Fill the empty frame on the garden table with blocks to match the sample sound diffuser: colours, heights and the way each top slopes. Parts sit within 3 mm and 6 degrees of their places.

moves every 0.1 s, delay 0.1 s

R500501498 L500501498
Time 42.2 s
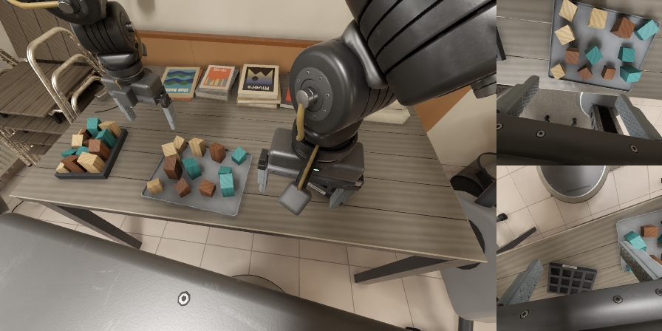C556 R523581291500600500403500525110e581495291 L440593348500600501597500475110e387507314

B501500504
B504500515
B508500530
L498501499 B512501546
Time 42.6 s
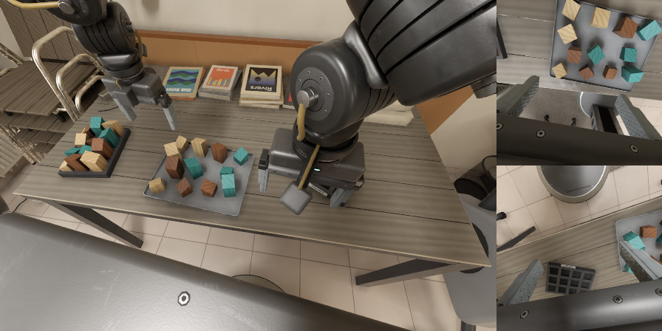C556 R523581291500600500403500525110e582495290 L440593348500600501597500475110e387507316

L497501499 B515501558
B518501566
B519501572
L500500497 B520502576
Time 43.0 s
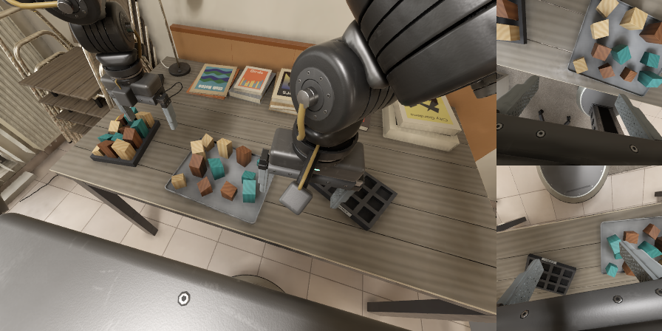C556 R523581291500600500403500525110e583495287 L440593348500600501597500475110e389507316

B520502577
B520502572
B517502564
B515501555
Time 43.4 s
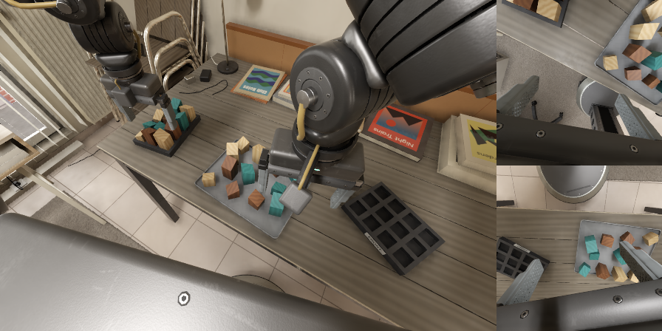C556 R523581291500600500403500525110e583495287 L440594348500600501597500475110e389507316

B511501542
L501500498 B507501527
B503501515
L502499498
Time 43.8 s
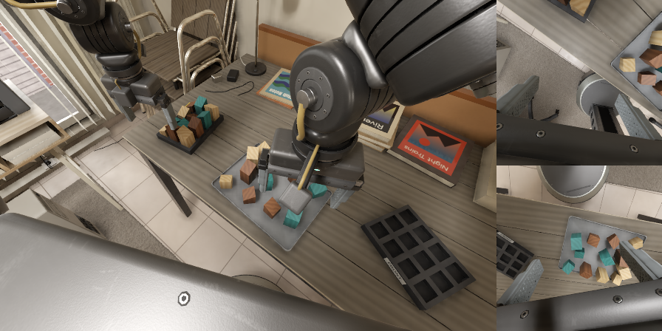C556 R523581291500600500403500525110e582495290 L440594348500600501597500475110e387507314

L502500498
hold
hold
hold
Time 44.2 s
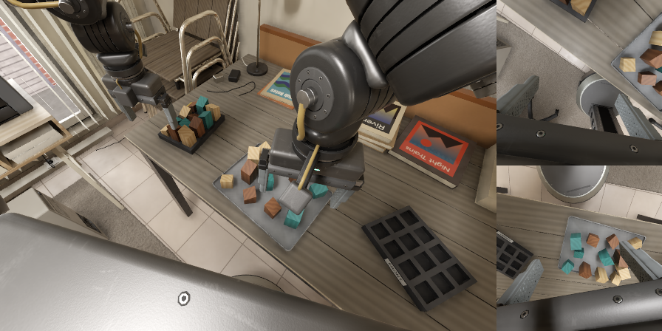C556 R523581291500600500403500525110e581495291 L440593348500600501597500475110e387507315

hold
hold
hold
R501501498 B500500500
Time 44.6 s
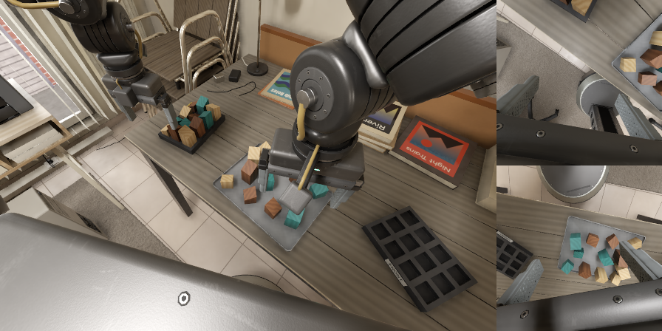C556 R523581291500600500403500525110e581495291 L440594348500600501597500475110e387507315

R500502498 L500499498
Re505505506 L500496498e510497509
Re504503507 L500493498e510494509
Re504502508 L500491498e511491509
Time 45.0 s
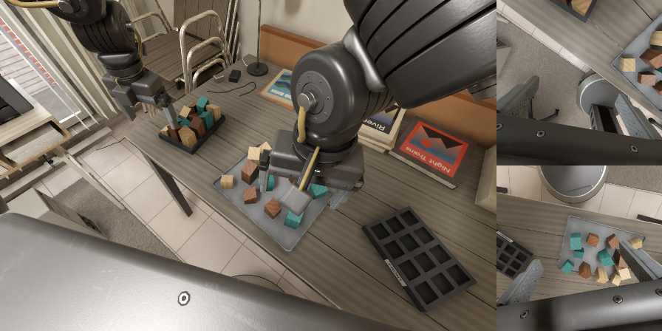C556 R523583291500600500403500525110e581496291 L440593348500600501597500475110e387508314

Re504503509 L499489498e511489509
Re504502510 L500486498e511486509
Re503501511 L500484498e510485509
Re503501512 L500482498e511483509
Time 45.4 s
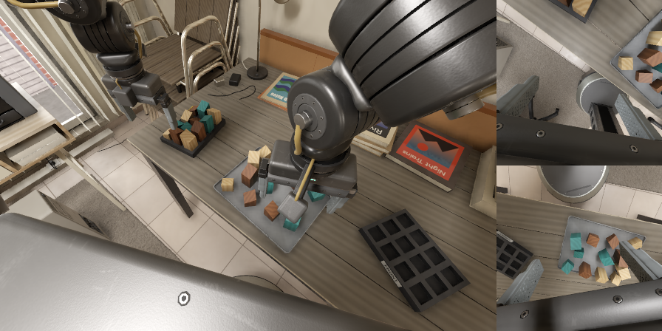C556 R523588291500600500403500525110e580500293 L440594348500600501597500475110e387508314

Re503500512 L500480498e511481509
Re503500512 L500479498e511480509
Re503500511 L500478498e511479509
Re504501511 L500478498e511479509
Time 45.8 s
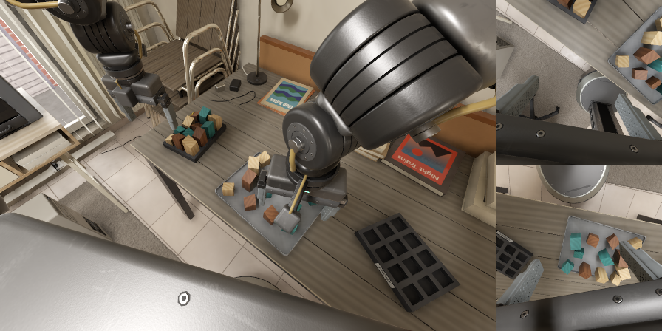C556 R523597290500600500403500525110e578506297 L440594348500600501597500475110e387509314

Re504502510 L500478498e511479509
Re505502510 L500477498e511479509
Re505501509 L500477498e511479509
Re505501508 L500478497e511480509
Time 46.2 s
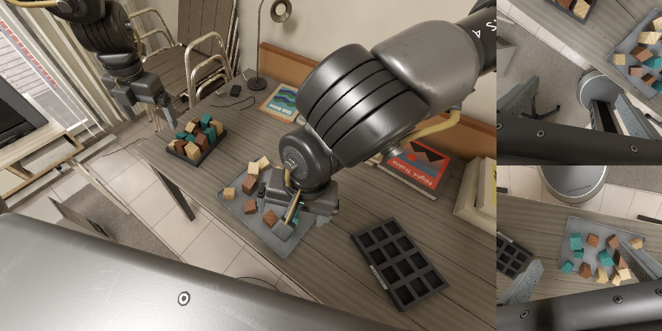C556 R523606290500600500403500525110e576513301 L440593348500600501597500475110e387508314

Re506502508 L500480497e511480509
Re506502508 L500481498e512480510
Re507502507 L500482498e512481511
Re508502505 L500485498e512484510
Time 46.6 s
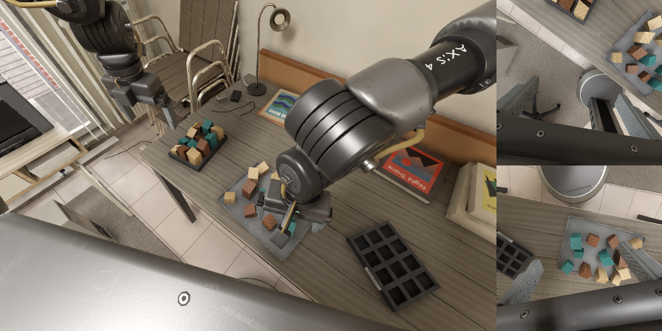C556 R523614290500600500403500525110e574520304 L440593348500600501597500475110e386508314

Re509502504 L500487498e511487509
Re509502503 L500488498e511490509
R499499498e510502502 L500490497e511492510
L500494497e512495510
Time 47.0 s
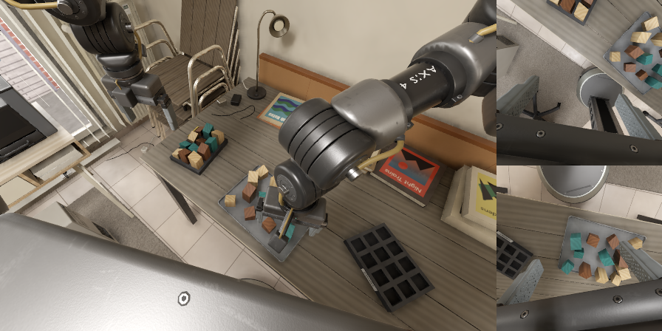C556 R523620290500600500403500525110e572525306 L440594348500600501597500475110e386508314

L500497498
hold
hold
hold
R499498505500506500500
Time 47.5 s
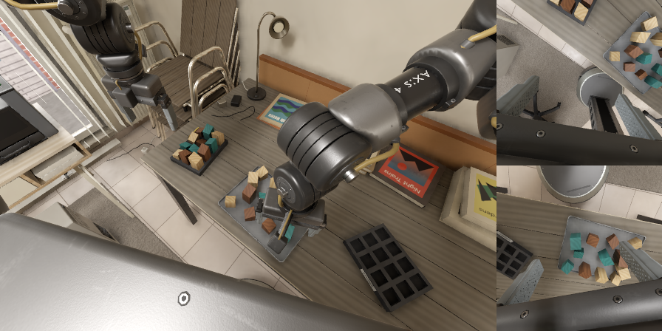C556 R523621290500600500403500525110e572526306 L440594348500600501597500475110e386508314

R497497515500514500460
R495498530500524500460
R494499540500531500460e508498498 L500500498
R494500548500537500460e503495498
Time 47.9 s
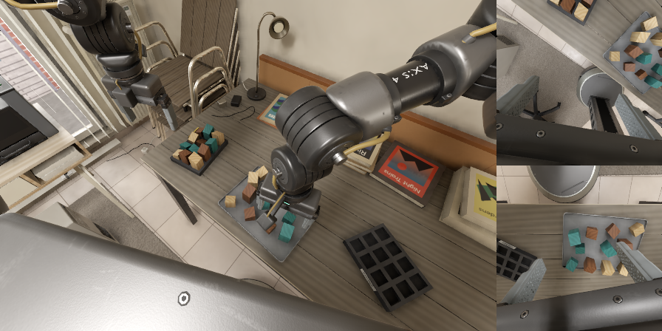C556 R522621299500600499412500547095e574526306 L440594348500600501597500475110e386508314

R493501550501538500466
R492508550501539500500
R493517549501538500500
R494531541500532500500
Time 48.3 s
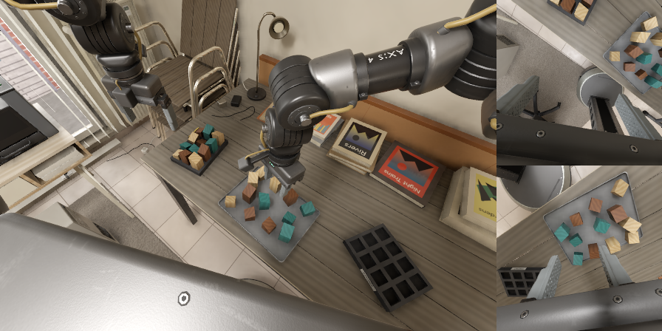C556 R519623320500600499449501586053e573526306 L440594348500600501597500475110e386508314

R495543534500526500500
R496551524501520500500
R497555516501515500500
R498557510501510499500
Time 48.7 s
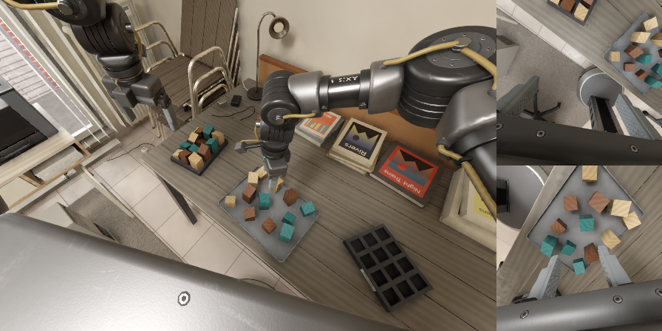C556 R517640334500600499482501598053e567540309 L440594348500600501597500475110e386508313

R498558505501506500500
R499556502501504500500
R499552500
R499541498501501500500
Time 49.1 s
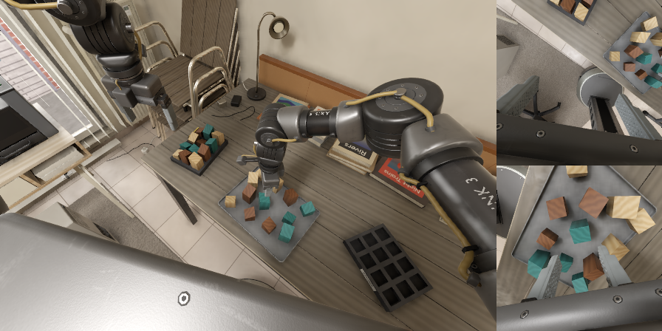C556 R517662338500600499492501600053e562558309 L440594348500600501597500475110e386508314

R499529497
R500515497
hold
R500500497
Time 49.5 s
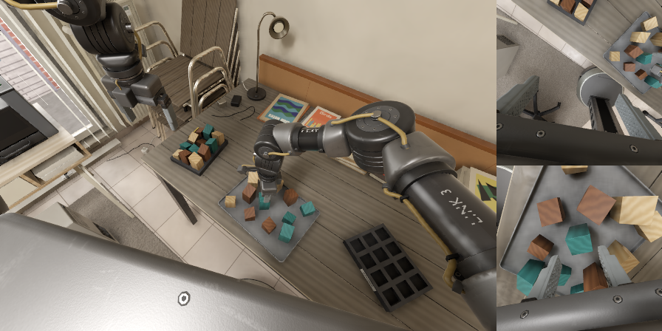C556 R517673338500600500492500600053e559568308 L440594348500600501597500475110e386508314

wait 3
R501500496
hold
R500501496
hold
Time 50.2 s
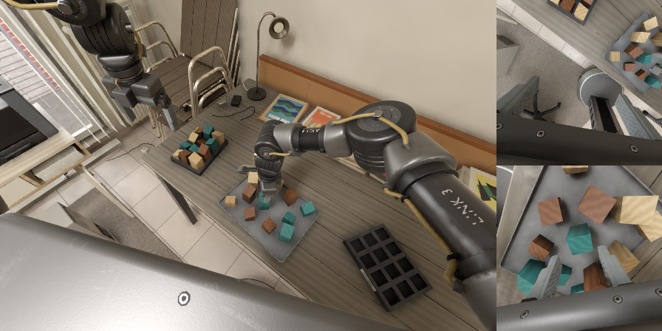C556 R517672337500600500492500600053e559567308 L440594348500600501597500475110e386508314

hold
hold
R501508498
R502516499
R502525499e488528492
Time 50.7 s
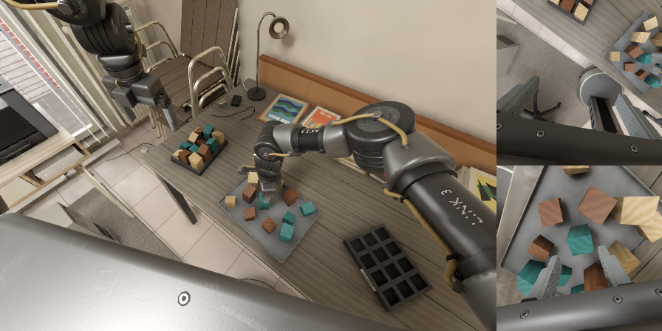C556 R516674337500600500492500600053e559568307 L440594348500600501597500475110e386508314

R501528498e487534490
R501525496
R501516496500500500477
R501507497
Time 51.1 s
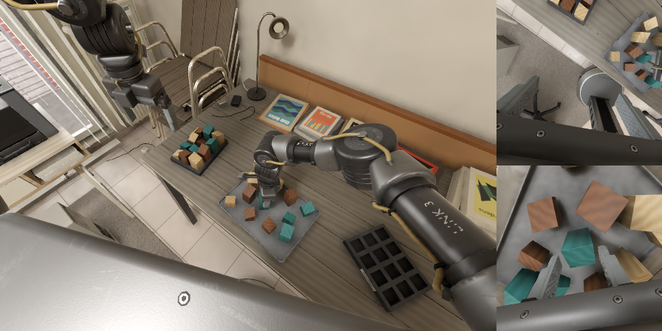C556 R517684338500600499492501600053e556578305 L440594348500600501597500475110e386508314

R500504496
hold
hold
hold
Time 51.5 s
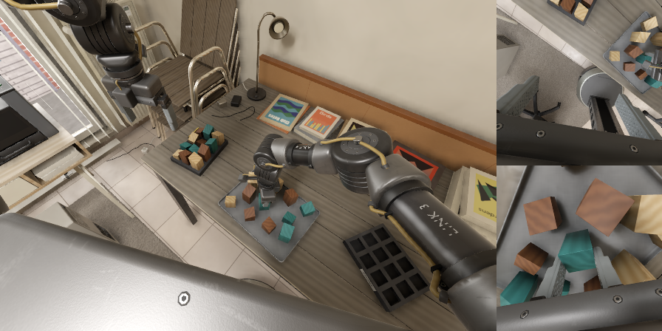C556 R517686338500600499492501600039e556580304 L440594348500600501597500475110e386508314

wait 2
R501492498
R502480498501501500500
R505464497501502499500
R510454493500504499500
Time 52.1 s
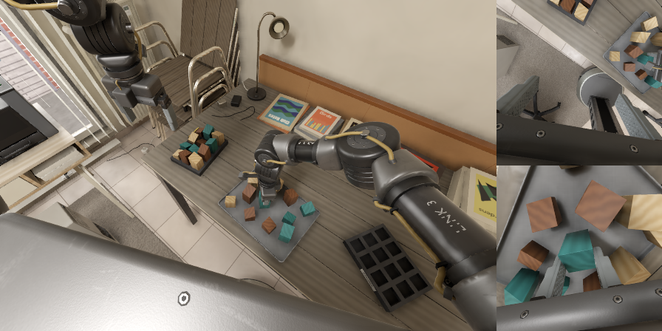C556 R517681338500600500492500600039e558577305 L440594348500600501597500475110e386508314

R522452489499508500500
R535459485499513500500 L500500497
R546473481499517500500
R552486479499520500500
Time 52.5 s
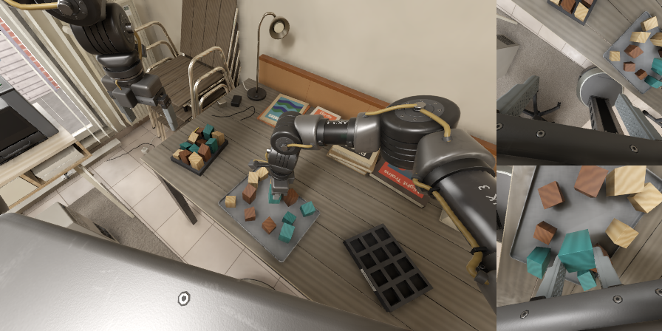C556 R527663334500600501506499600039e573565308 L440594348500600501597500475110e387508314

R555496477499521500500
R556499477499521500500
R554501477500520500500
R554501478500520499500
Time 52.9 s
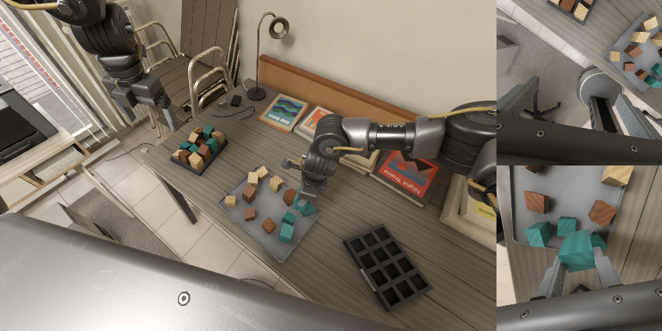C556 R549660326499600500534500594039e596563303 L440594348500600501597500475110e386508314

R554501477499521499500
R554500477499521500500
R554501478500521500500
R554502478500520500500
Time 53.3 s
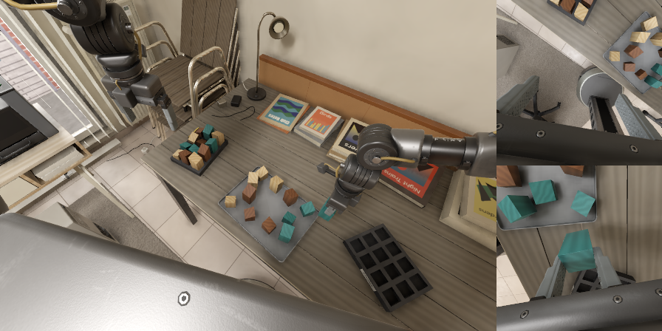C556 R572660318499600500560501580039e618563292 L440594348500600501597500475110e386508314

R555504477500521500500
R554506478500520499500
R553510478499520499500
R551514479499520500500
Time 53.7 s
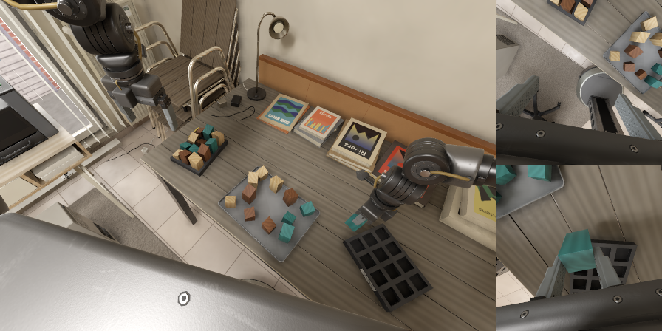C556 R594662310500600500581500559039e635564276 L440594348500600501597500475110e386508314

R546523481500518500500e516509475
R539530484500515499500
R523531490500509499500
R510525495
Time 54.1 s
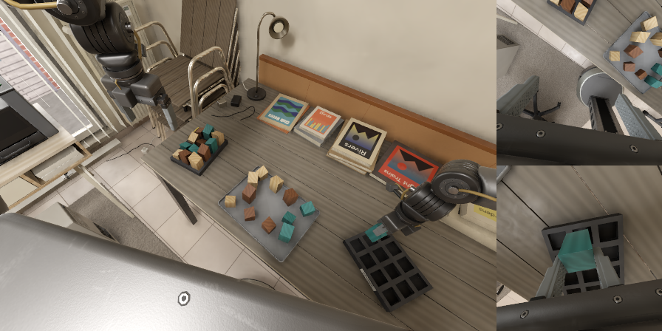C556 R612672303500600499593501538039e645567263 L440593348500600501597500475110e386508314

R501514498
R499505499
hold
hold
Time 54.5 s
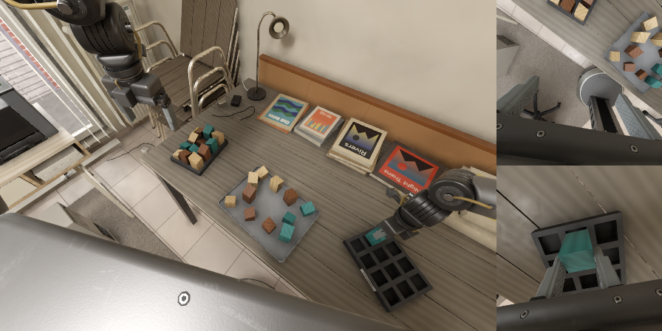C556 R614677302500600499593501537039e645570261 L440594348500600501597500475110e386508313

hold
hold
hold
R498500499
hold
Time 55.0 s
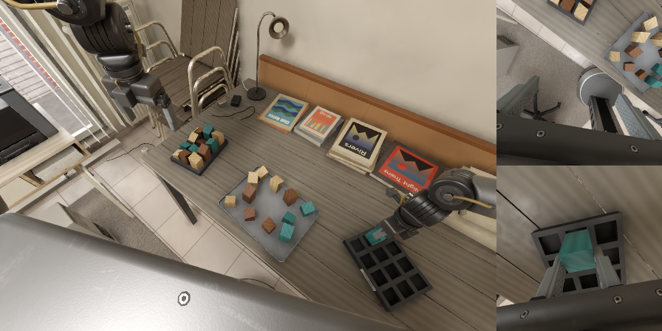C556 R614677303500600499593501537039e645570261 L440594348500600501597500475110e386508314

hold
hold
R500505497
R499509496501500501500
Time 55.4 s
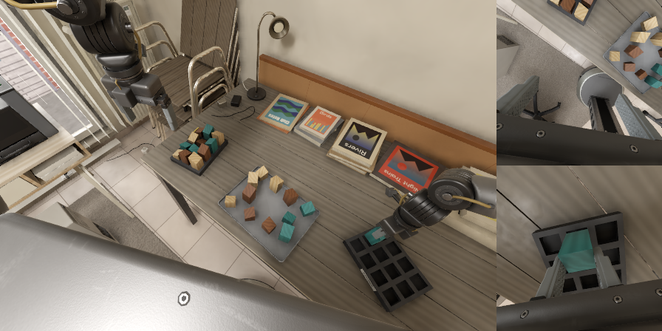C556 R613677303500600499593501537039e645570261 L440594348500600501597500475110e386508314

R499511497
R500512498
R500511499
R499510498
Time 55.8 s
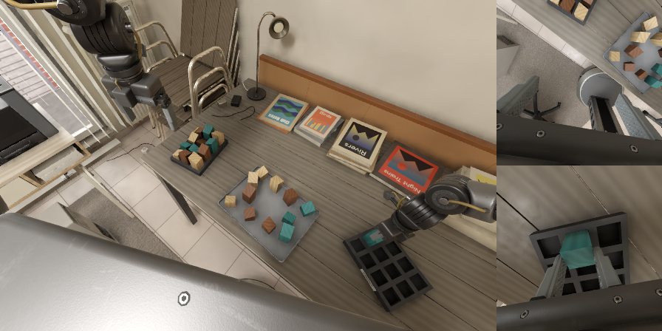C556 R613682302499600500593501537039e644573261 L440593348500600501597500475110e386508314

R499507498
hold
hold
hold
R500500498500500500510
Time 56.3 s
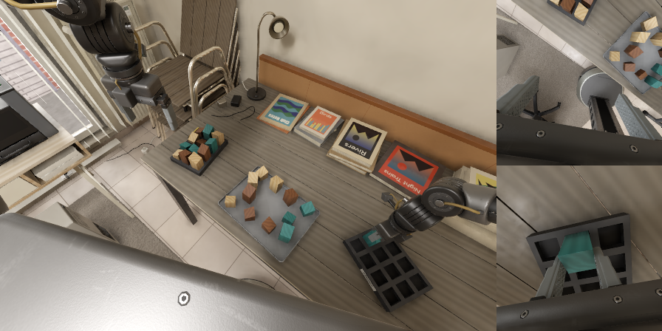C556 R613684302499600500593501537039e643575261 L440594348500600501597500475110e386508314

R500500498500500500507
hold
hold
hold
hold
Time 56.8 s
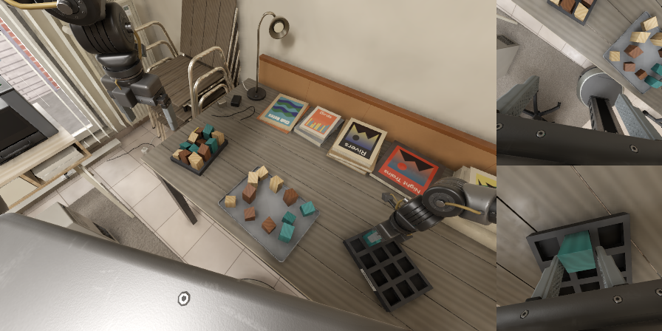C556 R613684302499600500593501537046e644575261 L440594348500600501597500475110e386508314

R499496499
R499489499
R499479499
R499472498
R491474503500501500500
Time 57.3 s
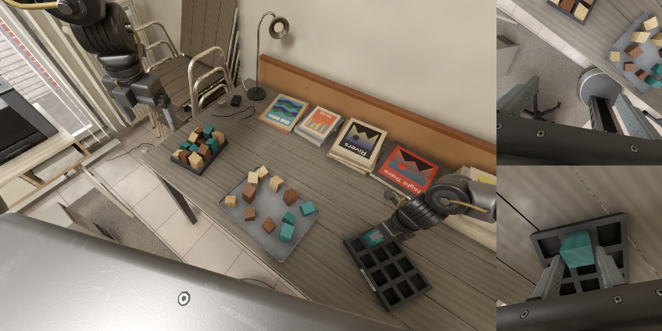C556 R613679302499600500593501537046e645572260 L440594348500600501597500475110e386508314

R479484510
R466494518499502499507
R456498523499502499500
R452500525500503499500e462506547
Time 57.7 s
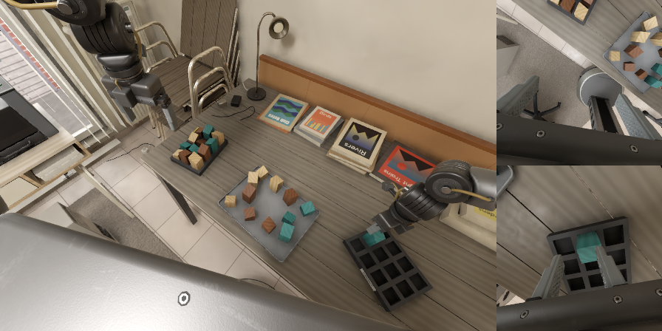C556 R606672306499600500594501535046e642569266 L440593348500600501597500475110e386508314

R451500525500503500500
R452500525500503500500
R452502524
R452505524500502500500
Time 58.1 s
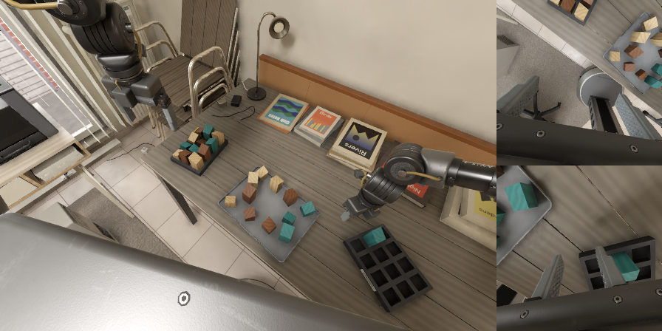C556 R587672317499600500595501531046e629571281 L440594348500600501597500475110e386508314

R453508523500503499500
R456514522
R461522519501502500500
R473525513
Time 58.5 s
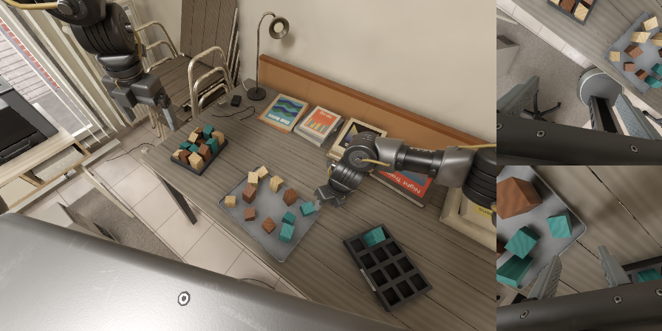C556 R567675327500600499596500528053e611576293 L440594348500600501597500475110e386508314

R486523505
R496516501
R499508498
hold
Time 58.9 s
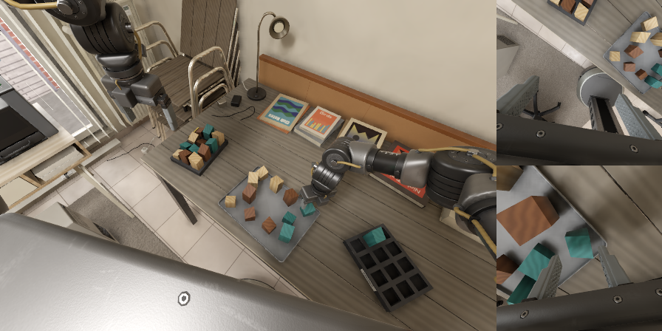C556 R560684331500600500596500527053e601583296 L440594348500600501597500475110e386508314

hold
hold
R500507498500501499500
R499515498
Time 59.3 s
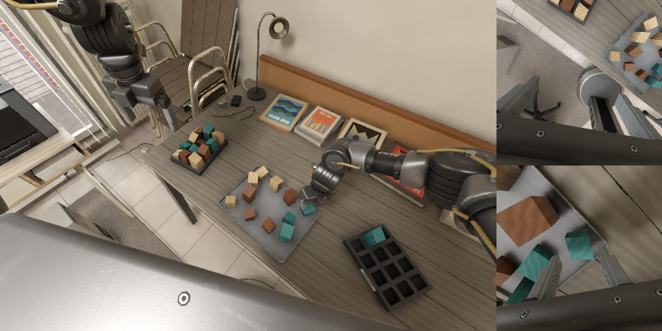C556 R560684331500600500596500527053e601583296 L440594348500600501597500475110e386508314

R499523497
R500524497
R500520497500500500500
R500513498500500500477
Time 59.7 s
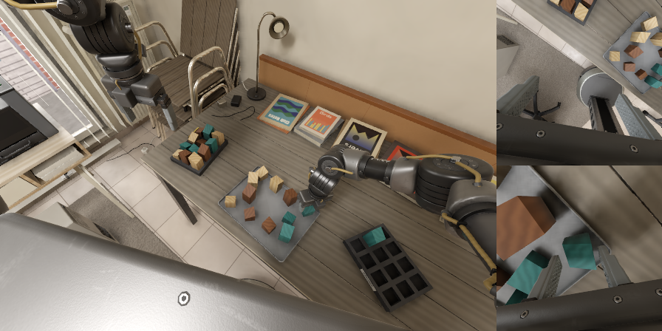C556 R560692331500600500596500526053e598588295 L440594348500600501597500475110e386508314

R500507498
R499504497
hold
hold
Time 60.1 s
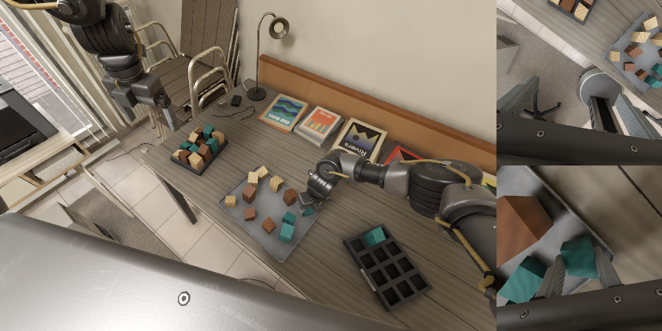C556 R560696331500600500596500526039e596590295 L440594348500600501597500475110e386508314

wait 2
R500493497
R502485495500502500500
R510478487500509500500
R519478476500516500500
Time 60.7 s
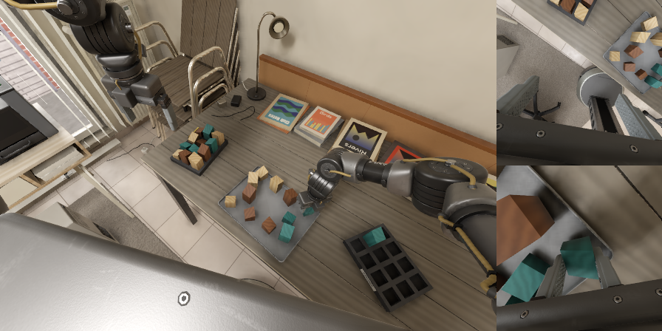C556 R560693331500600500597500525039e598588295 L440594348500600501597500475110e386508314

R528483465500523500500
R533489458499527500500e540497477
R536494454499529500500e540499472
R536496455500530500500e538500469
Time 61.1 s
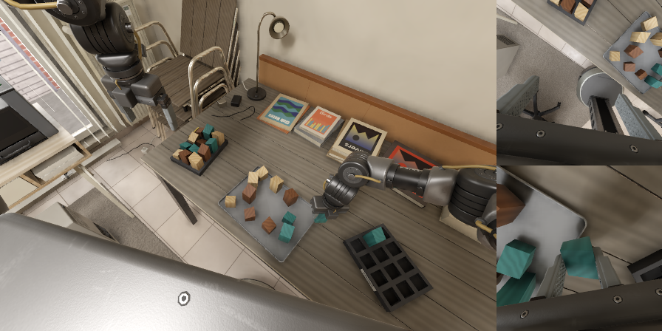C556 R570686319500600500600500496039e615586287 L440594348500600501597500475110e386508314

R536498455500531500500
R536500454499531500500
R536500454499530500500
R536501454500530500500
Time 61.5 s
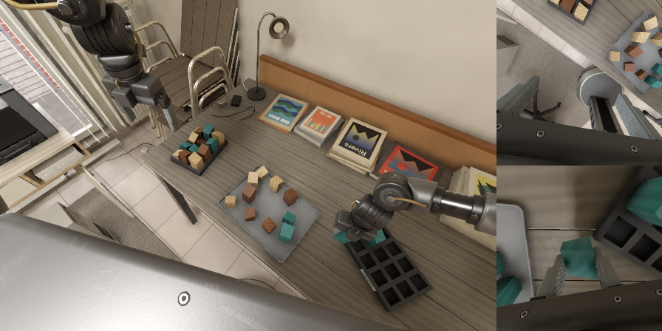C556 R585684301500600500589500454039e632586271 L440594348500600501597500475110e386508314

R536501455500530500500
R536501455500530500500
R534502457500529500500
R531503460500526500500
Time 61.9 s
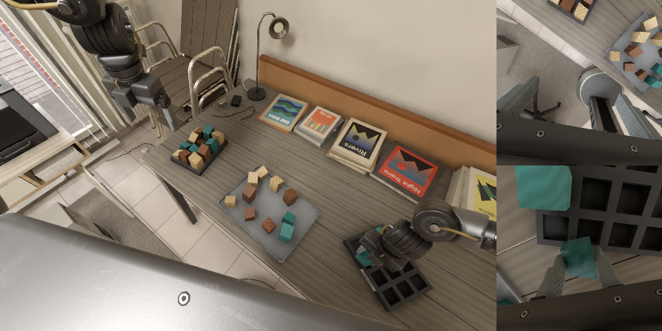C556 R600684283500600500562501421039e645585250 L440594348500600501597500475110e386508314

R522507472500518500500
R513510484500511500500
R505508493
hold
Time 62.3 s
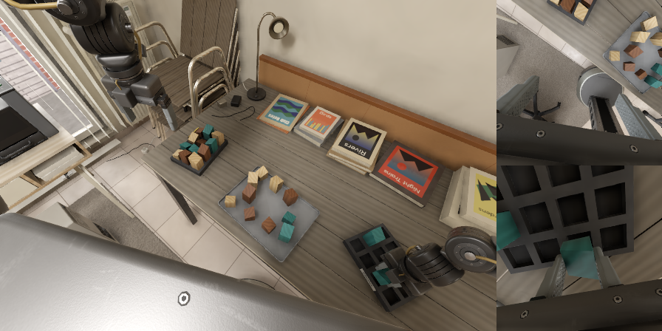C556 R610687272499600500537501407039e651583236 L440594348500600501597500475110e386508314

hold
hold
R498505500
R498509500
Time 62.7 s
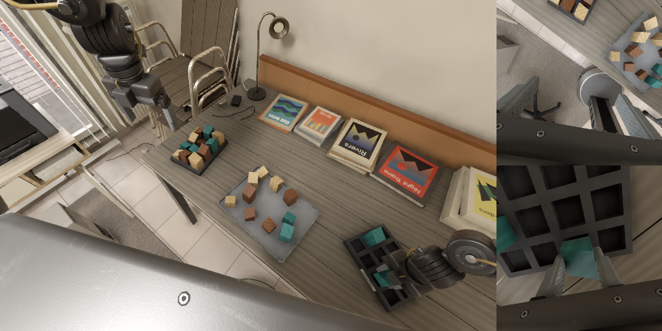C556 R610687271500600500536500407039e651583235 L440594348500600501597500475110e386508314

R499512500
R499512499
R499512499e494506514
R499510499
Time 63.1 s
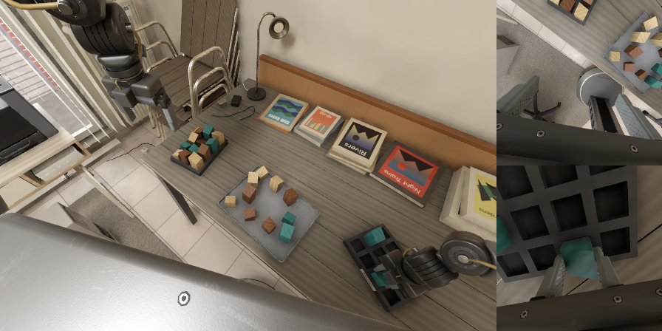C556 R610691271499600500536500407039e650585236 L440594348500600501597500475110e386508314

R500506499
R500503498
hold
hold
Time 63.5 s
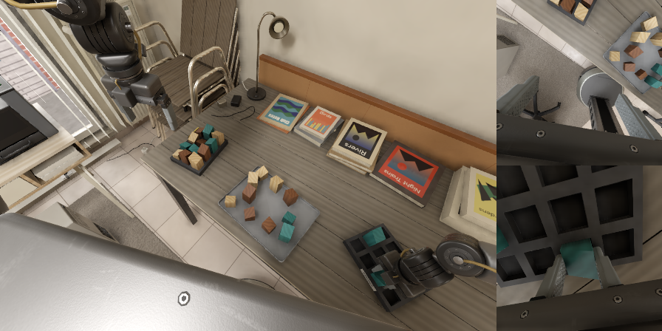C556 R610694271500600500536500407039e650586237 L440593348500600501597500475110e386507314

R500501498500500499510
R500501499500500499507
R499501499500500500500
hold
R500496499
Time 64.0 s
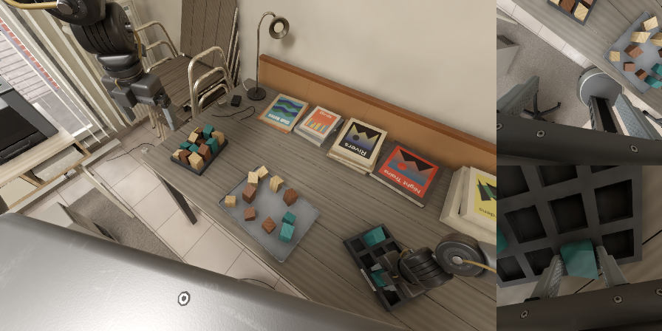C556 R610694271500600500536500407048e649586237 L440593348500600501597500475110e386508314

R500487499
R500475499
R499466499
R492469505500498500500
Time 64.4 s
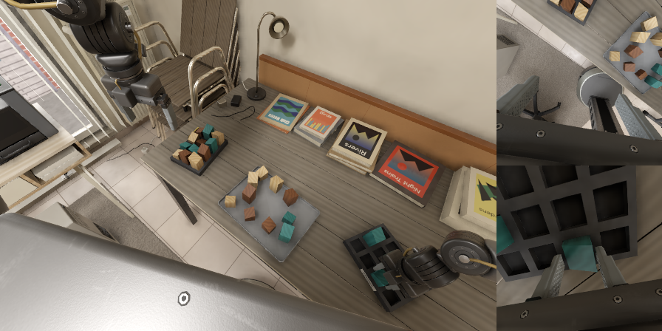C556 R610688271500600500536500407046e651583236 L440593348500600501597500475110e386507314

R478484514500495500500
R464497525499492500500
R456501532499490500500
R452501535500489499507e465513563
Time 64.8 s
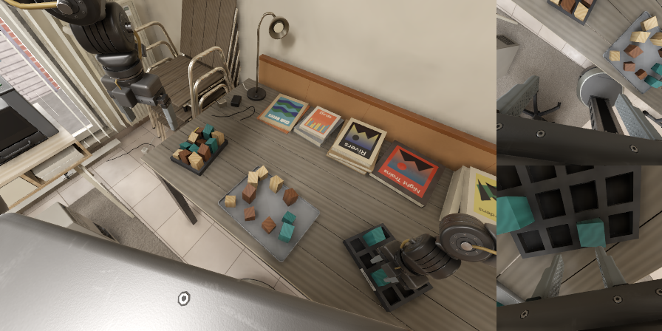C556 R602680277500600500542501409046e649582245 L440593348500600501597500475110e386508314

R451501534500489499500e461511561
R451500534500489500500e458509557
R451500533500489500500e456508552
R451500534500489500500e453500552
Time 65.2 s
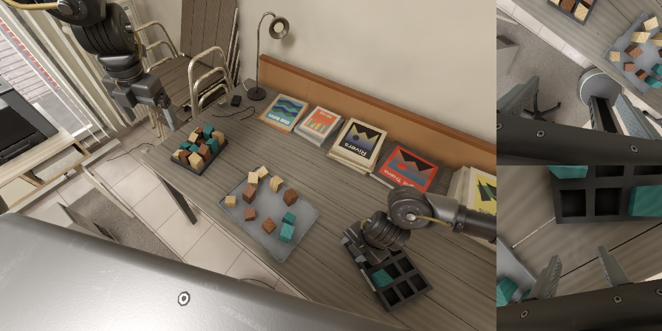C556 R580680293500600500557500418053e630588272 L440594348500600501597500475110e386508314

R452501534500489500500e451493550
R451501535500489500500
R452502534500489500500
R452503533500489500500
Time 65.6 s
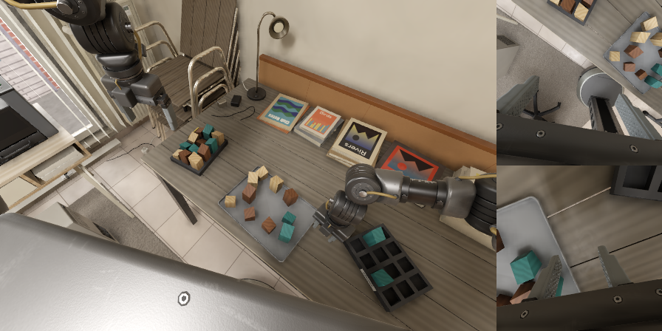C556 R563680306500600500568500426053e615587286 L440594348500600501597500475110e386507314

R455504531501490500500
R462506525501491500500
R473509518501494500500
R485508510500496500500
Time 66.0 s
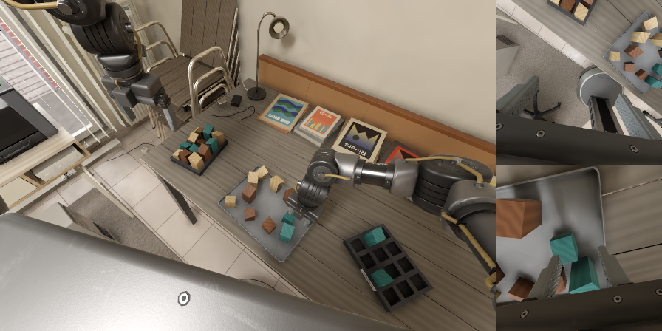C556 R545682319500600500578500437053e596588296 L440594348500600501597500475110e386508314

R494504503
R499501499
hold
hold
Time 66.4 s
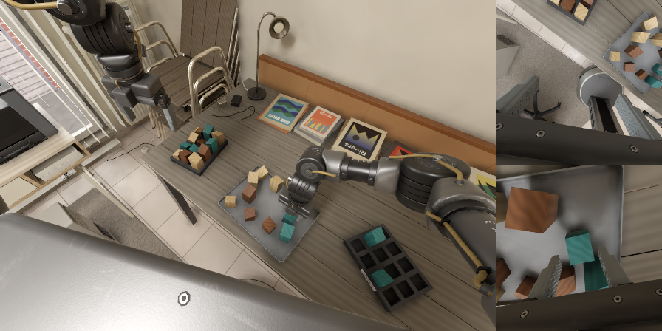C556 R541684322500600499580500440053e590589297 L440594348500600501597500475110e386508314

hold
hold
R500501497
hold
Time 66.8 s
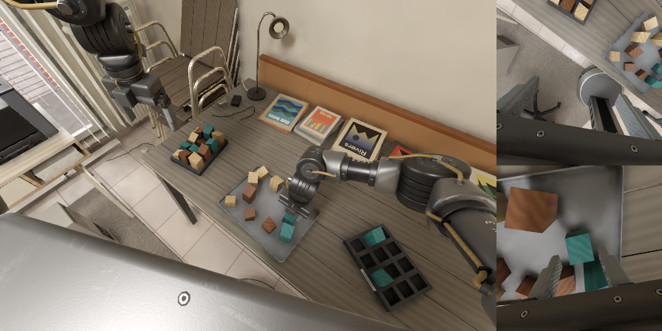C556 R541684322500600500580500440053e591589297 L440594348500600501597500475110e386508314

hold
hold
R500500498
R500501498
R500506498
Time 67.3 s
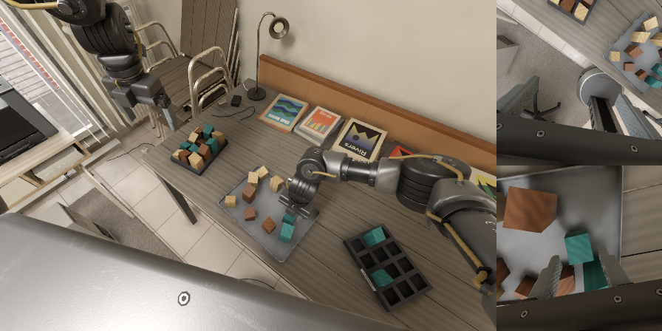C556 R541684322500600500580500440053e591589297 L440594348500600501597500475110e386508314

R499513498
R499519498
R499521498
R500517498
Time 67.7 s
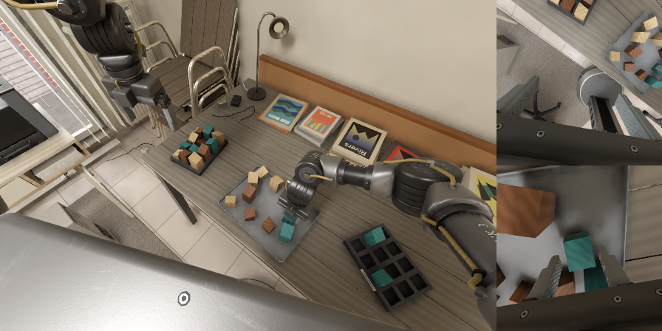C556 R541690322500600499580500440053e589591296 L440594348500600501597500475110e386508314

R500511498501500500477
R500506498
R500504498
hold
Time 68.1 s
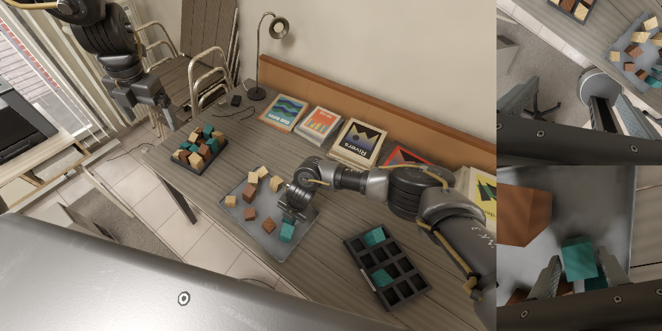C556 R540694322500600500580500440046e588594295 L440594348500600501597500475110e386508314

hold
hold
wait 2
R500492498
R501482497
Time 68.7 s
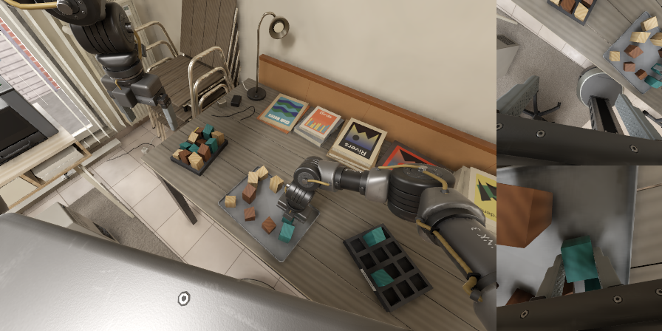C556 R540694322500600500580500440039e588595295 L440594348500600501597500475110e386508314

R506469495500501500500
R513461491500503499500e518476506
R524462485500505499500e527474502
R535469479499507500500e536471497
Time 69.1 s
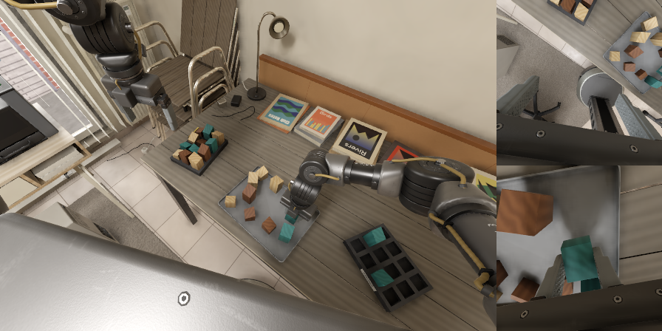C556 R543683321500600501579501439039e594588296 L440594348500600501597500475110e386508314

R543478474499508500500e544475489
R547484472499509500500e545483482
R548490471499509500500e545490476
R548494470499509500500
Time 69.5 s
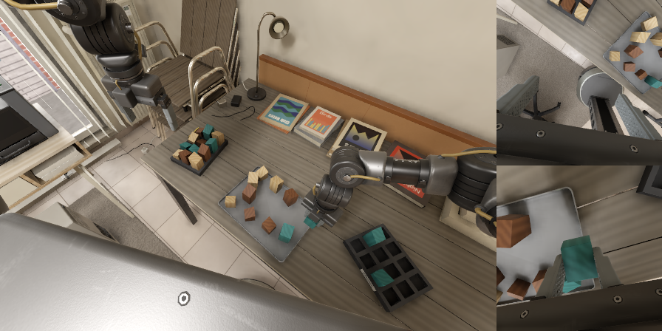C556 R559673312500600501572501430039e611579292 L440594348500600501597500475110e386508314

R548497470500509499500
R548498471500509499500
R548500471500510500500
R548501471500510500500
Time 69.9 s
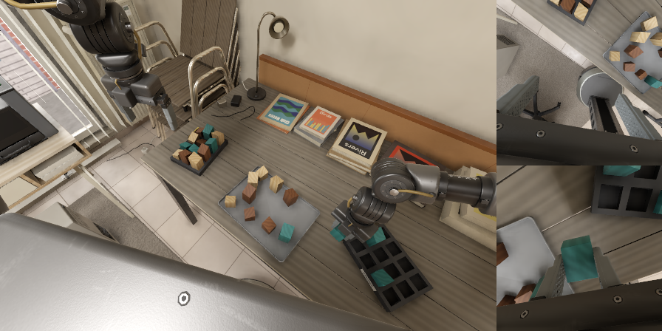C556 R579671301500600500562500422039e630576278 L440593348500600501597500475110e386508314

R549501471500509500500
R548501471500509500500
R548502472500509500500
R547505472500509499500
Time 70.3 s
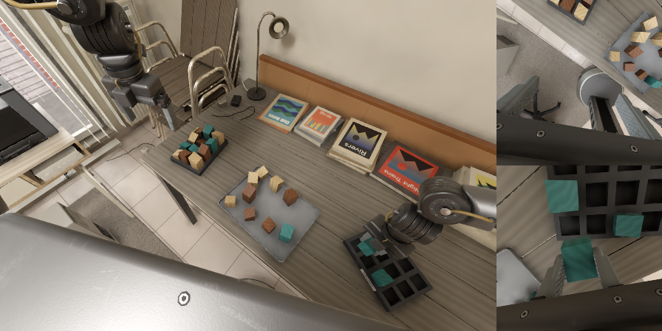C556 R599671289500600500551500414039e646574258 L440593348500600501597500475110e386508314

R546509472500509499500
R543515474500509500500
R532522481500506500500
R519528488500504500500
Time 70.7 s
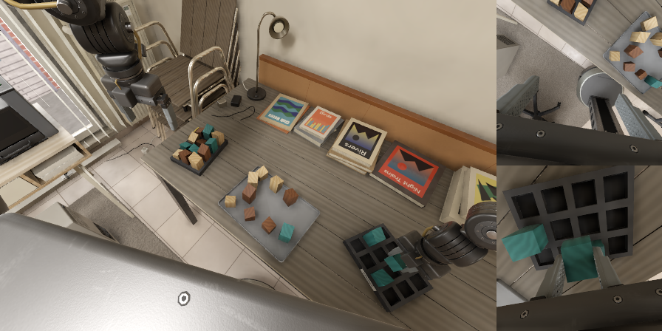C556 R618674279500600500539500408039e654571238 L440593348500600501597500475110e386508314

R507528494
R502523498
R499513499
hold
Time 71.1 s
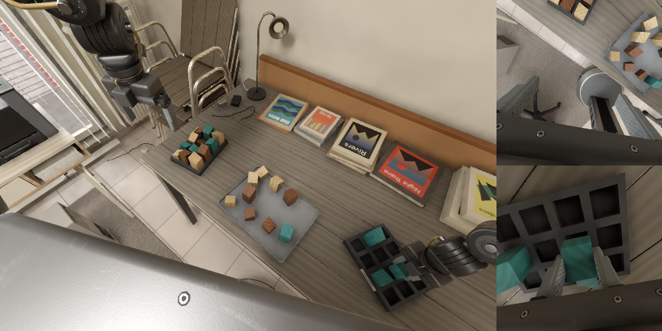C556 R623685276500600500536500407039e654575235 L440593348500600501597500475110e386508314

hold
hold
hold
hold
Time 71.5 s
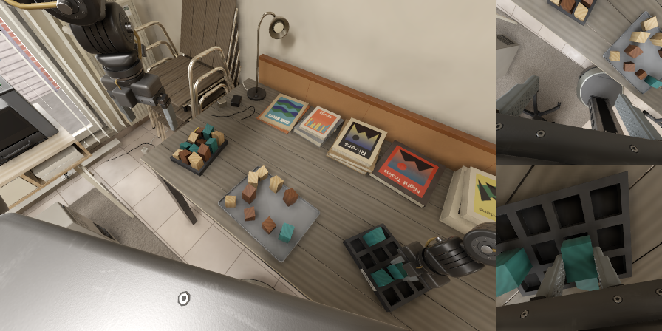C556 R623686276500600500536500407039e653576236 L440593348500600501597500475110e386508314

R499501500
hold
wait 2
R500505499
R500509499500499500500
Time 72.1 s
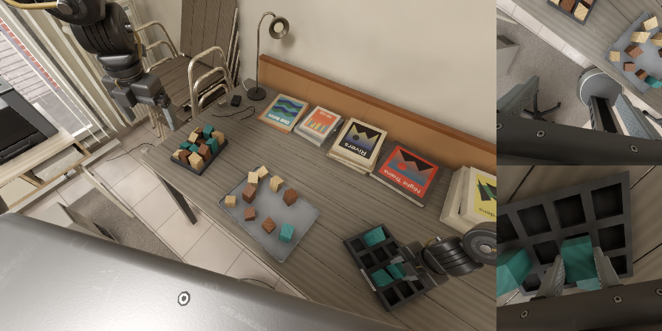C556 R623686276500600500536500407039e653576236 L440593348500600501597500475110e386508314

R499512499
R499511499
R500511498
R500510499
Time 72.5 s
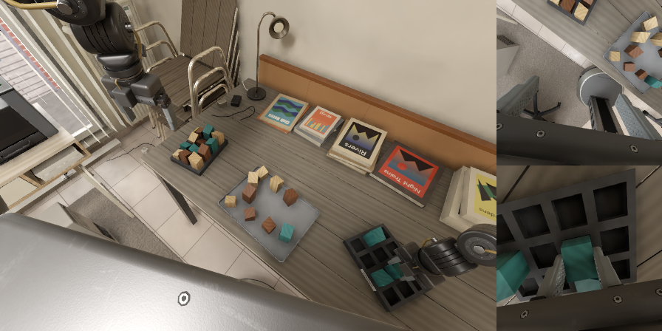C556 R623690276500600500537500407039e652578237 L440593348500600501597500475110e386508314

R500507499
hold
hold
hold
hold
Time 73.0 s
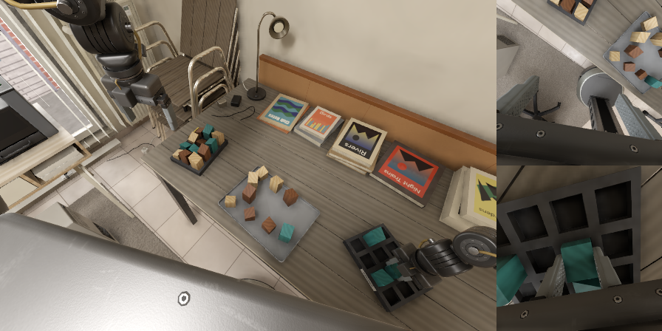C556 R623692276500600500537500407039e652580237 L440594348500600501597500475110e386508314

R500501498
hold
hold
R500501498500500500510
R500501498500500500507
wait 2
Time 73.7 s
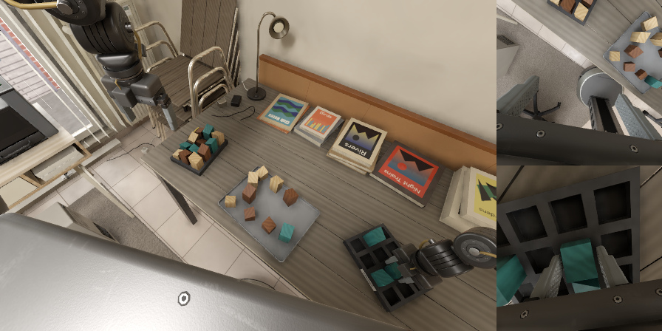C556 R623692276500600500537500407046e652580237 L440594348500600501597500475110e386508314

R499496499e497498513
R499487499
R499475500
R497464501
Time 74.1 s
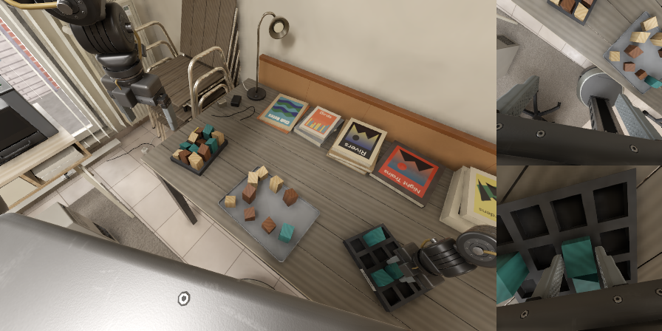C556 R623689276500600500537500407046e652578237 L440594348500600501597500475110e386508314

R490460508
R477463518
R466472527500499500500
R459481534e479501558
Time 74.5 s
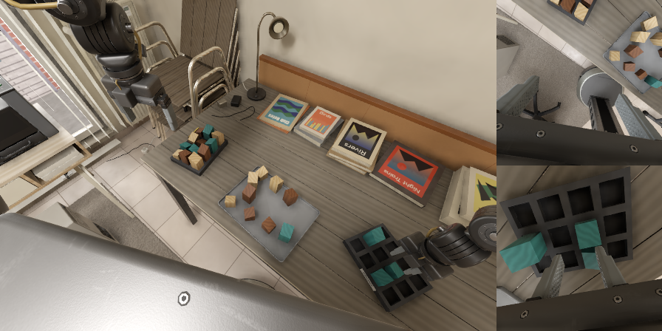C556 R617674282500600501537501407046e654572239 L440593348500600501597500475110e386508314

R455488536499498499507
R455493536
R454496536500499500500
R454498536500499500500
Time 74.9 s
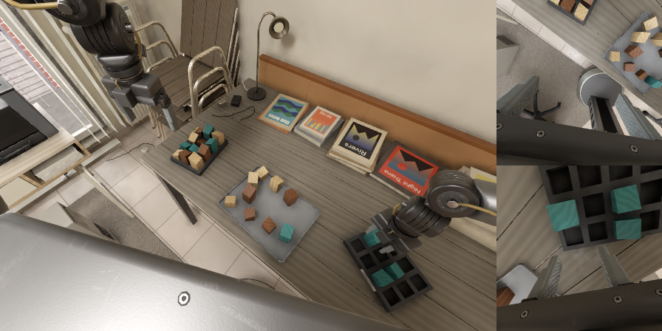C556 R600669296500600500539500408053e645572259 L440594348500600501597500475110e386508313

R455499535500498500500
R455500536
R454501537e453500547
R453501536500499500500e449493547
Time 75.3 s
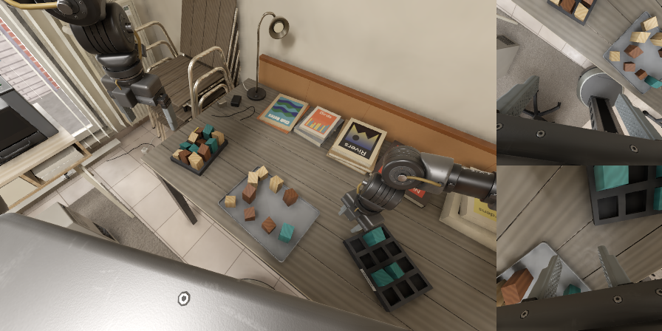C556 R581668312500600500540500409053e631575278 L440594348500600501597500475110e386508314

R456501535e448493542
R457501534501498500500
R464501528
R473501520
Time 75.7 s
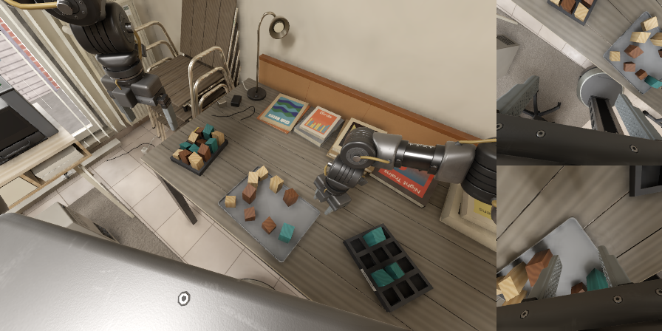C556 R563669326500600500542500409053e612573293 L440594348500600501597500475110e386508314

R484502511500500500500
hold
R499501499
hold
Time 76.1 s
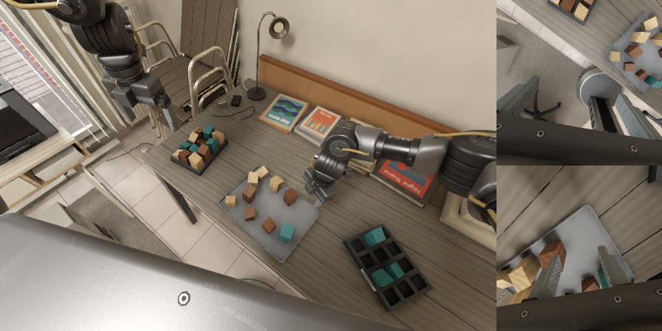C556 R557669331500600500542500409053e603574298 L440594348500600501597500475110e386507314

hold
B500500504
B500500515
B500500531
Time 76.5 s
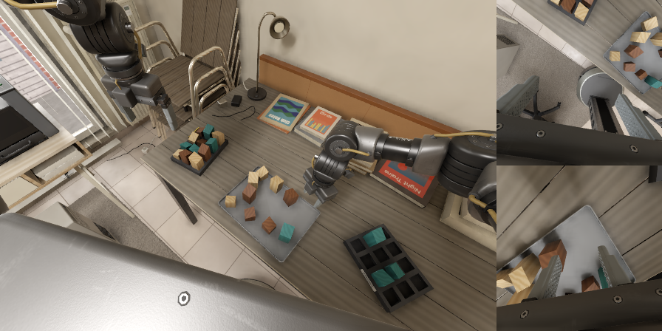C556 R557669331500600500542500409053e603574297 L440594348500600501597500475110e386508314

R498500498 L497501497 B500500547
B500500560
R496499498 B500500569
R497500498 L498500497 B500500573
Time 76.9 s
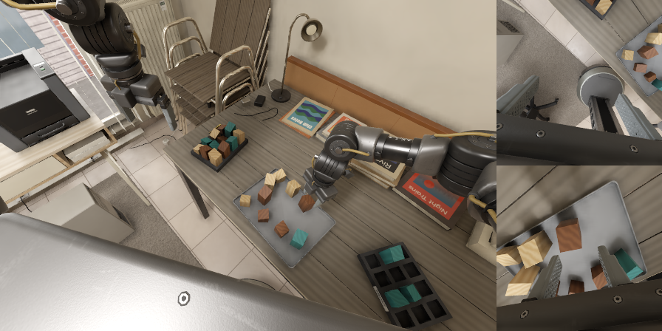C556 R557669331500600500542500409053e605574295 L439594347500600501597500475110e388508316

R499500498 B500500573
B500500569
B500500560
B497501552
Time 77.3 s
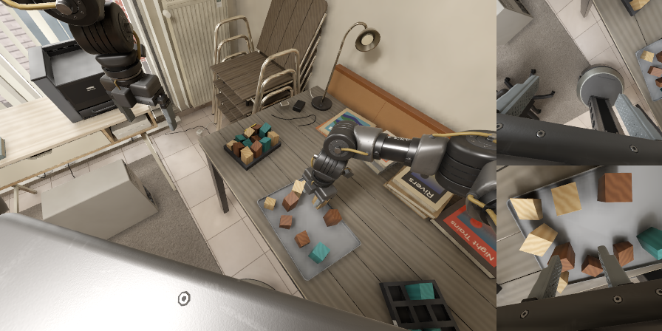C555 R556669333500600500542500409053e603575298 L439593349500600501597500475110e386509318

B498501536
R489501504 L484508507 B500501516
L482506504
R492497497
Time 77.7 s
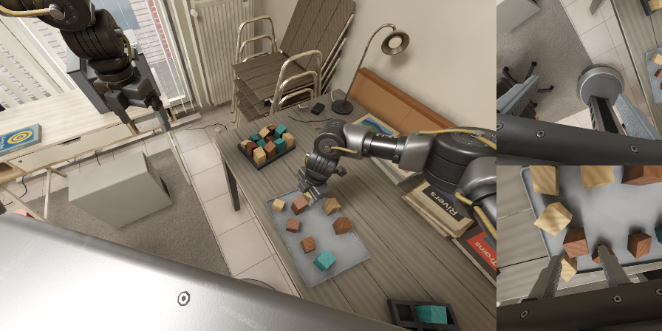C555 R548671333499600500543500410053e587575301 L431595349500600500597500475110e371512313

hold
L503497498
hold
hold
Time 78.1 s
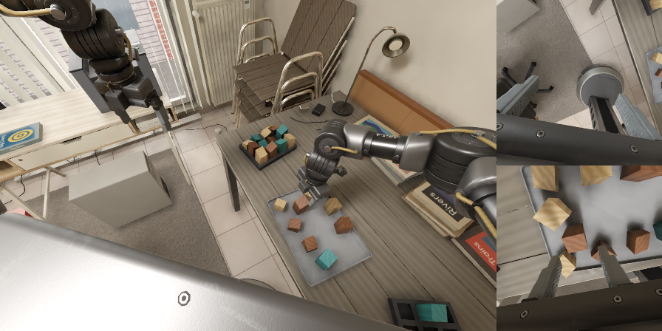C555 R550670335500600500543500409053e590575304 L433594350500600501597500475110e374512316

hold
hold
hold
hold
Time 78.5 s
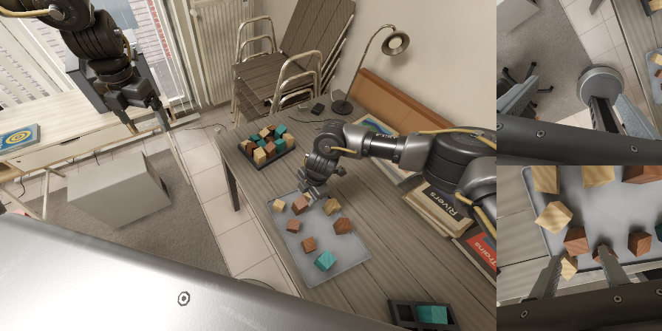C555 R549670333500600500543500409053e588575302 L432595349500600500597500475110e372512314

R497503500500500500500 L501502498500500500500 B500500500
R495508501
R494515501 L499502500
R495518499
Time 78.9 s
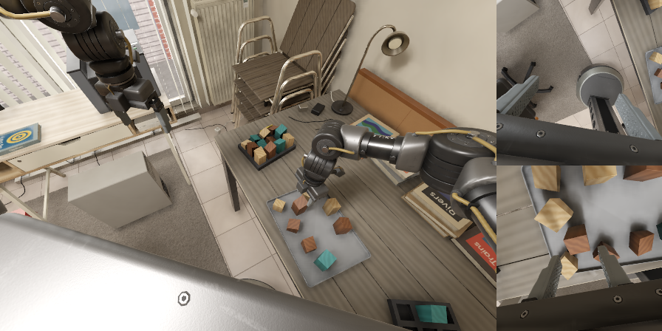C555 R547672334500600500543500410053e587576303 L432595349500600500597500475110e372512314

R497512498
hold
hold
hold
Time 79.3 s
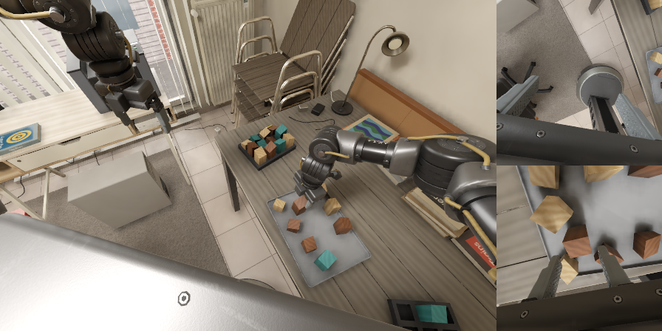C555 R547676334500600500543500410053e586579303 L433595349500600500597500475110e372512315

hold
hold
hold
hold
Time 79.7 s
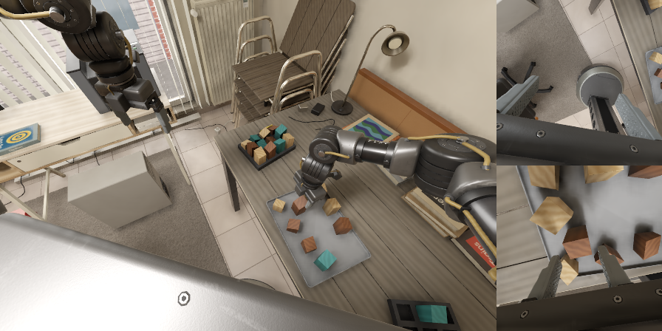C555 R547676334500600500543500410053e586579302 L433595349500600500597500475110e372512314

hold
R498507499500499499500
R497514500
R497521499
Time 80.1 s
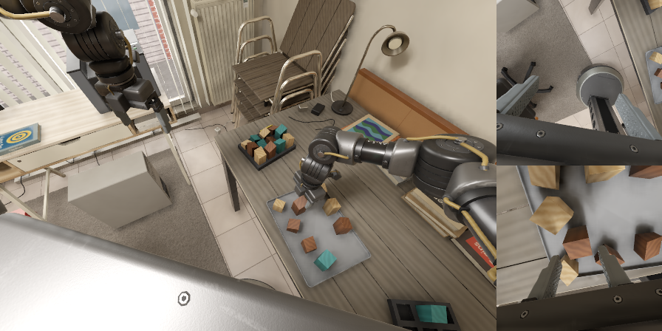C555 R547677334500600501543500410053e585579303 L433595349500600500597500475110e372512314

R498523499
R498520498
R499513498500500500477
R498507498
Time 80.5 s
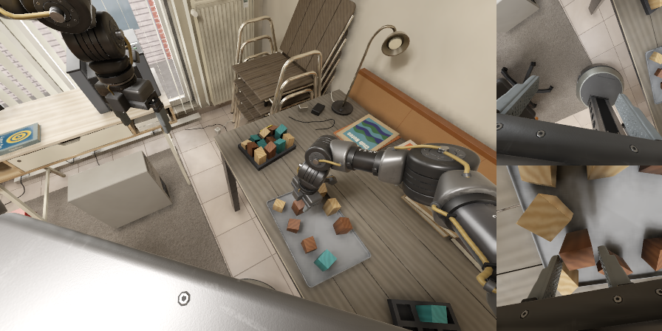C555 R547685334501600500544500410053e582585301 L433595349500600500597500475110e372512314

hold
R498501499
hold
hold
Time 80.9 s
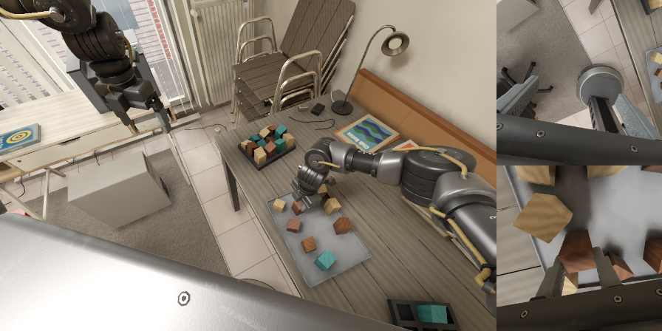C555 R547687334500600501544500410039e582586301 L433595349500600500597500475110e372512314

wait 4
R497500499
hold
hold
R498500498499500500500
hold
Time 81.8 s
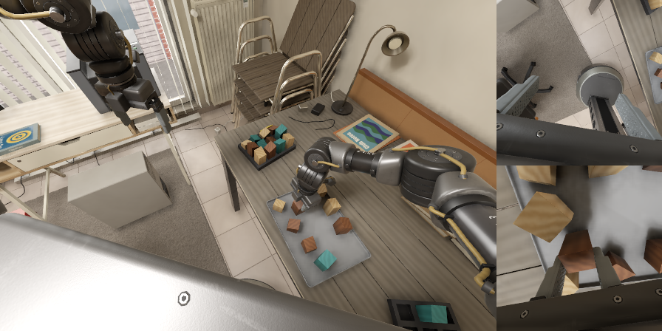C555 R546687334500600501544500410039e582586301 L433595349500600500597500475110e372512314

R498498498
R499491499
R500481498
R504467494500499500500
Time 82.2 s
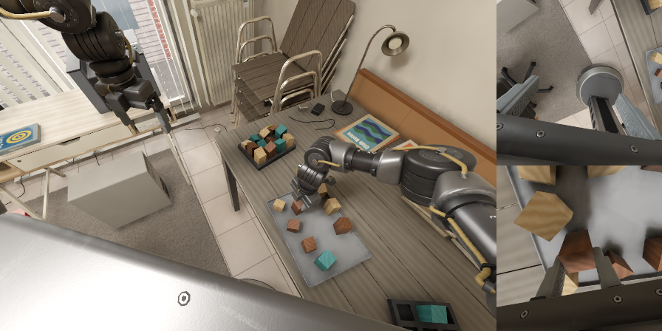C555 R546685334500600500544500410039e582585301 L433595349500600500597500475110e372512314

R509458487500497500500
R519457478499494500500
R527463470499492499500e555470482
R534472464499490499500e559468476
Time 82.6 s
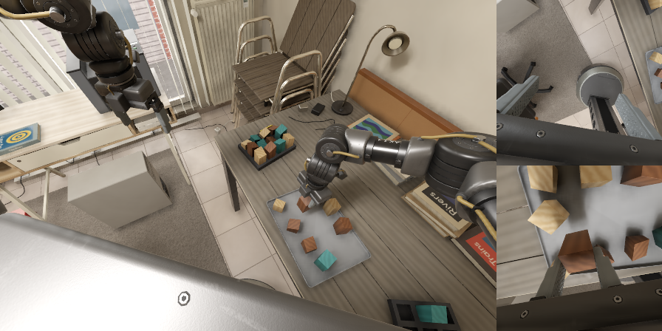C555 R551670330500600501548501412039e592576301 L433595349500600500597500475110e372512314

R536480460499489500500e561472469
R538487457499488500500e562481461
R538492455499488500500
R538496455499488500500
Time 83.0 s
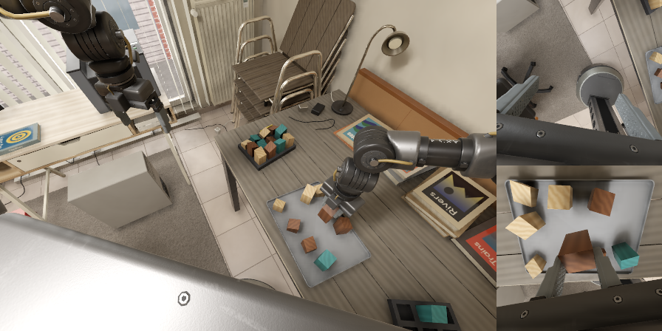C555 R566661315500600501560501420039e610564294 L433595349500600500597500475110e372512314

R536499455499488500500
R536499455499488499500
R534500454499489499500
R533500454499489499500
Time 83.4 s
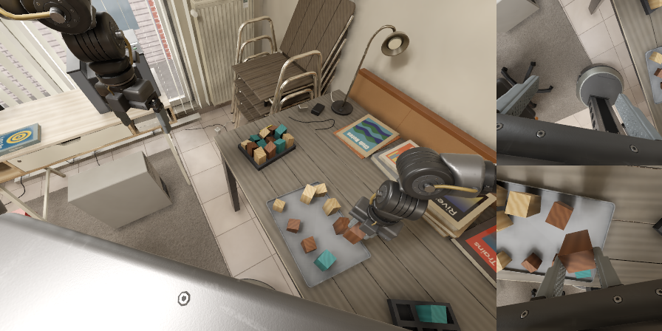C555 R583660298500600501573501432039e627563278 L432595349500600500597500475110e372512314

R533500454499488500500
R534500453499488500500
R533500453499488499500
R532500453499488499500
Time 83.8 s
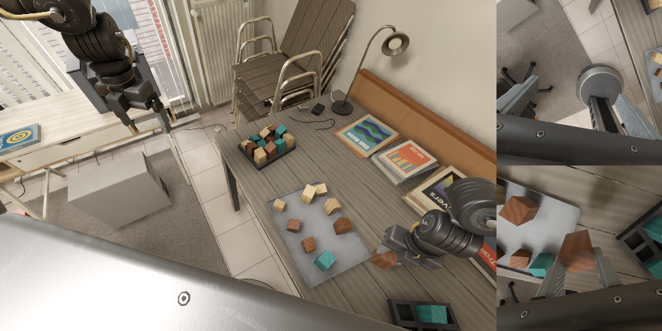C555 R599660279499600501584501445039e642562255 L432595349500600500597500475110e372512314

R532500452499488499500
R532500452499489499500
R531500452499489499500
R531500452499488500500
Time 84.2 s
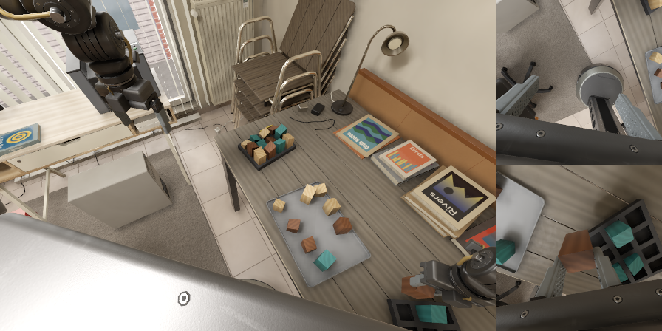C555 R614660261500600500592500460039e649560226 L432595349500600500597500475110e372513314

R531501451500488500500
R531502450500488500500
R531505450500488499500
R529511451499489499500e485493455
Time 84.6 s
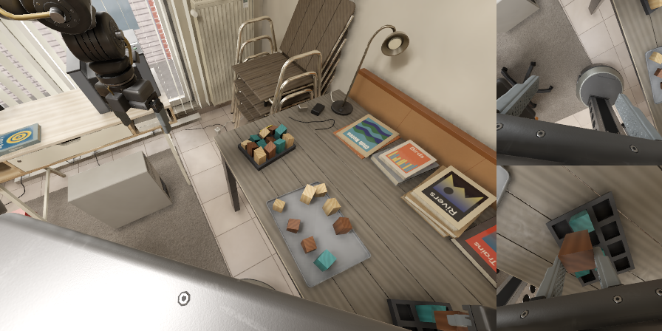C555 R628660241500600501597501476039e647554195 L432595349500600500597500475110e372513314

R527518454499489499500
R522529462500491500500
R516536471500493500500
R508535483500495499500e515508536
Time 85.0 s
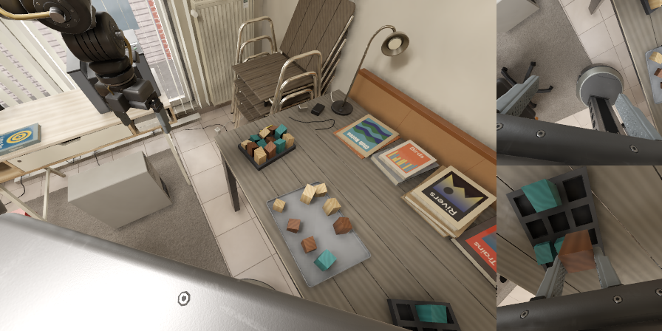C555 R640667224500600501600500490039e642551178 L432595349500600500597500475110e372512315

R502527493e516509541
R497516498500499500500
hold
hold
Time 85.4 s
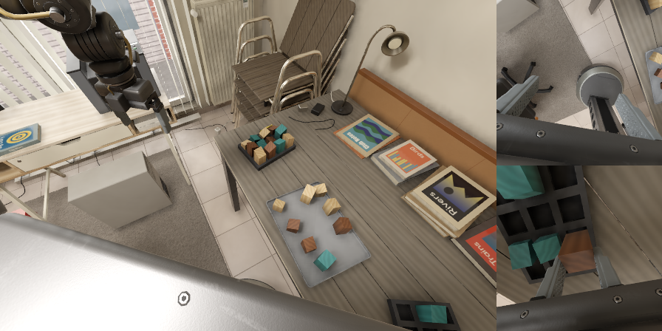C555 R642678219500600500600500495039e645552185 L432595349500600500597500475110e371512314

hold
hold
hold
R497501500
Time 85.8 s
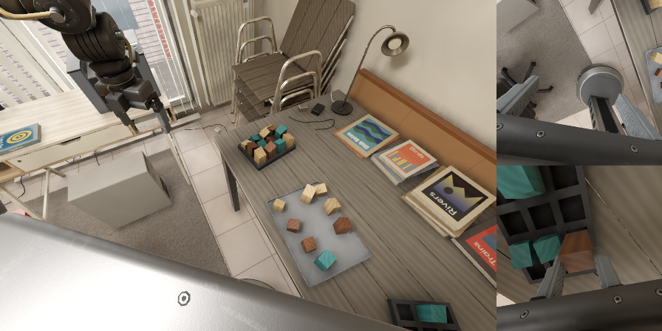C555 R642678220500600501600500495039e645552185 L432595349500600500597500475110e372512315

R497501500
hold
hold
hold
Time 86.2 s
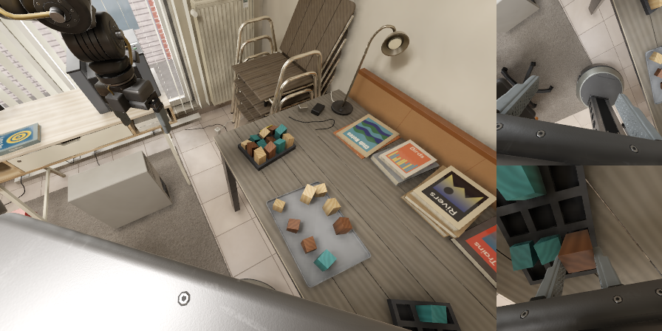C555 R642678220500600501600500495039e645552185 L432595349500600500597500475110e372512314

hold
R498506498
R498510498
R498512498
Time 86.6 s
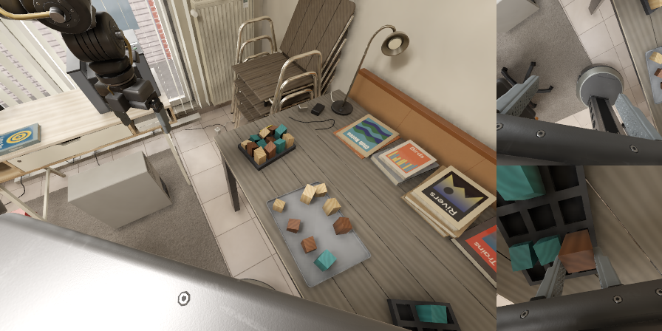C555 R642679220500600501600500495039e645552186 L432595349500600500597500475110e372512314

R498512498
R498511498
R498510498
R498507498
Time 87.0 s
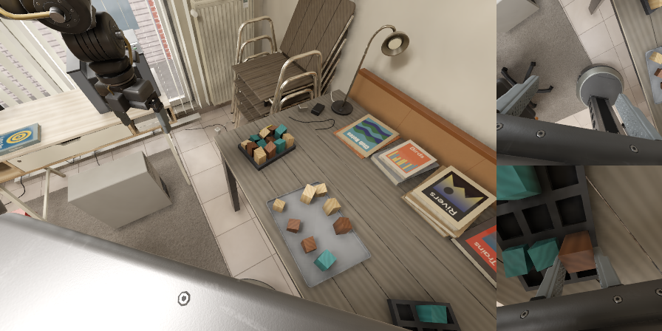C555 R642684220500600501600500495039e646555190 L432595349500600500597500475110e372512314

hold
hold
R497501499
R497501499500500500510
R498501499500500500507
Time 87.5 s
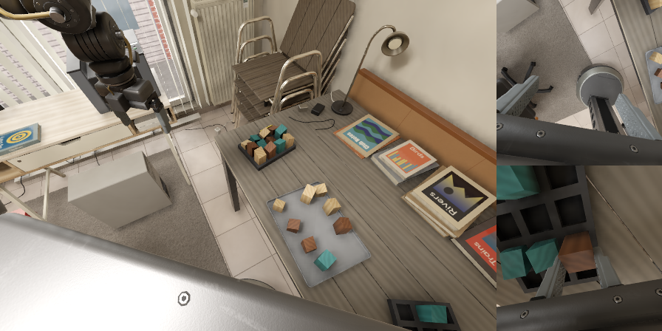C555 R642685220500600501600500495039e647555192 L432595349500600500597500475110e372512314

hold
hold
R497500498
R497492498
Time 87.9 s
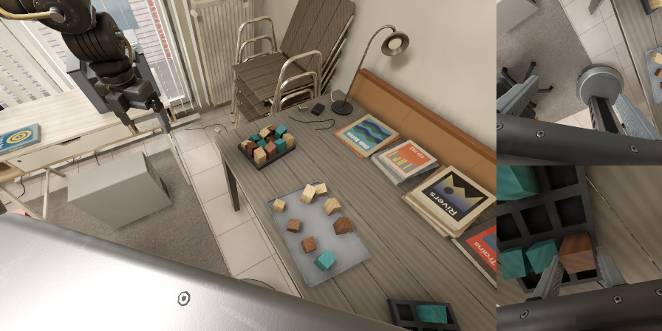C555 R643685220500600501600500495046e647555192 L432595349500600500597500475110e372512314

R498483498
R497472498
R495468501e498490492 Le534486518
R486478512499499500500
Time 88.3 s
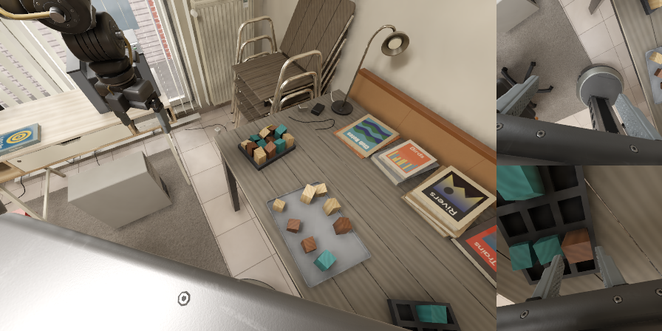C555 R642676220500600501600500495046e645552186 L432595349500600500597500475110e372512314

R474493525499497500500
R466501537500495500500
R462503541499494500500
R458502541499494500500
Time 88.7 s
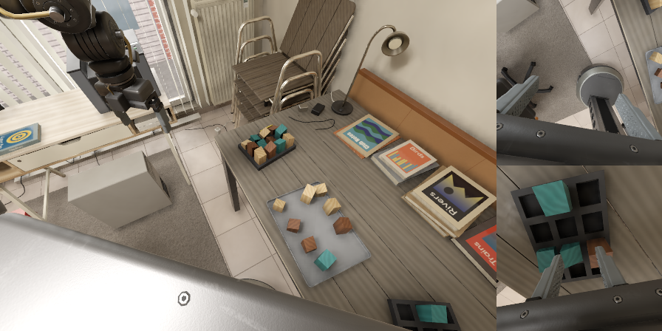C555 R633672231500600501600500499046e646552189 L432595349500600500597500475110e372512314

R456501541499495500507
R455501540500495500500
R455501540499495500500e501522560
R454501539499495500500e496519562
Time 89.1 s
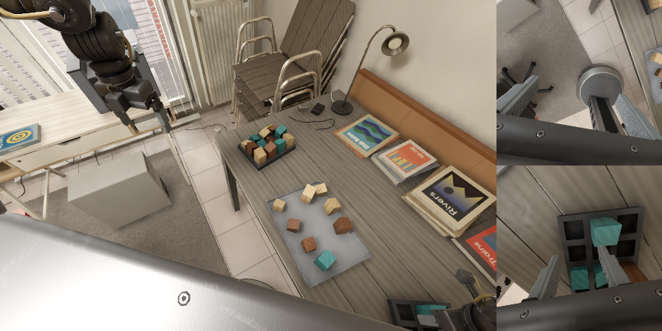C555 R616672248500600501600500507053e649563210 L432595349500600500597500475110e372512314

R453501539499495500500
R451501537499495500500
R451501536498495499500
R449500536499495499500
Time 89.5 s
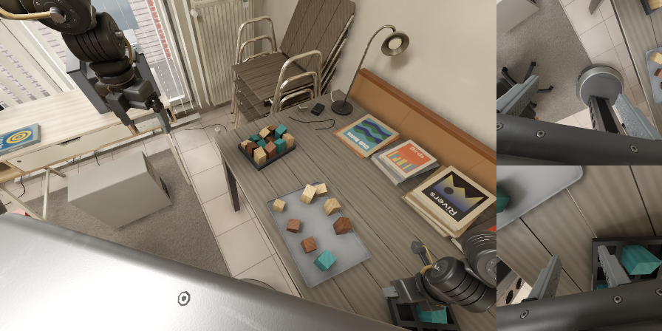C555 R599672263499600501599501514053e645572239 L432595349500600500597500475110e372512314

R449500535499495500500e477506549
R448500534499496500500
R449500534499496500500
R450501532499495499500
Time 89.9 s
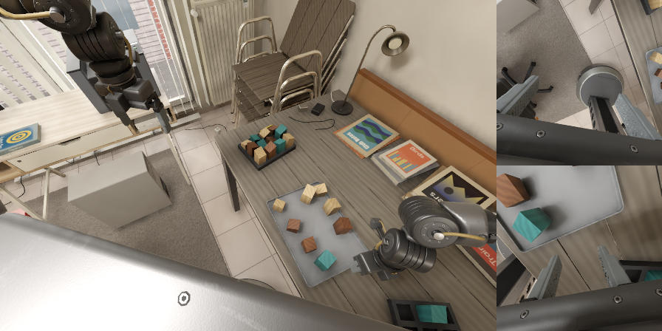C555 R580672278500600500598500522053e631578268 L432595349500600500597500475110e372512314

R450502531500494499500
R450505530500495500500
R451509529500495500500
R459517523500496500500
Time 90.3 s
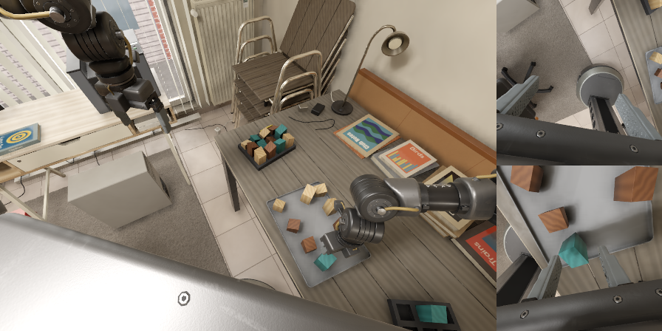C555 R561674292500600500596500529053e612582287 L433595349500600500597500475110e372512314

R470523515500497500500
R484525507
R494522501
R499514498
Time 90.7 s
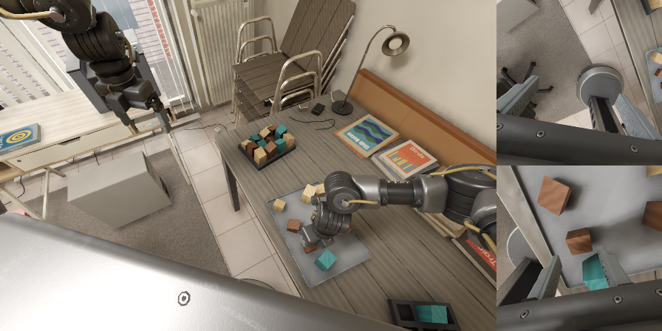C555 R551683298500600500594500533053e600588292 L433595349500600500597500475110e372512314

hold
hold
hold
hold
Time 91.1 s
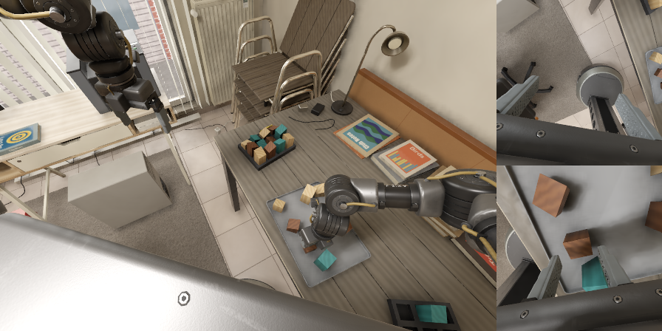C555 R551685298500600500594500533053e599591291 L433595349500600500597500475110e372512314

hold
hold
R498499497
hold
hold
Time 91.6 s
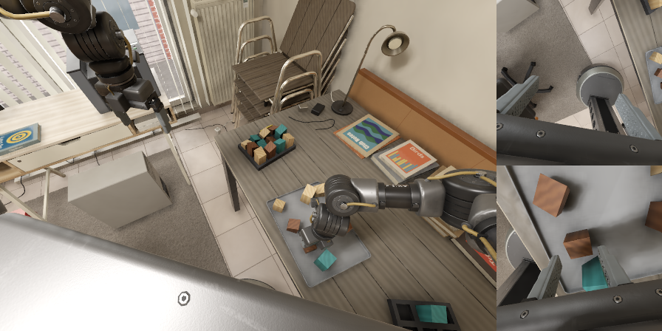C555 R551685298500600501594500533053e600591291 L433595349500600500597500475110e372512314

hold
R498507499499500499500
R498514499
R498520498
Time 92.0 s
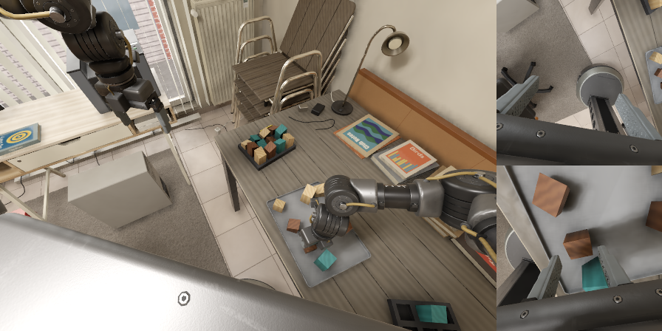C555 R551686298500600500594500533053e599591291 L433595349500600500597500475110e372512314

R498522498
R498518498
R498513498500500499477
R498507499
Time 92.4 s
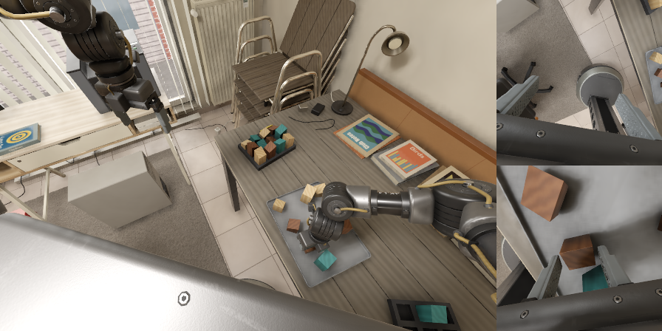C555 R551694298500600500594500533053e598596289 L433595349500600500597500475110e372512314

hold
hold
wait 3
R498501498499500500500
hold
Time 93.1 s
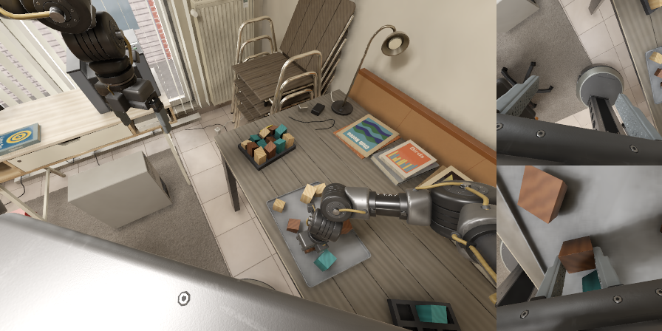C555 R551695298501600500594499533039e598597288 L433595349500600500597500475110e372512314

hold
R498492498e520488495
R498481498
R497466499
R497456498
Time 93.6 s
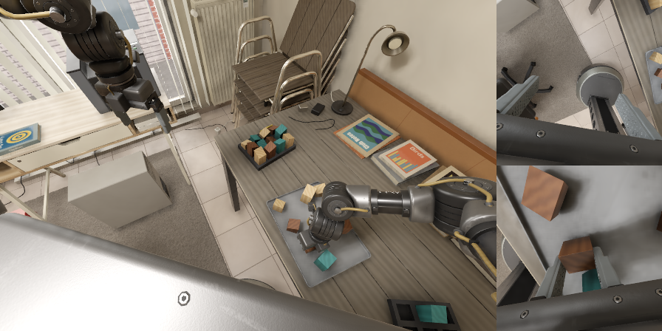C555 R551692298500600500594500533039e598594290 L433595349500600500597500475110e372512314

R497452499e525459504
R499455497499502499500e524456504
R508470490499510500500e535468490
R519487480499520500500
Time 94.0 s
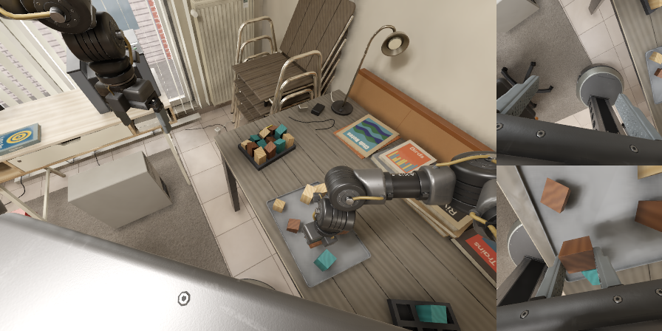C555 R552674298500600500595500532039e599580296 L433595349500600500597500475110e372512314

R532497471499530500500
R539500465499536499500
R542500462499540499500
R540500462499540499500
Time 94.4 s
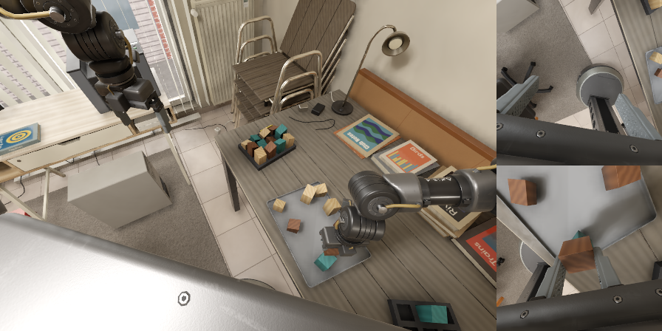C555 R564670288500600500600500495039e613577288 L433595349500600500597500475110e372512314

R539500463499541499500e564490428
R540500463499541499500e561489419
R540501464499541499500e556489412
R542502463499540499500e549486407
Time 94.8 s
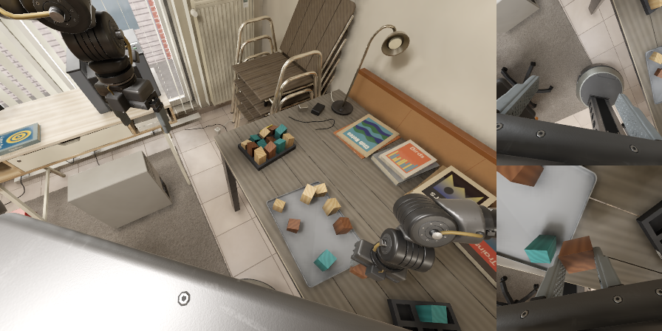C555 R582670274499600499582500443039e631576268 L433595349500600500597500475110e372512314

R542504463499540499500e540482408
R542506465500539499500e531479410
R542510465500539499500
R540515467500537499500
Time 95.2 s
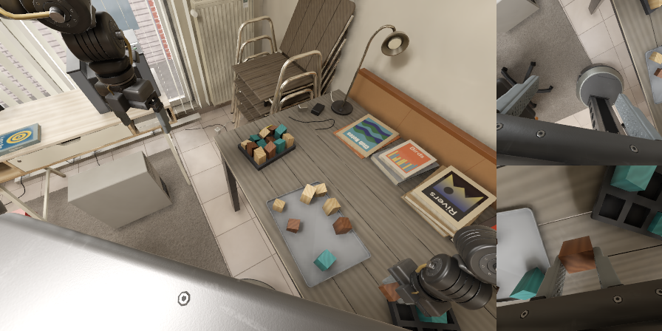C555 R601672260499600500539500408039e645572239 L432595349500600500597500475110e372512314

R531523473499529500500
R521529481499519500500
R510530490499510499500
R501525497500504499500
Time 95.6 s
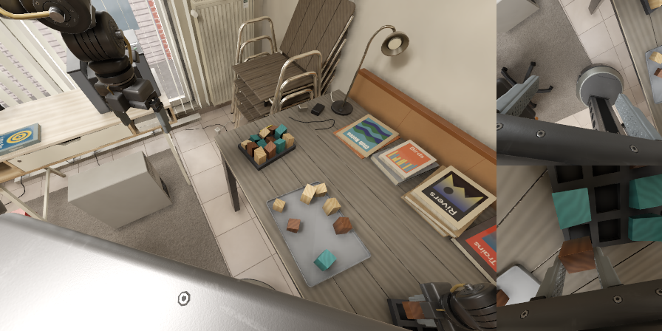C555 R615680250499600500498500400039e649569219 L432595349500600500597500475110e372512315

R496514500
R496505499
hold
hold
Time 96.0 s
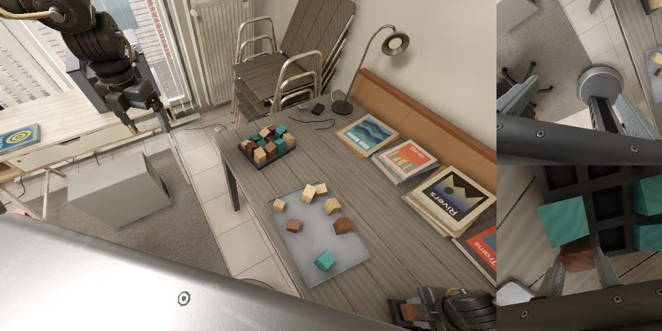C555 R616687249499600500494500400039e648572219 L432595349500600500597500475110e372512314

hold
hold
R497501500
R496501500
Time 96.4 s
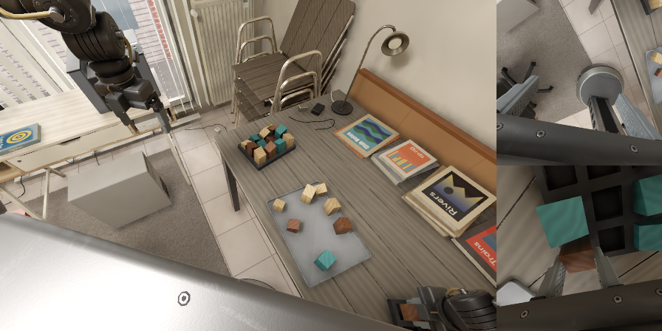C555 R616687249499600500494500400039e648572219 L432595349500600500597500475110e372512314

hold
R497501499
hold
hold
R497505498
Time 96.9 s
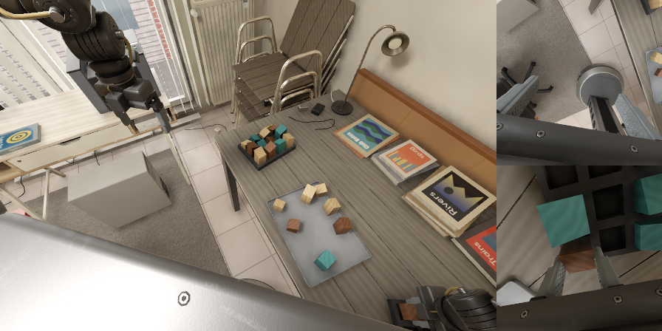C555 R616687249499600500494500400039e648572220 L432595349500600500597500475110e372512314

R497509498
R497512499
R497511499
R498511499
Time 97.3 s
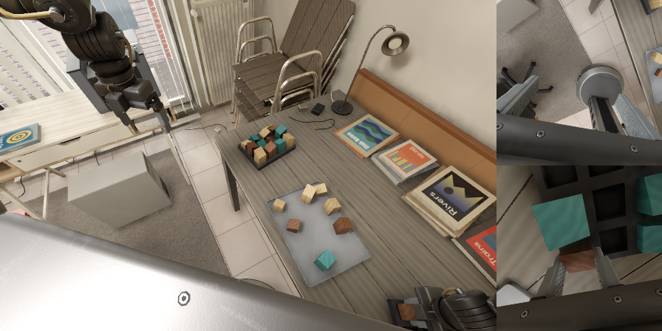C555 R616690249499600500494500400039e647574221 L432595349500600500597500475110e372512314

R498510499
R498507498
R497503499
hold
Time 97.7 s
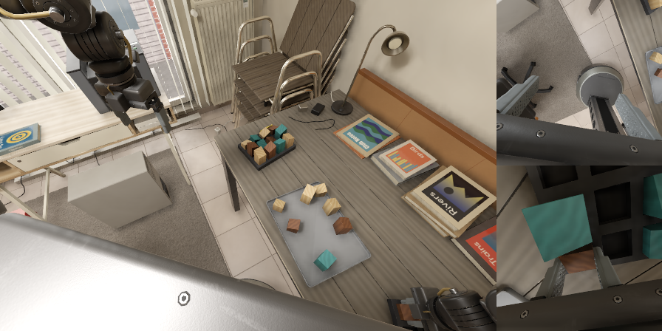C555 R616693249499600500494500400039e647576221 L432595349500600500597500475110e372512314

hold
R497501499500501500510
R497501499500501500507
hold
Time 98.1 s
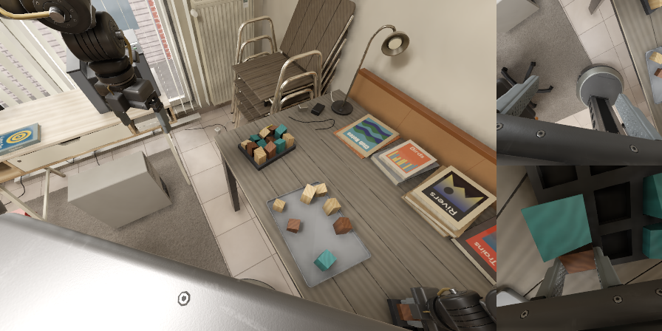C555 R616693249499600500494500400045e647576222 L432595349500600500597500475110e372512314

hold
R497496499
R497488499
R497478500
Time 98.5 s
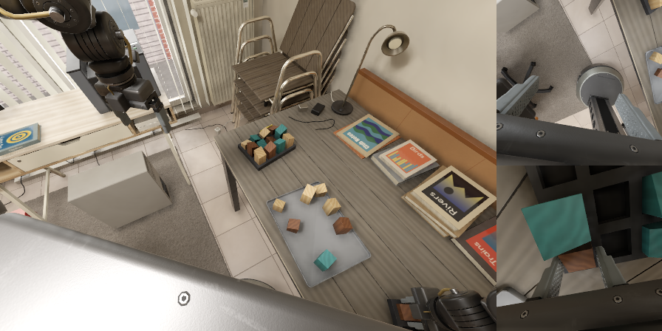C555 R616692249499600500494500400046e647576221 L432595349500600500597500475110e372512314

R496472500
R489472505e503485501
R477478515499502499500
R466484526499503499500
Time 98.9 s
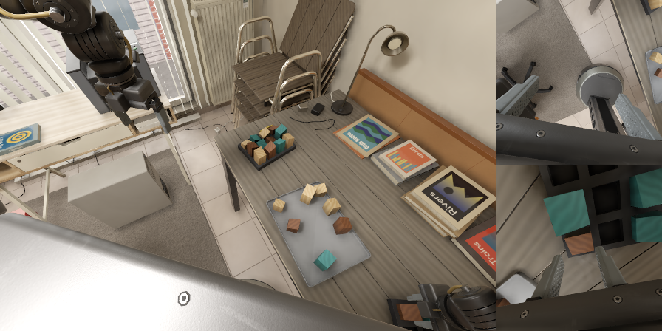C555 R614681251499600501493501400046e648570219 L432595349500600500597500475110e372512315

R458490533499504500500
R454494536498504500507
R452496537498504499500
R452497537499505499500e480509553
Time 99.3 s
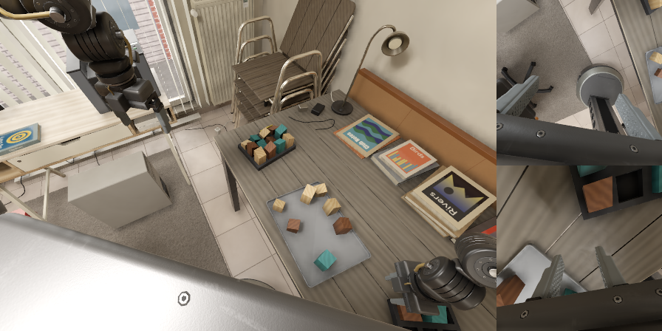C555 R598677265499600500488500401046e644576239 L432595349500600500597500475110e372512314

R452499535499505499500e479506547
R452499536499505500500e478505540
R453499536499504500500e478504534
R453500536499504500500
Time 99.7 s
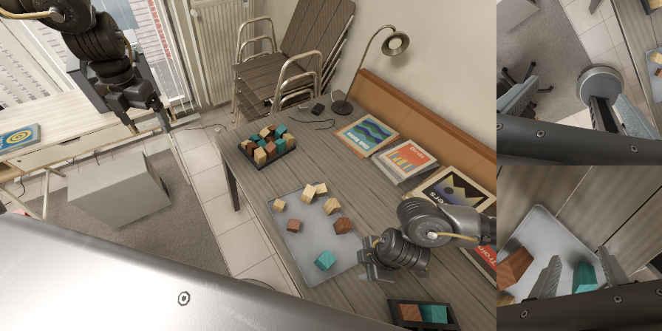C555 R581676280499600500482500402053e631581266 L433595349500600500597500475110e372512314

R454500536499505500500
R454500536500505500500
R454500536500504499500
R454502536500504499500
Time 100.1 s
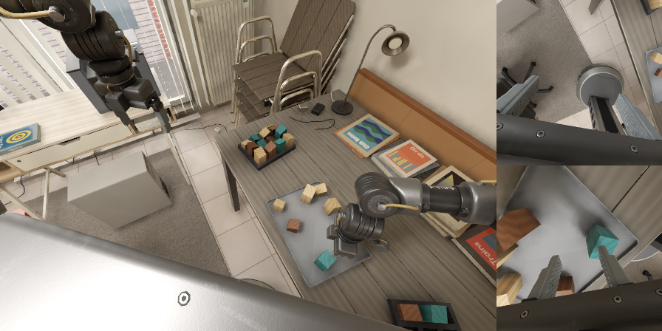C555 R563676295499600500476500403053e614584284 L433595349500600500597500475110e372512314

R455504536500504500500
R457508534500504500500e478502512
R460513532500504500500e478504510
R469517525500503500500
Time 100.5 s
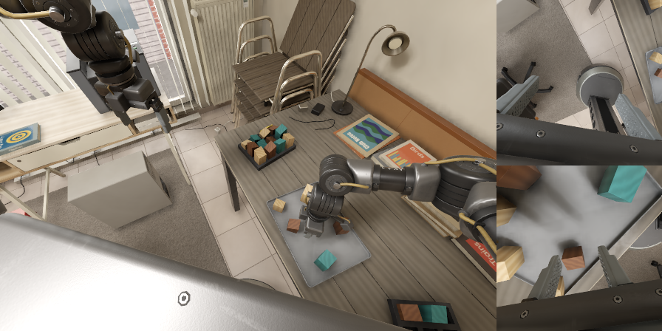C555 R546679310500600500471499404053e596586295 L433595349500600500597500475110e372512314

R481519515500502500500
R491515506
R496508501
hold
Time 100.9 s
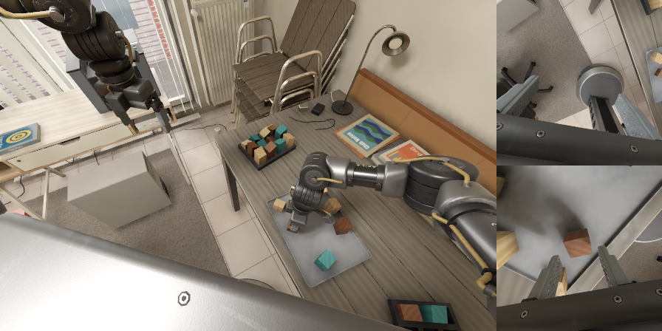C555 R539685316500600499469499405053e585590298 L433595349500600500597500475110e372512314

hold
hold
hold
hold
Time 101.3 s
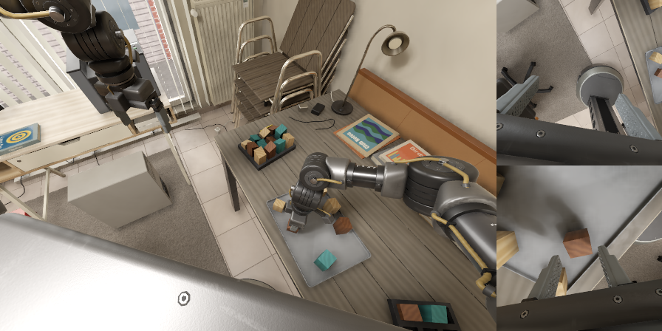C555 R539685317499600500469500405053e585590298 L433595349500600500597500475110e372512314

R499501498
R500501497
hold
hold
R498500499
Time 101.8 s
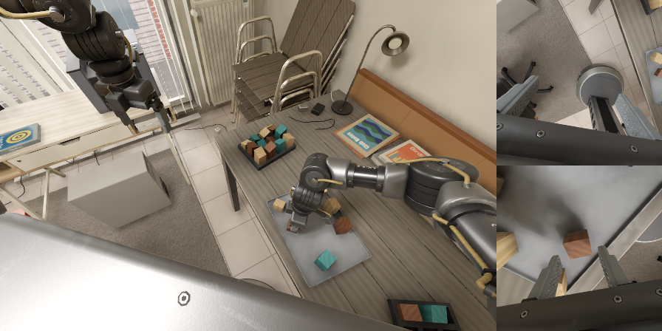C555 R539685316499600500469500405053e585590298 L433595349500600500597500475110e372512314

R498501499
R497506500
R497513500500501499500
R498519500
R498522499
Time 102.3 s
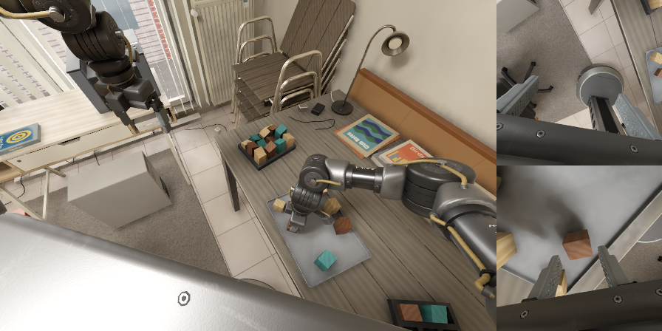C555 R539687317500600500468500405053e584592298 L433595349500600500597500475110e372512314

R499519498
R499513499500500500477
R499507499
hold
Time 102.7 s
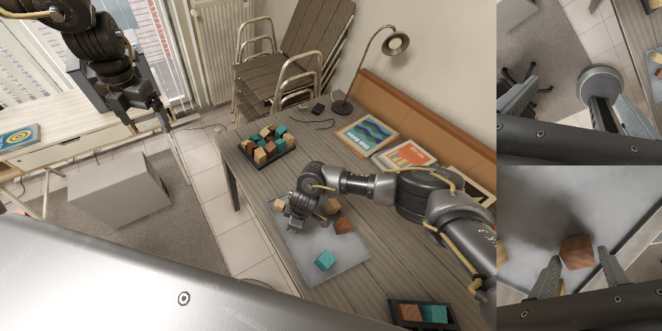C555 R539694317500600500468500405053e582596296 L433595349500600500597500475110e372512314

hold
hold
hold
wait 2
R498492499
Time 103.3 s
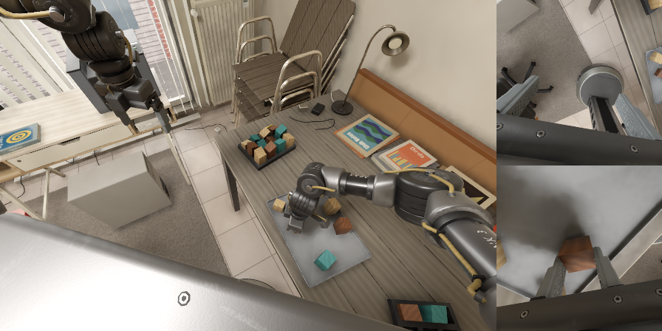C555 R539695317500600500468500405039e582596296 L433595349500600500597500475110e372512314

R499481498
R501466497500501500500
R505457494500502500500e535471500
R516456487499507500500e544461498
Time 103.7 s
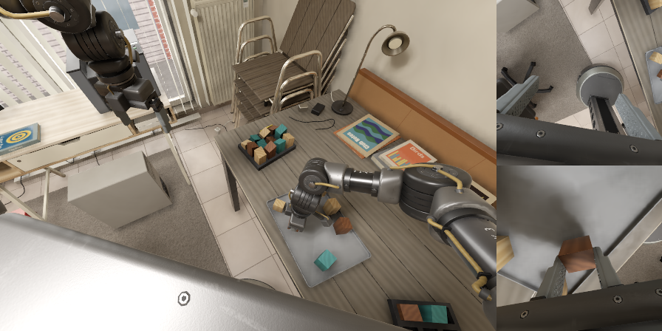C555 R540688316500600500468500405039e585592297 L433595349500600500597500475110e372512314

R528463478499511499500e554463490
R537473470499514499500e562465481
R542481465499516500500e566474470
R543488463499518500500
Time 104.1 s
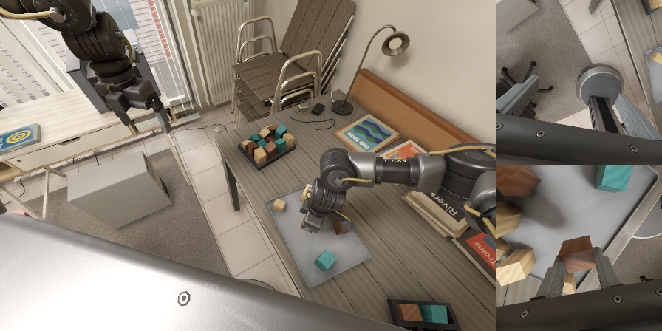C555 R550672309500600501455501411039e598578297 L433595349500600500597500475110e372512314

R544492462499519500500
R543495461499518500500
R542498461499518499500
R541500459498518499500e559492435
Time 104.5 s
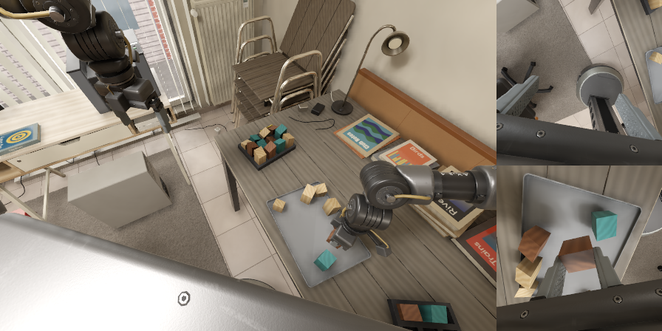C555 R569668295499600501434500425039e617574285 L433595349500600500597500475110e372512314

R539500459498518499500e555491431
R539500459499518500500
R538500458499518500500
R538500458499518499500
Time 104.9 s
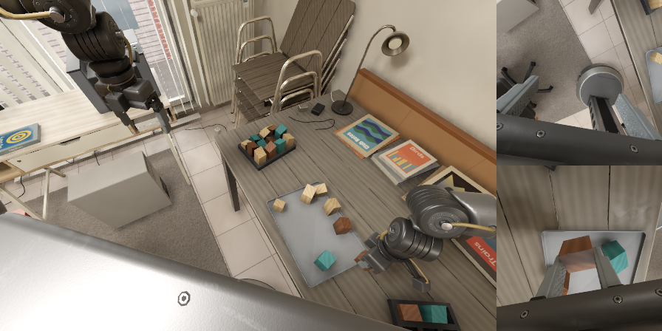C555 R587668279499600500417499444039e634572265 L432595349500600500597500475110e372512314

R538500457499518499500
R537500457499518499500
R537500456500518499500
R536500456500518499500
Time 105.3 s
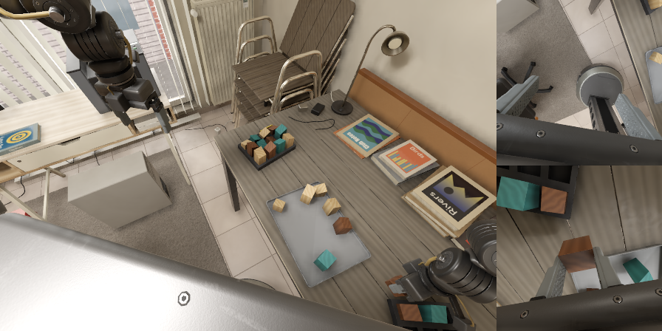C555 R604668262499600500406499466039e646568237 L432595349500600500597500475110e372512314

R537500454499518499500
R536502454499518499500
R533504457500517500500
R526511465500514500500
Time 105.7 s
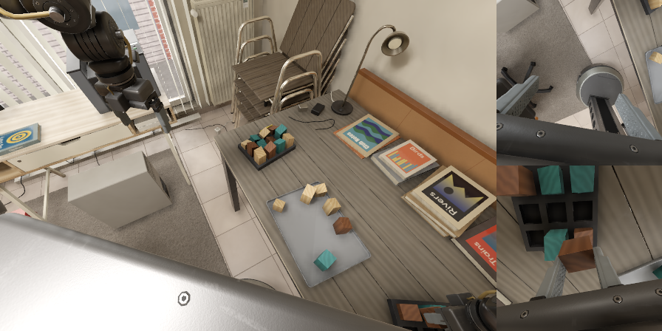C555 R620668245500600500400500491039e649560207 L432595349500600500597500475110e372512314

R516518475500509500500
R506530488499505499500
R501538496
R498536500
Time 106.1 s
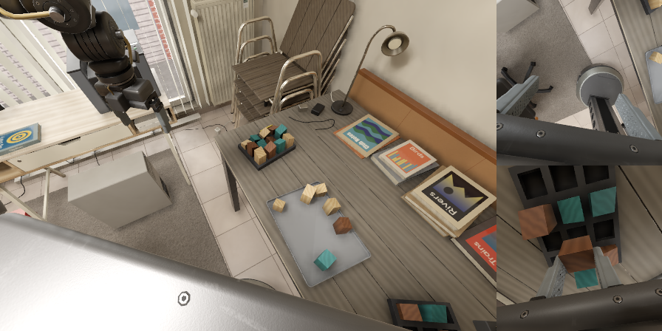C555 R629675235500600500400500506039e648557198 L432595349500600500597500475110e372512315

R497528499
R497516498
R497506498
hold
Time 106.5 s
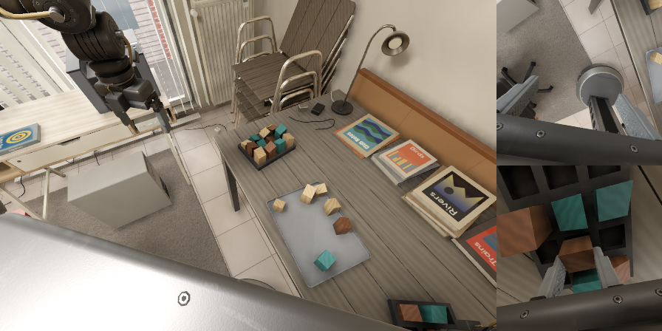C555 R629687234500600500400500506039e648563204 L432595349500600500597500475110e372512314

hold
hold
hold
hold
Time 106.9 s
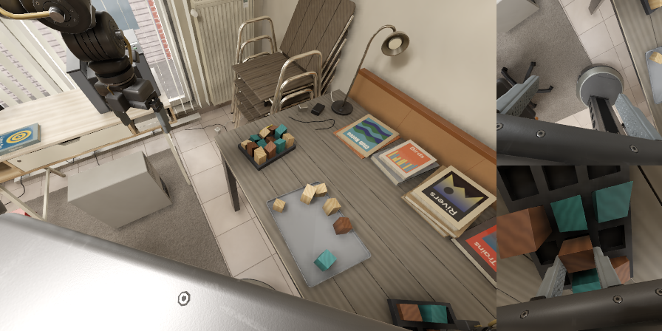C555 R629687234500600500400500506039e649563205 L432595349500600500597500475110e372512314

R497501499
R497501500
hold
L496500501
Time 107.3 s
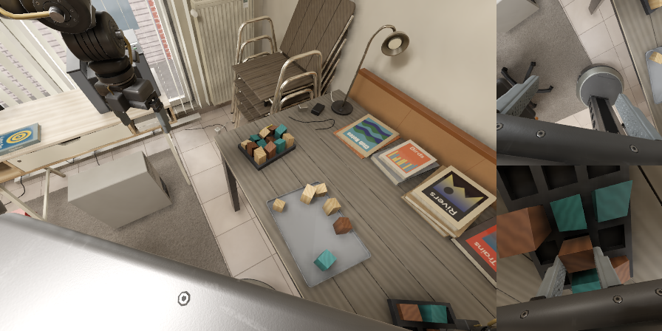C555 R629687235500600500400500506039e649564205 L432595349500600500597500475110e372512314

hold
R498503498
R498508498500499500500
R498511498
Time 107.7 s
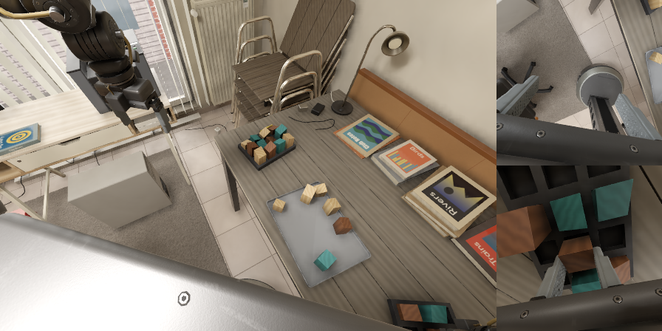C555 R629687235500600500400500506039e649564205 L432595349500600500597500475110e372512314

R498512499
R498512499
R498512499e500509516
R497509499
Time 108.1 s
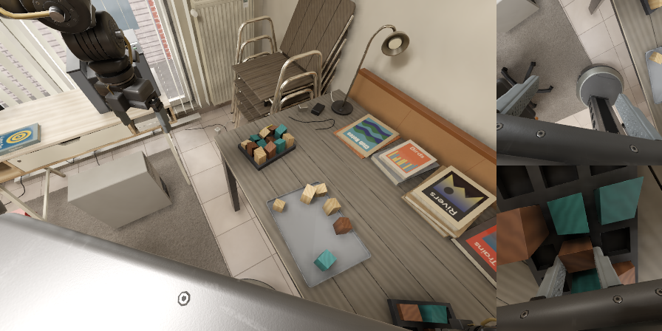C555 R629692234500600500400500505039e648566207 L432595349500600500597500475110e372512314

hold
hold
R497502499500500500510
R497502499500500500507
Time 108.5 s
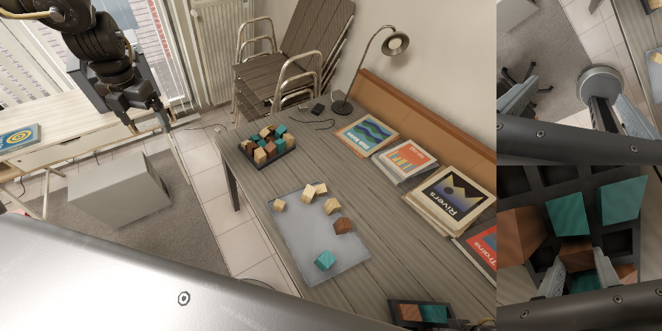C555 R630693235500600500400500505039e649568210 L433595349500600500597500475110e372512314

hold
R498501498
R498499498
R498491498
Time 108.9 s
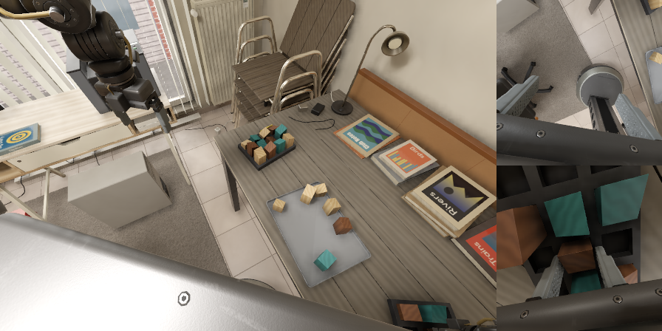C555 R629694235500600500400500506046e648568210 L432595349500600500597500475110e372512314

R497481499
R497468501
R495460505500499500500
R488465517500498500500
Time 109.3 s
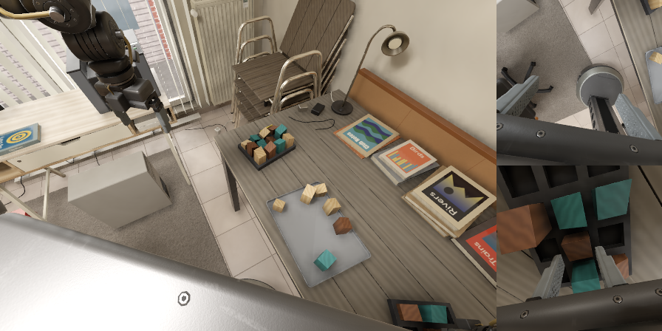C555 R629684235500600500400500505046e649563205 L432595349500600500597500475110e372512314

R480475531499496500500
R474488544499495500500
R471496551499494500507
R469501553499494500500e498517562
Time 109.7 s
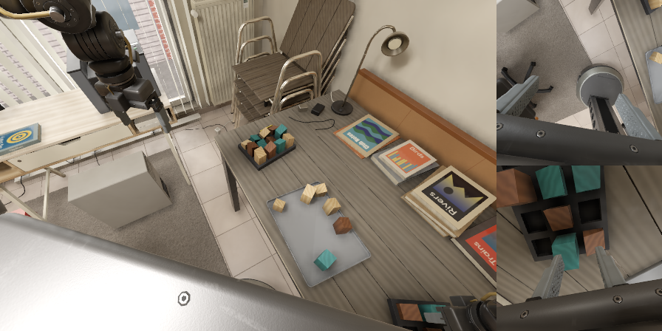C555 R622674249499600501400499500046e649562209 L433595349500600500597500475110e372512315

R469501553499494499500
R469500552499493499500
R468500551499493500500
R469500551499494500500
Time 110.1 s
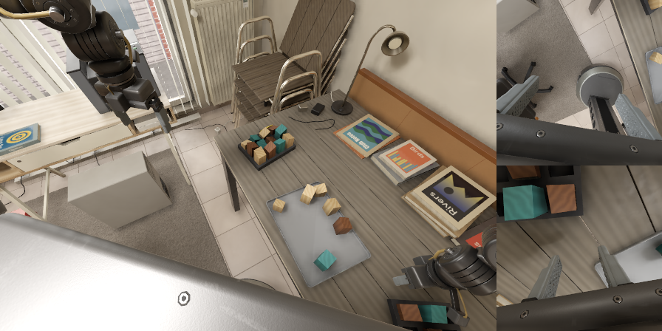C555 R611674271500600500400500490053e647569235 L432595349500600500597500475110e372512314

R469501552499494500500
R470501552500494500500
R470500552500494500500e478503542
R470500551500494499500e476501541
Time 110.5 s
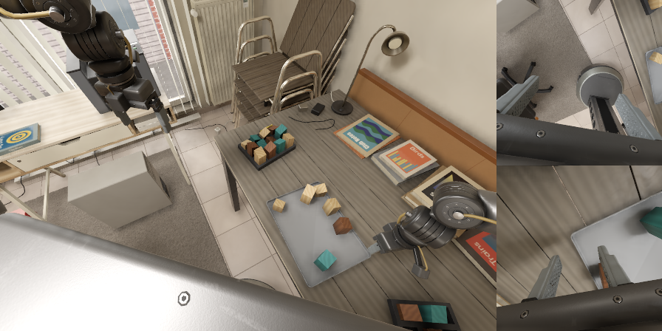C555 R600675292499600500402499481053e638572258 L432595349500600500597500475110e372512314

R469500552500494499500
R470501550499494500500
R470501551500494500500
R472502549500494500500
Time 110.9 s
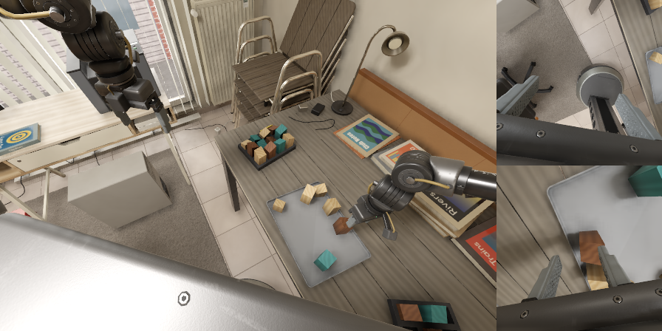C555 R588675314499600500404499473053e625573278 L433595349500600500597500475110e372512314

R474503544500495500500
R479503535500496500500
R484504523
R491503511500499499500
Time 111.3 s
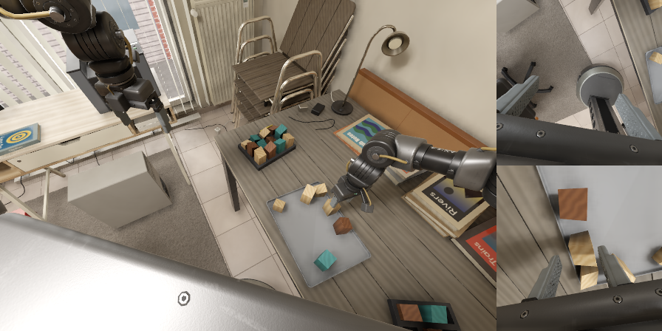C555 R580676332499600499406499466053e610575291 L433595349500600500597500475110e372512314

hold
hold
R498500497500500500500
R497501498
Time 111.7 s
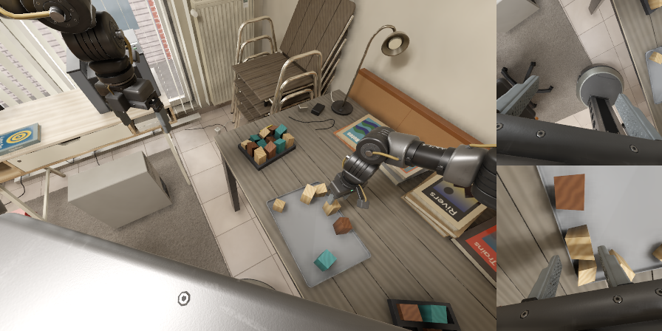C555 R578676334500600500406500465053e607575293 L433595349500600500597500475110e372512314

R497507498500500500500
R497515497
R498522496e501514494
R499523498e499514495
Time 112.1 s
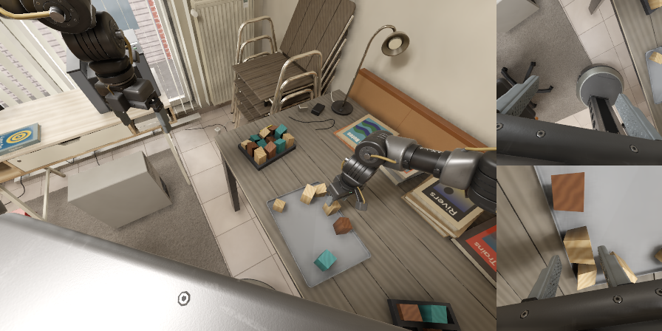C555 R578680334500600500406500465053e606577293 L433595349500600500597500475110e372512314

R499519498e500512495
R498513498500500500477e501510495
R497508498
hold
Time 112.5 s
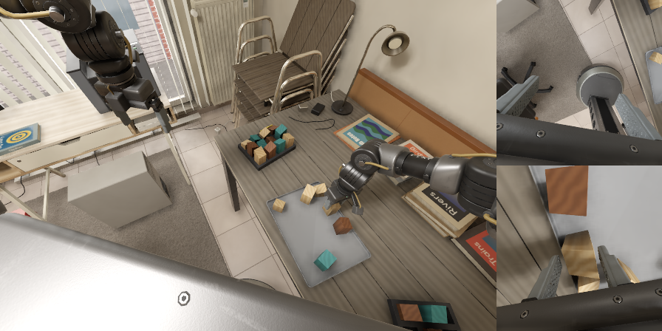C555 R578687334499600500406500465052e604581293 L433595349500600500597500475110e372512314

hold
hold
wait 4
R498500497
hold
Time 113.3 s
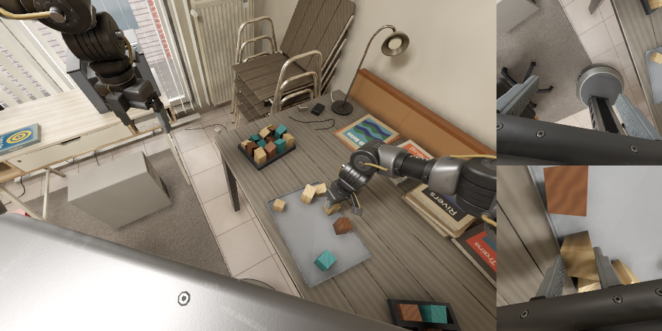C555 R578688334499600500406500465039e604582293 L433595349500600500597500475110e372512314

R498499497
hold
hold
R497491498
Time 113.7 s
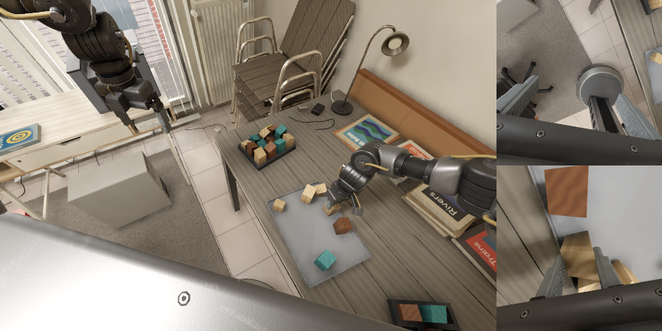C555 R578688333499600500406500465039e604582292 L433595349500600500597500475110e372512314

R498479497
R499464496
R502453493500498500500
R507449485499495500500e532466486
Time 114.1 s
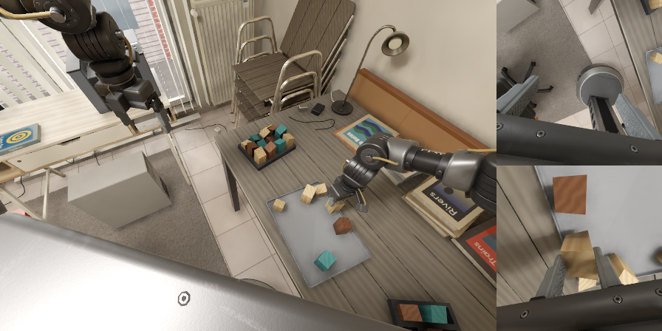C555 R579677333499600501406500465039e607577292 L433595349500600500597500475110e372512314

R514452475499491500500
R522465464499487499500
R528478457499484500500
R532490452499483500500
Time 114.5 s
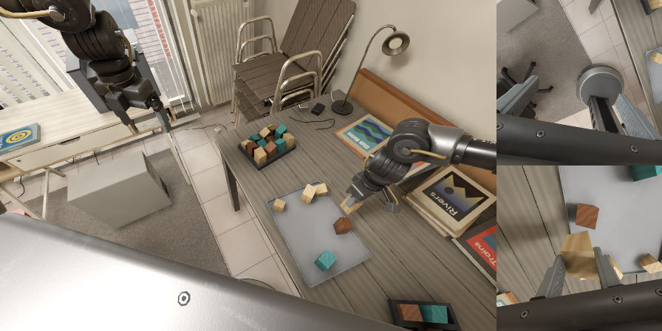C555 R587660323500600501412501452039e619564286 L433595349500600500597500475110e372512314

R533497450499482500500
R533500450499482500500
R532500450499482500500e536496441
R532500451499482499500e532495440
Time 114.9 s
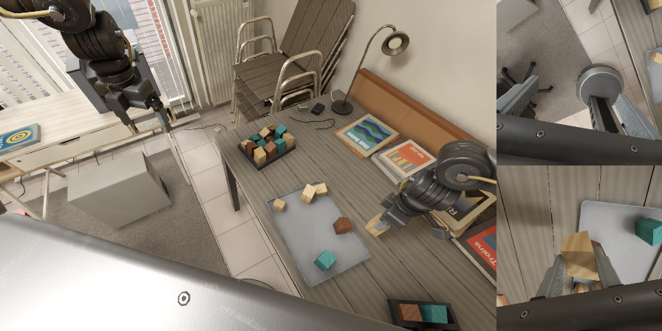C555 R601658303499600501427500431039e634560268 L432595349500600500597500475110e372512314

R532500450499482499500e528495438
R532501450499482500500
R532500451499482500500
R533500452499482500500
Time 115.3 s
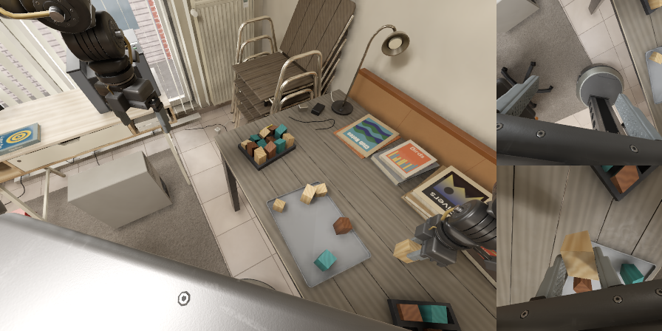C555 R616658284499600500448500415039e646558246 L432595349500600500597500475110e372512314

R533500451499482499500
R532500451499482499500
R531500451500482500500
R531502453500482500500
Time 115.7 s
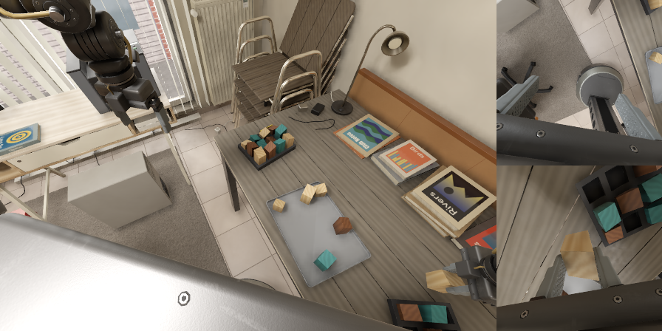C555 R631659264499600500471500404039e650556219 L432595349500600500597500475110e372512314

R530505455499483500500
R523512466499487499500
R513520478500492499500
R504533490
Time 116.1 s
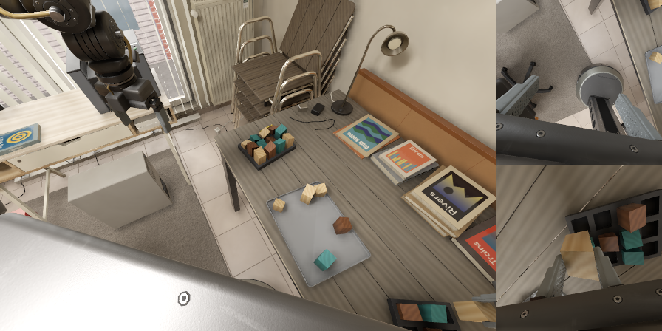C555 R643662249500600500492500400039e648555198 L432595349500600500597500475110e372512315

R499541496499499500500
R498539499499499500500
R498528499
R497515499
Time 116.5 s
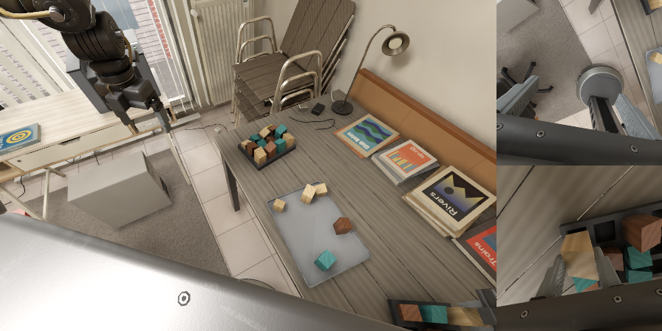C555 R644677247499600500494500400039e649558203 L432595349500600500597500475110e372512314

hold
hold
hold
hold
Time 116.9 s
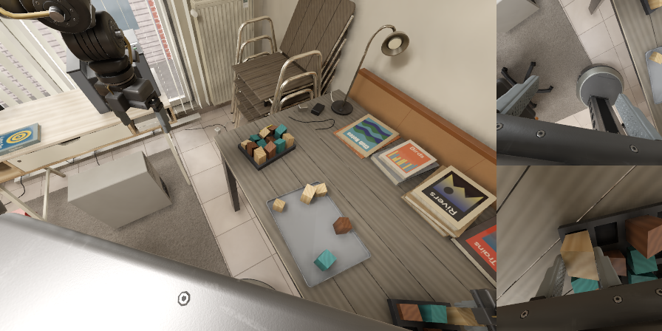C555 R644679247500600500494500400039e649559206 L432595349500600500597500475110e372512314

hold
hold
R497500499
hold
hold
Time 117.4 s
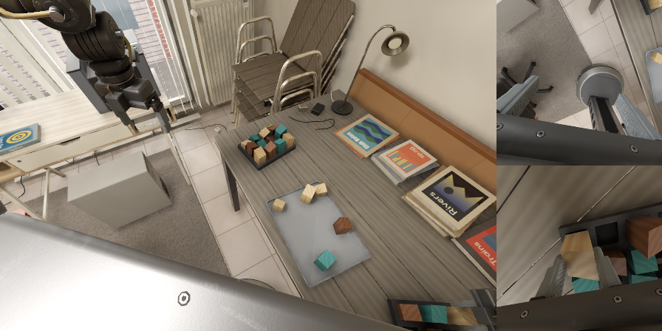C555 R644679247500600500494500400039e649559206 L432595349500600500597500475110e372512314

hold
R496505499
R496510499
R496512499
R497511499
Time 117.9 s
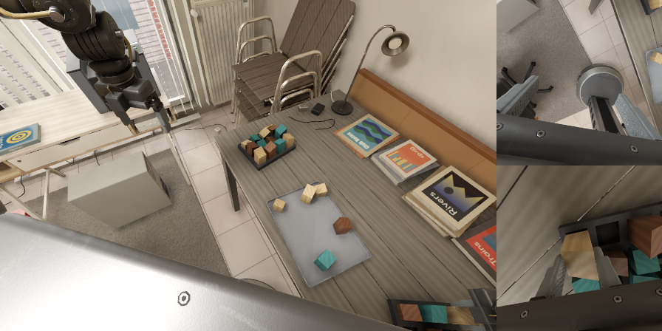C555 R644681248500600500494500400039e649560208 L432595349500600500597500475110e372512314

R497511499
R497511499
R497507498
hold
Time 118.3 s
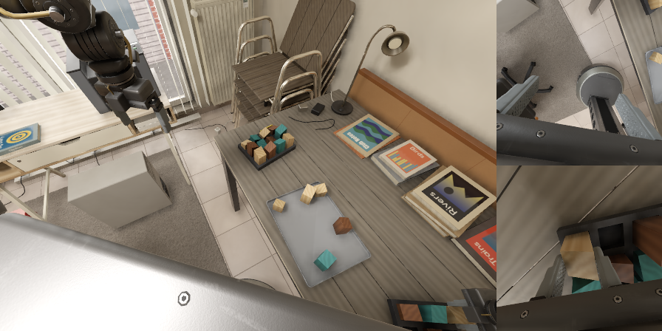C555 R644685248500600500494500400039e649562211 L432595349500600500597500475110e372512314

hold
R497501498499500500510
R497501498499500500507
hold
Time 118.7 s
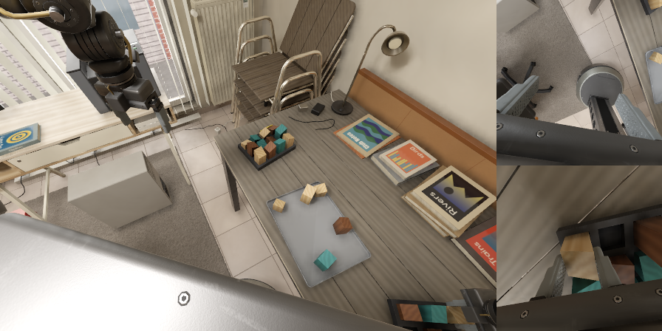C555 R644686248500600500495500400039e649562211 L432595349500600500597500475110e372512314

hold
R498496498
R498487499
R498475499
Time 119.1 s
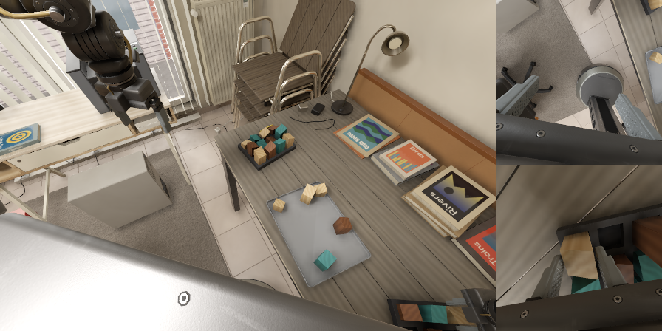C555 R644685248500600499495499400046e649562211 L432595349500600500597500475110e372512314

R497466498
R491469504500502500500
R480482517500503500500
R470495530499504500500
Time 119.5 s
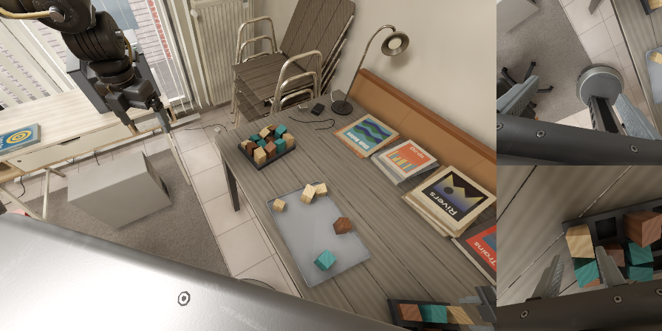C555 R643673250500600501493501400046e649558204 L432595349500600500597500475110e372512315

R463500539499505500500e502512555
R459501543499507500500
R458500544499507500500
R457501542499507500507
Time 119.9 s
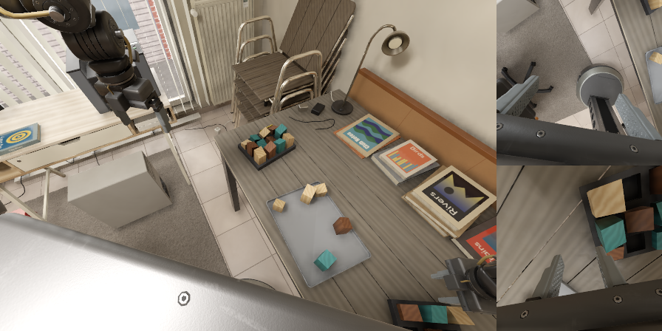C555 R629672265500600500485500401046e650560220 L432595349500600500597500475110e372512314

R457500542500506500500
R458501543500507500500
R458500544499507500500e482510552
R458501543499507500500e479508550
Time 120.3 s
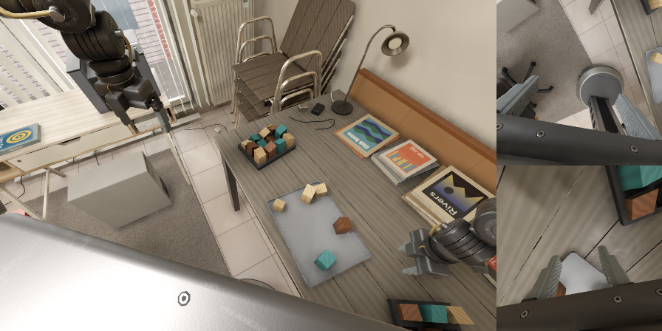C555 R613672283500600500476500403053e645566245 L432595349500600500597500475110e372512314

R457500544500506500500e478505546
R458500542500506500500e476508541
R458499543500507500500
R458500542499507500500
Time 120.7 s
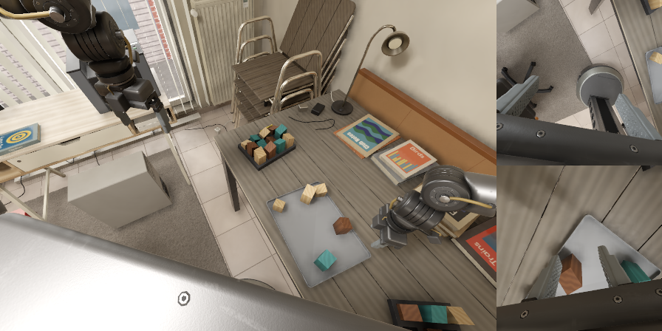C555 R597672301500600500468500405053e634568267 L432595349500600500597500475110e372512314

R459500542499507500500
R459501542500506500500
R459501542500506499500
R459501542500507499500
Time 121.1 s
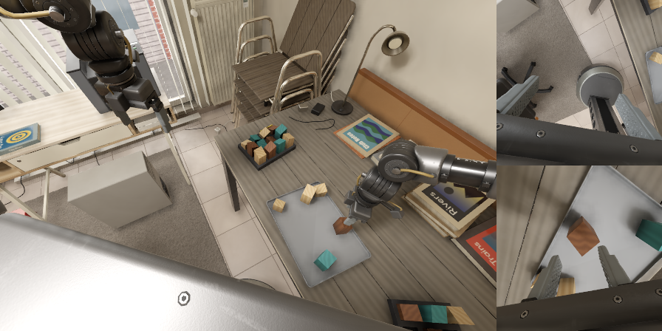C555 R581672319499600500459500409053e619571284 L433595349500600500597500475110e372512314

R458501543500507500500e463504526
R460503542500506500500
R462504541501506500500
R469507532500505499500
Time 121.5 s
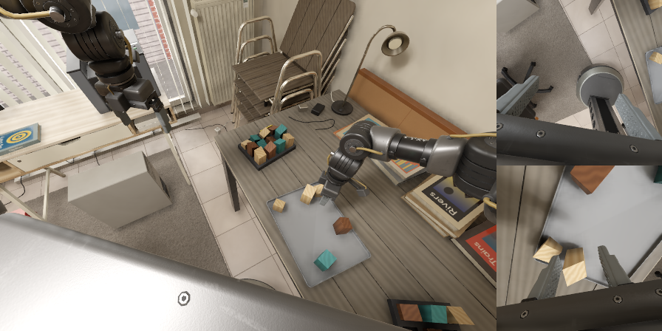C555 R565673337499600499451499413053e599573298 L433595349500600500597500475110e372512314

R477509523500504500500
R486508512
R494504503501501500500
R498501499
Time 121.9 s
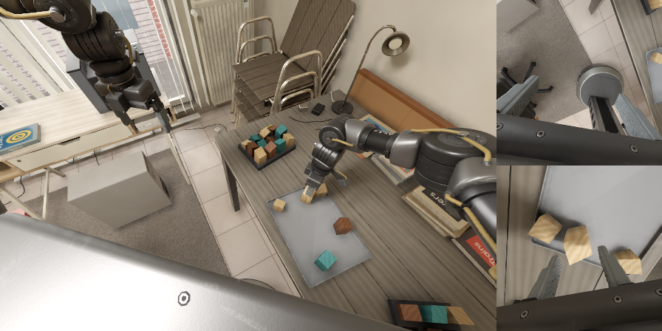C555 R557676346499600499447499415053e585576303 L433595349500600500597500475110e372512314

hold
hold
hold
R498507498
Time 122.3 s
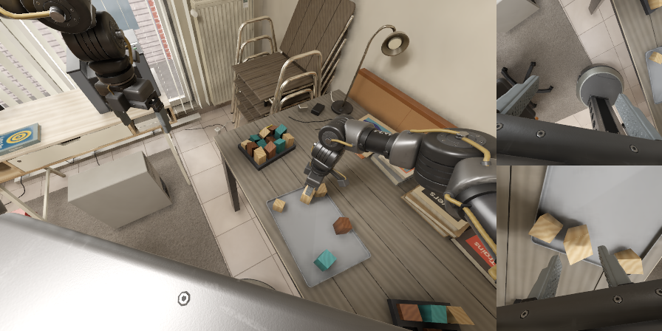C555 R557676346499600500447500415053e585577304 L433595349500600500597500475110e372512314

R498515498
R498522497
R498524498500500499500
R498521497
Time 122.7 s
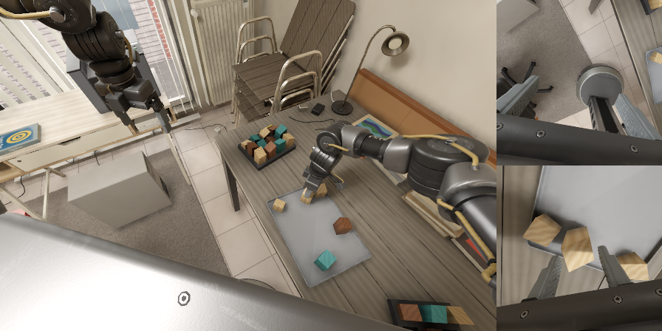C555 R557683346499600500447500415053e583580303 L433595349500600500597500475110e372512314

R498513498500500499477
R499506498
R498503498
hold
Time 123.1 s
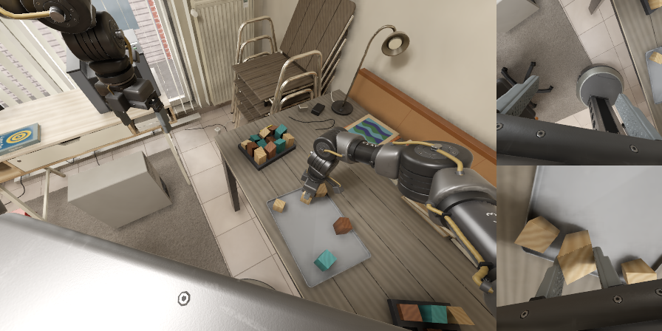C555 R557687347500600500447500415039e580584302 L433595349500600500597500475110e372512314

hold
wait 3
R498493497
R498482497
R501466495499499500500
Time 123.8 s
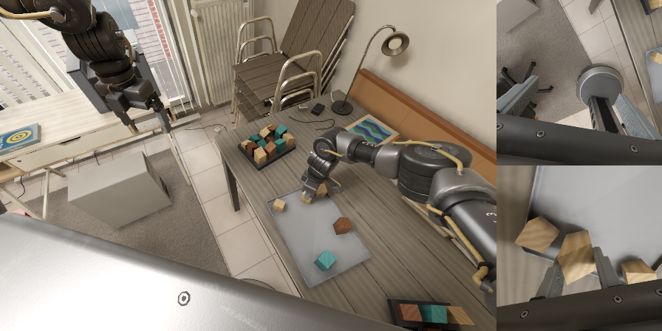C555 R557687346500600500447500415039e580584303 L433595349500600500597500475110e372512314

R506457489499496500500e536471496
R513456478499491500500e549467489
R521462467499487500500
R527471459499483500500
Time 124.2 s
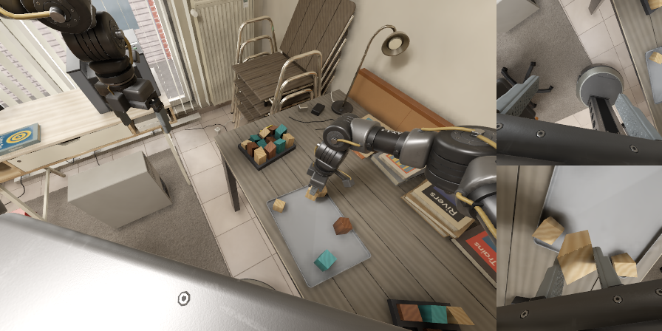C555 R560671343500600501452501412039e591573302 L433595349500600500597500475110e372512314

R530479455499481500500
R530487453499480500500
R529492453499480500500
R528495452499480500500
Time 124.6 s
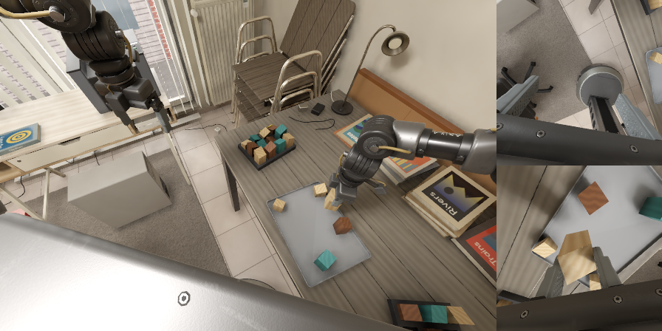C555 R572662326500600501476501403039e610565293 L433595349500600500597500475110e372512314

R527498452499480500500e547495455
R527499452499480499500e544495453
R527500453499480499500e542496450
R526500453499481500500e540497446
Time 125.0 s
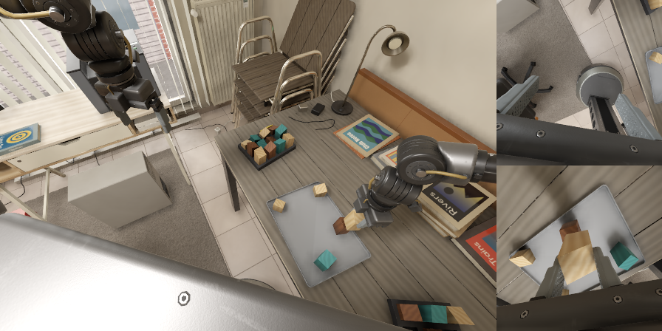C555 R585660307500600501505501400039e626562280 L433595349500600500597500475110e372512314

R525500452499481500500
R525500452499480500500
R525500451499480499500
R524500452499481499500
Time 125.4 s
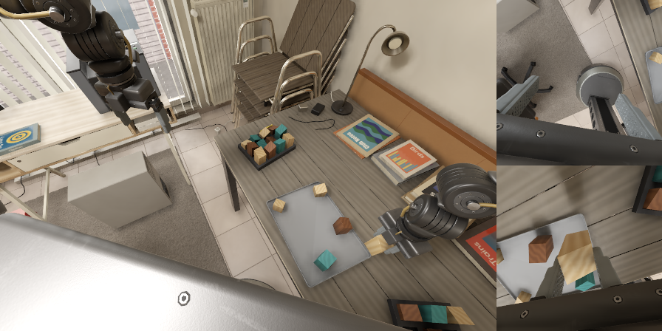C555 R598660288499600500533501406039e638560262 L432595349500600500597500475110e372512314

R523500451499481499500
R523501451499480500500
R523500451499480500500
R523500451499480500500
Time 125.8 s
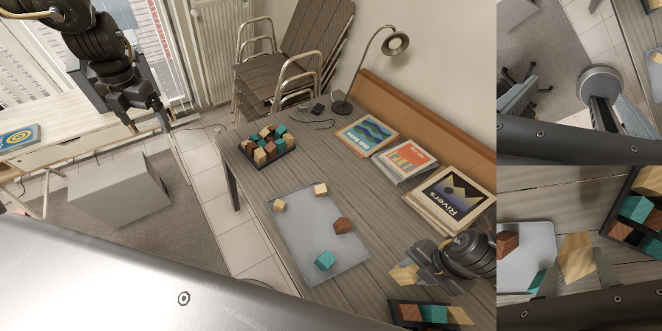C555 R609660269500600500558501418039e647560239 L432595349500600500597500475110e372512314

R523500451499480499500
R522501450499480499500
R522500450500480499500
R523500449500480500500
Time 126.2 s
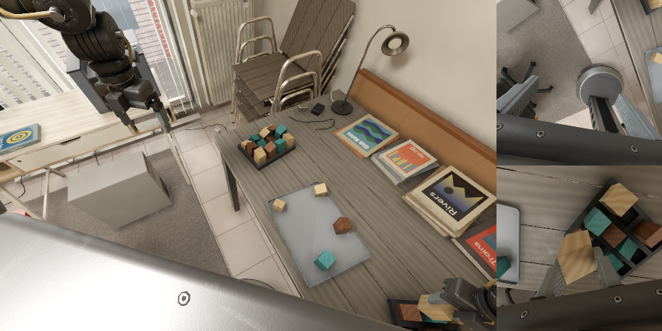C555 R620660250500600500578500438039e650557210 L432595349500600500597500475110e372512314

R523500449500480500500e483490434
R522501449499480500500e481492442
R521501449499480499500e479495451
R521501450500480499500
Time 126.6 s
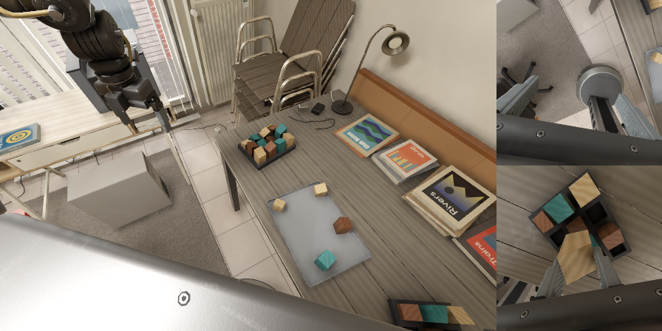C555 R631660229500600500592501462039e643552180 L432594349500600500597500475110e372512314

R520504450500480499500
R517510457500483500500
R512519466500487500500
R506531480499492500500e514513520
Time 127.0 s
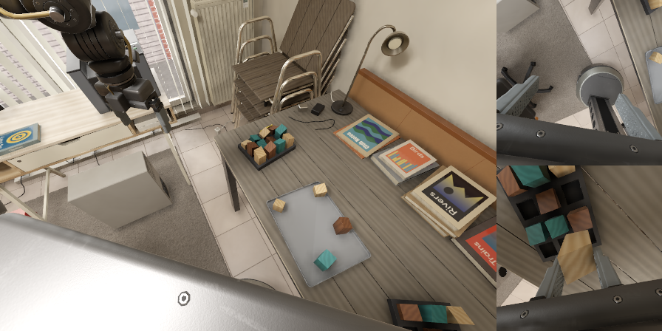C555 R640662211500600501599500487039e632548162 L433595349500600500597500475110e372512314

R501539492e525517538
R499536499e531515549
R499526499e529508550
R497515499e521506538
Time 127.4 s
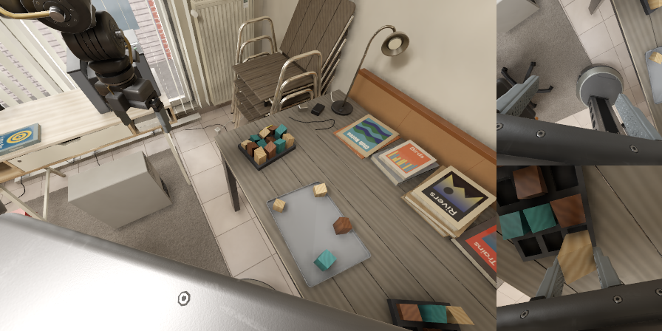C555 R642676206500600500600500494039e636552167 L433595349500600500597500475110e372512314

hold
R496500498
hold
hold
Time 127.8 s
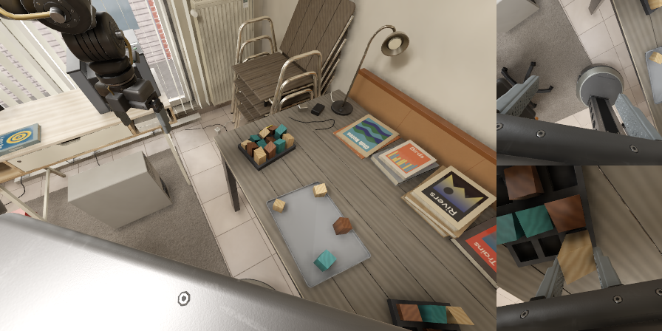C555 R642679206500600500600500494039e639552172 L432595349500600500597500475110e372512314

hold
R497505498501499500500
R497509498e515507531
R497511497e517508537
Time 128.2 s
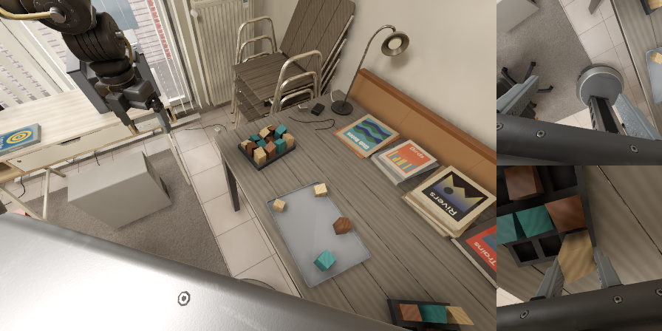C555 R642680206500600500600500494039e639552173 L432595349500600500597500475110e372512314

R497511498
R498510498
R498510499
R497506498
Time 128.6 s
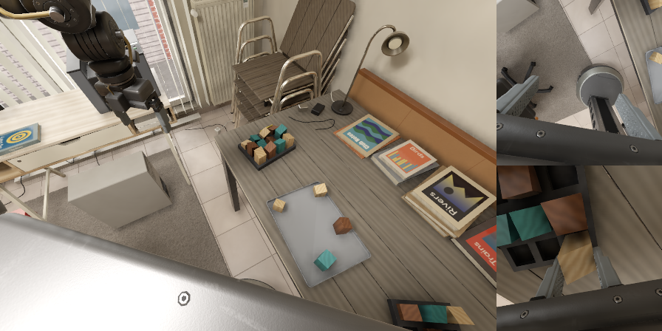C555 R642684206500600501600500495039e643553179 L432595349500600500597500475110e372512314

R497503498
hold
hold
hold
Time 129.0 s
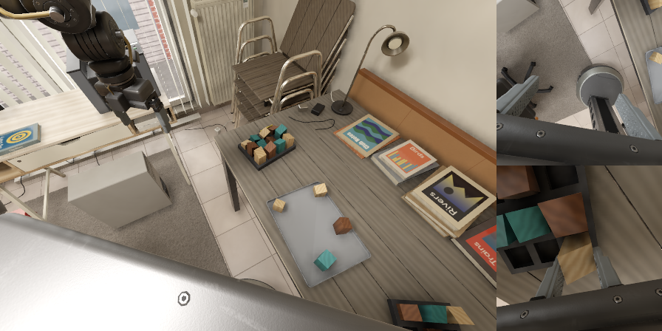C555 R642686206500600501600500495039e644554183 L432595349500600500597500475110e372512314

hold
R497501498500500500510
R497501498500500500507
hold
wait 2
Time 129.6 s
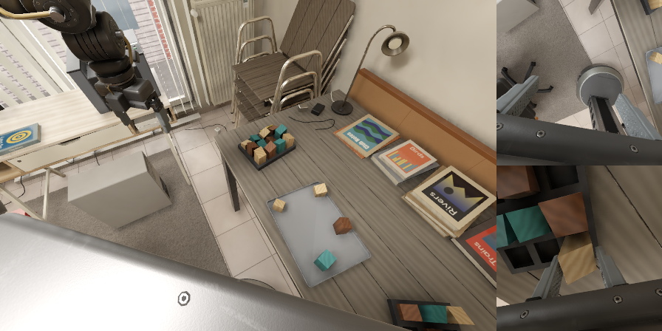C555 R642686206500600501600500495046e644554183 L432595349500600500597500475110e372512314

hold
R498495498
R498487498e502498504
R497478499e501492499
R495473500e500488500 Le534485518
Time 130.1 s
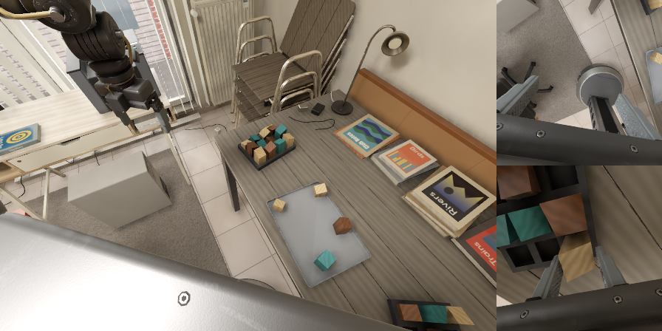C555 R642683206500600501600500495046e643553180 L432595349500600500597500475110e372512314

R491477510e504492510 Le534486517
R485488526500499500500
R478498541
R475501550500498500500
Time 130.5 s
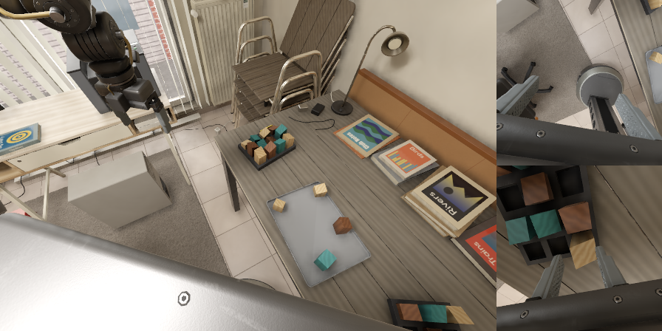C555 R639674211500600501600500495046e642547178 L433595349500600500597500475110e372512315

R474502552
R474502551
R473502550499499500500
R472501551499498500500
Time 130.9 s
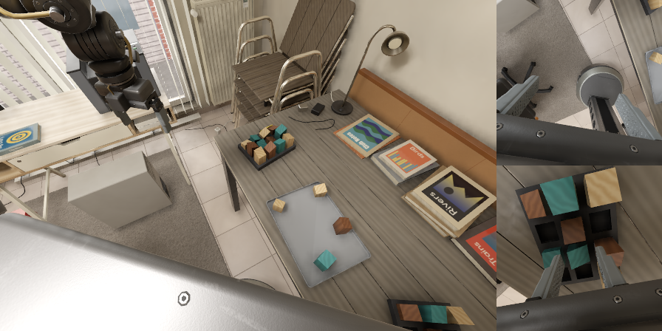C555 R629674231500600501600500497046e647555193 L432595349500600500597500475110e372512314

R472501551499499500507
R472501552499499499500
R472501551e498515560
R471501552499499500500e494512559
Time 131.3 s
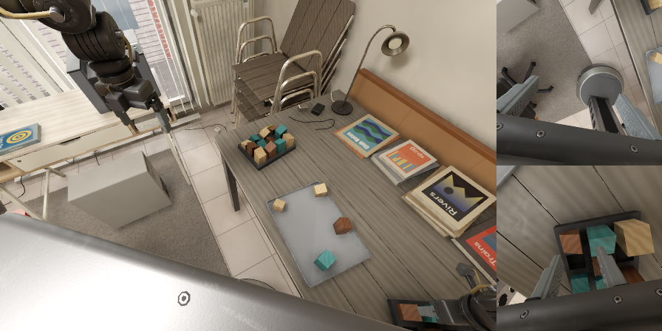C555 R620674252500600501600500499053e649564216 L432595349500600500597500475110e372512314

R472500551499499500500e491509554
R471500550e488509550
R472500550500499499500e485507548
R472500551e483506545
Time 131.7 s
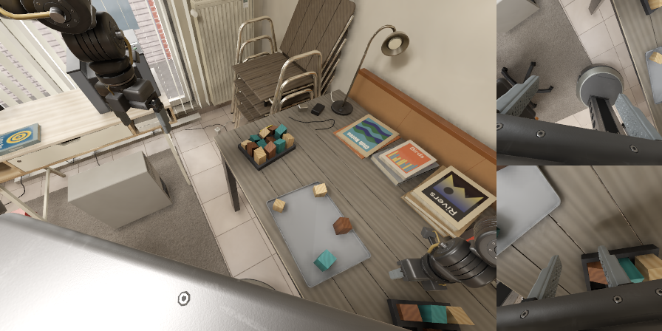C555 R609674274500600500600500501053e645569242 L432595349500600500597500475110e372512314

R472500551499499500500e482505541
R472501551499499500500e481503538
R472501550
R472500551500499500500
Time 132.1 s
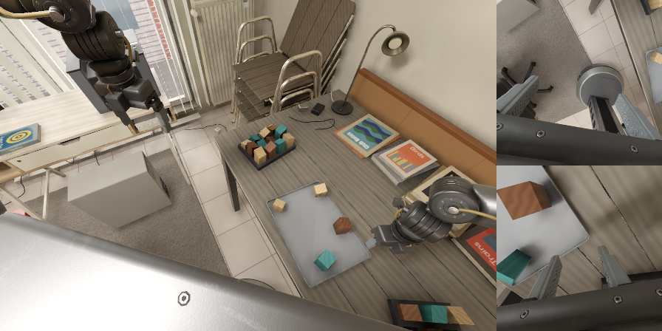C555 R599674295500600500600500502053e635571264 L432595349500600500597500475110e372512314

R473500550500499500500
R473500550500499500500
R473501550500499499500
R473502550500499499500
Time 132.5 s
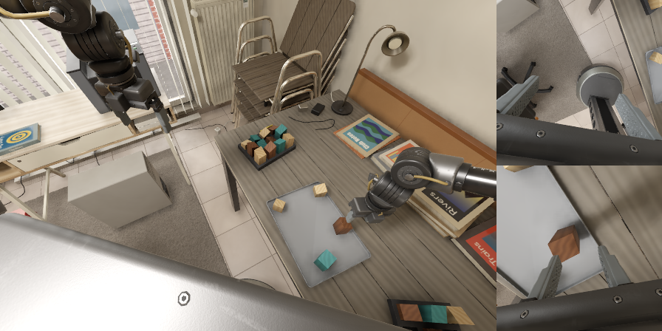C555 R589674317499600500600501504053e622573281 L433595349500600500597500475110e372512314

R473504550500498500500
R473506549
R474511547500499500500
R476516542
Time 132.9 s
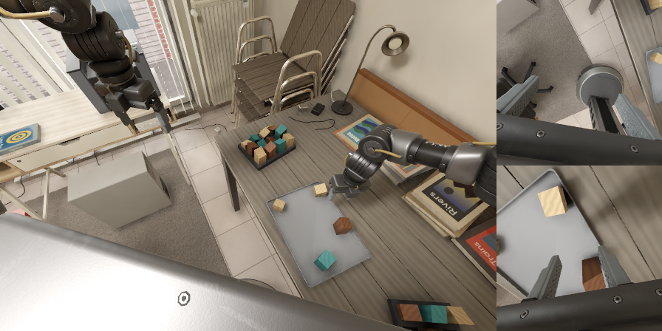C555 R579676338499600500600501506053e604574295 L433595349500600500597500475110e372512314

R481519531
R488519518
R495515507
hold
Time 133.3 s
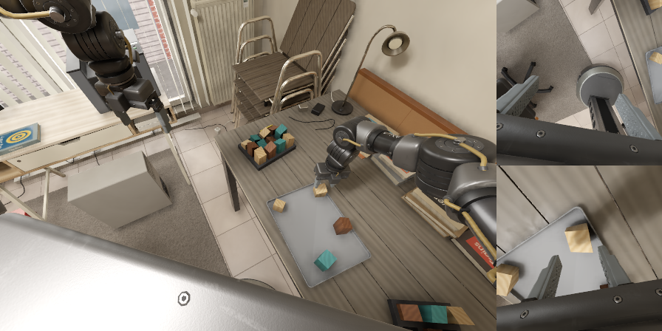C555 R571683352499600499600501507053e585580302 L433595349500600500597500475110e373512314

hold
R499500495500500499500
hold
R497504495
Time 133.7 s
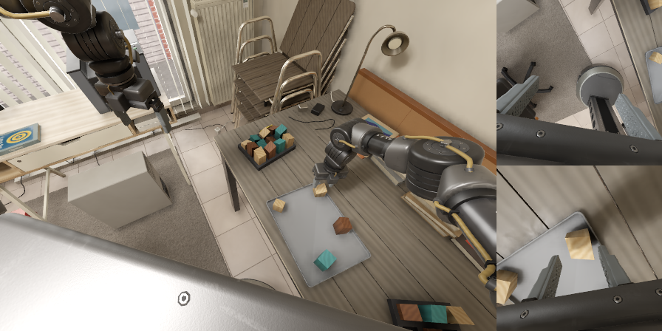C555 R571685354500600500600500507053e582581303 L433595349500600500597500475110e372512314

R498510495
R499518494
R499524493499500500500
R499522493
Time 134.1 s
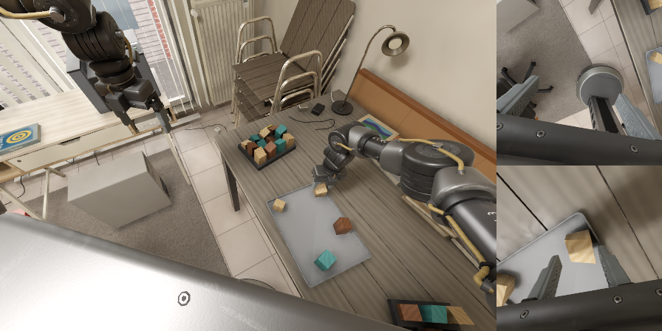C555 R571689354500600500600500507053e580584303 L433595349500600500597500475110e372512314

R498515493
R498507493500500499477
R498503492
hold
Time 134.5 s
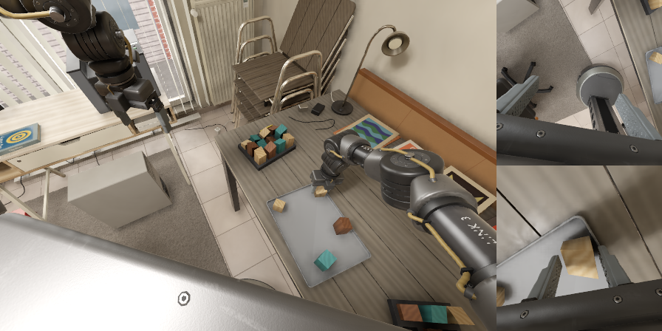C555 R571696353500600499600500507053e572590302 L433595349500600500597500475110e372512314

R499499492
hold
hold
hold
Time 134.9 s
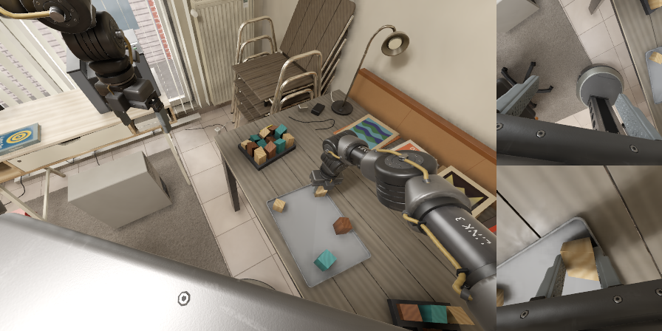C555 R571697354500600499600500507039e570591302 L433595349500600500597500475110e372512314

hold
R498490491
R499480492
R504466490
R508459485
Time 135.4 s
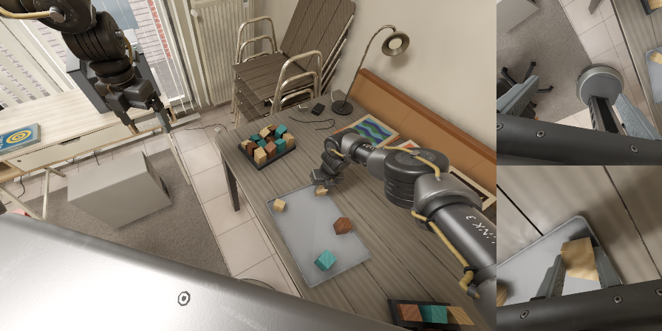C555 R572692353501600500600499507039e580585302 L433595349500600500597500475110e372512314

R517457476500501500500
R524463466
R530472459499501500500
R532480455499502500500
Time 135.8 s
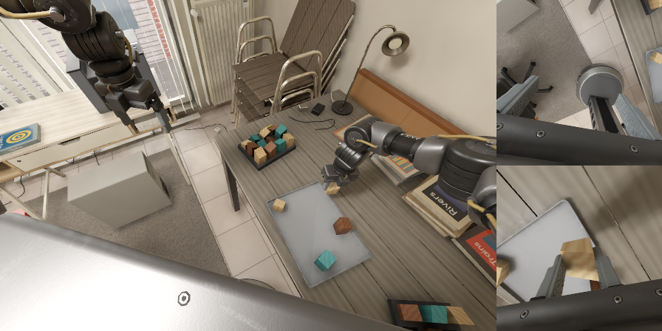C555 R578677346501600501600499507039e598576298 L433595349500600500597500475110e372512314

R532487452
R531491450
R529495449498501500500
R527497447499502500500
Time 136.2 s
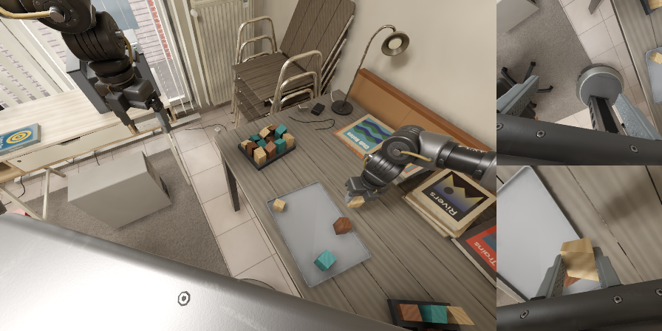C555 R592670328501600501600499505039e619571284 L433595349500600500597500475110e372512314

R524499446499502500500
R523500446499502500500
R521500445
R518500444499501500500
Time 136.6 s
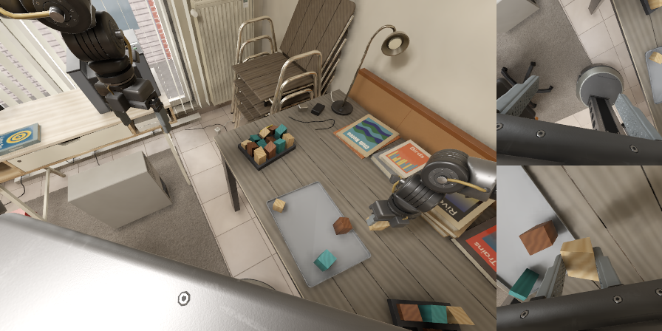C555 R604669307500600501600500503039e634570266 L432595349500600500597500475110e372512314

R515500442499502500500
R513500442e522492444
R511501441499502500500
R509500442
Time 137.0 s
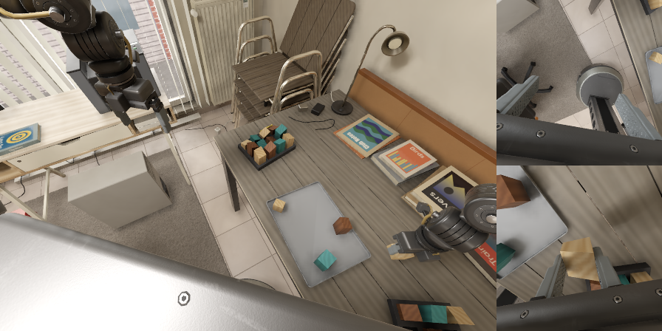C555 R612669284500600501600500501039e644568246 L432595349500600500597500475110e372512314

R506501441499501500500
R505501440499501500500
R502501440499502500500
R500501441499502500500
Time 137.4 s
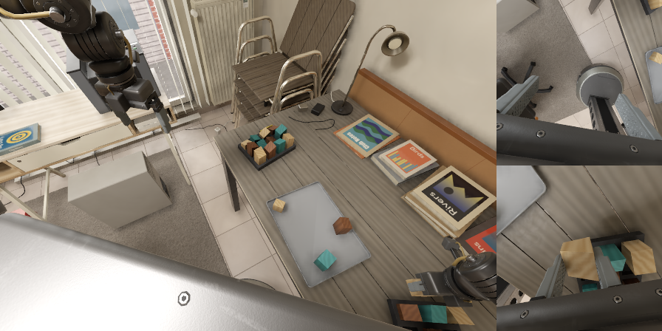C555 R617670260500600501600500499039e649565223 L432595349500600500597500475110e372512314

R497502440
R496504440499501500500
R494506440499502500500
R492509442
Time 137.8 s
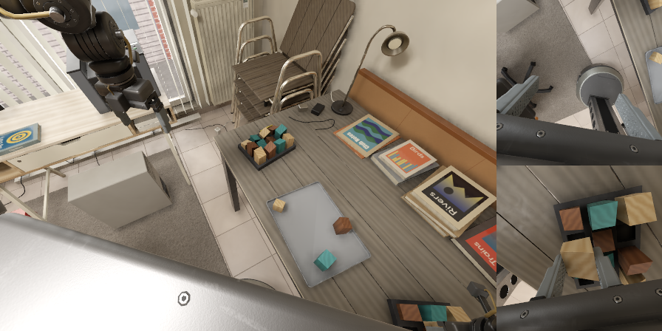C555 R618670236500600500600500497039e649559202 L432595349500600500597500475110e372512314

R490514444500501500500
R488520448
R491527462
R493533477
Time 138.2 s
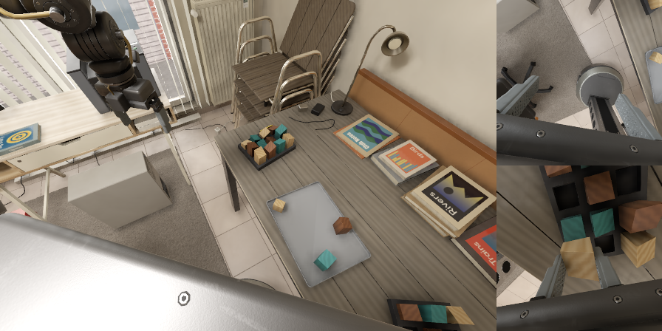C555 R615675213500600499600500494039e647554191 L433595349500600500597500475110e372512314

R495533492502500500500
R496528499
R496517501
R496508500
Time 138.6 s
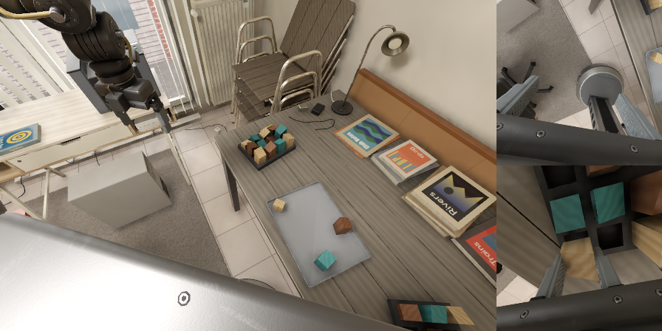C555 R614687207499600499600501494039e647563197 L432595349500600500597500475110e372512314

hold
hold
hold
hold
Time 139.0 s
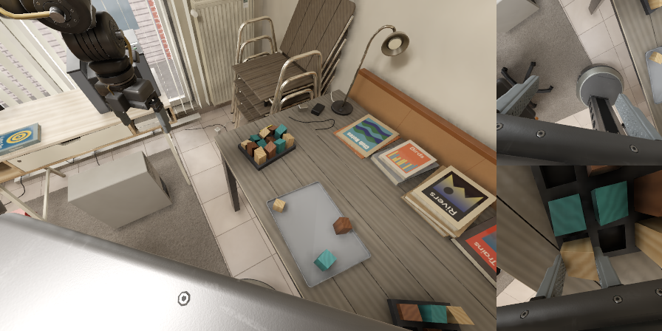C555 R614688207500600500600500494039e648565199 L433595349500600500597500475110e372512314

hold
R496503500
hold
hold
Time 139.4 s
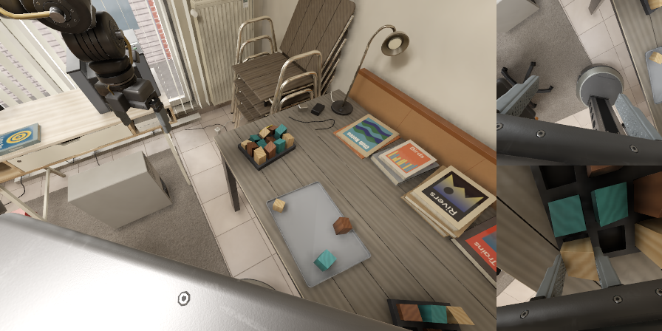C555 R614688207499600500600501494039e647565199 L432595349500600500597500475110e372512314

hold
R497506499e500500500
R497510499501499500500e499505501
R496513498
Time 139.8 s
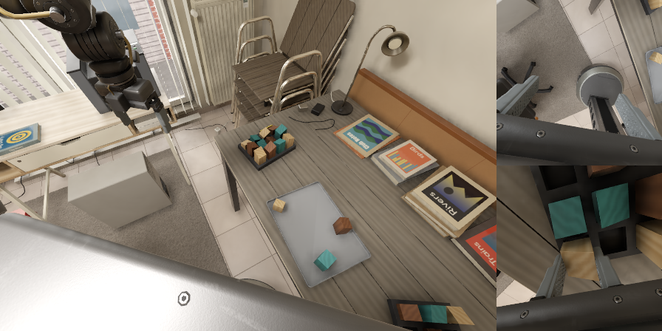C555 R614689207500600500600500494039e647566199 L433595349500600500597500475110e372512314

R497513500
R497512500
R497511499
R497507499
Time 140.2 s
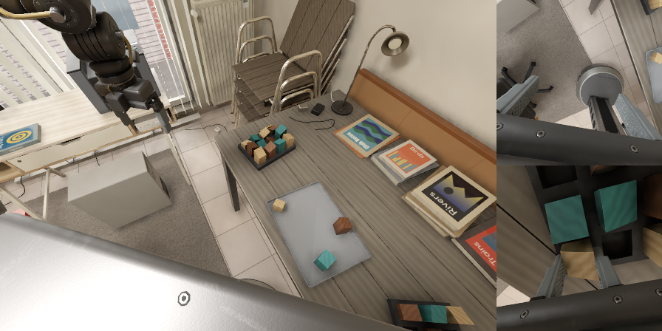C555 R614694207499600500600501494039e647570200 L432595349500600500597500475110e372512314

hold
hold
R497502499501499500510
R497502499501499500507
hold
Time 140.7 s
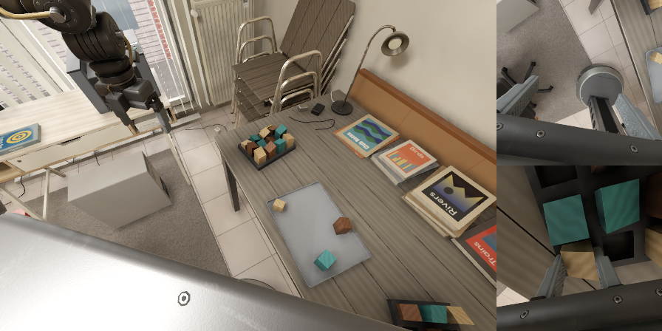C555 R614695207499600500600501494039e647571201 L432595349500600500597500475110e372512314

hold
R497497499
R497489499
R497479501
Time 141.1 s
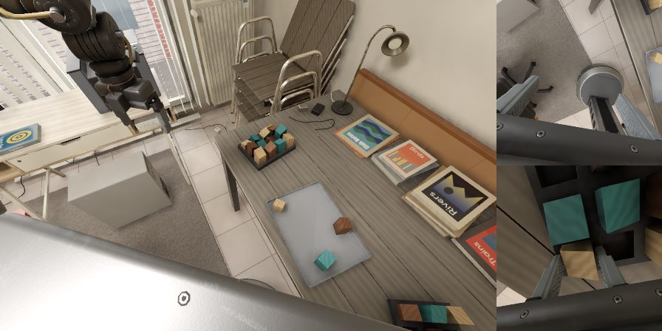C555 R614694207499600500600501495046e647571200 L432595349500600500597500475110e372512314

R496472503
R494472513500500500500
R493476529500502499500
R491483543500503499500
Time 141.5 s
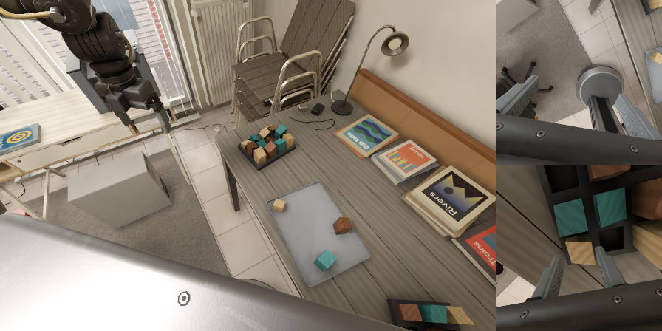C555 R614684210499600500600501494046e647561196 L432595349500600500597500475110e372512314

R489489551500503500500
R486494554500503500500
R484496554499503500500
R481498553499504500500e500520549
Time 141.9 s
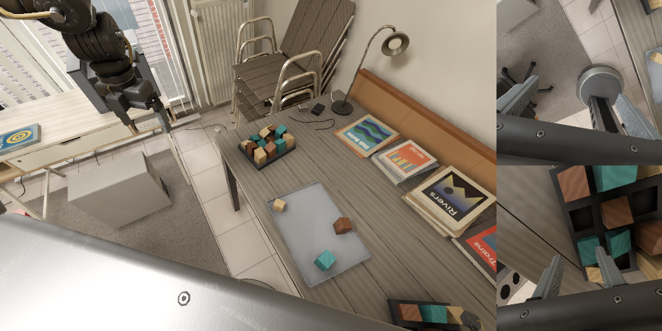C555 R610677229499600501599501490046e648564203 L433595349500600500597500475110e372512314

R479499552498504499500
R478500552498504499507
R476500551498504499500
R474500549499505499500
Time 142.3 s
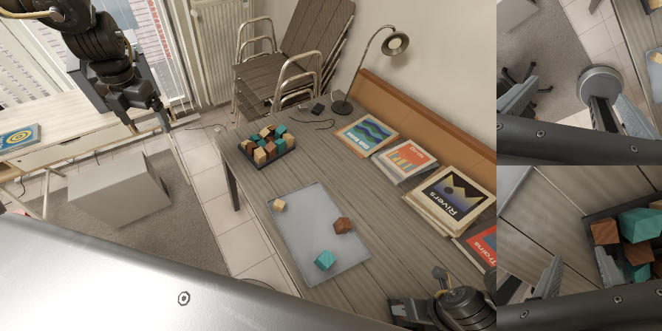C555 R603676252499600501599501485046e647574227 L432595349500600500597500475110e372512314

R472500549499505499500
R470501547499505499500
R468500548499504499500e483503541
R467500547499504499500e482501538
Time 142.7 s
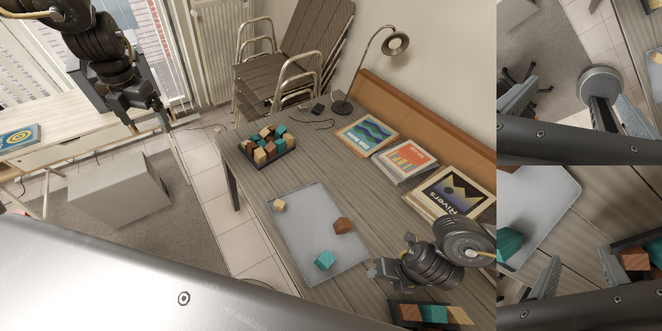C555 R594676273499600501598501479053e639580251 L432595349500600500597500475110e372512314

R465500546499504500500e481501534
R463501543499504500500
R462500542500504500500
R461500541500505500500
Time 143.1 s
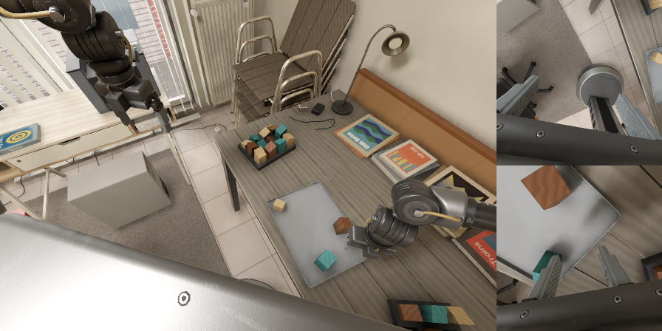C555 R581676292500600500596500473053e626582271 L433595349500600500597500475110e372512314

R460500540500505499500
R457500539500504499500e473496527
R456500538500504499500e471491527
R456501537500504500500e471494523
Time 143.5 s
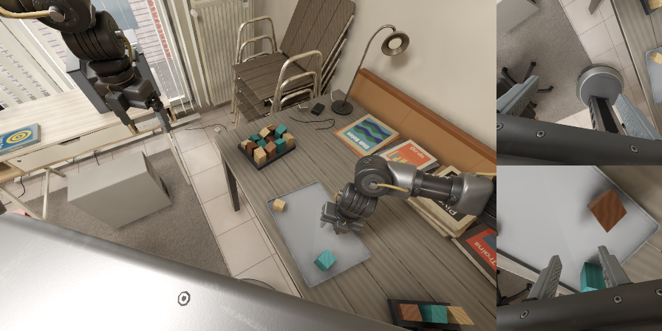C555 R565676310500600500595500467053e610584287 L433595349500600500597500475110e372512314

R454502535500504500500e470500518
R454504533500504500500e468504515
R453505532500504500500e466504513
R454509529500503500500e465505511
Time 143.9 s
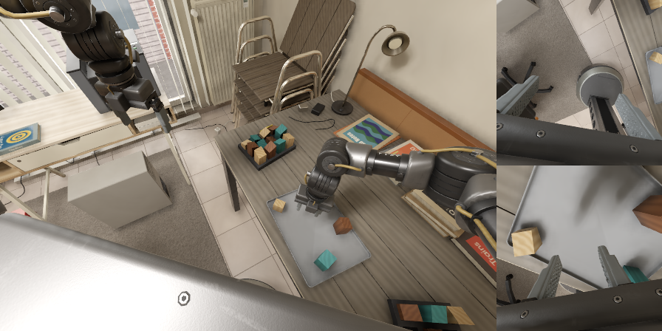C555 R547677325500600500593500462053e590583299 L433595349500600500597500475110e372512314

R456512526501503500500
R465515520501503499500
R476517513
R488514506
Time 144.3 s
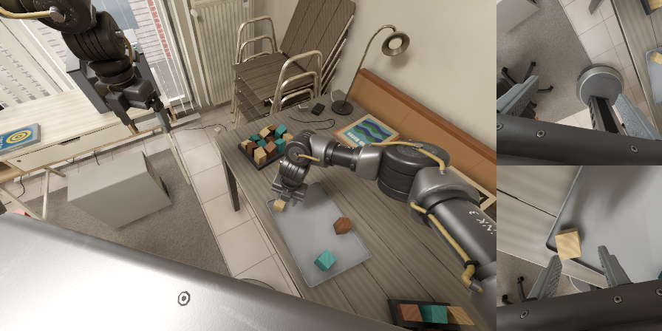C555 R530681336500600500591500458053e569586304 L433595349500600500597500475110e373512314

hold
hold
R499501499
R498501499500501500500
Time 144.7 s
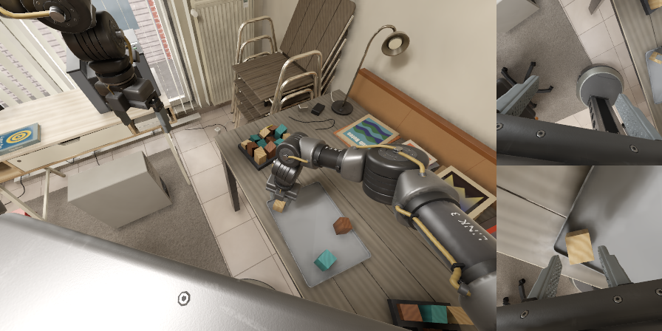C555 R527685338500600500591500458053e564588304 L433595349500600500597500475110e372512314

R498501499
hold
hold
hold
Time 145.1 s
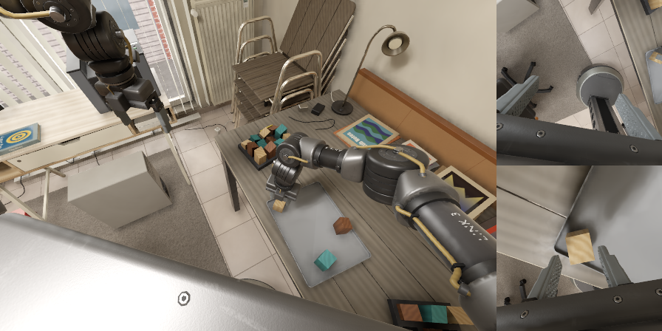C555 R527685338500600500590500457053e564588304 L433595349500600500597500475110e372512314

R500500498
R500500498
hold
hold
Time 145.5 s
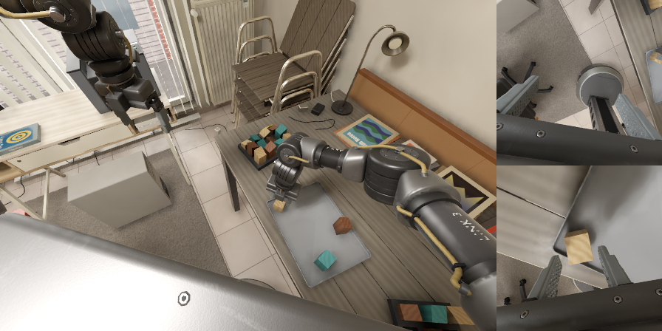C555 R528685337500600500590500457053e564588304 L433595349500600500597500475110e372512314

R499507499
R498514500
R498520499
R498522499
R499519498
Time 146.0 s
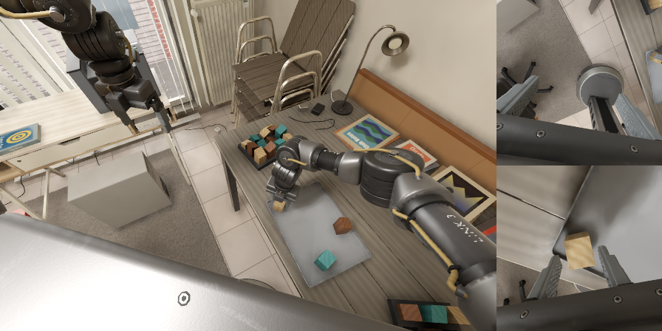C555 R527689338500600500590500457053e562590303 L433595349500600500597500475110e372512314

R499512499500500500477
R499507499
R499504499
R498502499
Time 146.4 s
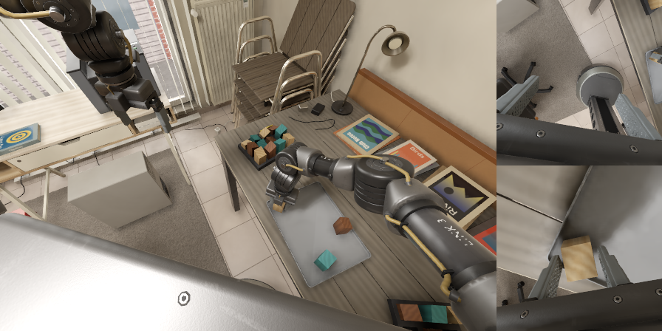C555 R528695338500600500590500457045e560593302 L433595349500600500597500475110e372512314

hold
hold
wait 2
R499492499
R500481498
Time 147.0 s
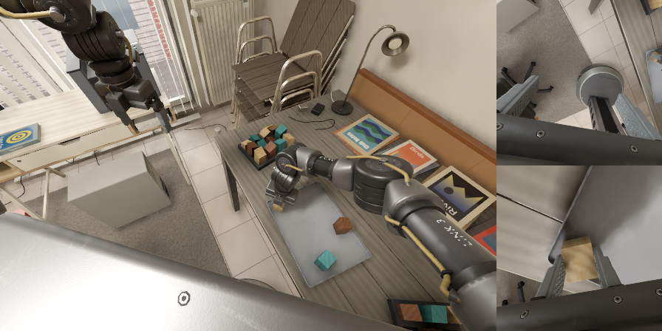C555 R528695338500600500590500457039e560594302 L433595349500600500597500475110e372512314

R506469495500505500500
R514463488499510500500
R527465480499519500500
R537473472499526499500e570481489
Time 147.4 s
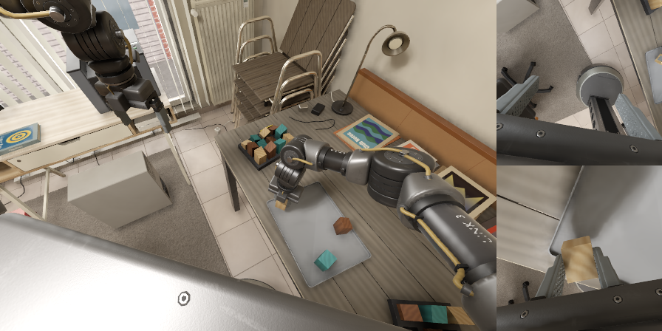C555 R531684336500600501587501451039e569588303 L433595349500600500597500475110e373512314

R543483466499531499500e571478485
R545489462499534500500e572484477
R544494459499535500500e571494468
R544496459499535500500e567492465
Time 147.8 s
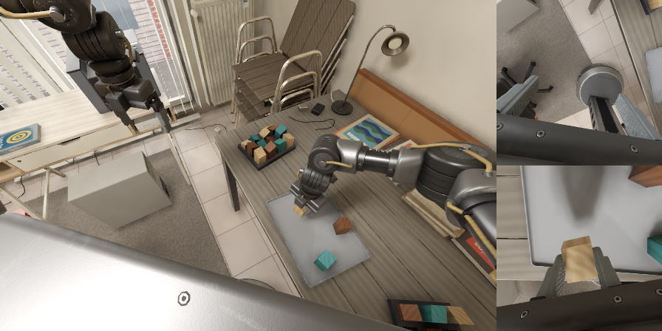C555 R547675324500600501561501420039e591582299 L433595349500600500597500475110e372512314

R542498457498535499500e564492461
R541499457498535500500e561496455
R539500455499535500500e560500448
R538500454499535499500e558498444
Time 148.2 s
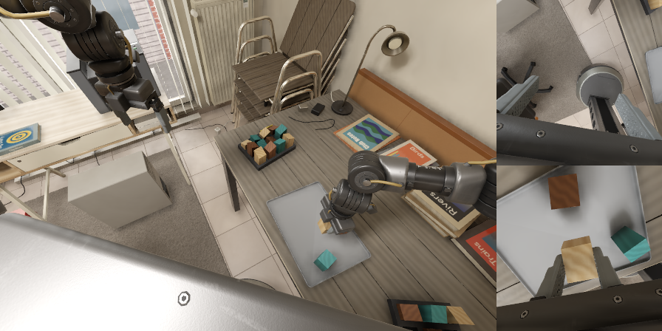C555 R566674307500600500515500401039e611580288 L433595349500600500597500475110e372512314

R536500453499535499500
R535500453499535499500
R533501451499535499500
R531500451499535500500
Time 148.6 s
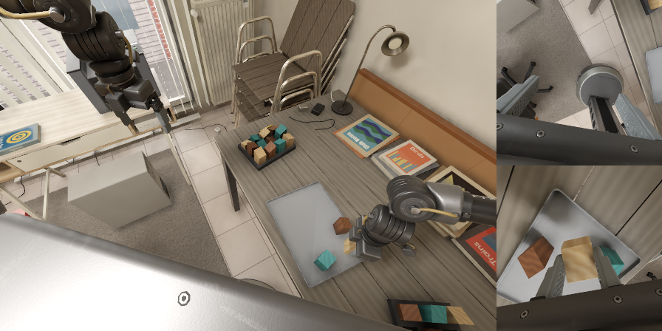C555 R582674289500600500466500406039e628580270 L433595349500600500597500475110e372512314

R530500450499535500500
R529500449499535499500
R529500447498535499500
R527500447499535499500
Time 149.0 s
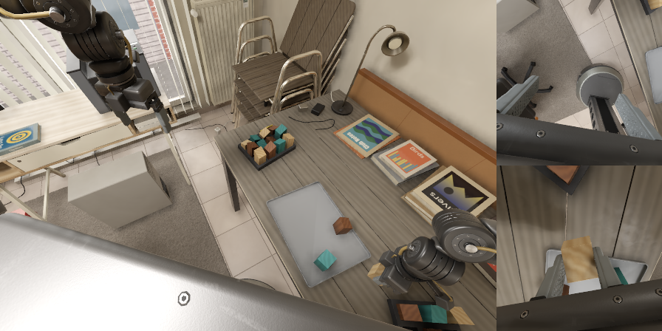C555 R596674269499600500425500433039e641578246 L432595349500600500597500475110e372512314

R526500448499534500500
R525501447499533500500
R523503449499532500500
R519507454500528499500
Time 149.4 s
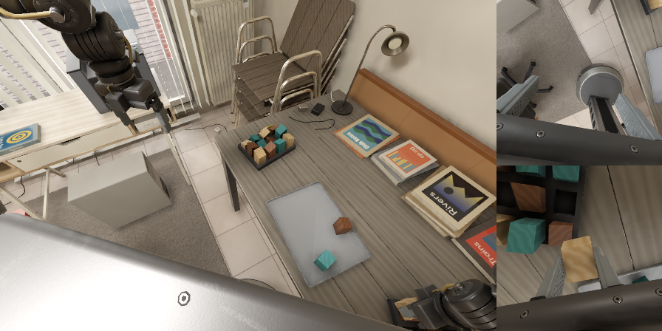C555 R609674249499600500403499476039e648570219 L432595349500600500597500475110e372512314

R512516469500519499500
R505526484500510499500
R500529495
R498526499
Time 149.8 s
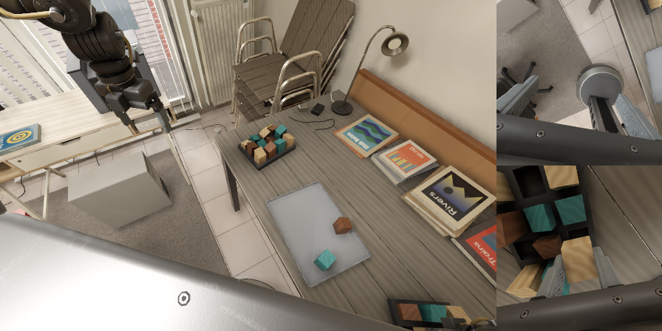C555 R616680235500600500400500505039e649566206 L433595349500600500597500475110e372512315

R497516500
hold
hold
hold
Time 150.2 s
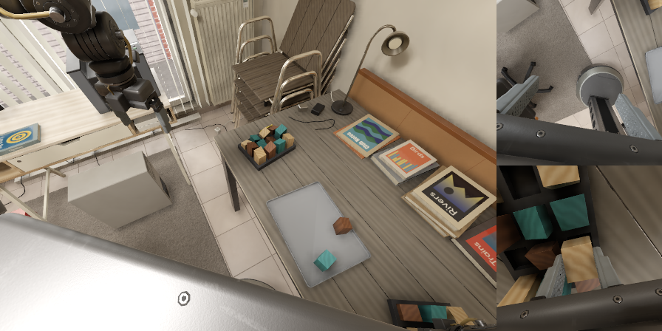C555 R616687235500600500400500506039e648570208 L432595349500600500597500475110e372512314

R497501499
hold
R497504499
R497507500
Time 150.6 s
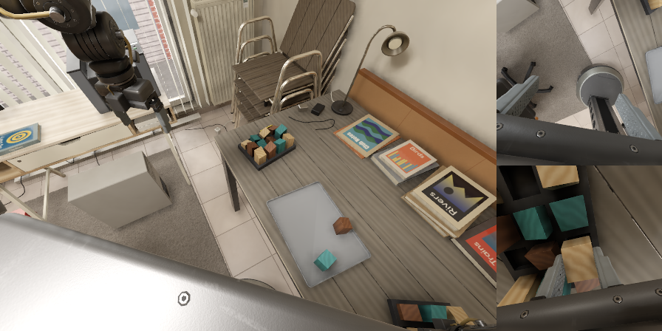C555 R616687235500600500400500506039e648570208 L433595349500600500597500475110e372512314

R496511500499500500500
R496512500
R497512500
R498511499500500500500
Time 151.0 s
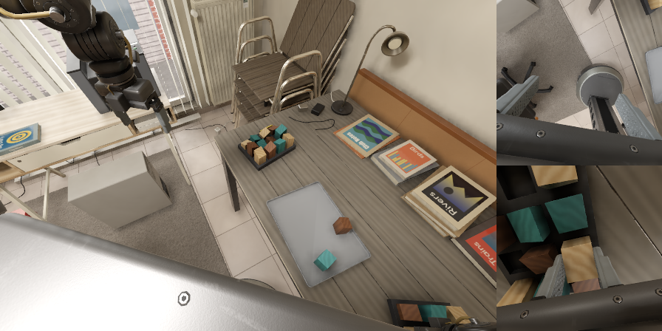C555 R615690235500600499400500506039e648572210 L432595349500600500597500475110e372512314

R498509499
hold
R498502499
R498502499
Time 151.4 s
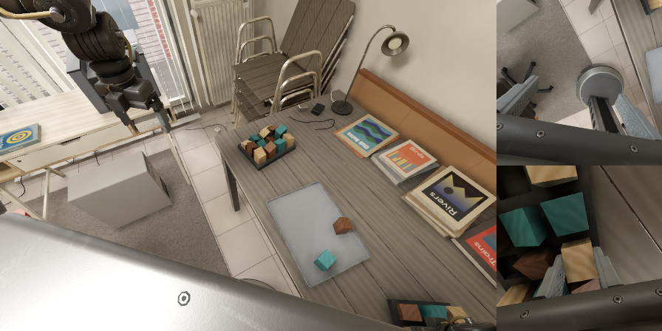C555 R615693235500600500400500506039e647574211 L432595349500600500597500475110e372512314

hold
R497502499500500500510
R498502499500500500507
hold
hold
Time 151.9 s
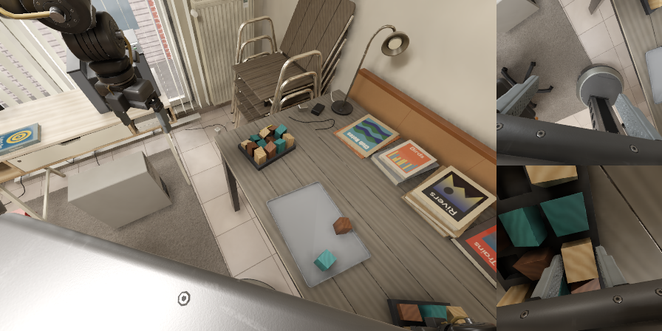C555 R616693235500600500400500506049e647574211 L433595349500600500597500475110e372512314

R497497499
R497489499
R497478499
R497469499
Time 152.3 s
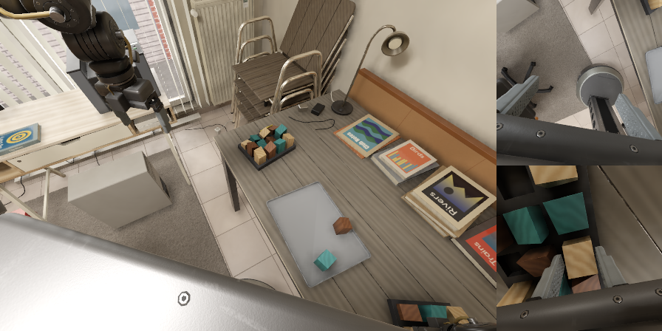C555 R615690235499600500400499506046e647573210 L432595349500600500597500475110e372512314

R494468502500499500500
R490474510500496500500
R482482520499492499500
R473488532499487499500e500511535
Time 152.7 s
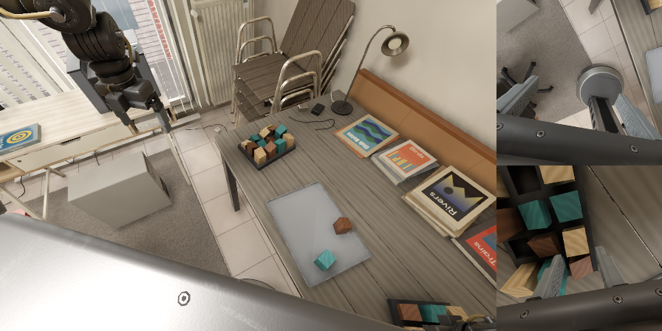C555 R614678238499600501400499502046e649566207 L433595349500600500597500475110e372512315

R465494540499485500507
R461498542498483500500
R458500539498483500500
R457500537499483499500
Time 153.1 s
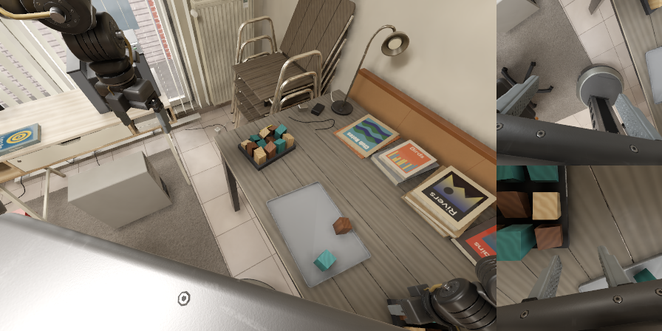C555 R601675254499600500402499480053e647575226 L432595349500600500597500475110e372512314

R455500535499484499500e483512551
R454500533499485499500e481508548
R453500532499484500500
R451500531499484500500
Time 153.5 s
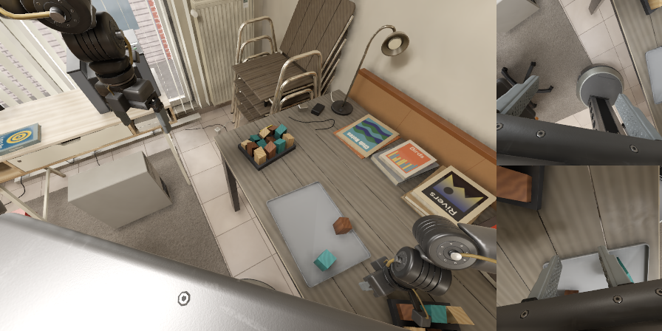C555 R585675269499600500409499458053e636583255 L432595349500600500597500475110e372512314

R451500528499485499500e477498538
R453501524499485499500e477494534
R460501519499487500500e486492521
R469502513500491500500e496491509
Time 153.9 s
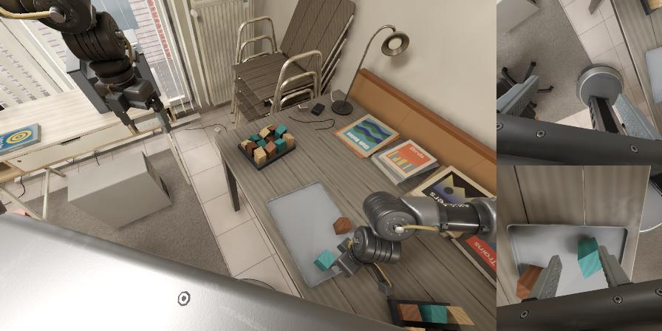C555 R567676281500600500422499438053e619586278 L433595349500600500597500475110e372512314

R481502506500495500500e506490499
R490501501
R496500498499499500500
hold
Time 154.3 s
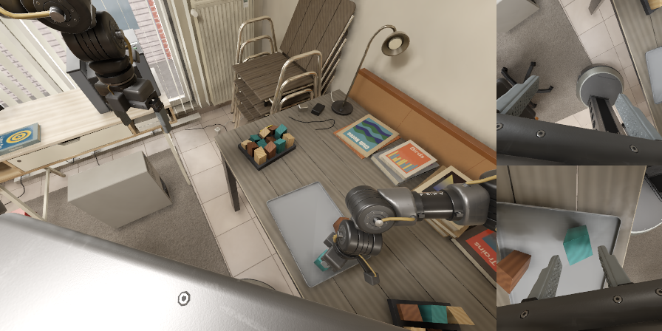C555 R561676284499600500426499433053e610584287 L433595349500600500597500475110e372512314

hold
R496507498500500499500
R496514499
R497522498
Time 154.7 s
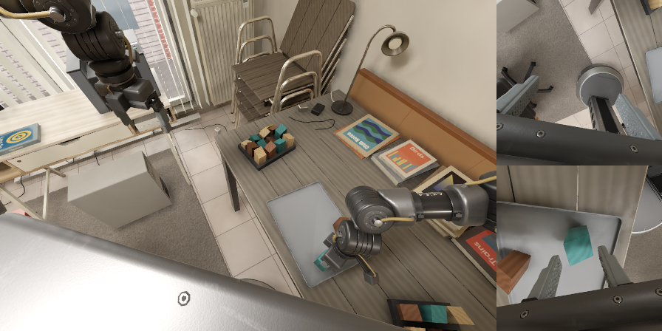C555 R561678284500600500427500432053e610585287 L433595349500600500597500475110e372512314

R498524498
R498520498
R497513498500501500477
R497507498
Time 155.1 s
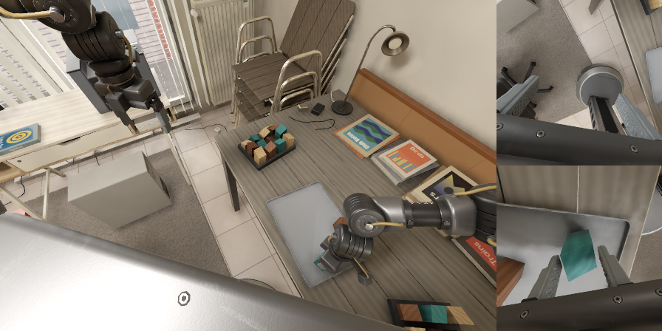C555 R561686285500600500426500432053e610591283 L433595349500600500597500475110e372512314

R497503498
hold
hold
hold
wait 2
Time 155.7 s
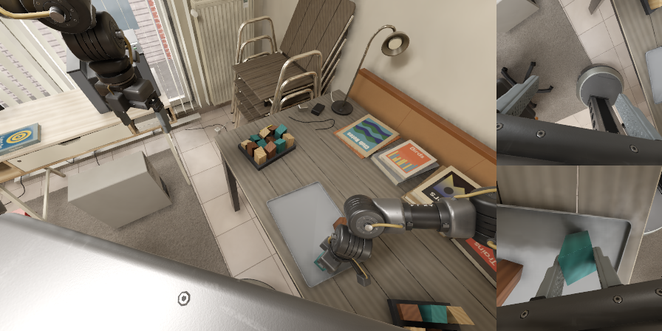C555 R561688285499600500426500433039e611592282 L433595349500600500597500475110e372512314

R497492498
R497480497
R501464497499501499500
R507454495499503499500e533461490
R519453492499507499500e546457477
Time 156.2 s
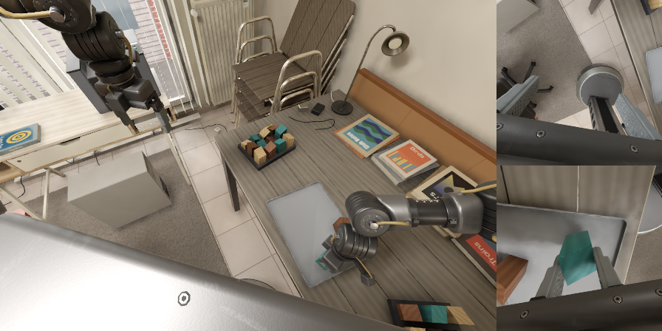C555 R562680284499600500426500433039e611587284 L433595349500600500597500475110e372512314

R532459489499510499500e557454462
R543469485499513500500e564454445
R548477482499515500500e567460430
R550485479499516500500
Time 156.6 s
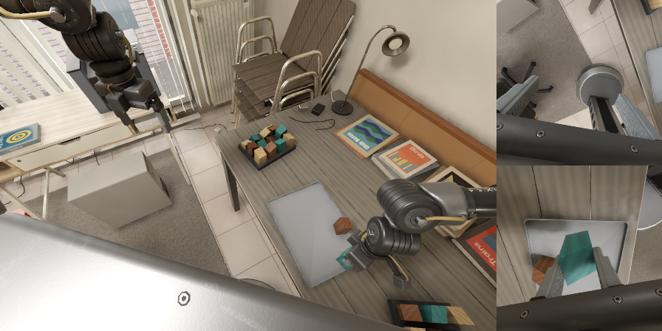C555 R576663281500600500419500441039e624570280 L433595349500600500597500475110e373512314

R550490476499515499500
R549495473499514499500
R548497471499513499500
R548499469499514499500
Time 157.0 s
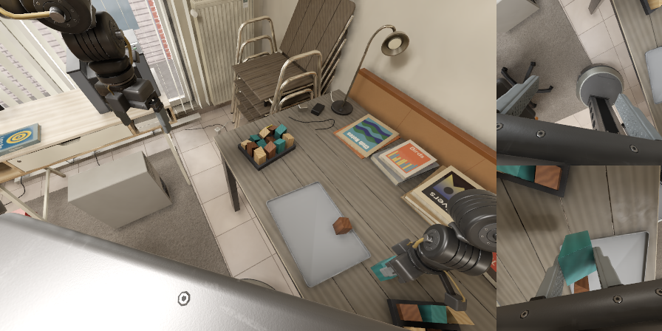C555 R597659273499600500409499458039e642562253 L432595349500600500597500475110e372512314

R547499466500515499500
R546500463500515499500
R544500460499514499500
R542500458499514499500
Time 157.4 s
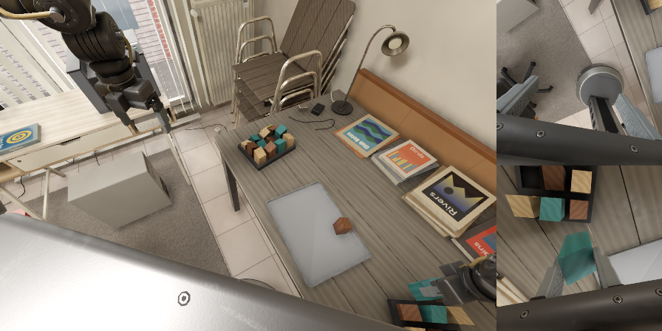C555 R618659260499600500403499477039e650558220 L432595349500600500597500475110e372512314

R539500457499514500500
R536501456500514499500
R532504457500513499500
R522512467499509500500
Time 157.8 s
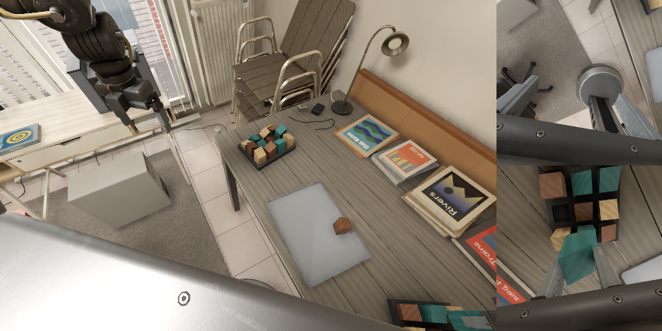C555 R636659243499600500400499496039e647554192 L432595349500600500597500475110e372512314

R513521479499506500500
R505534491
R500542496
R498539499
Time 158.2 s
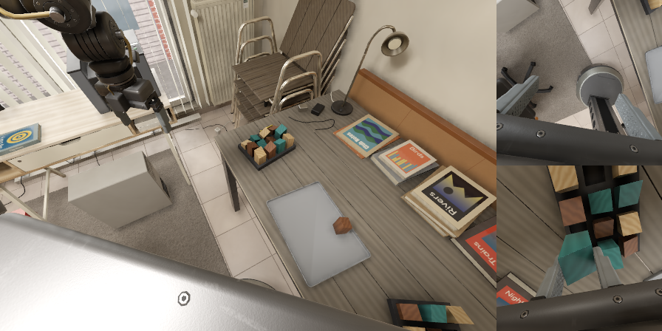C555 R644667234499600500400499506039e645552187 L433595349500600500597500475110e372512315

R497528499
R497515498
hold
hold
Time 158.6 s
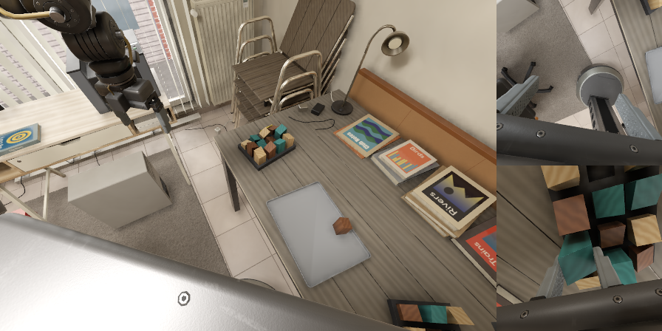C555 R644679233500600500400500506039e647556195 L432595349500600500597500475110e372512314

hold
R497501499
hold
R497503499
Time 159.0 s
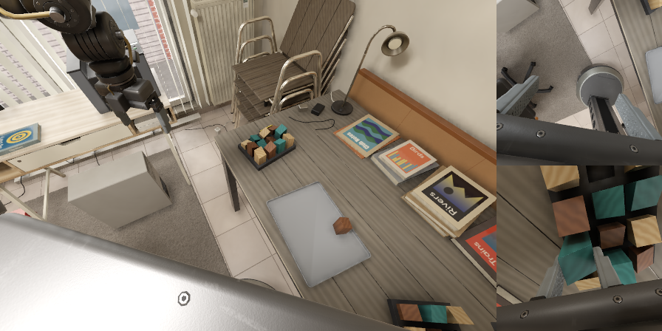C555 R644679233500600500400500506039e648556196 L432595349500600500597500475110e372512314

R497507499
R496510499
R497511499
R497511499
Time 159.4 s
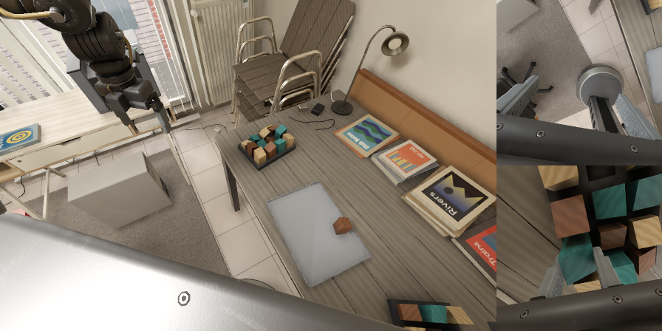C555 R643681234500600500400500506039e648557198 L432595349500600500597500475110e372512314

R498511498
R497509498
hold
hold
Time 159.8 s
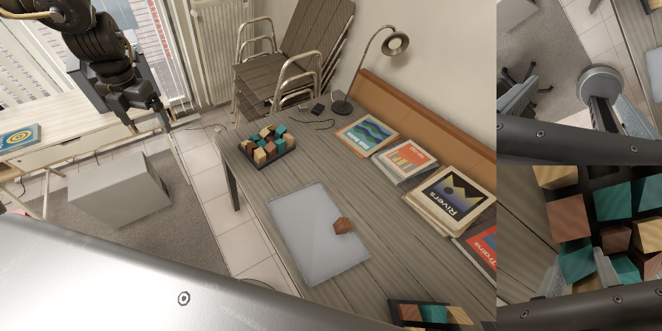C555 R643686234499600500400500506039e648559201 L432595349500600500597500475110e372512314

R498502499500500500510
R498502499500500500507
hold
hold
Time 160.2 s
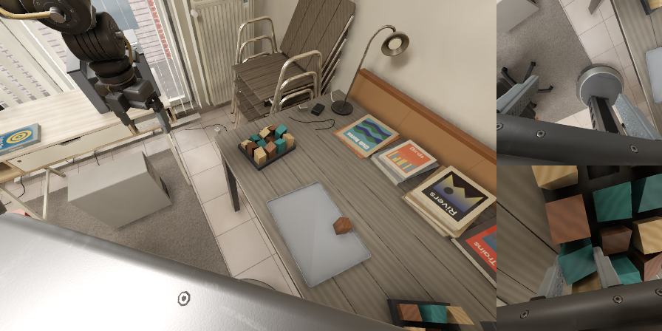C555 R644686234499600500400500506039e649559201 L433595349500600500597500475110e372512314

R498499498
R497492498
R497483498
R497472498
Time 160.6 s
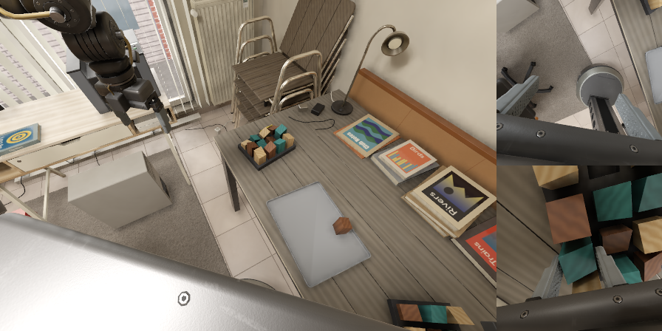C555 R643685234499600500400499506046e648559200 L432595349500600500597500475110e372512314

R496467500
R490475509
R482488520500499500500
R473498533499498500500
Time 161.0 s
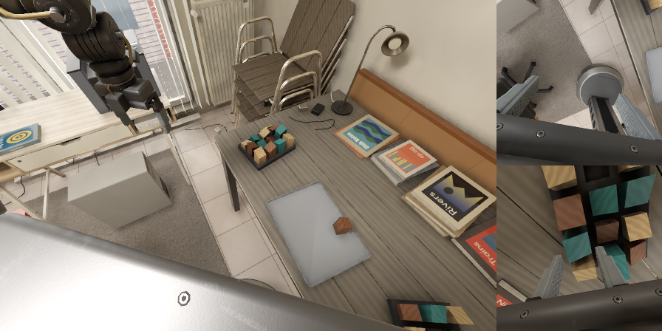C555 R643673235500600500400500506046e647554193 L433595349500600500597500475110e372512315

R467501541499497500507
R465501544499497500500
R464501544499497500500
R463501544
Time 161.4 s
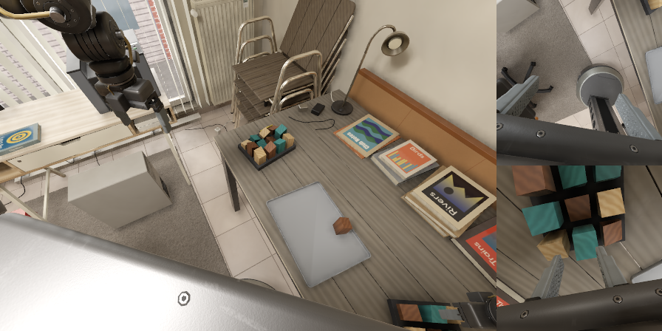C555 R631672250500600500400500502053e649559208 L432595349500600500597500475110e372512314

R463501544499498500500
R464500543499497500500
R464500545500497500500
R464500544500497500500
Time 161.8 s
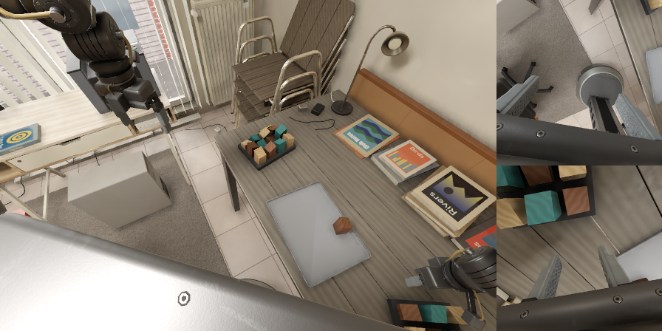C555 R616672271499600500400499498053e647567237 L432595349500600500597500475110e372512314

R463501544e484508549
R463501543499498499500
R464501544499497499500
R464501544499497500500
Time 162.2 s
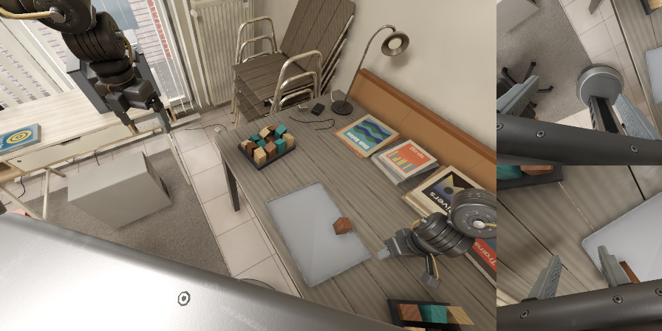C555 R604672287500600500400500495053e640570255 L432595349500600500597500475110e372512314

R465502542500497500500
R466504540
R469506537500498500500
R476508528500498500500
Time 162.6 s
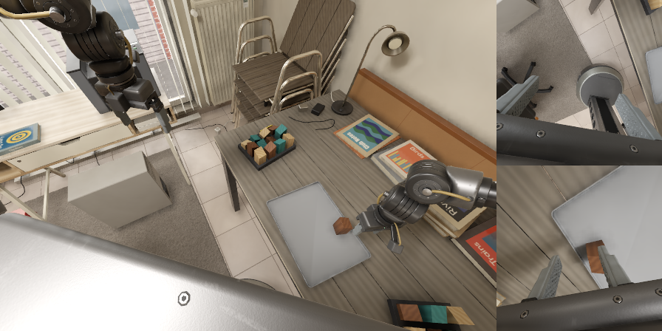C555 R591673305500600500400500491053e628573273 L433595349500600500597500475110e372512314

R483508517e492503508
R491506507e499503500
Re505501494
hold
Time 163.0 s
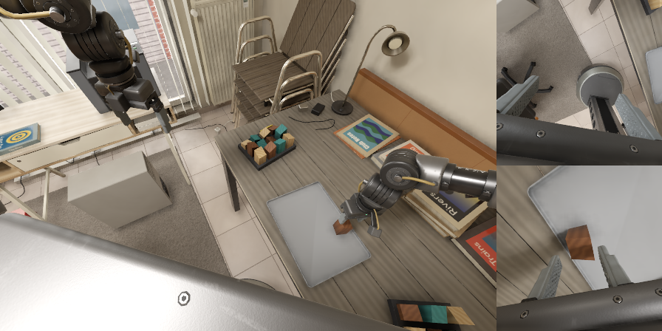C555 R585676314500600500401500489053e621575282 L433595349500600500597500475110e372512314

hold
hold
hold
R496499498
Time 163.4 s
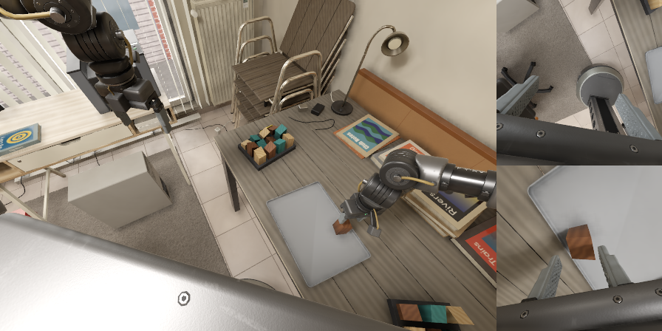C555 R585677315500600500401500489053e620575282 L433595349500600500597500475110e372512314

R495499497
hold
hold
hold
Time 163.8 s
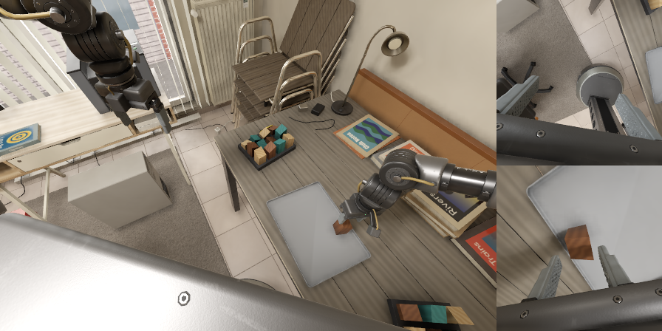C555 R584676314499600500401500489053e620575282 L433595349500600500597500475110e372512314

R498508499499500499500
R498515499
R498522498
R498524499
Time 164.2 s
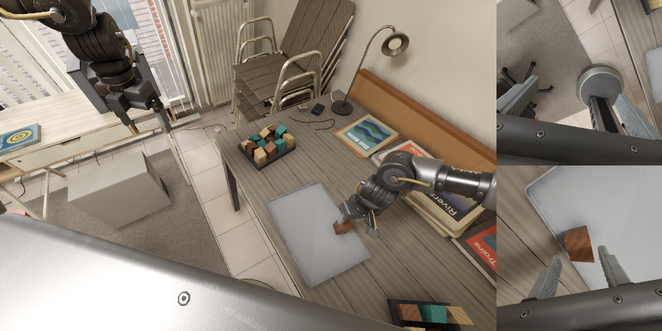C555 R584679314500600500401500488053e619577282 L433595349500600500597500475110e372512314

R498521498
R497514499500500500477
R497507498
R497503499
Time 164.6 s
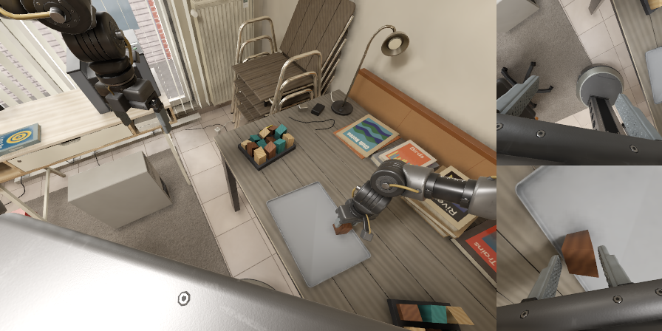C555 R584687314500600500401500488053e617582281 L433595349500600500597500475110e372512314

hold
hold
R497500498
hold
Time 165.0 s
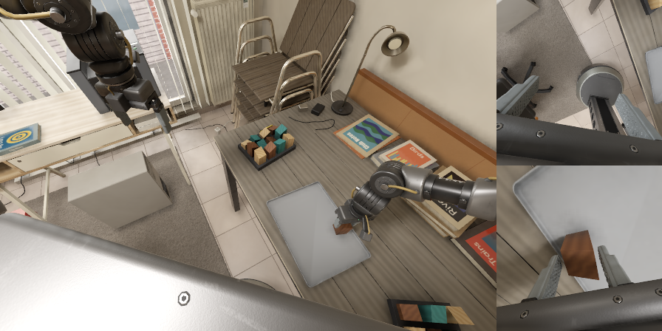C555 R584688315500600500401500488052e617583281 L433595349500600500597500475110e372512314

hold
hold
R497491498500500500490
R498480497
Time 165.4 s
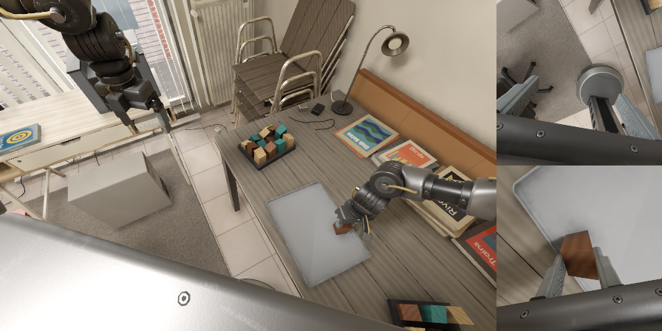C555 R584688314500600500401500488039e617583281 L433595349500600500597500475110e372512314

R501466495499499500500
R505457488499496499500e524471487
R513457478499492499500e532467477
R521462467499487500500
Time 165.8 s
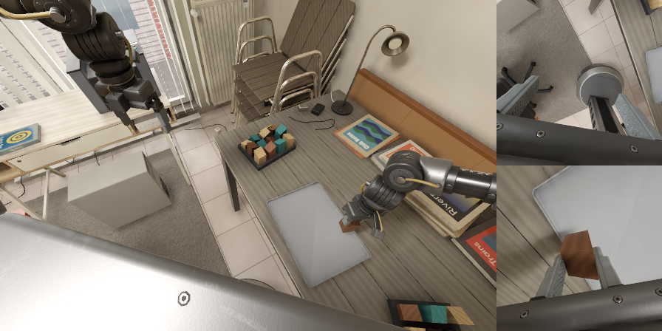C555 R586673312500600501401500484039e622575280 L433595349500600500597500475110e372512314

R526472458499484500500
R528480454499482500500
R528488450499481500500
R527492450499481499500
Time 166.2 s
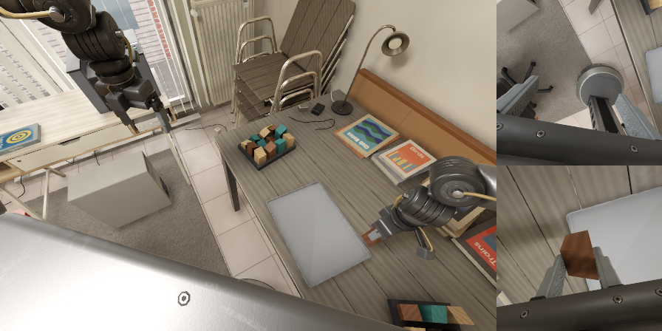C555 R600662293500600501409500459039e638564262 L432595349500600500597500475110e372512314

R525495448499481499500
R523497448499480499500
R521499446499480500500
R520500445499480500500
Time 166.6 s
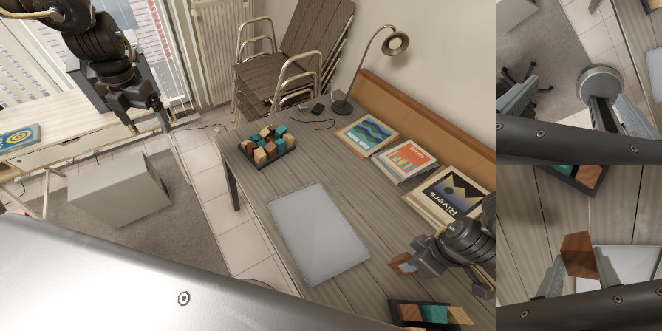C555 R610660275500600501422500438039e646562244 L432595349500600500597500475110e372512314

R518500444499480500500
R516501444499480499500
R514501444499480499500
R513501442499480499500
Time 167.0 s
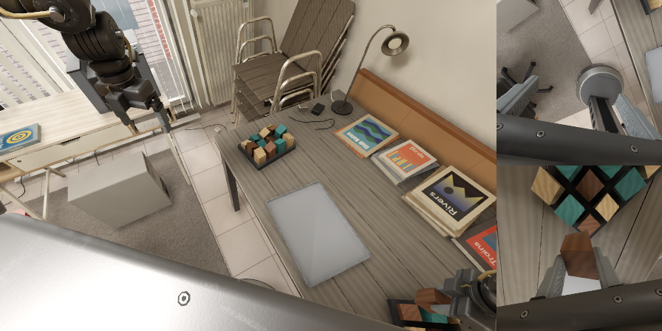C555 R619661253500600500443500418039e650559217 L432595349500600500597500475110e372512314

R511502442499480500500
R510504441499480500500e485484435
R508506442500480500500
R506509443500481500500
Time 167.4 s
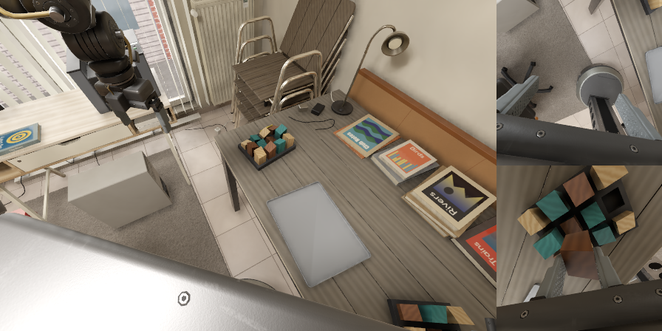C555 R625662230500600500467500406039e646553189 L432595349500600500597500475110e372512314

R504514444500481499500
R502519451500483499500
R501527466500488499500
R500532483500493500500e517511532
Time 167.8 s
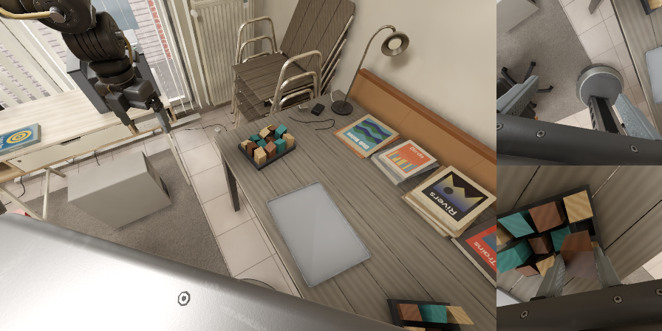C555 R628667209500600500490500400039e638547170 L433595349500600500597500475110e372512314

R499532495e523515547
R498527500e521516545
R497516501
hold
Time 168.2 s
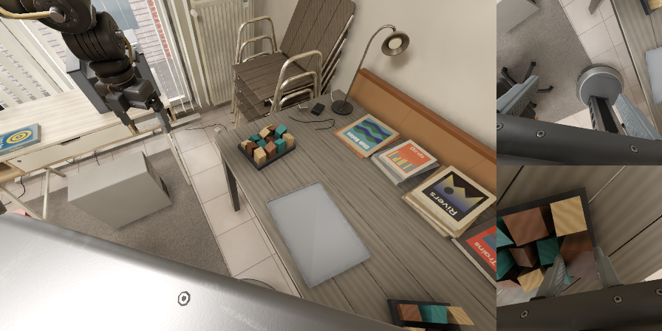C555 R628679206500600500494500400039e643550180 L432595349500600500597500475110e372512314

hold
R496501498
R497503499
R497507500
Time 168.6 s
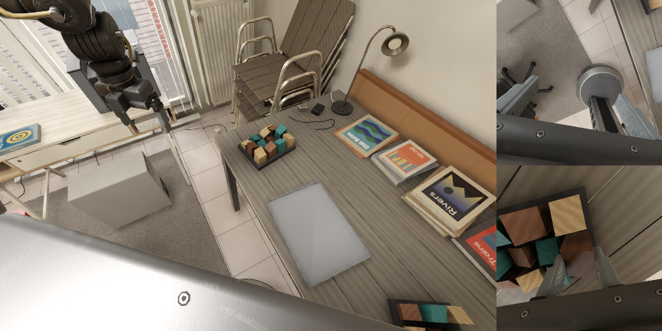C555 R628679207500600500494500400039e644551183 L433595349500600500597500475110e372512315

R496511500
R496513499
R497513498
R497512498
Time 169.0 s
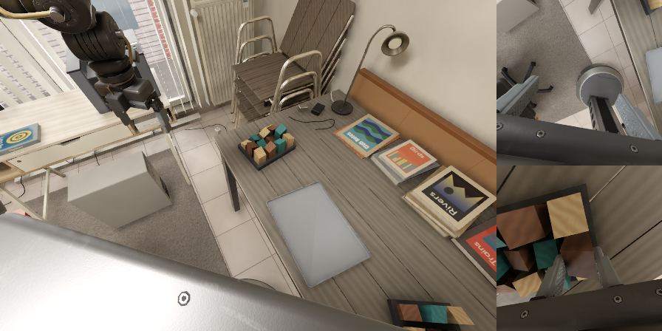C555 R627683206500600500494500400039e645554187 L432595349500600500597500475110e372512314

R496512499
R497509499
hold
hold
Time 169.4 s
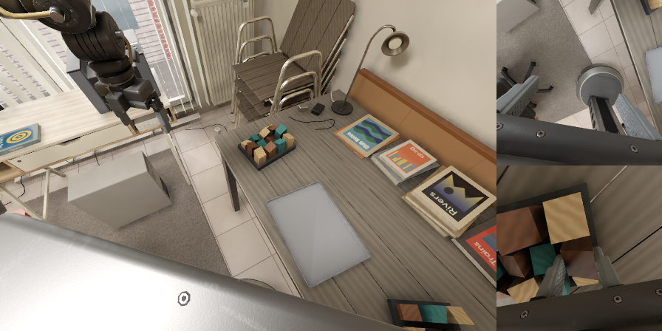C555 R627686206500600500494500400039e647557191 L432595349500600500597500475110e372512314

hold
hold
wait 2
R496503499
hold
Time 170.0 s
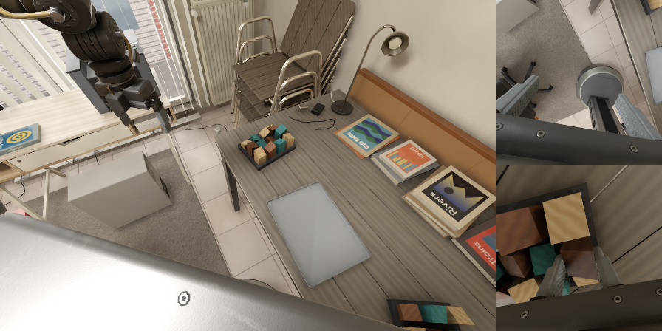C555 R627686206500600500494500400039e647557192 L432595349500600500597500475110e372512314

hold
hold
R497503499501499501510
R497503499501499500507
hold
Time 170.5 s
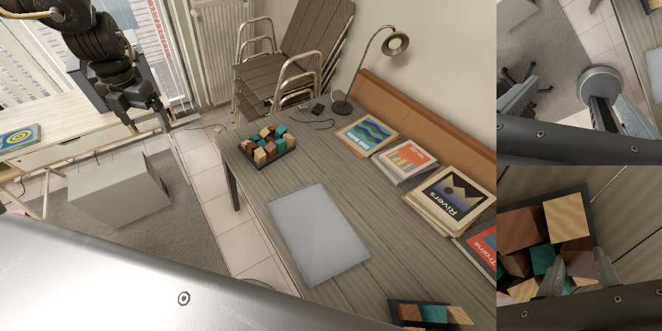C555 R627686207500600500494500400041e647557192 L432595349500600500597500475110e372512314

R497503499500500500500
R497501499
R497494499
R497485498e498489492 Le534486518
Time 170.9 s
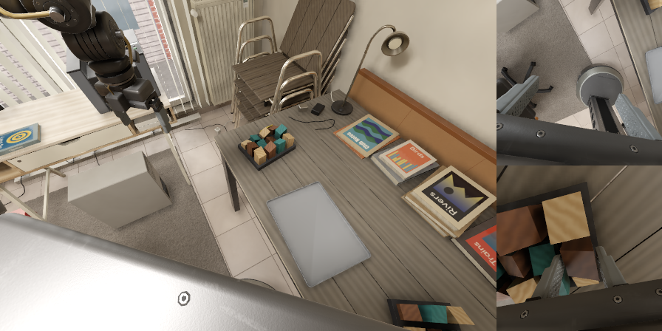C555 R627686207500600500494500400046e647557192 L432595349500600500597500475110e372512314

R496474498e496480485
R496464497500499500540e492473480
R497456500501499500540e488468472
R496453501500500500540
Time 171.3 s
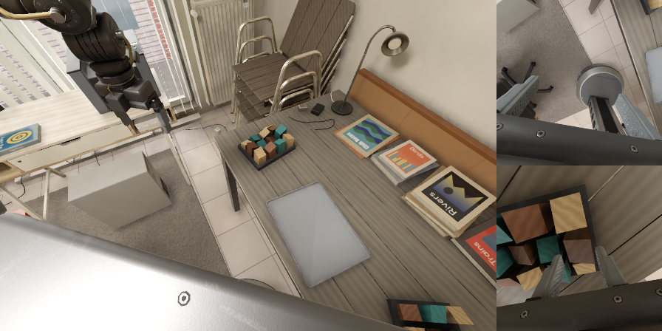C555 R627676207500600500494500400046e644548184 L432595349500600500597500475110e372512314

R490457510500500500540
R484463520500500500540
R478475531500499500530
R474484538
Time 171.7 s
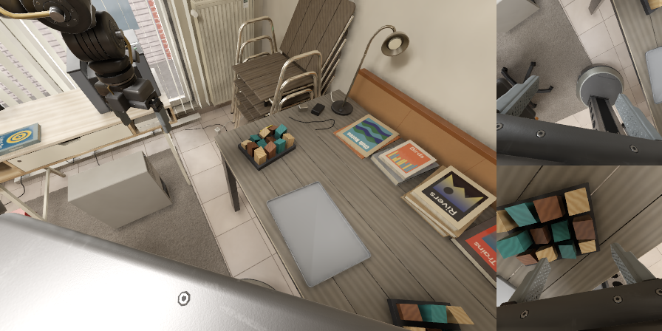C555 R625657211500600501494501400094e639536174 L433595349500600500597500475110e372512315

R472493540499500500500
R474500537499500502500
R480504529499500504500
R485504521498500504500
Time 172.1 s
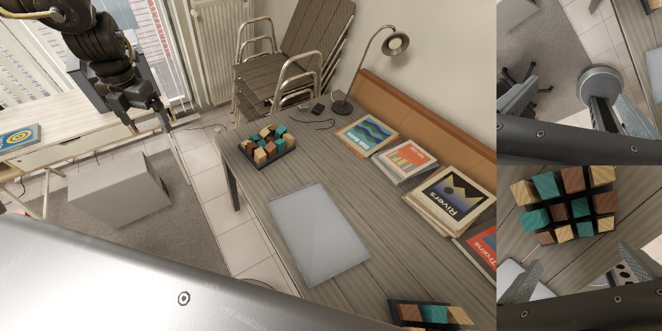C555 R615652226499600501495501400110e645546187 L433595349500600500597500475110e372512314

R490503510
hold
hold
hold
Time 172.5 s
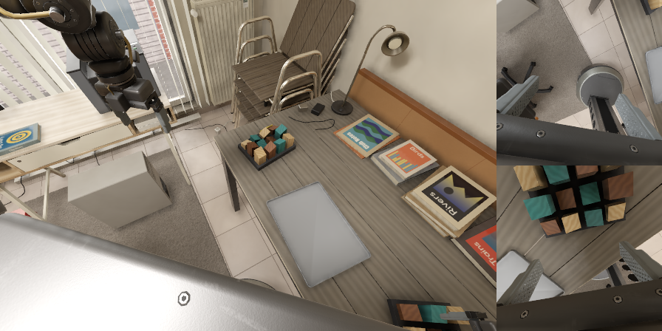C555 R612653232495600500495499400110e647551194 L432595349500600500597500475110e372512314

hold
hold
hold
hold
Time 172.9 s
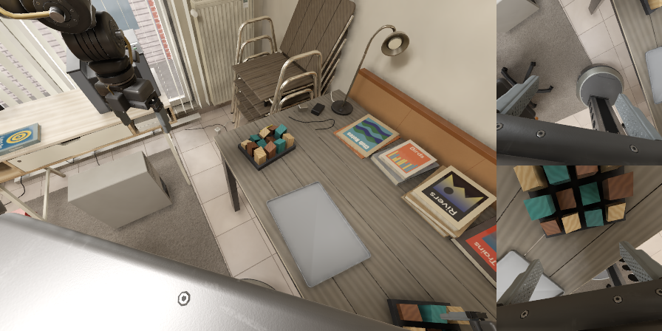C555 R612653232495600500495500400110e647551194 L432595349500600500597500475110e372512314

hold
hold
hold
hold
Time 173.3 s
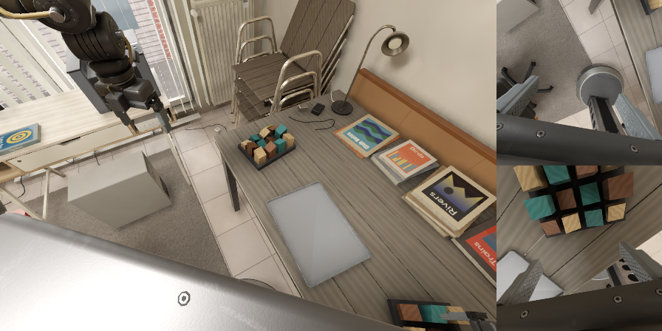C555 R612653232495600500495500400110e647551194 L432595349500600500597500475110e372512314

done
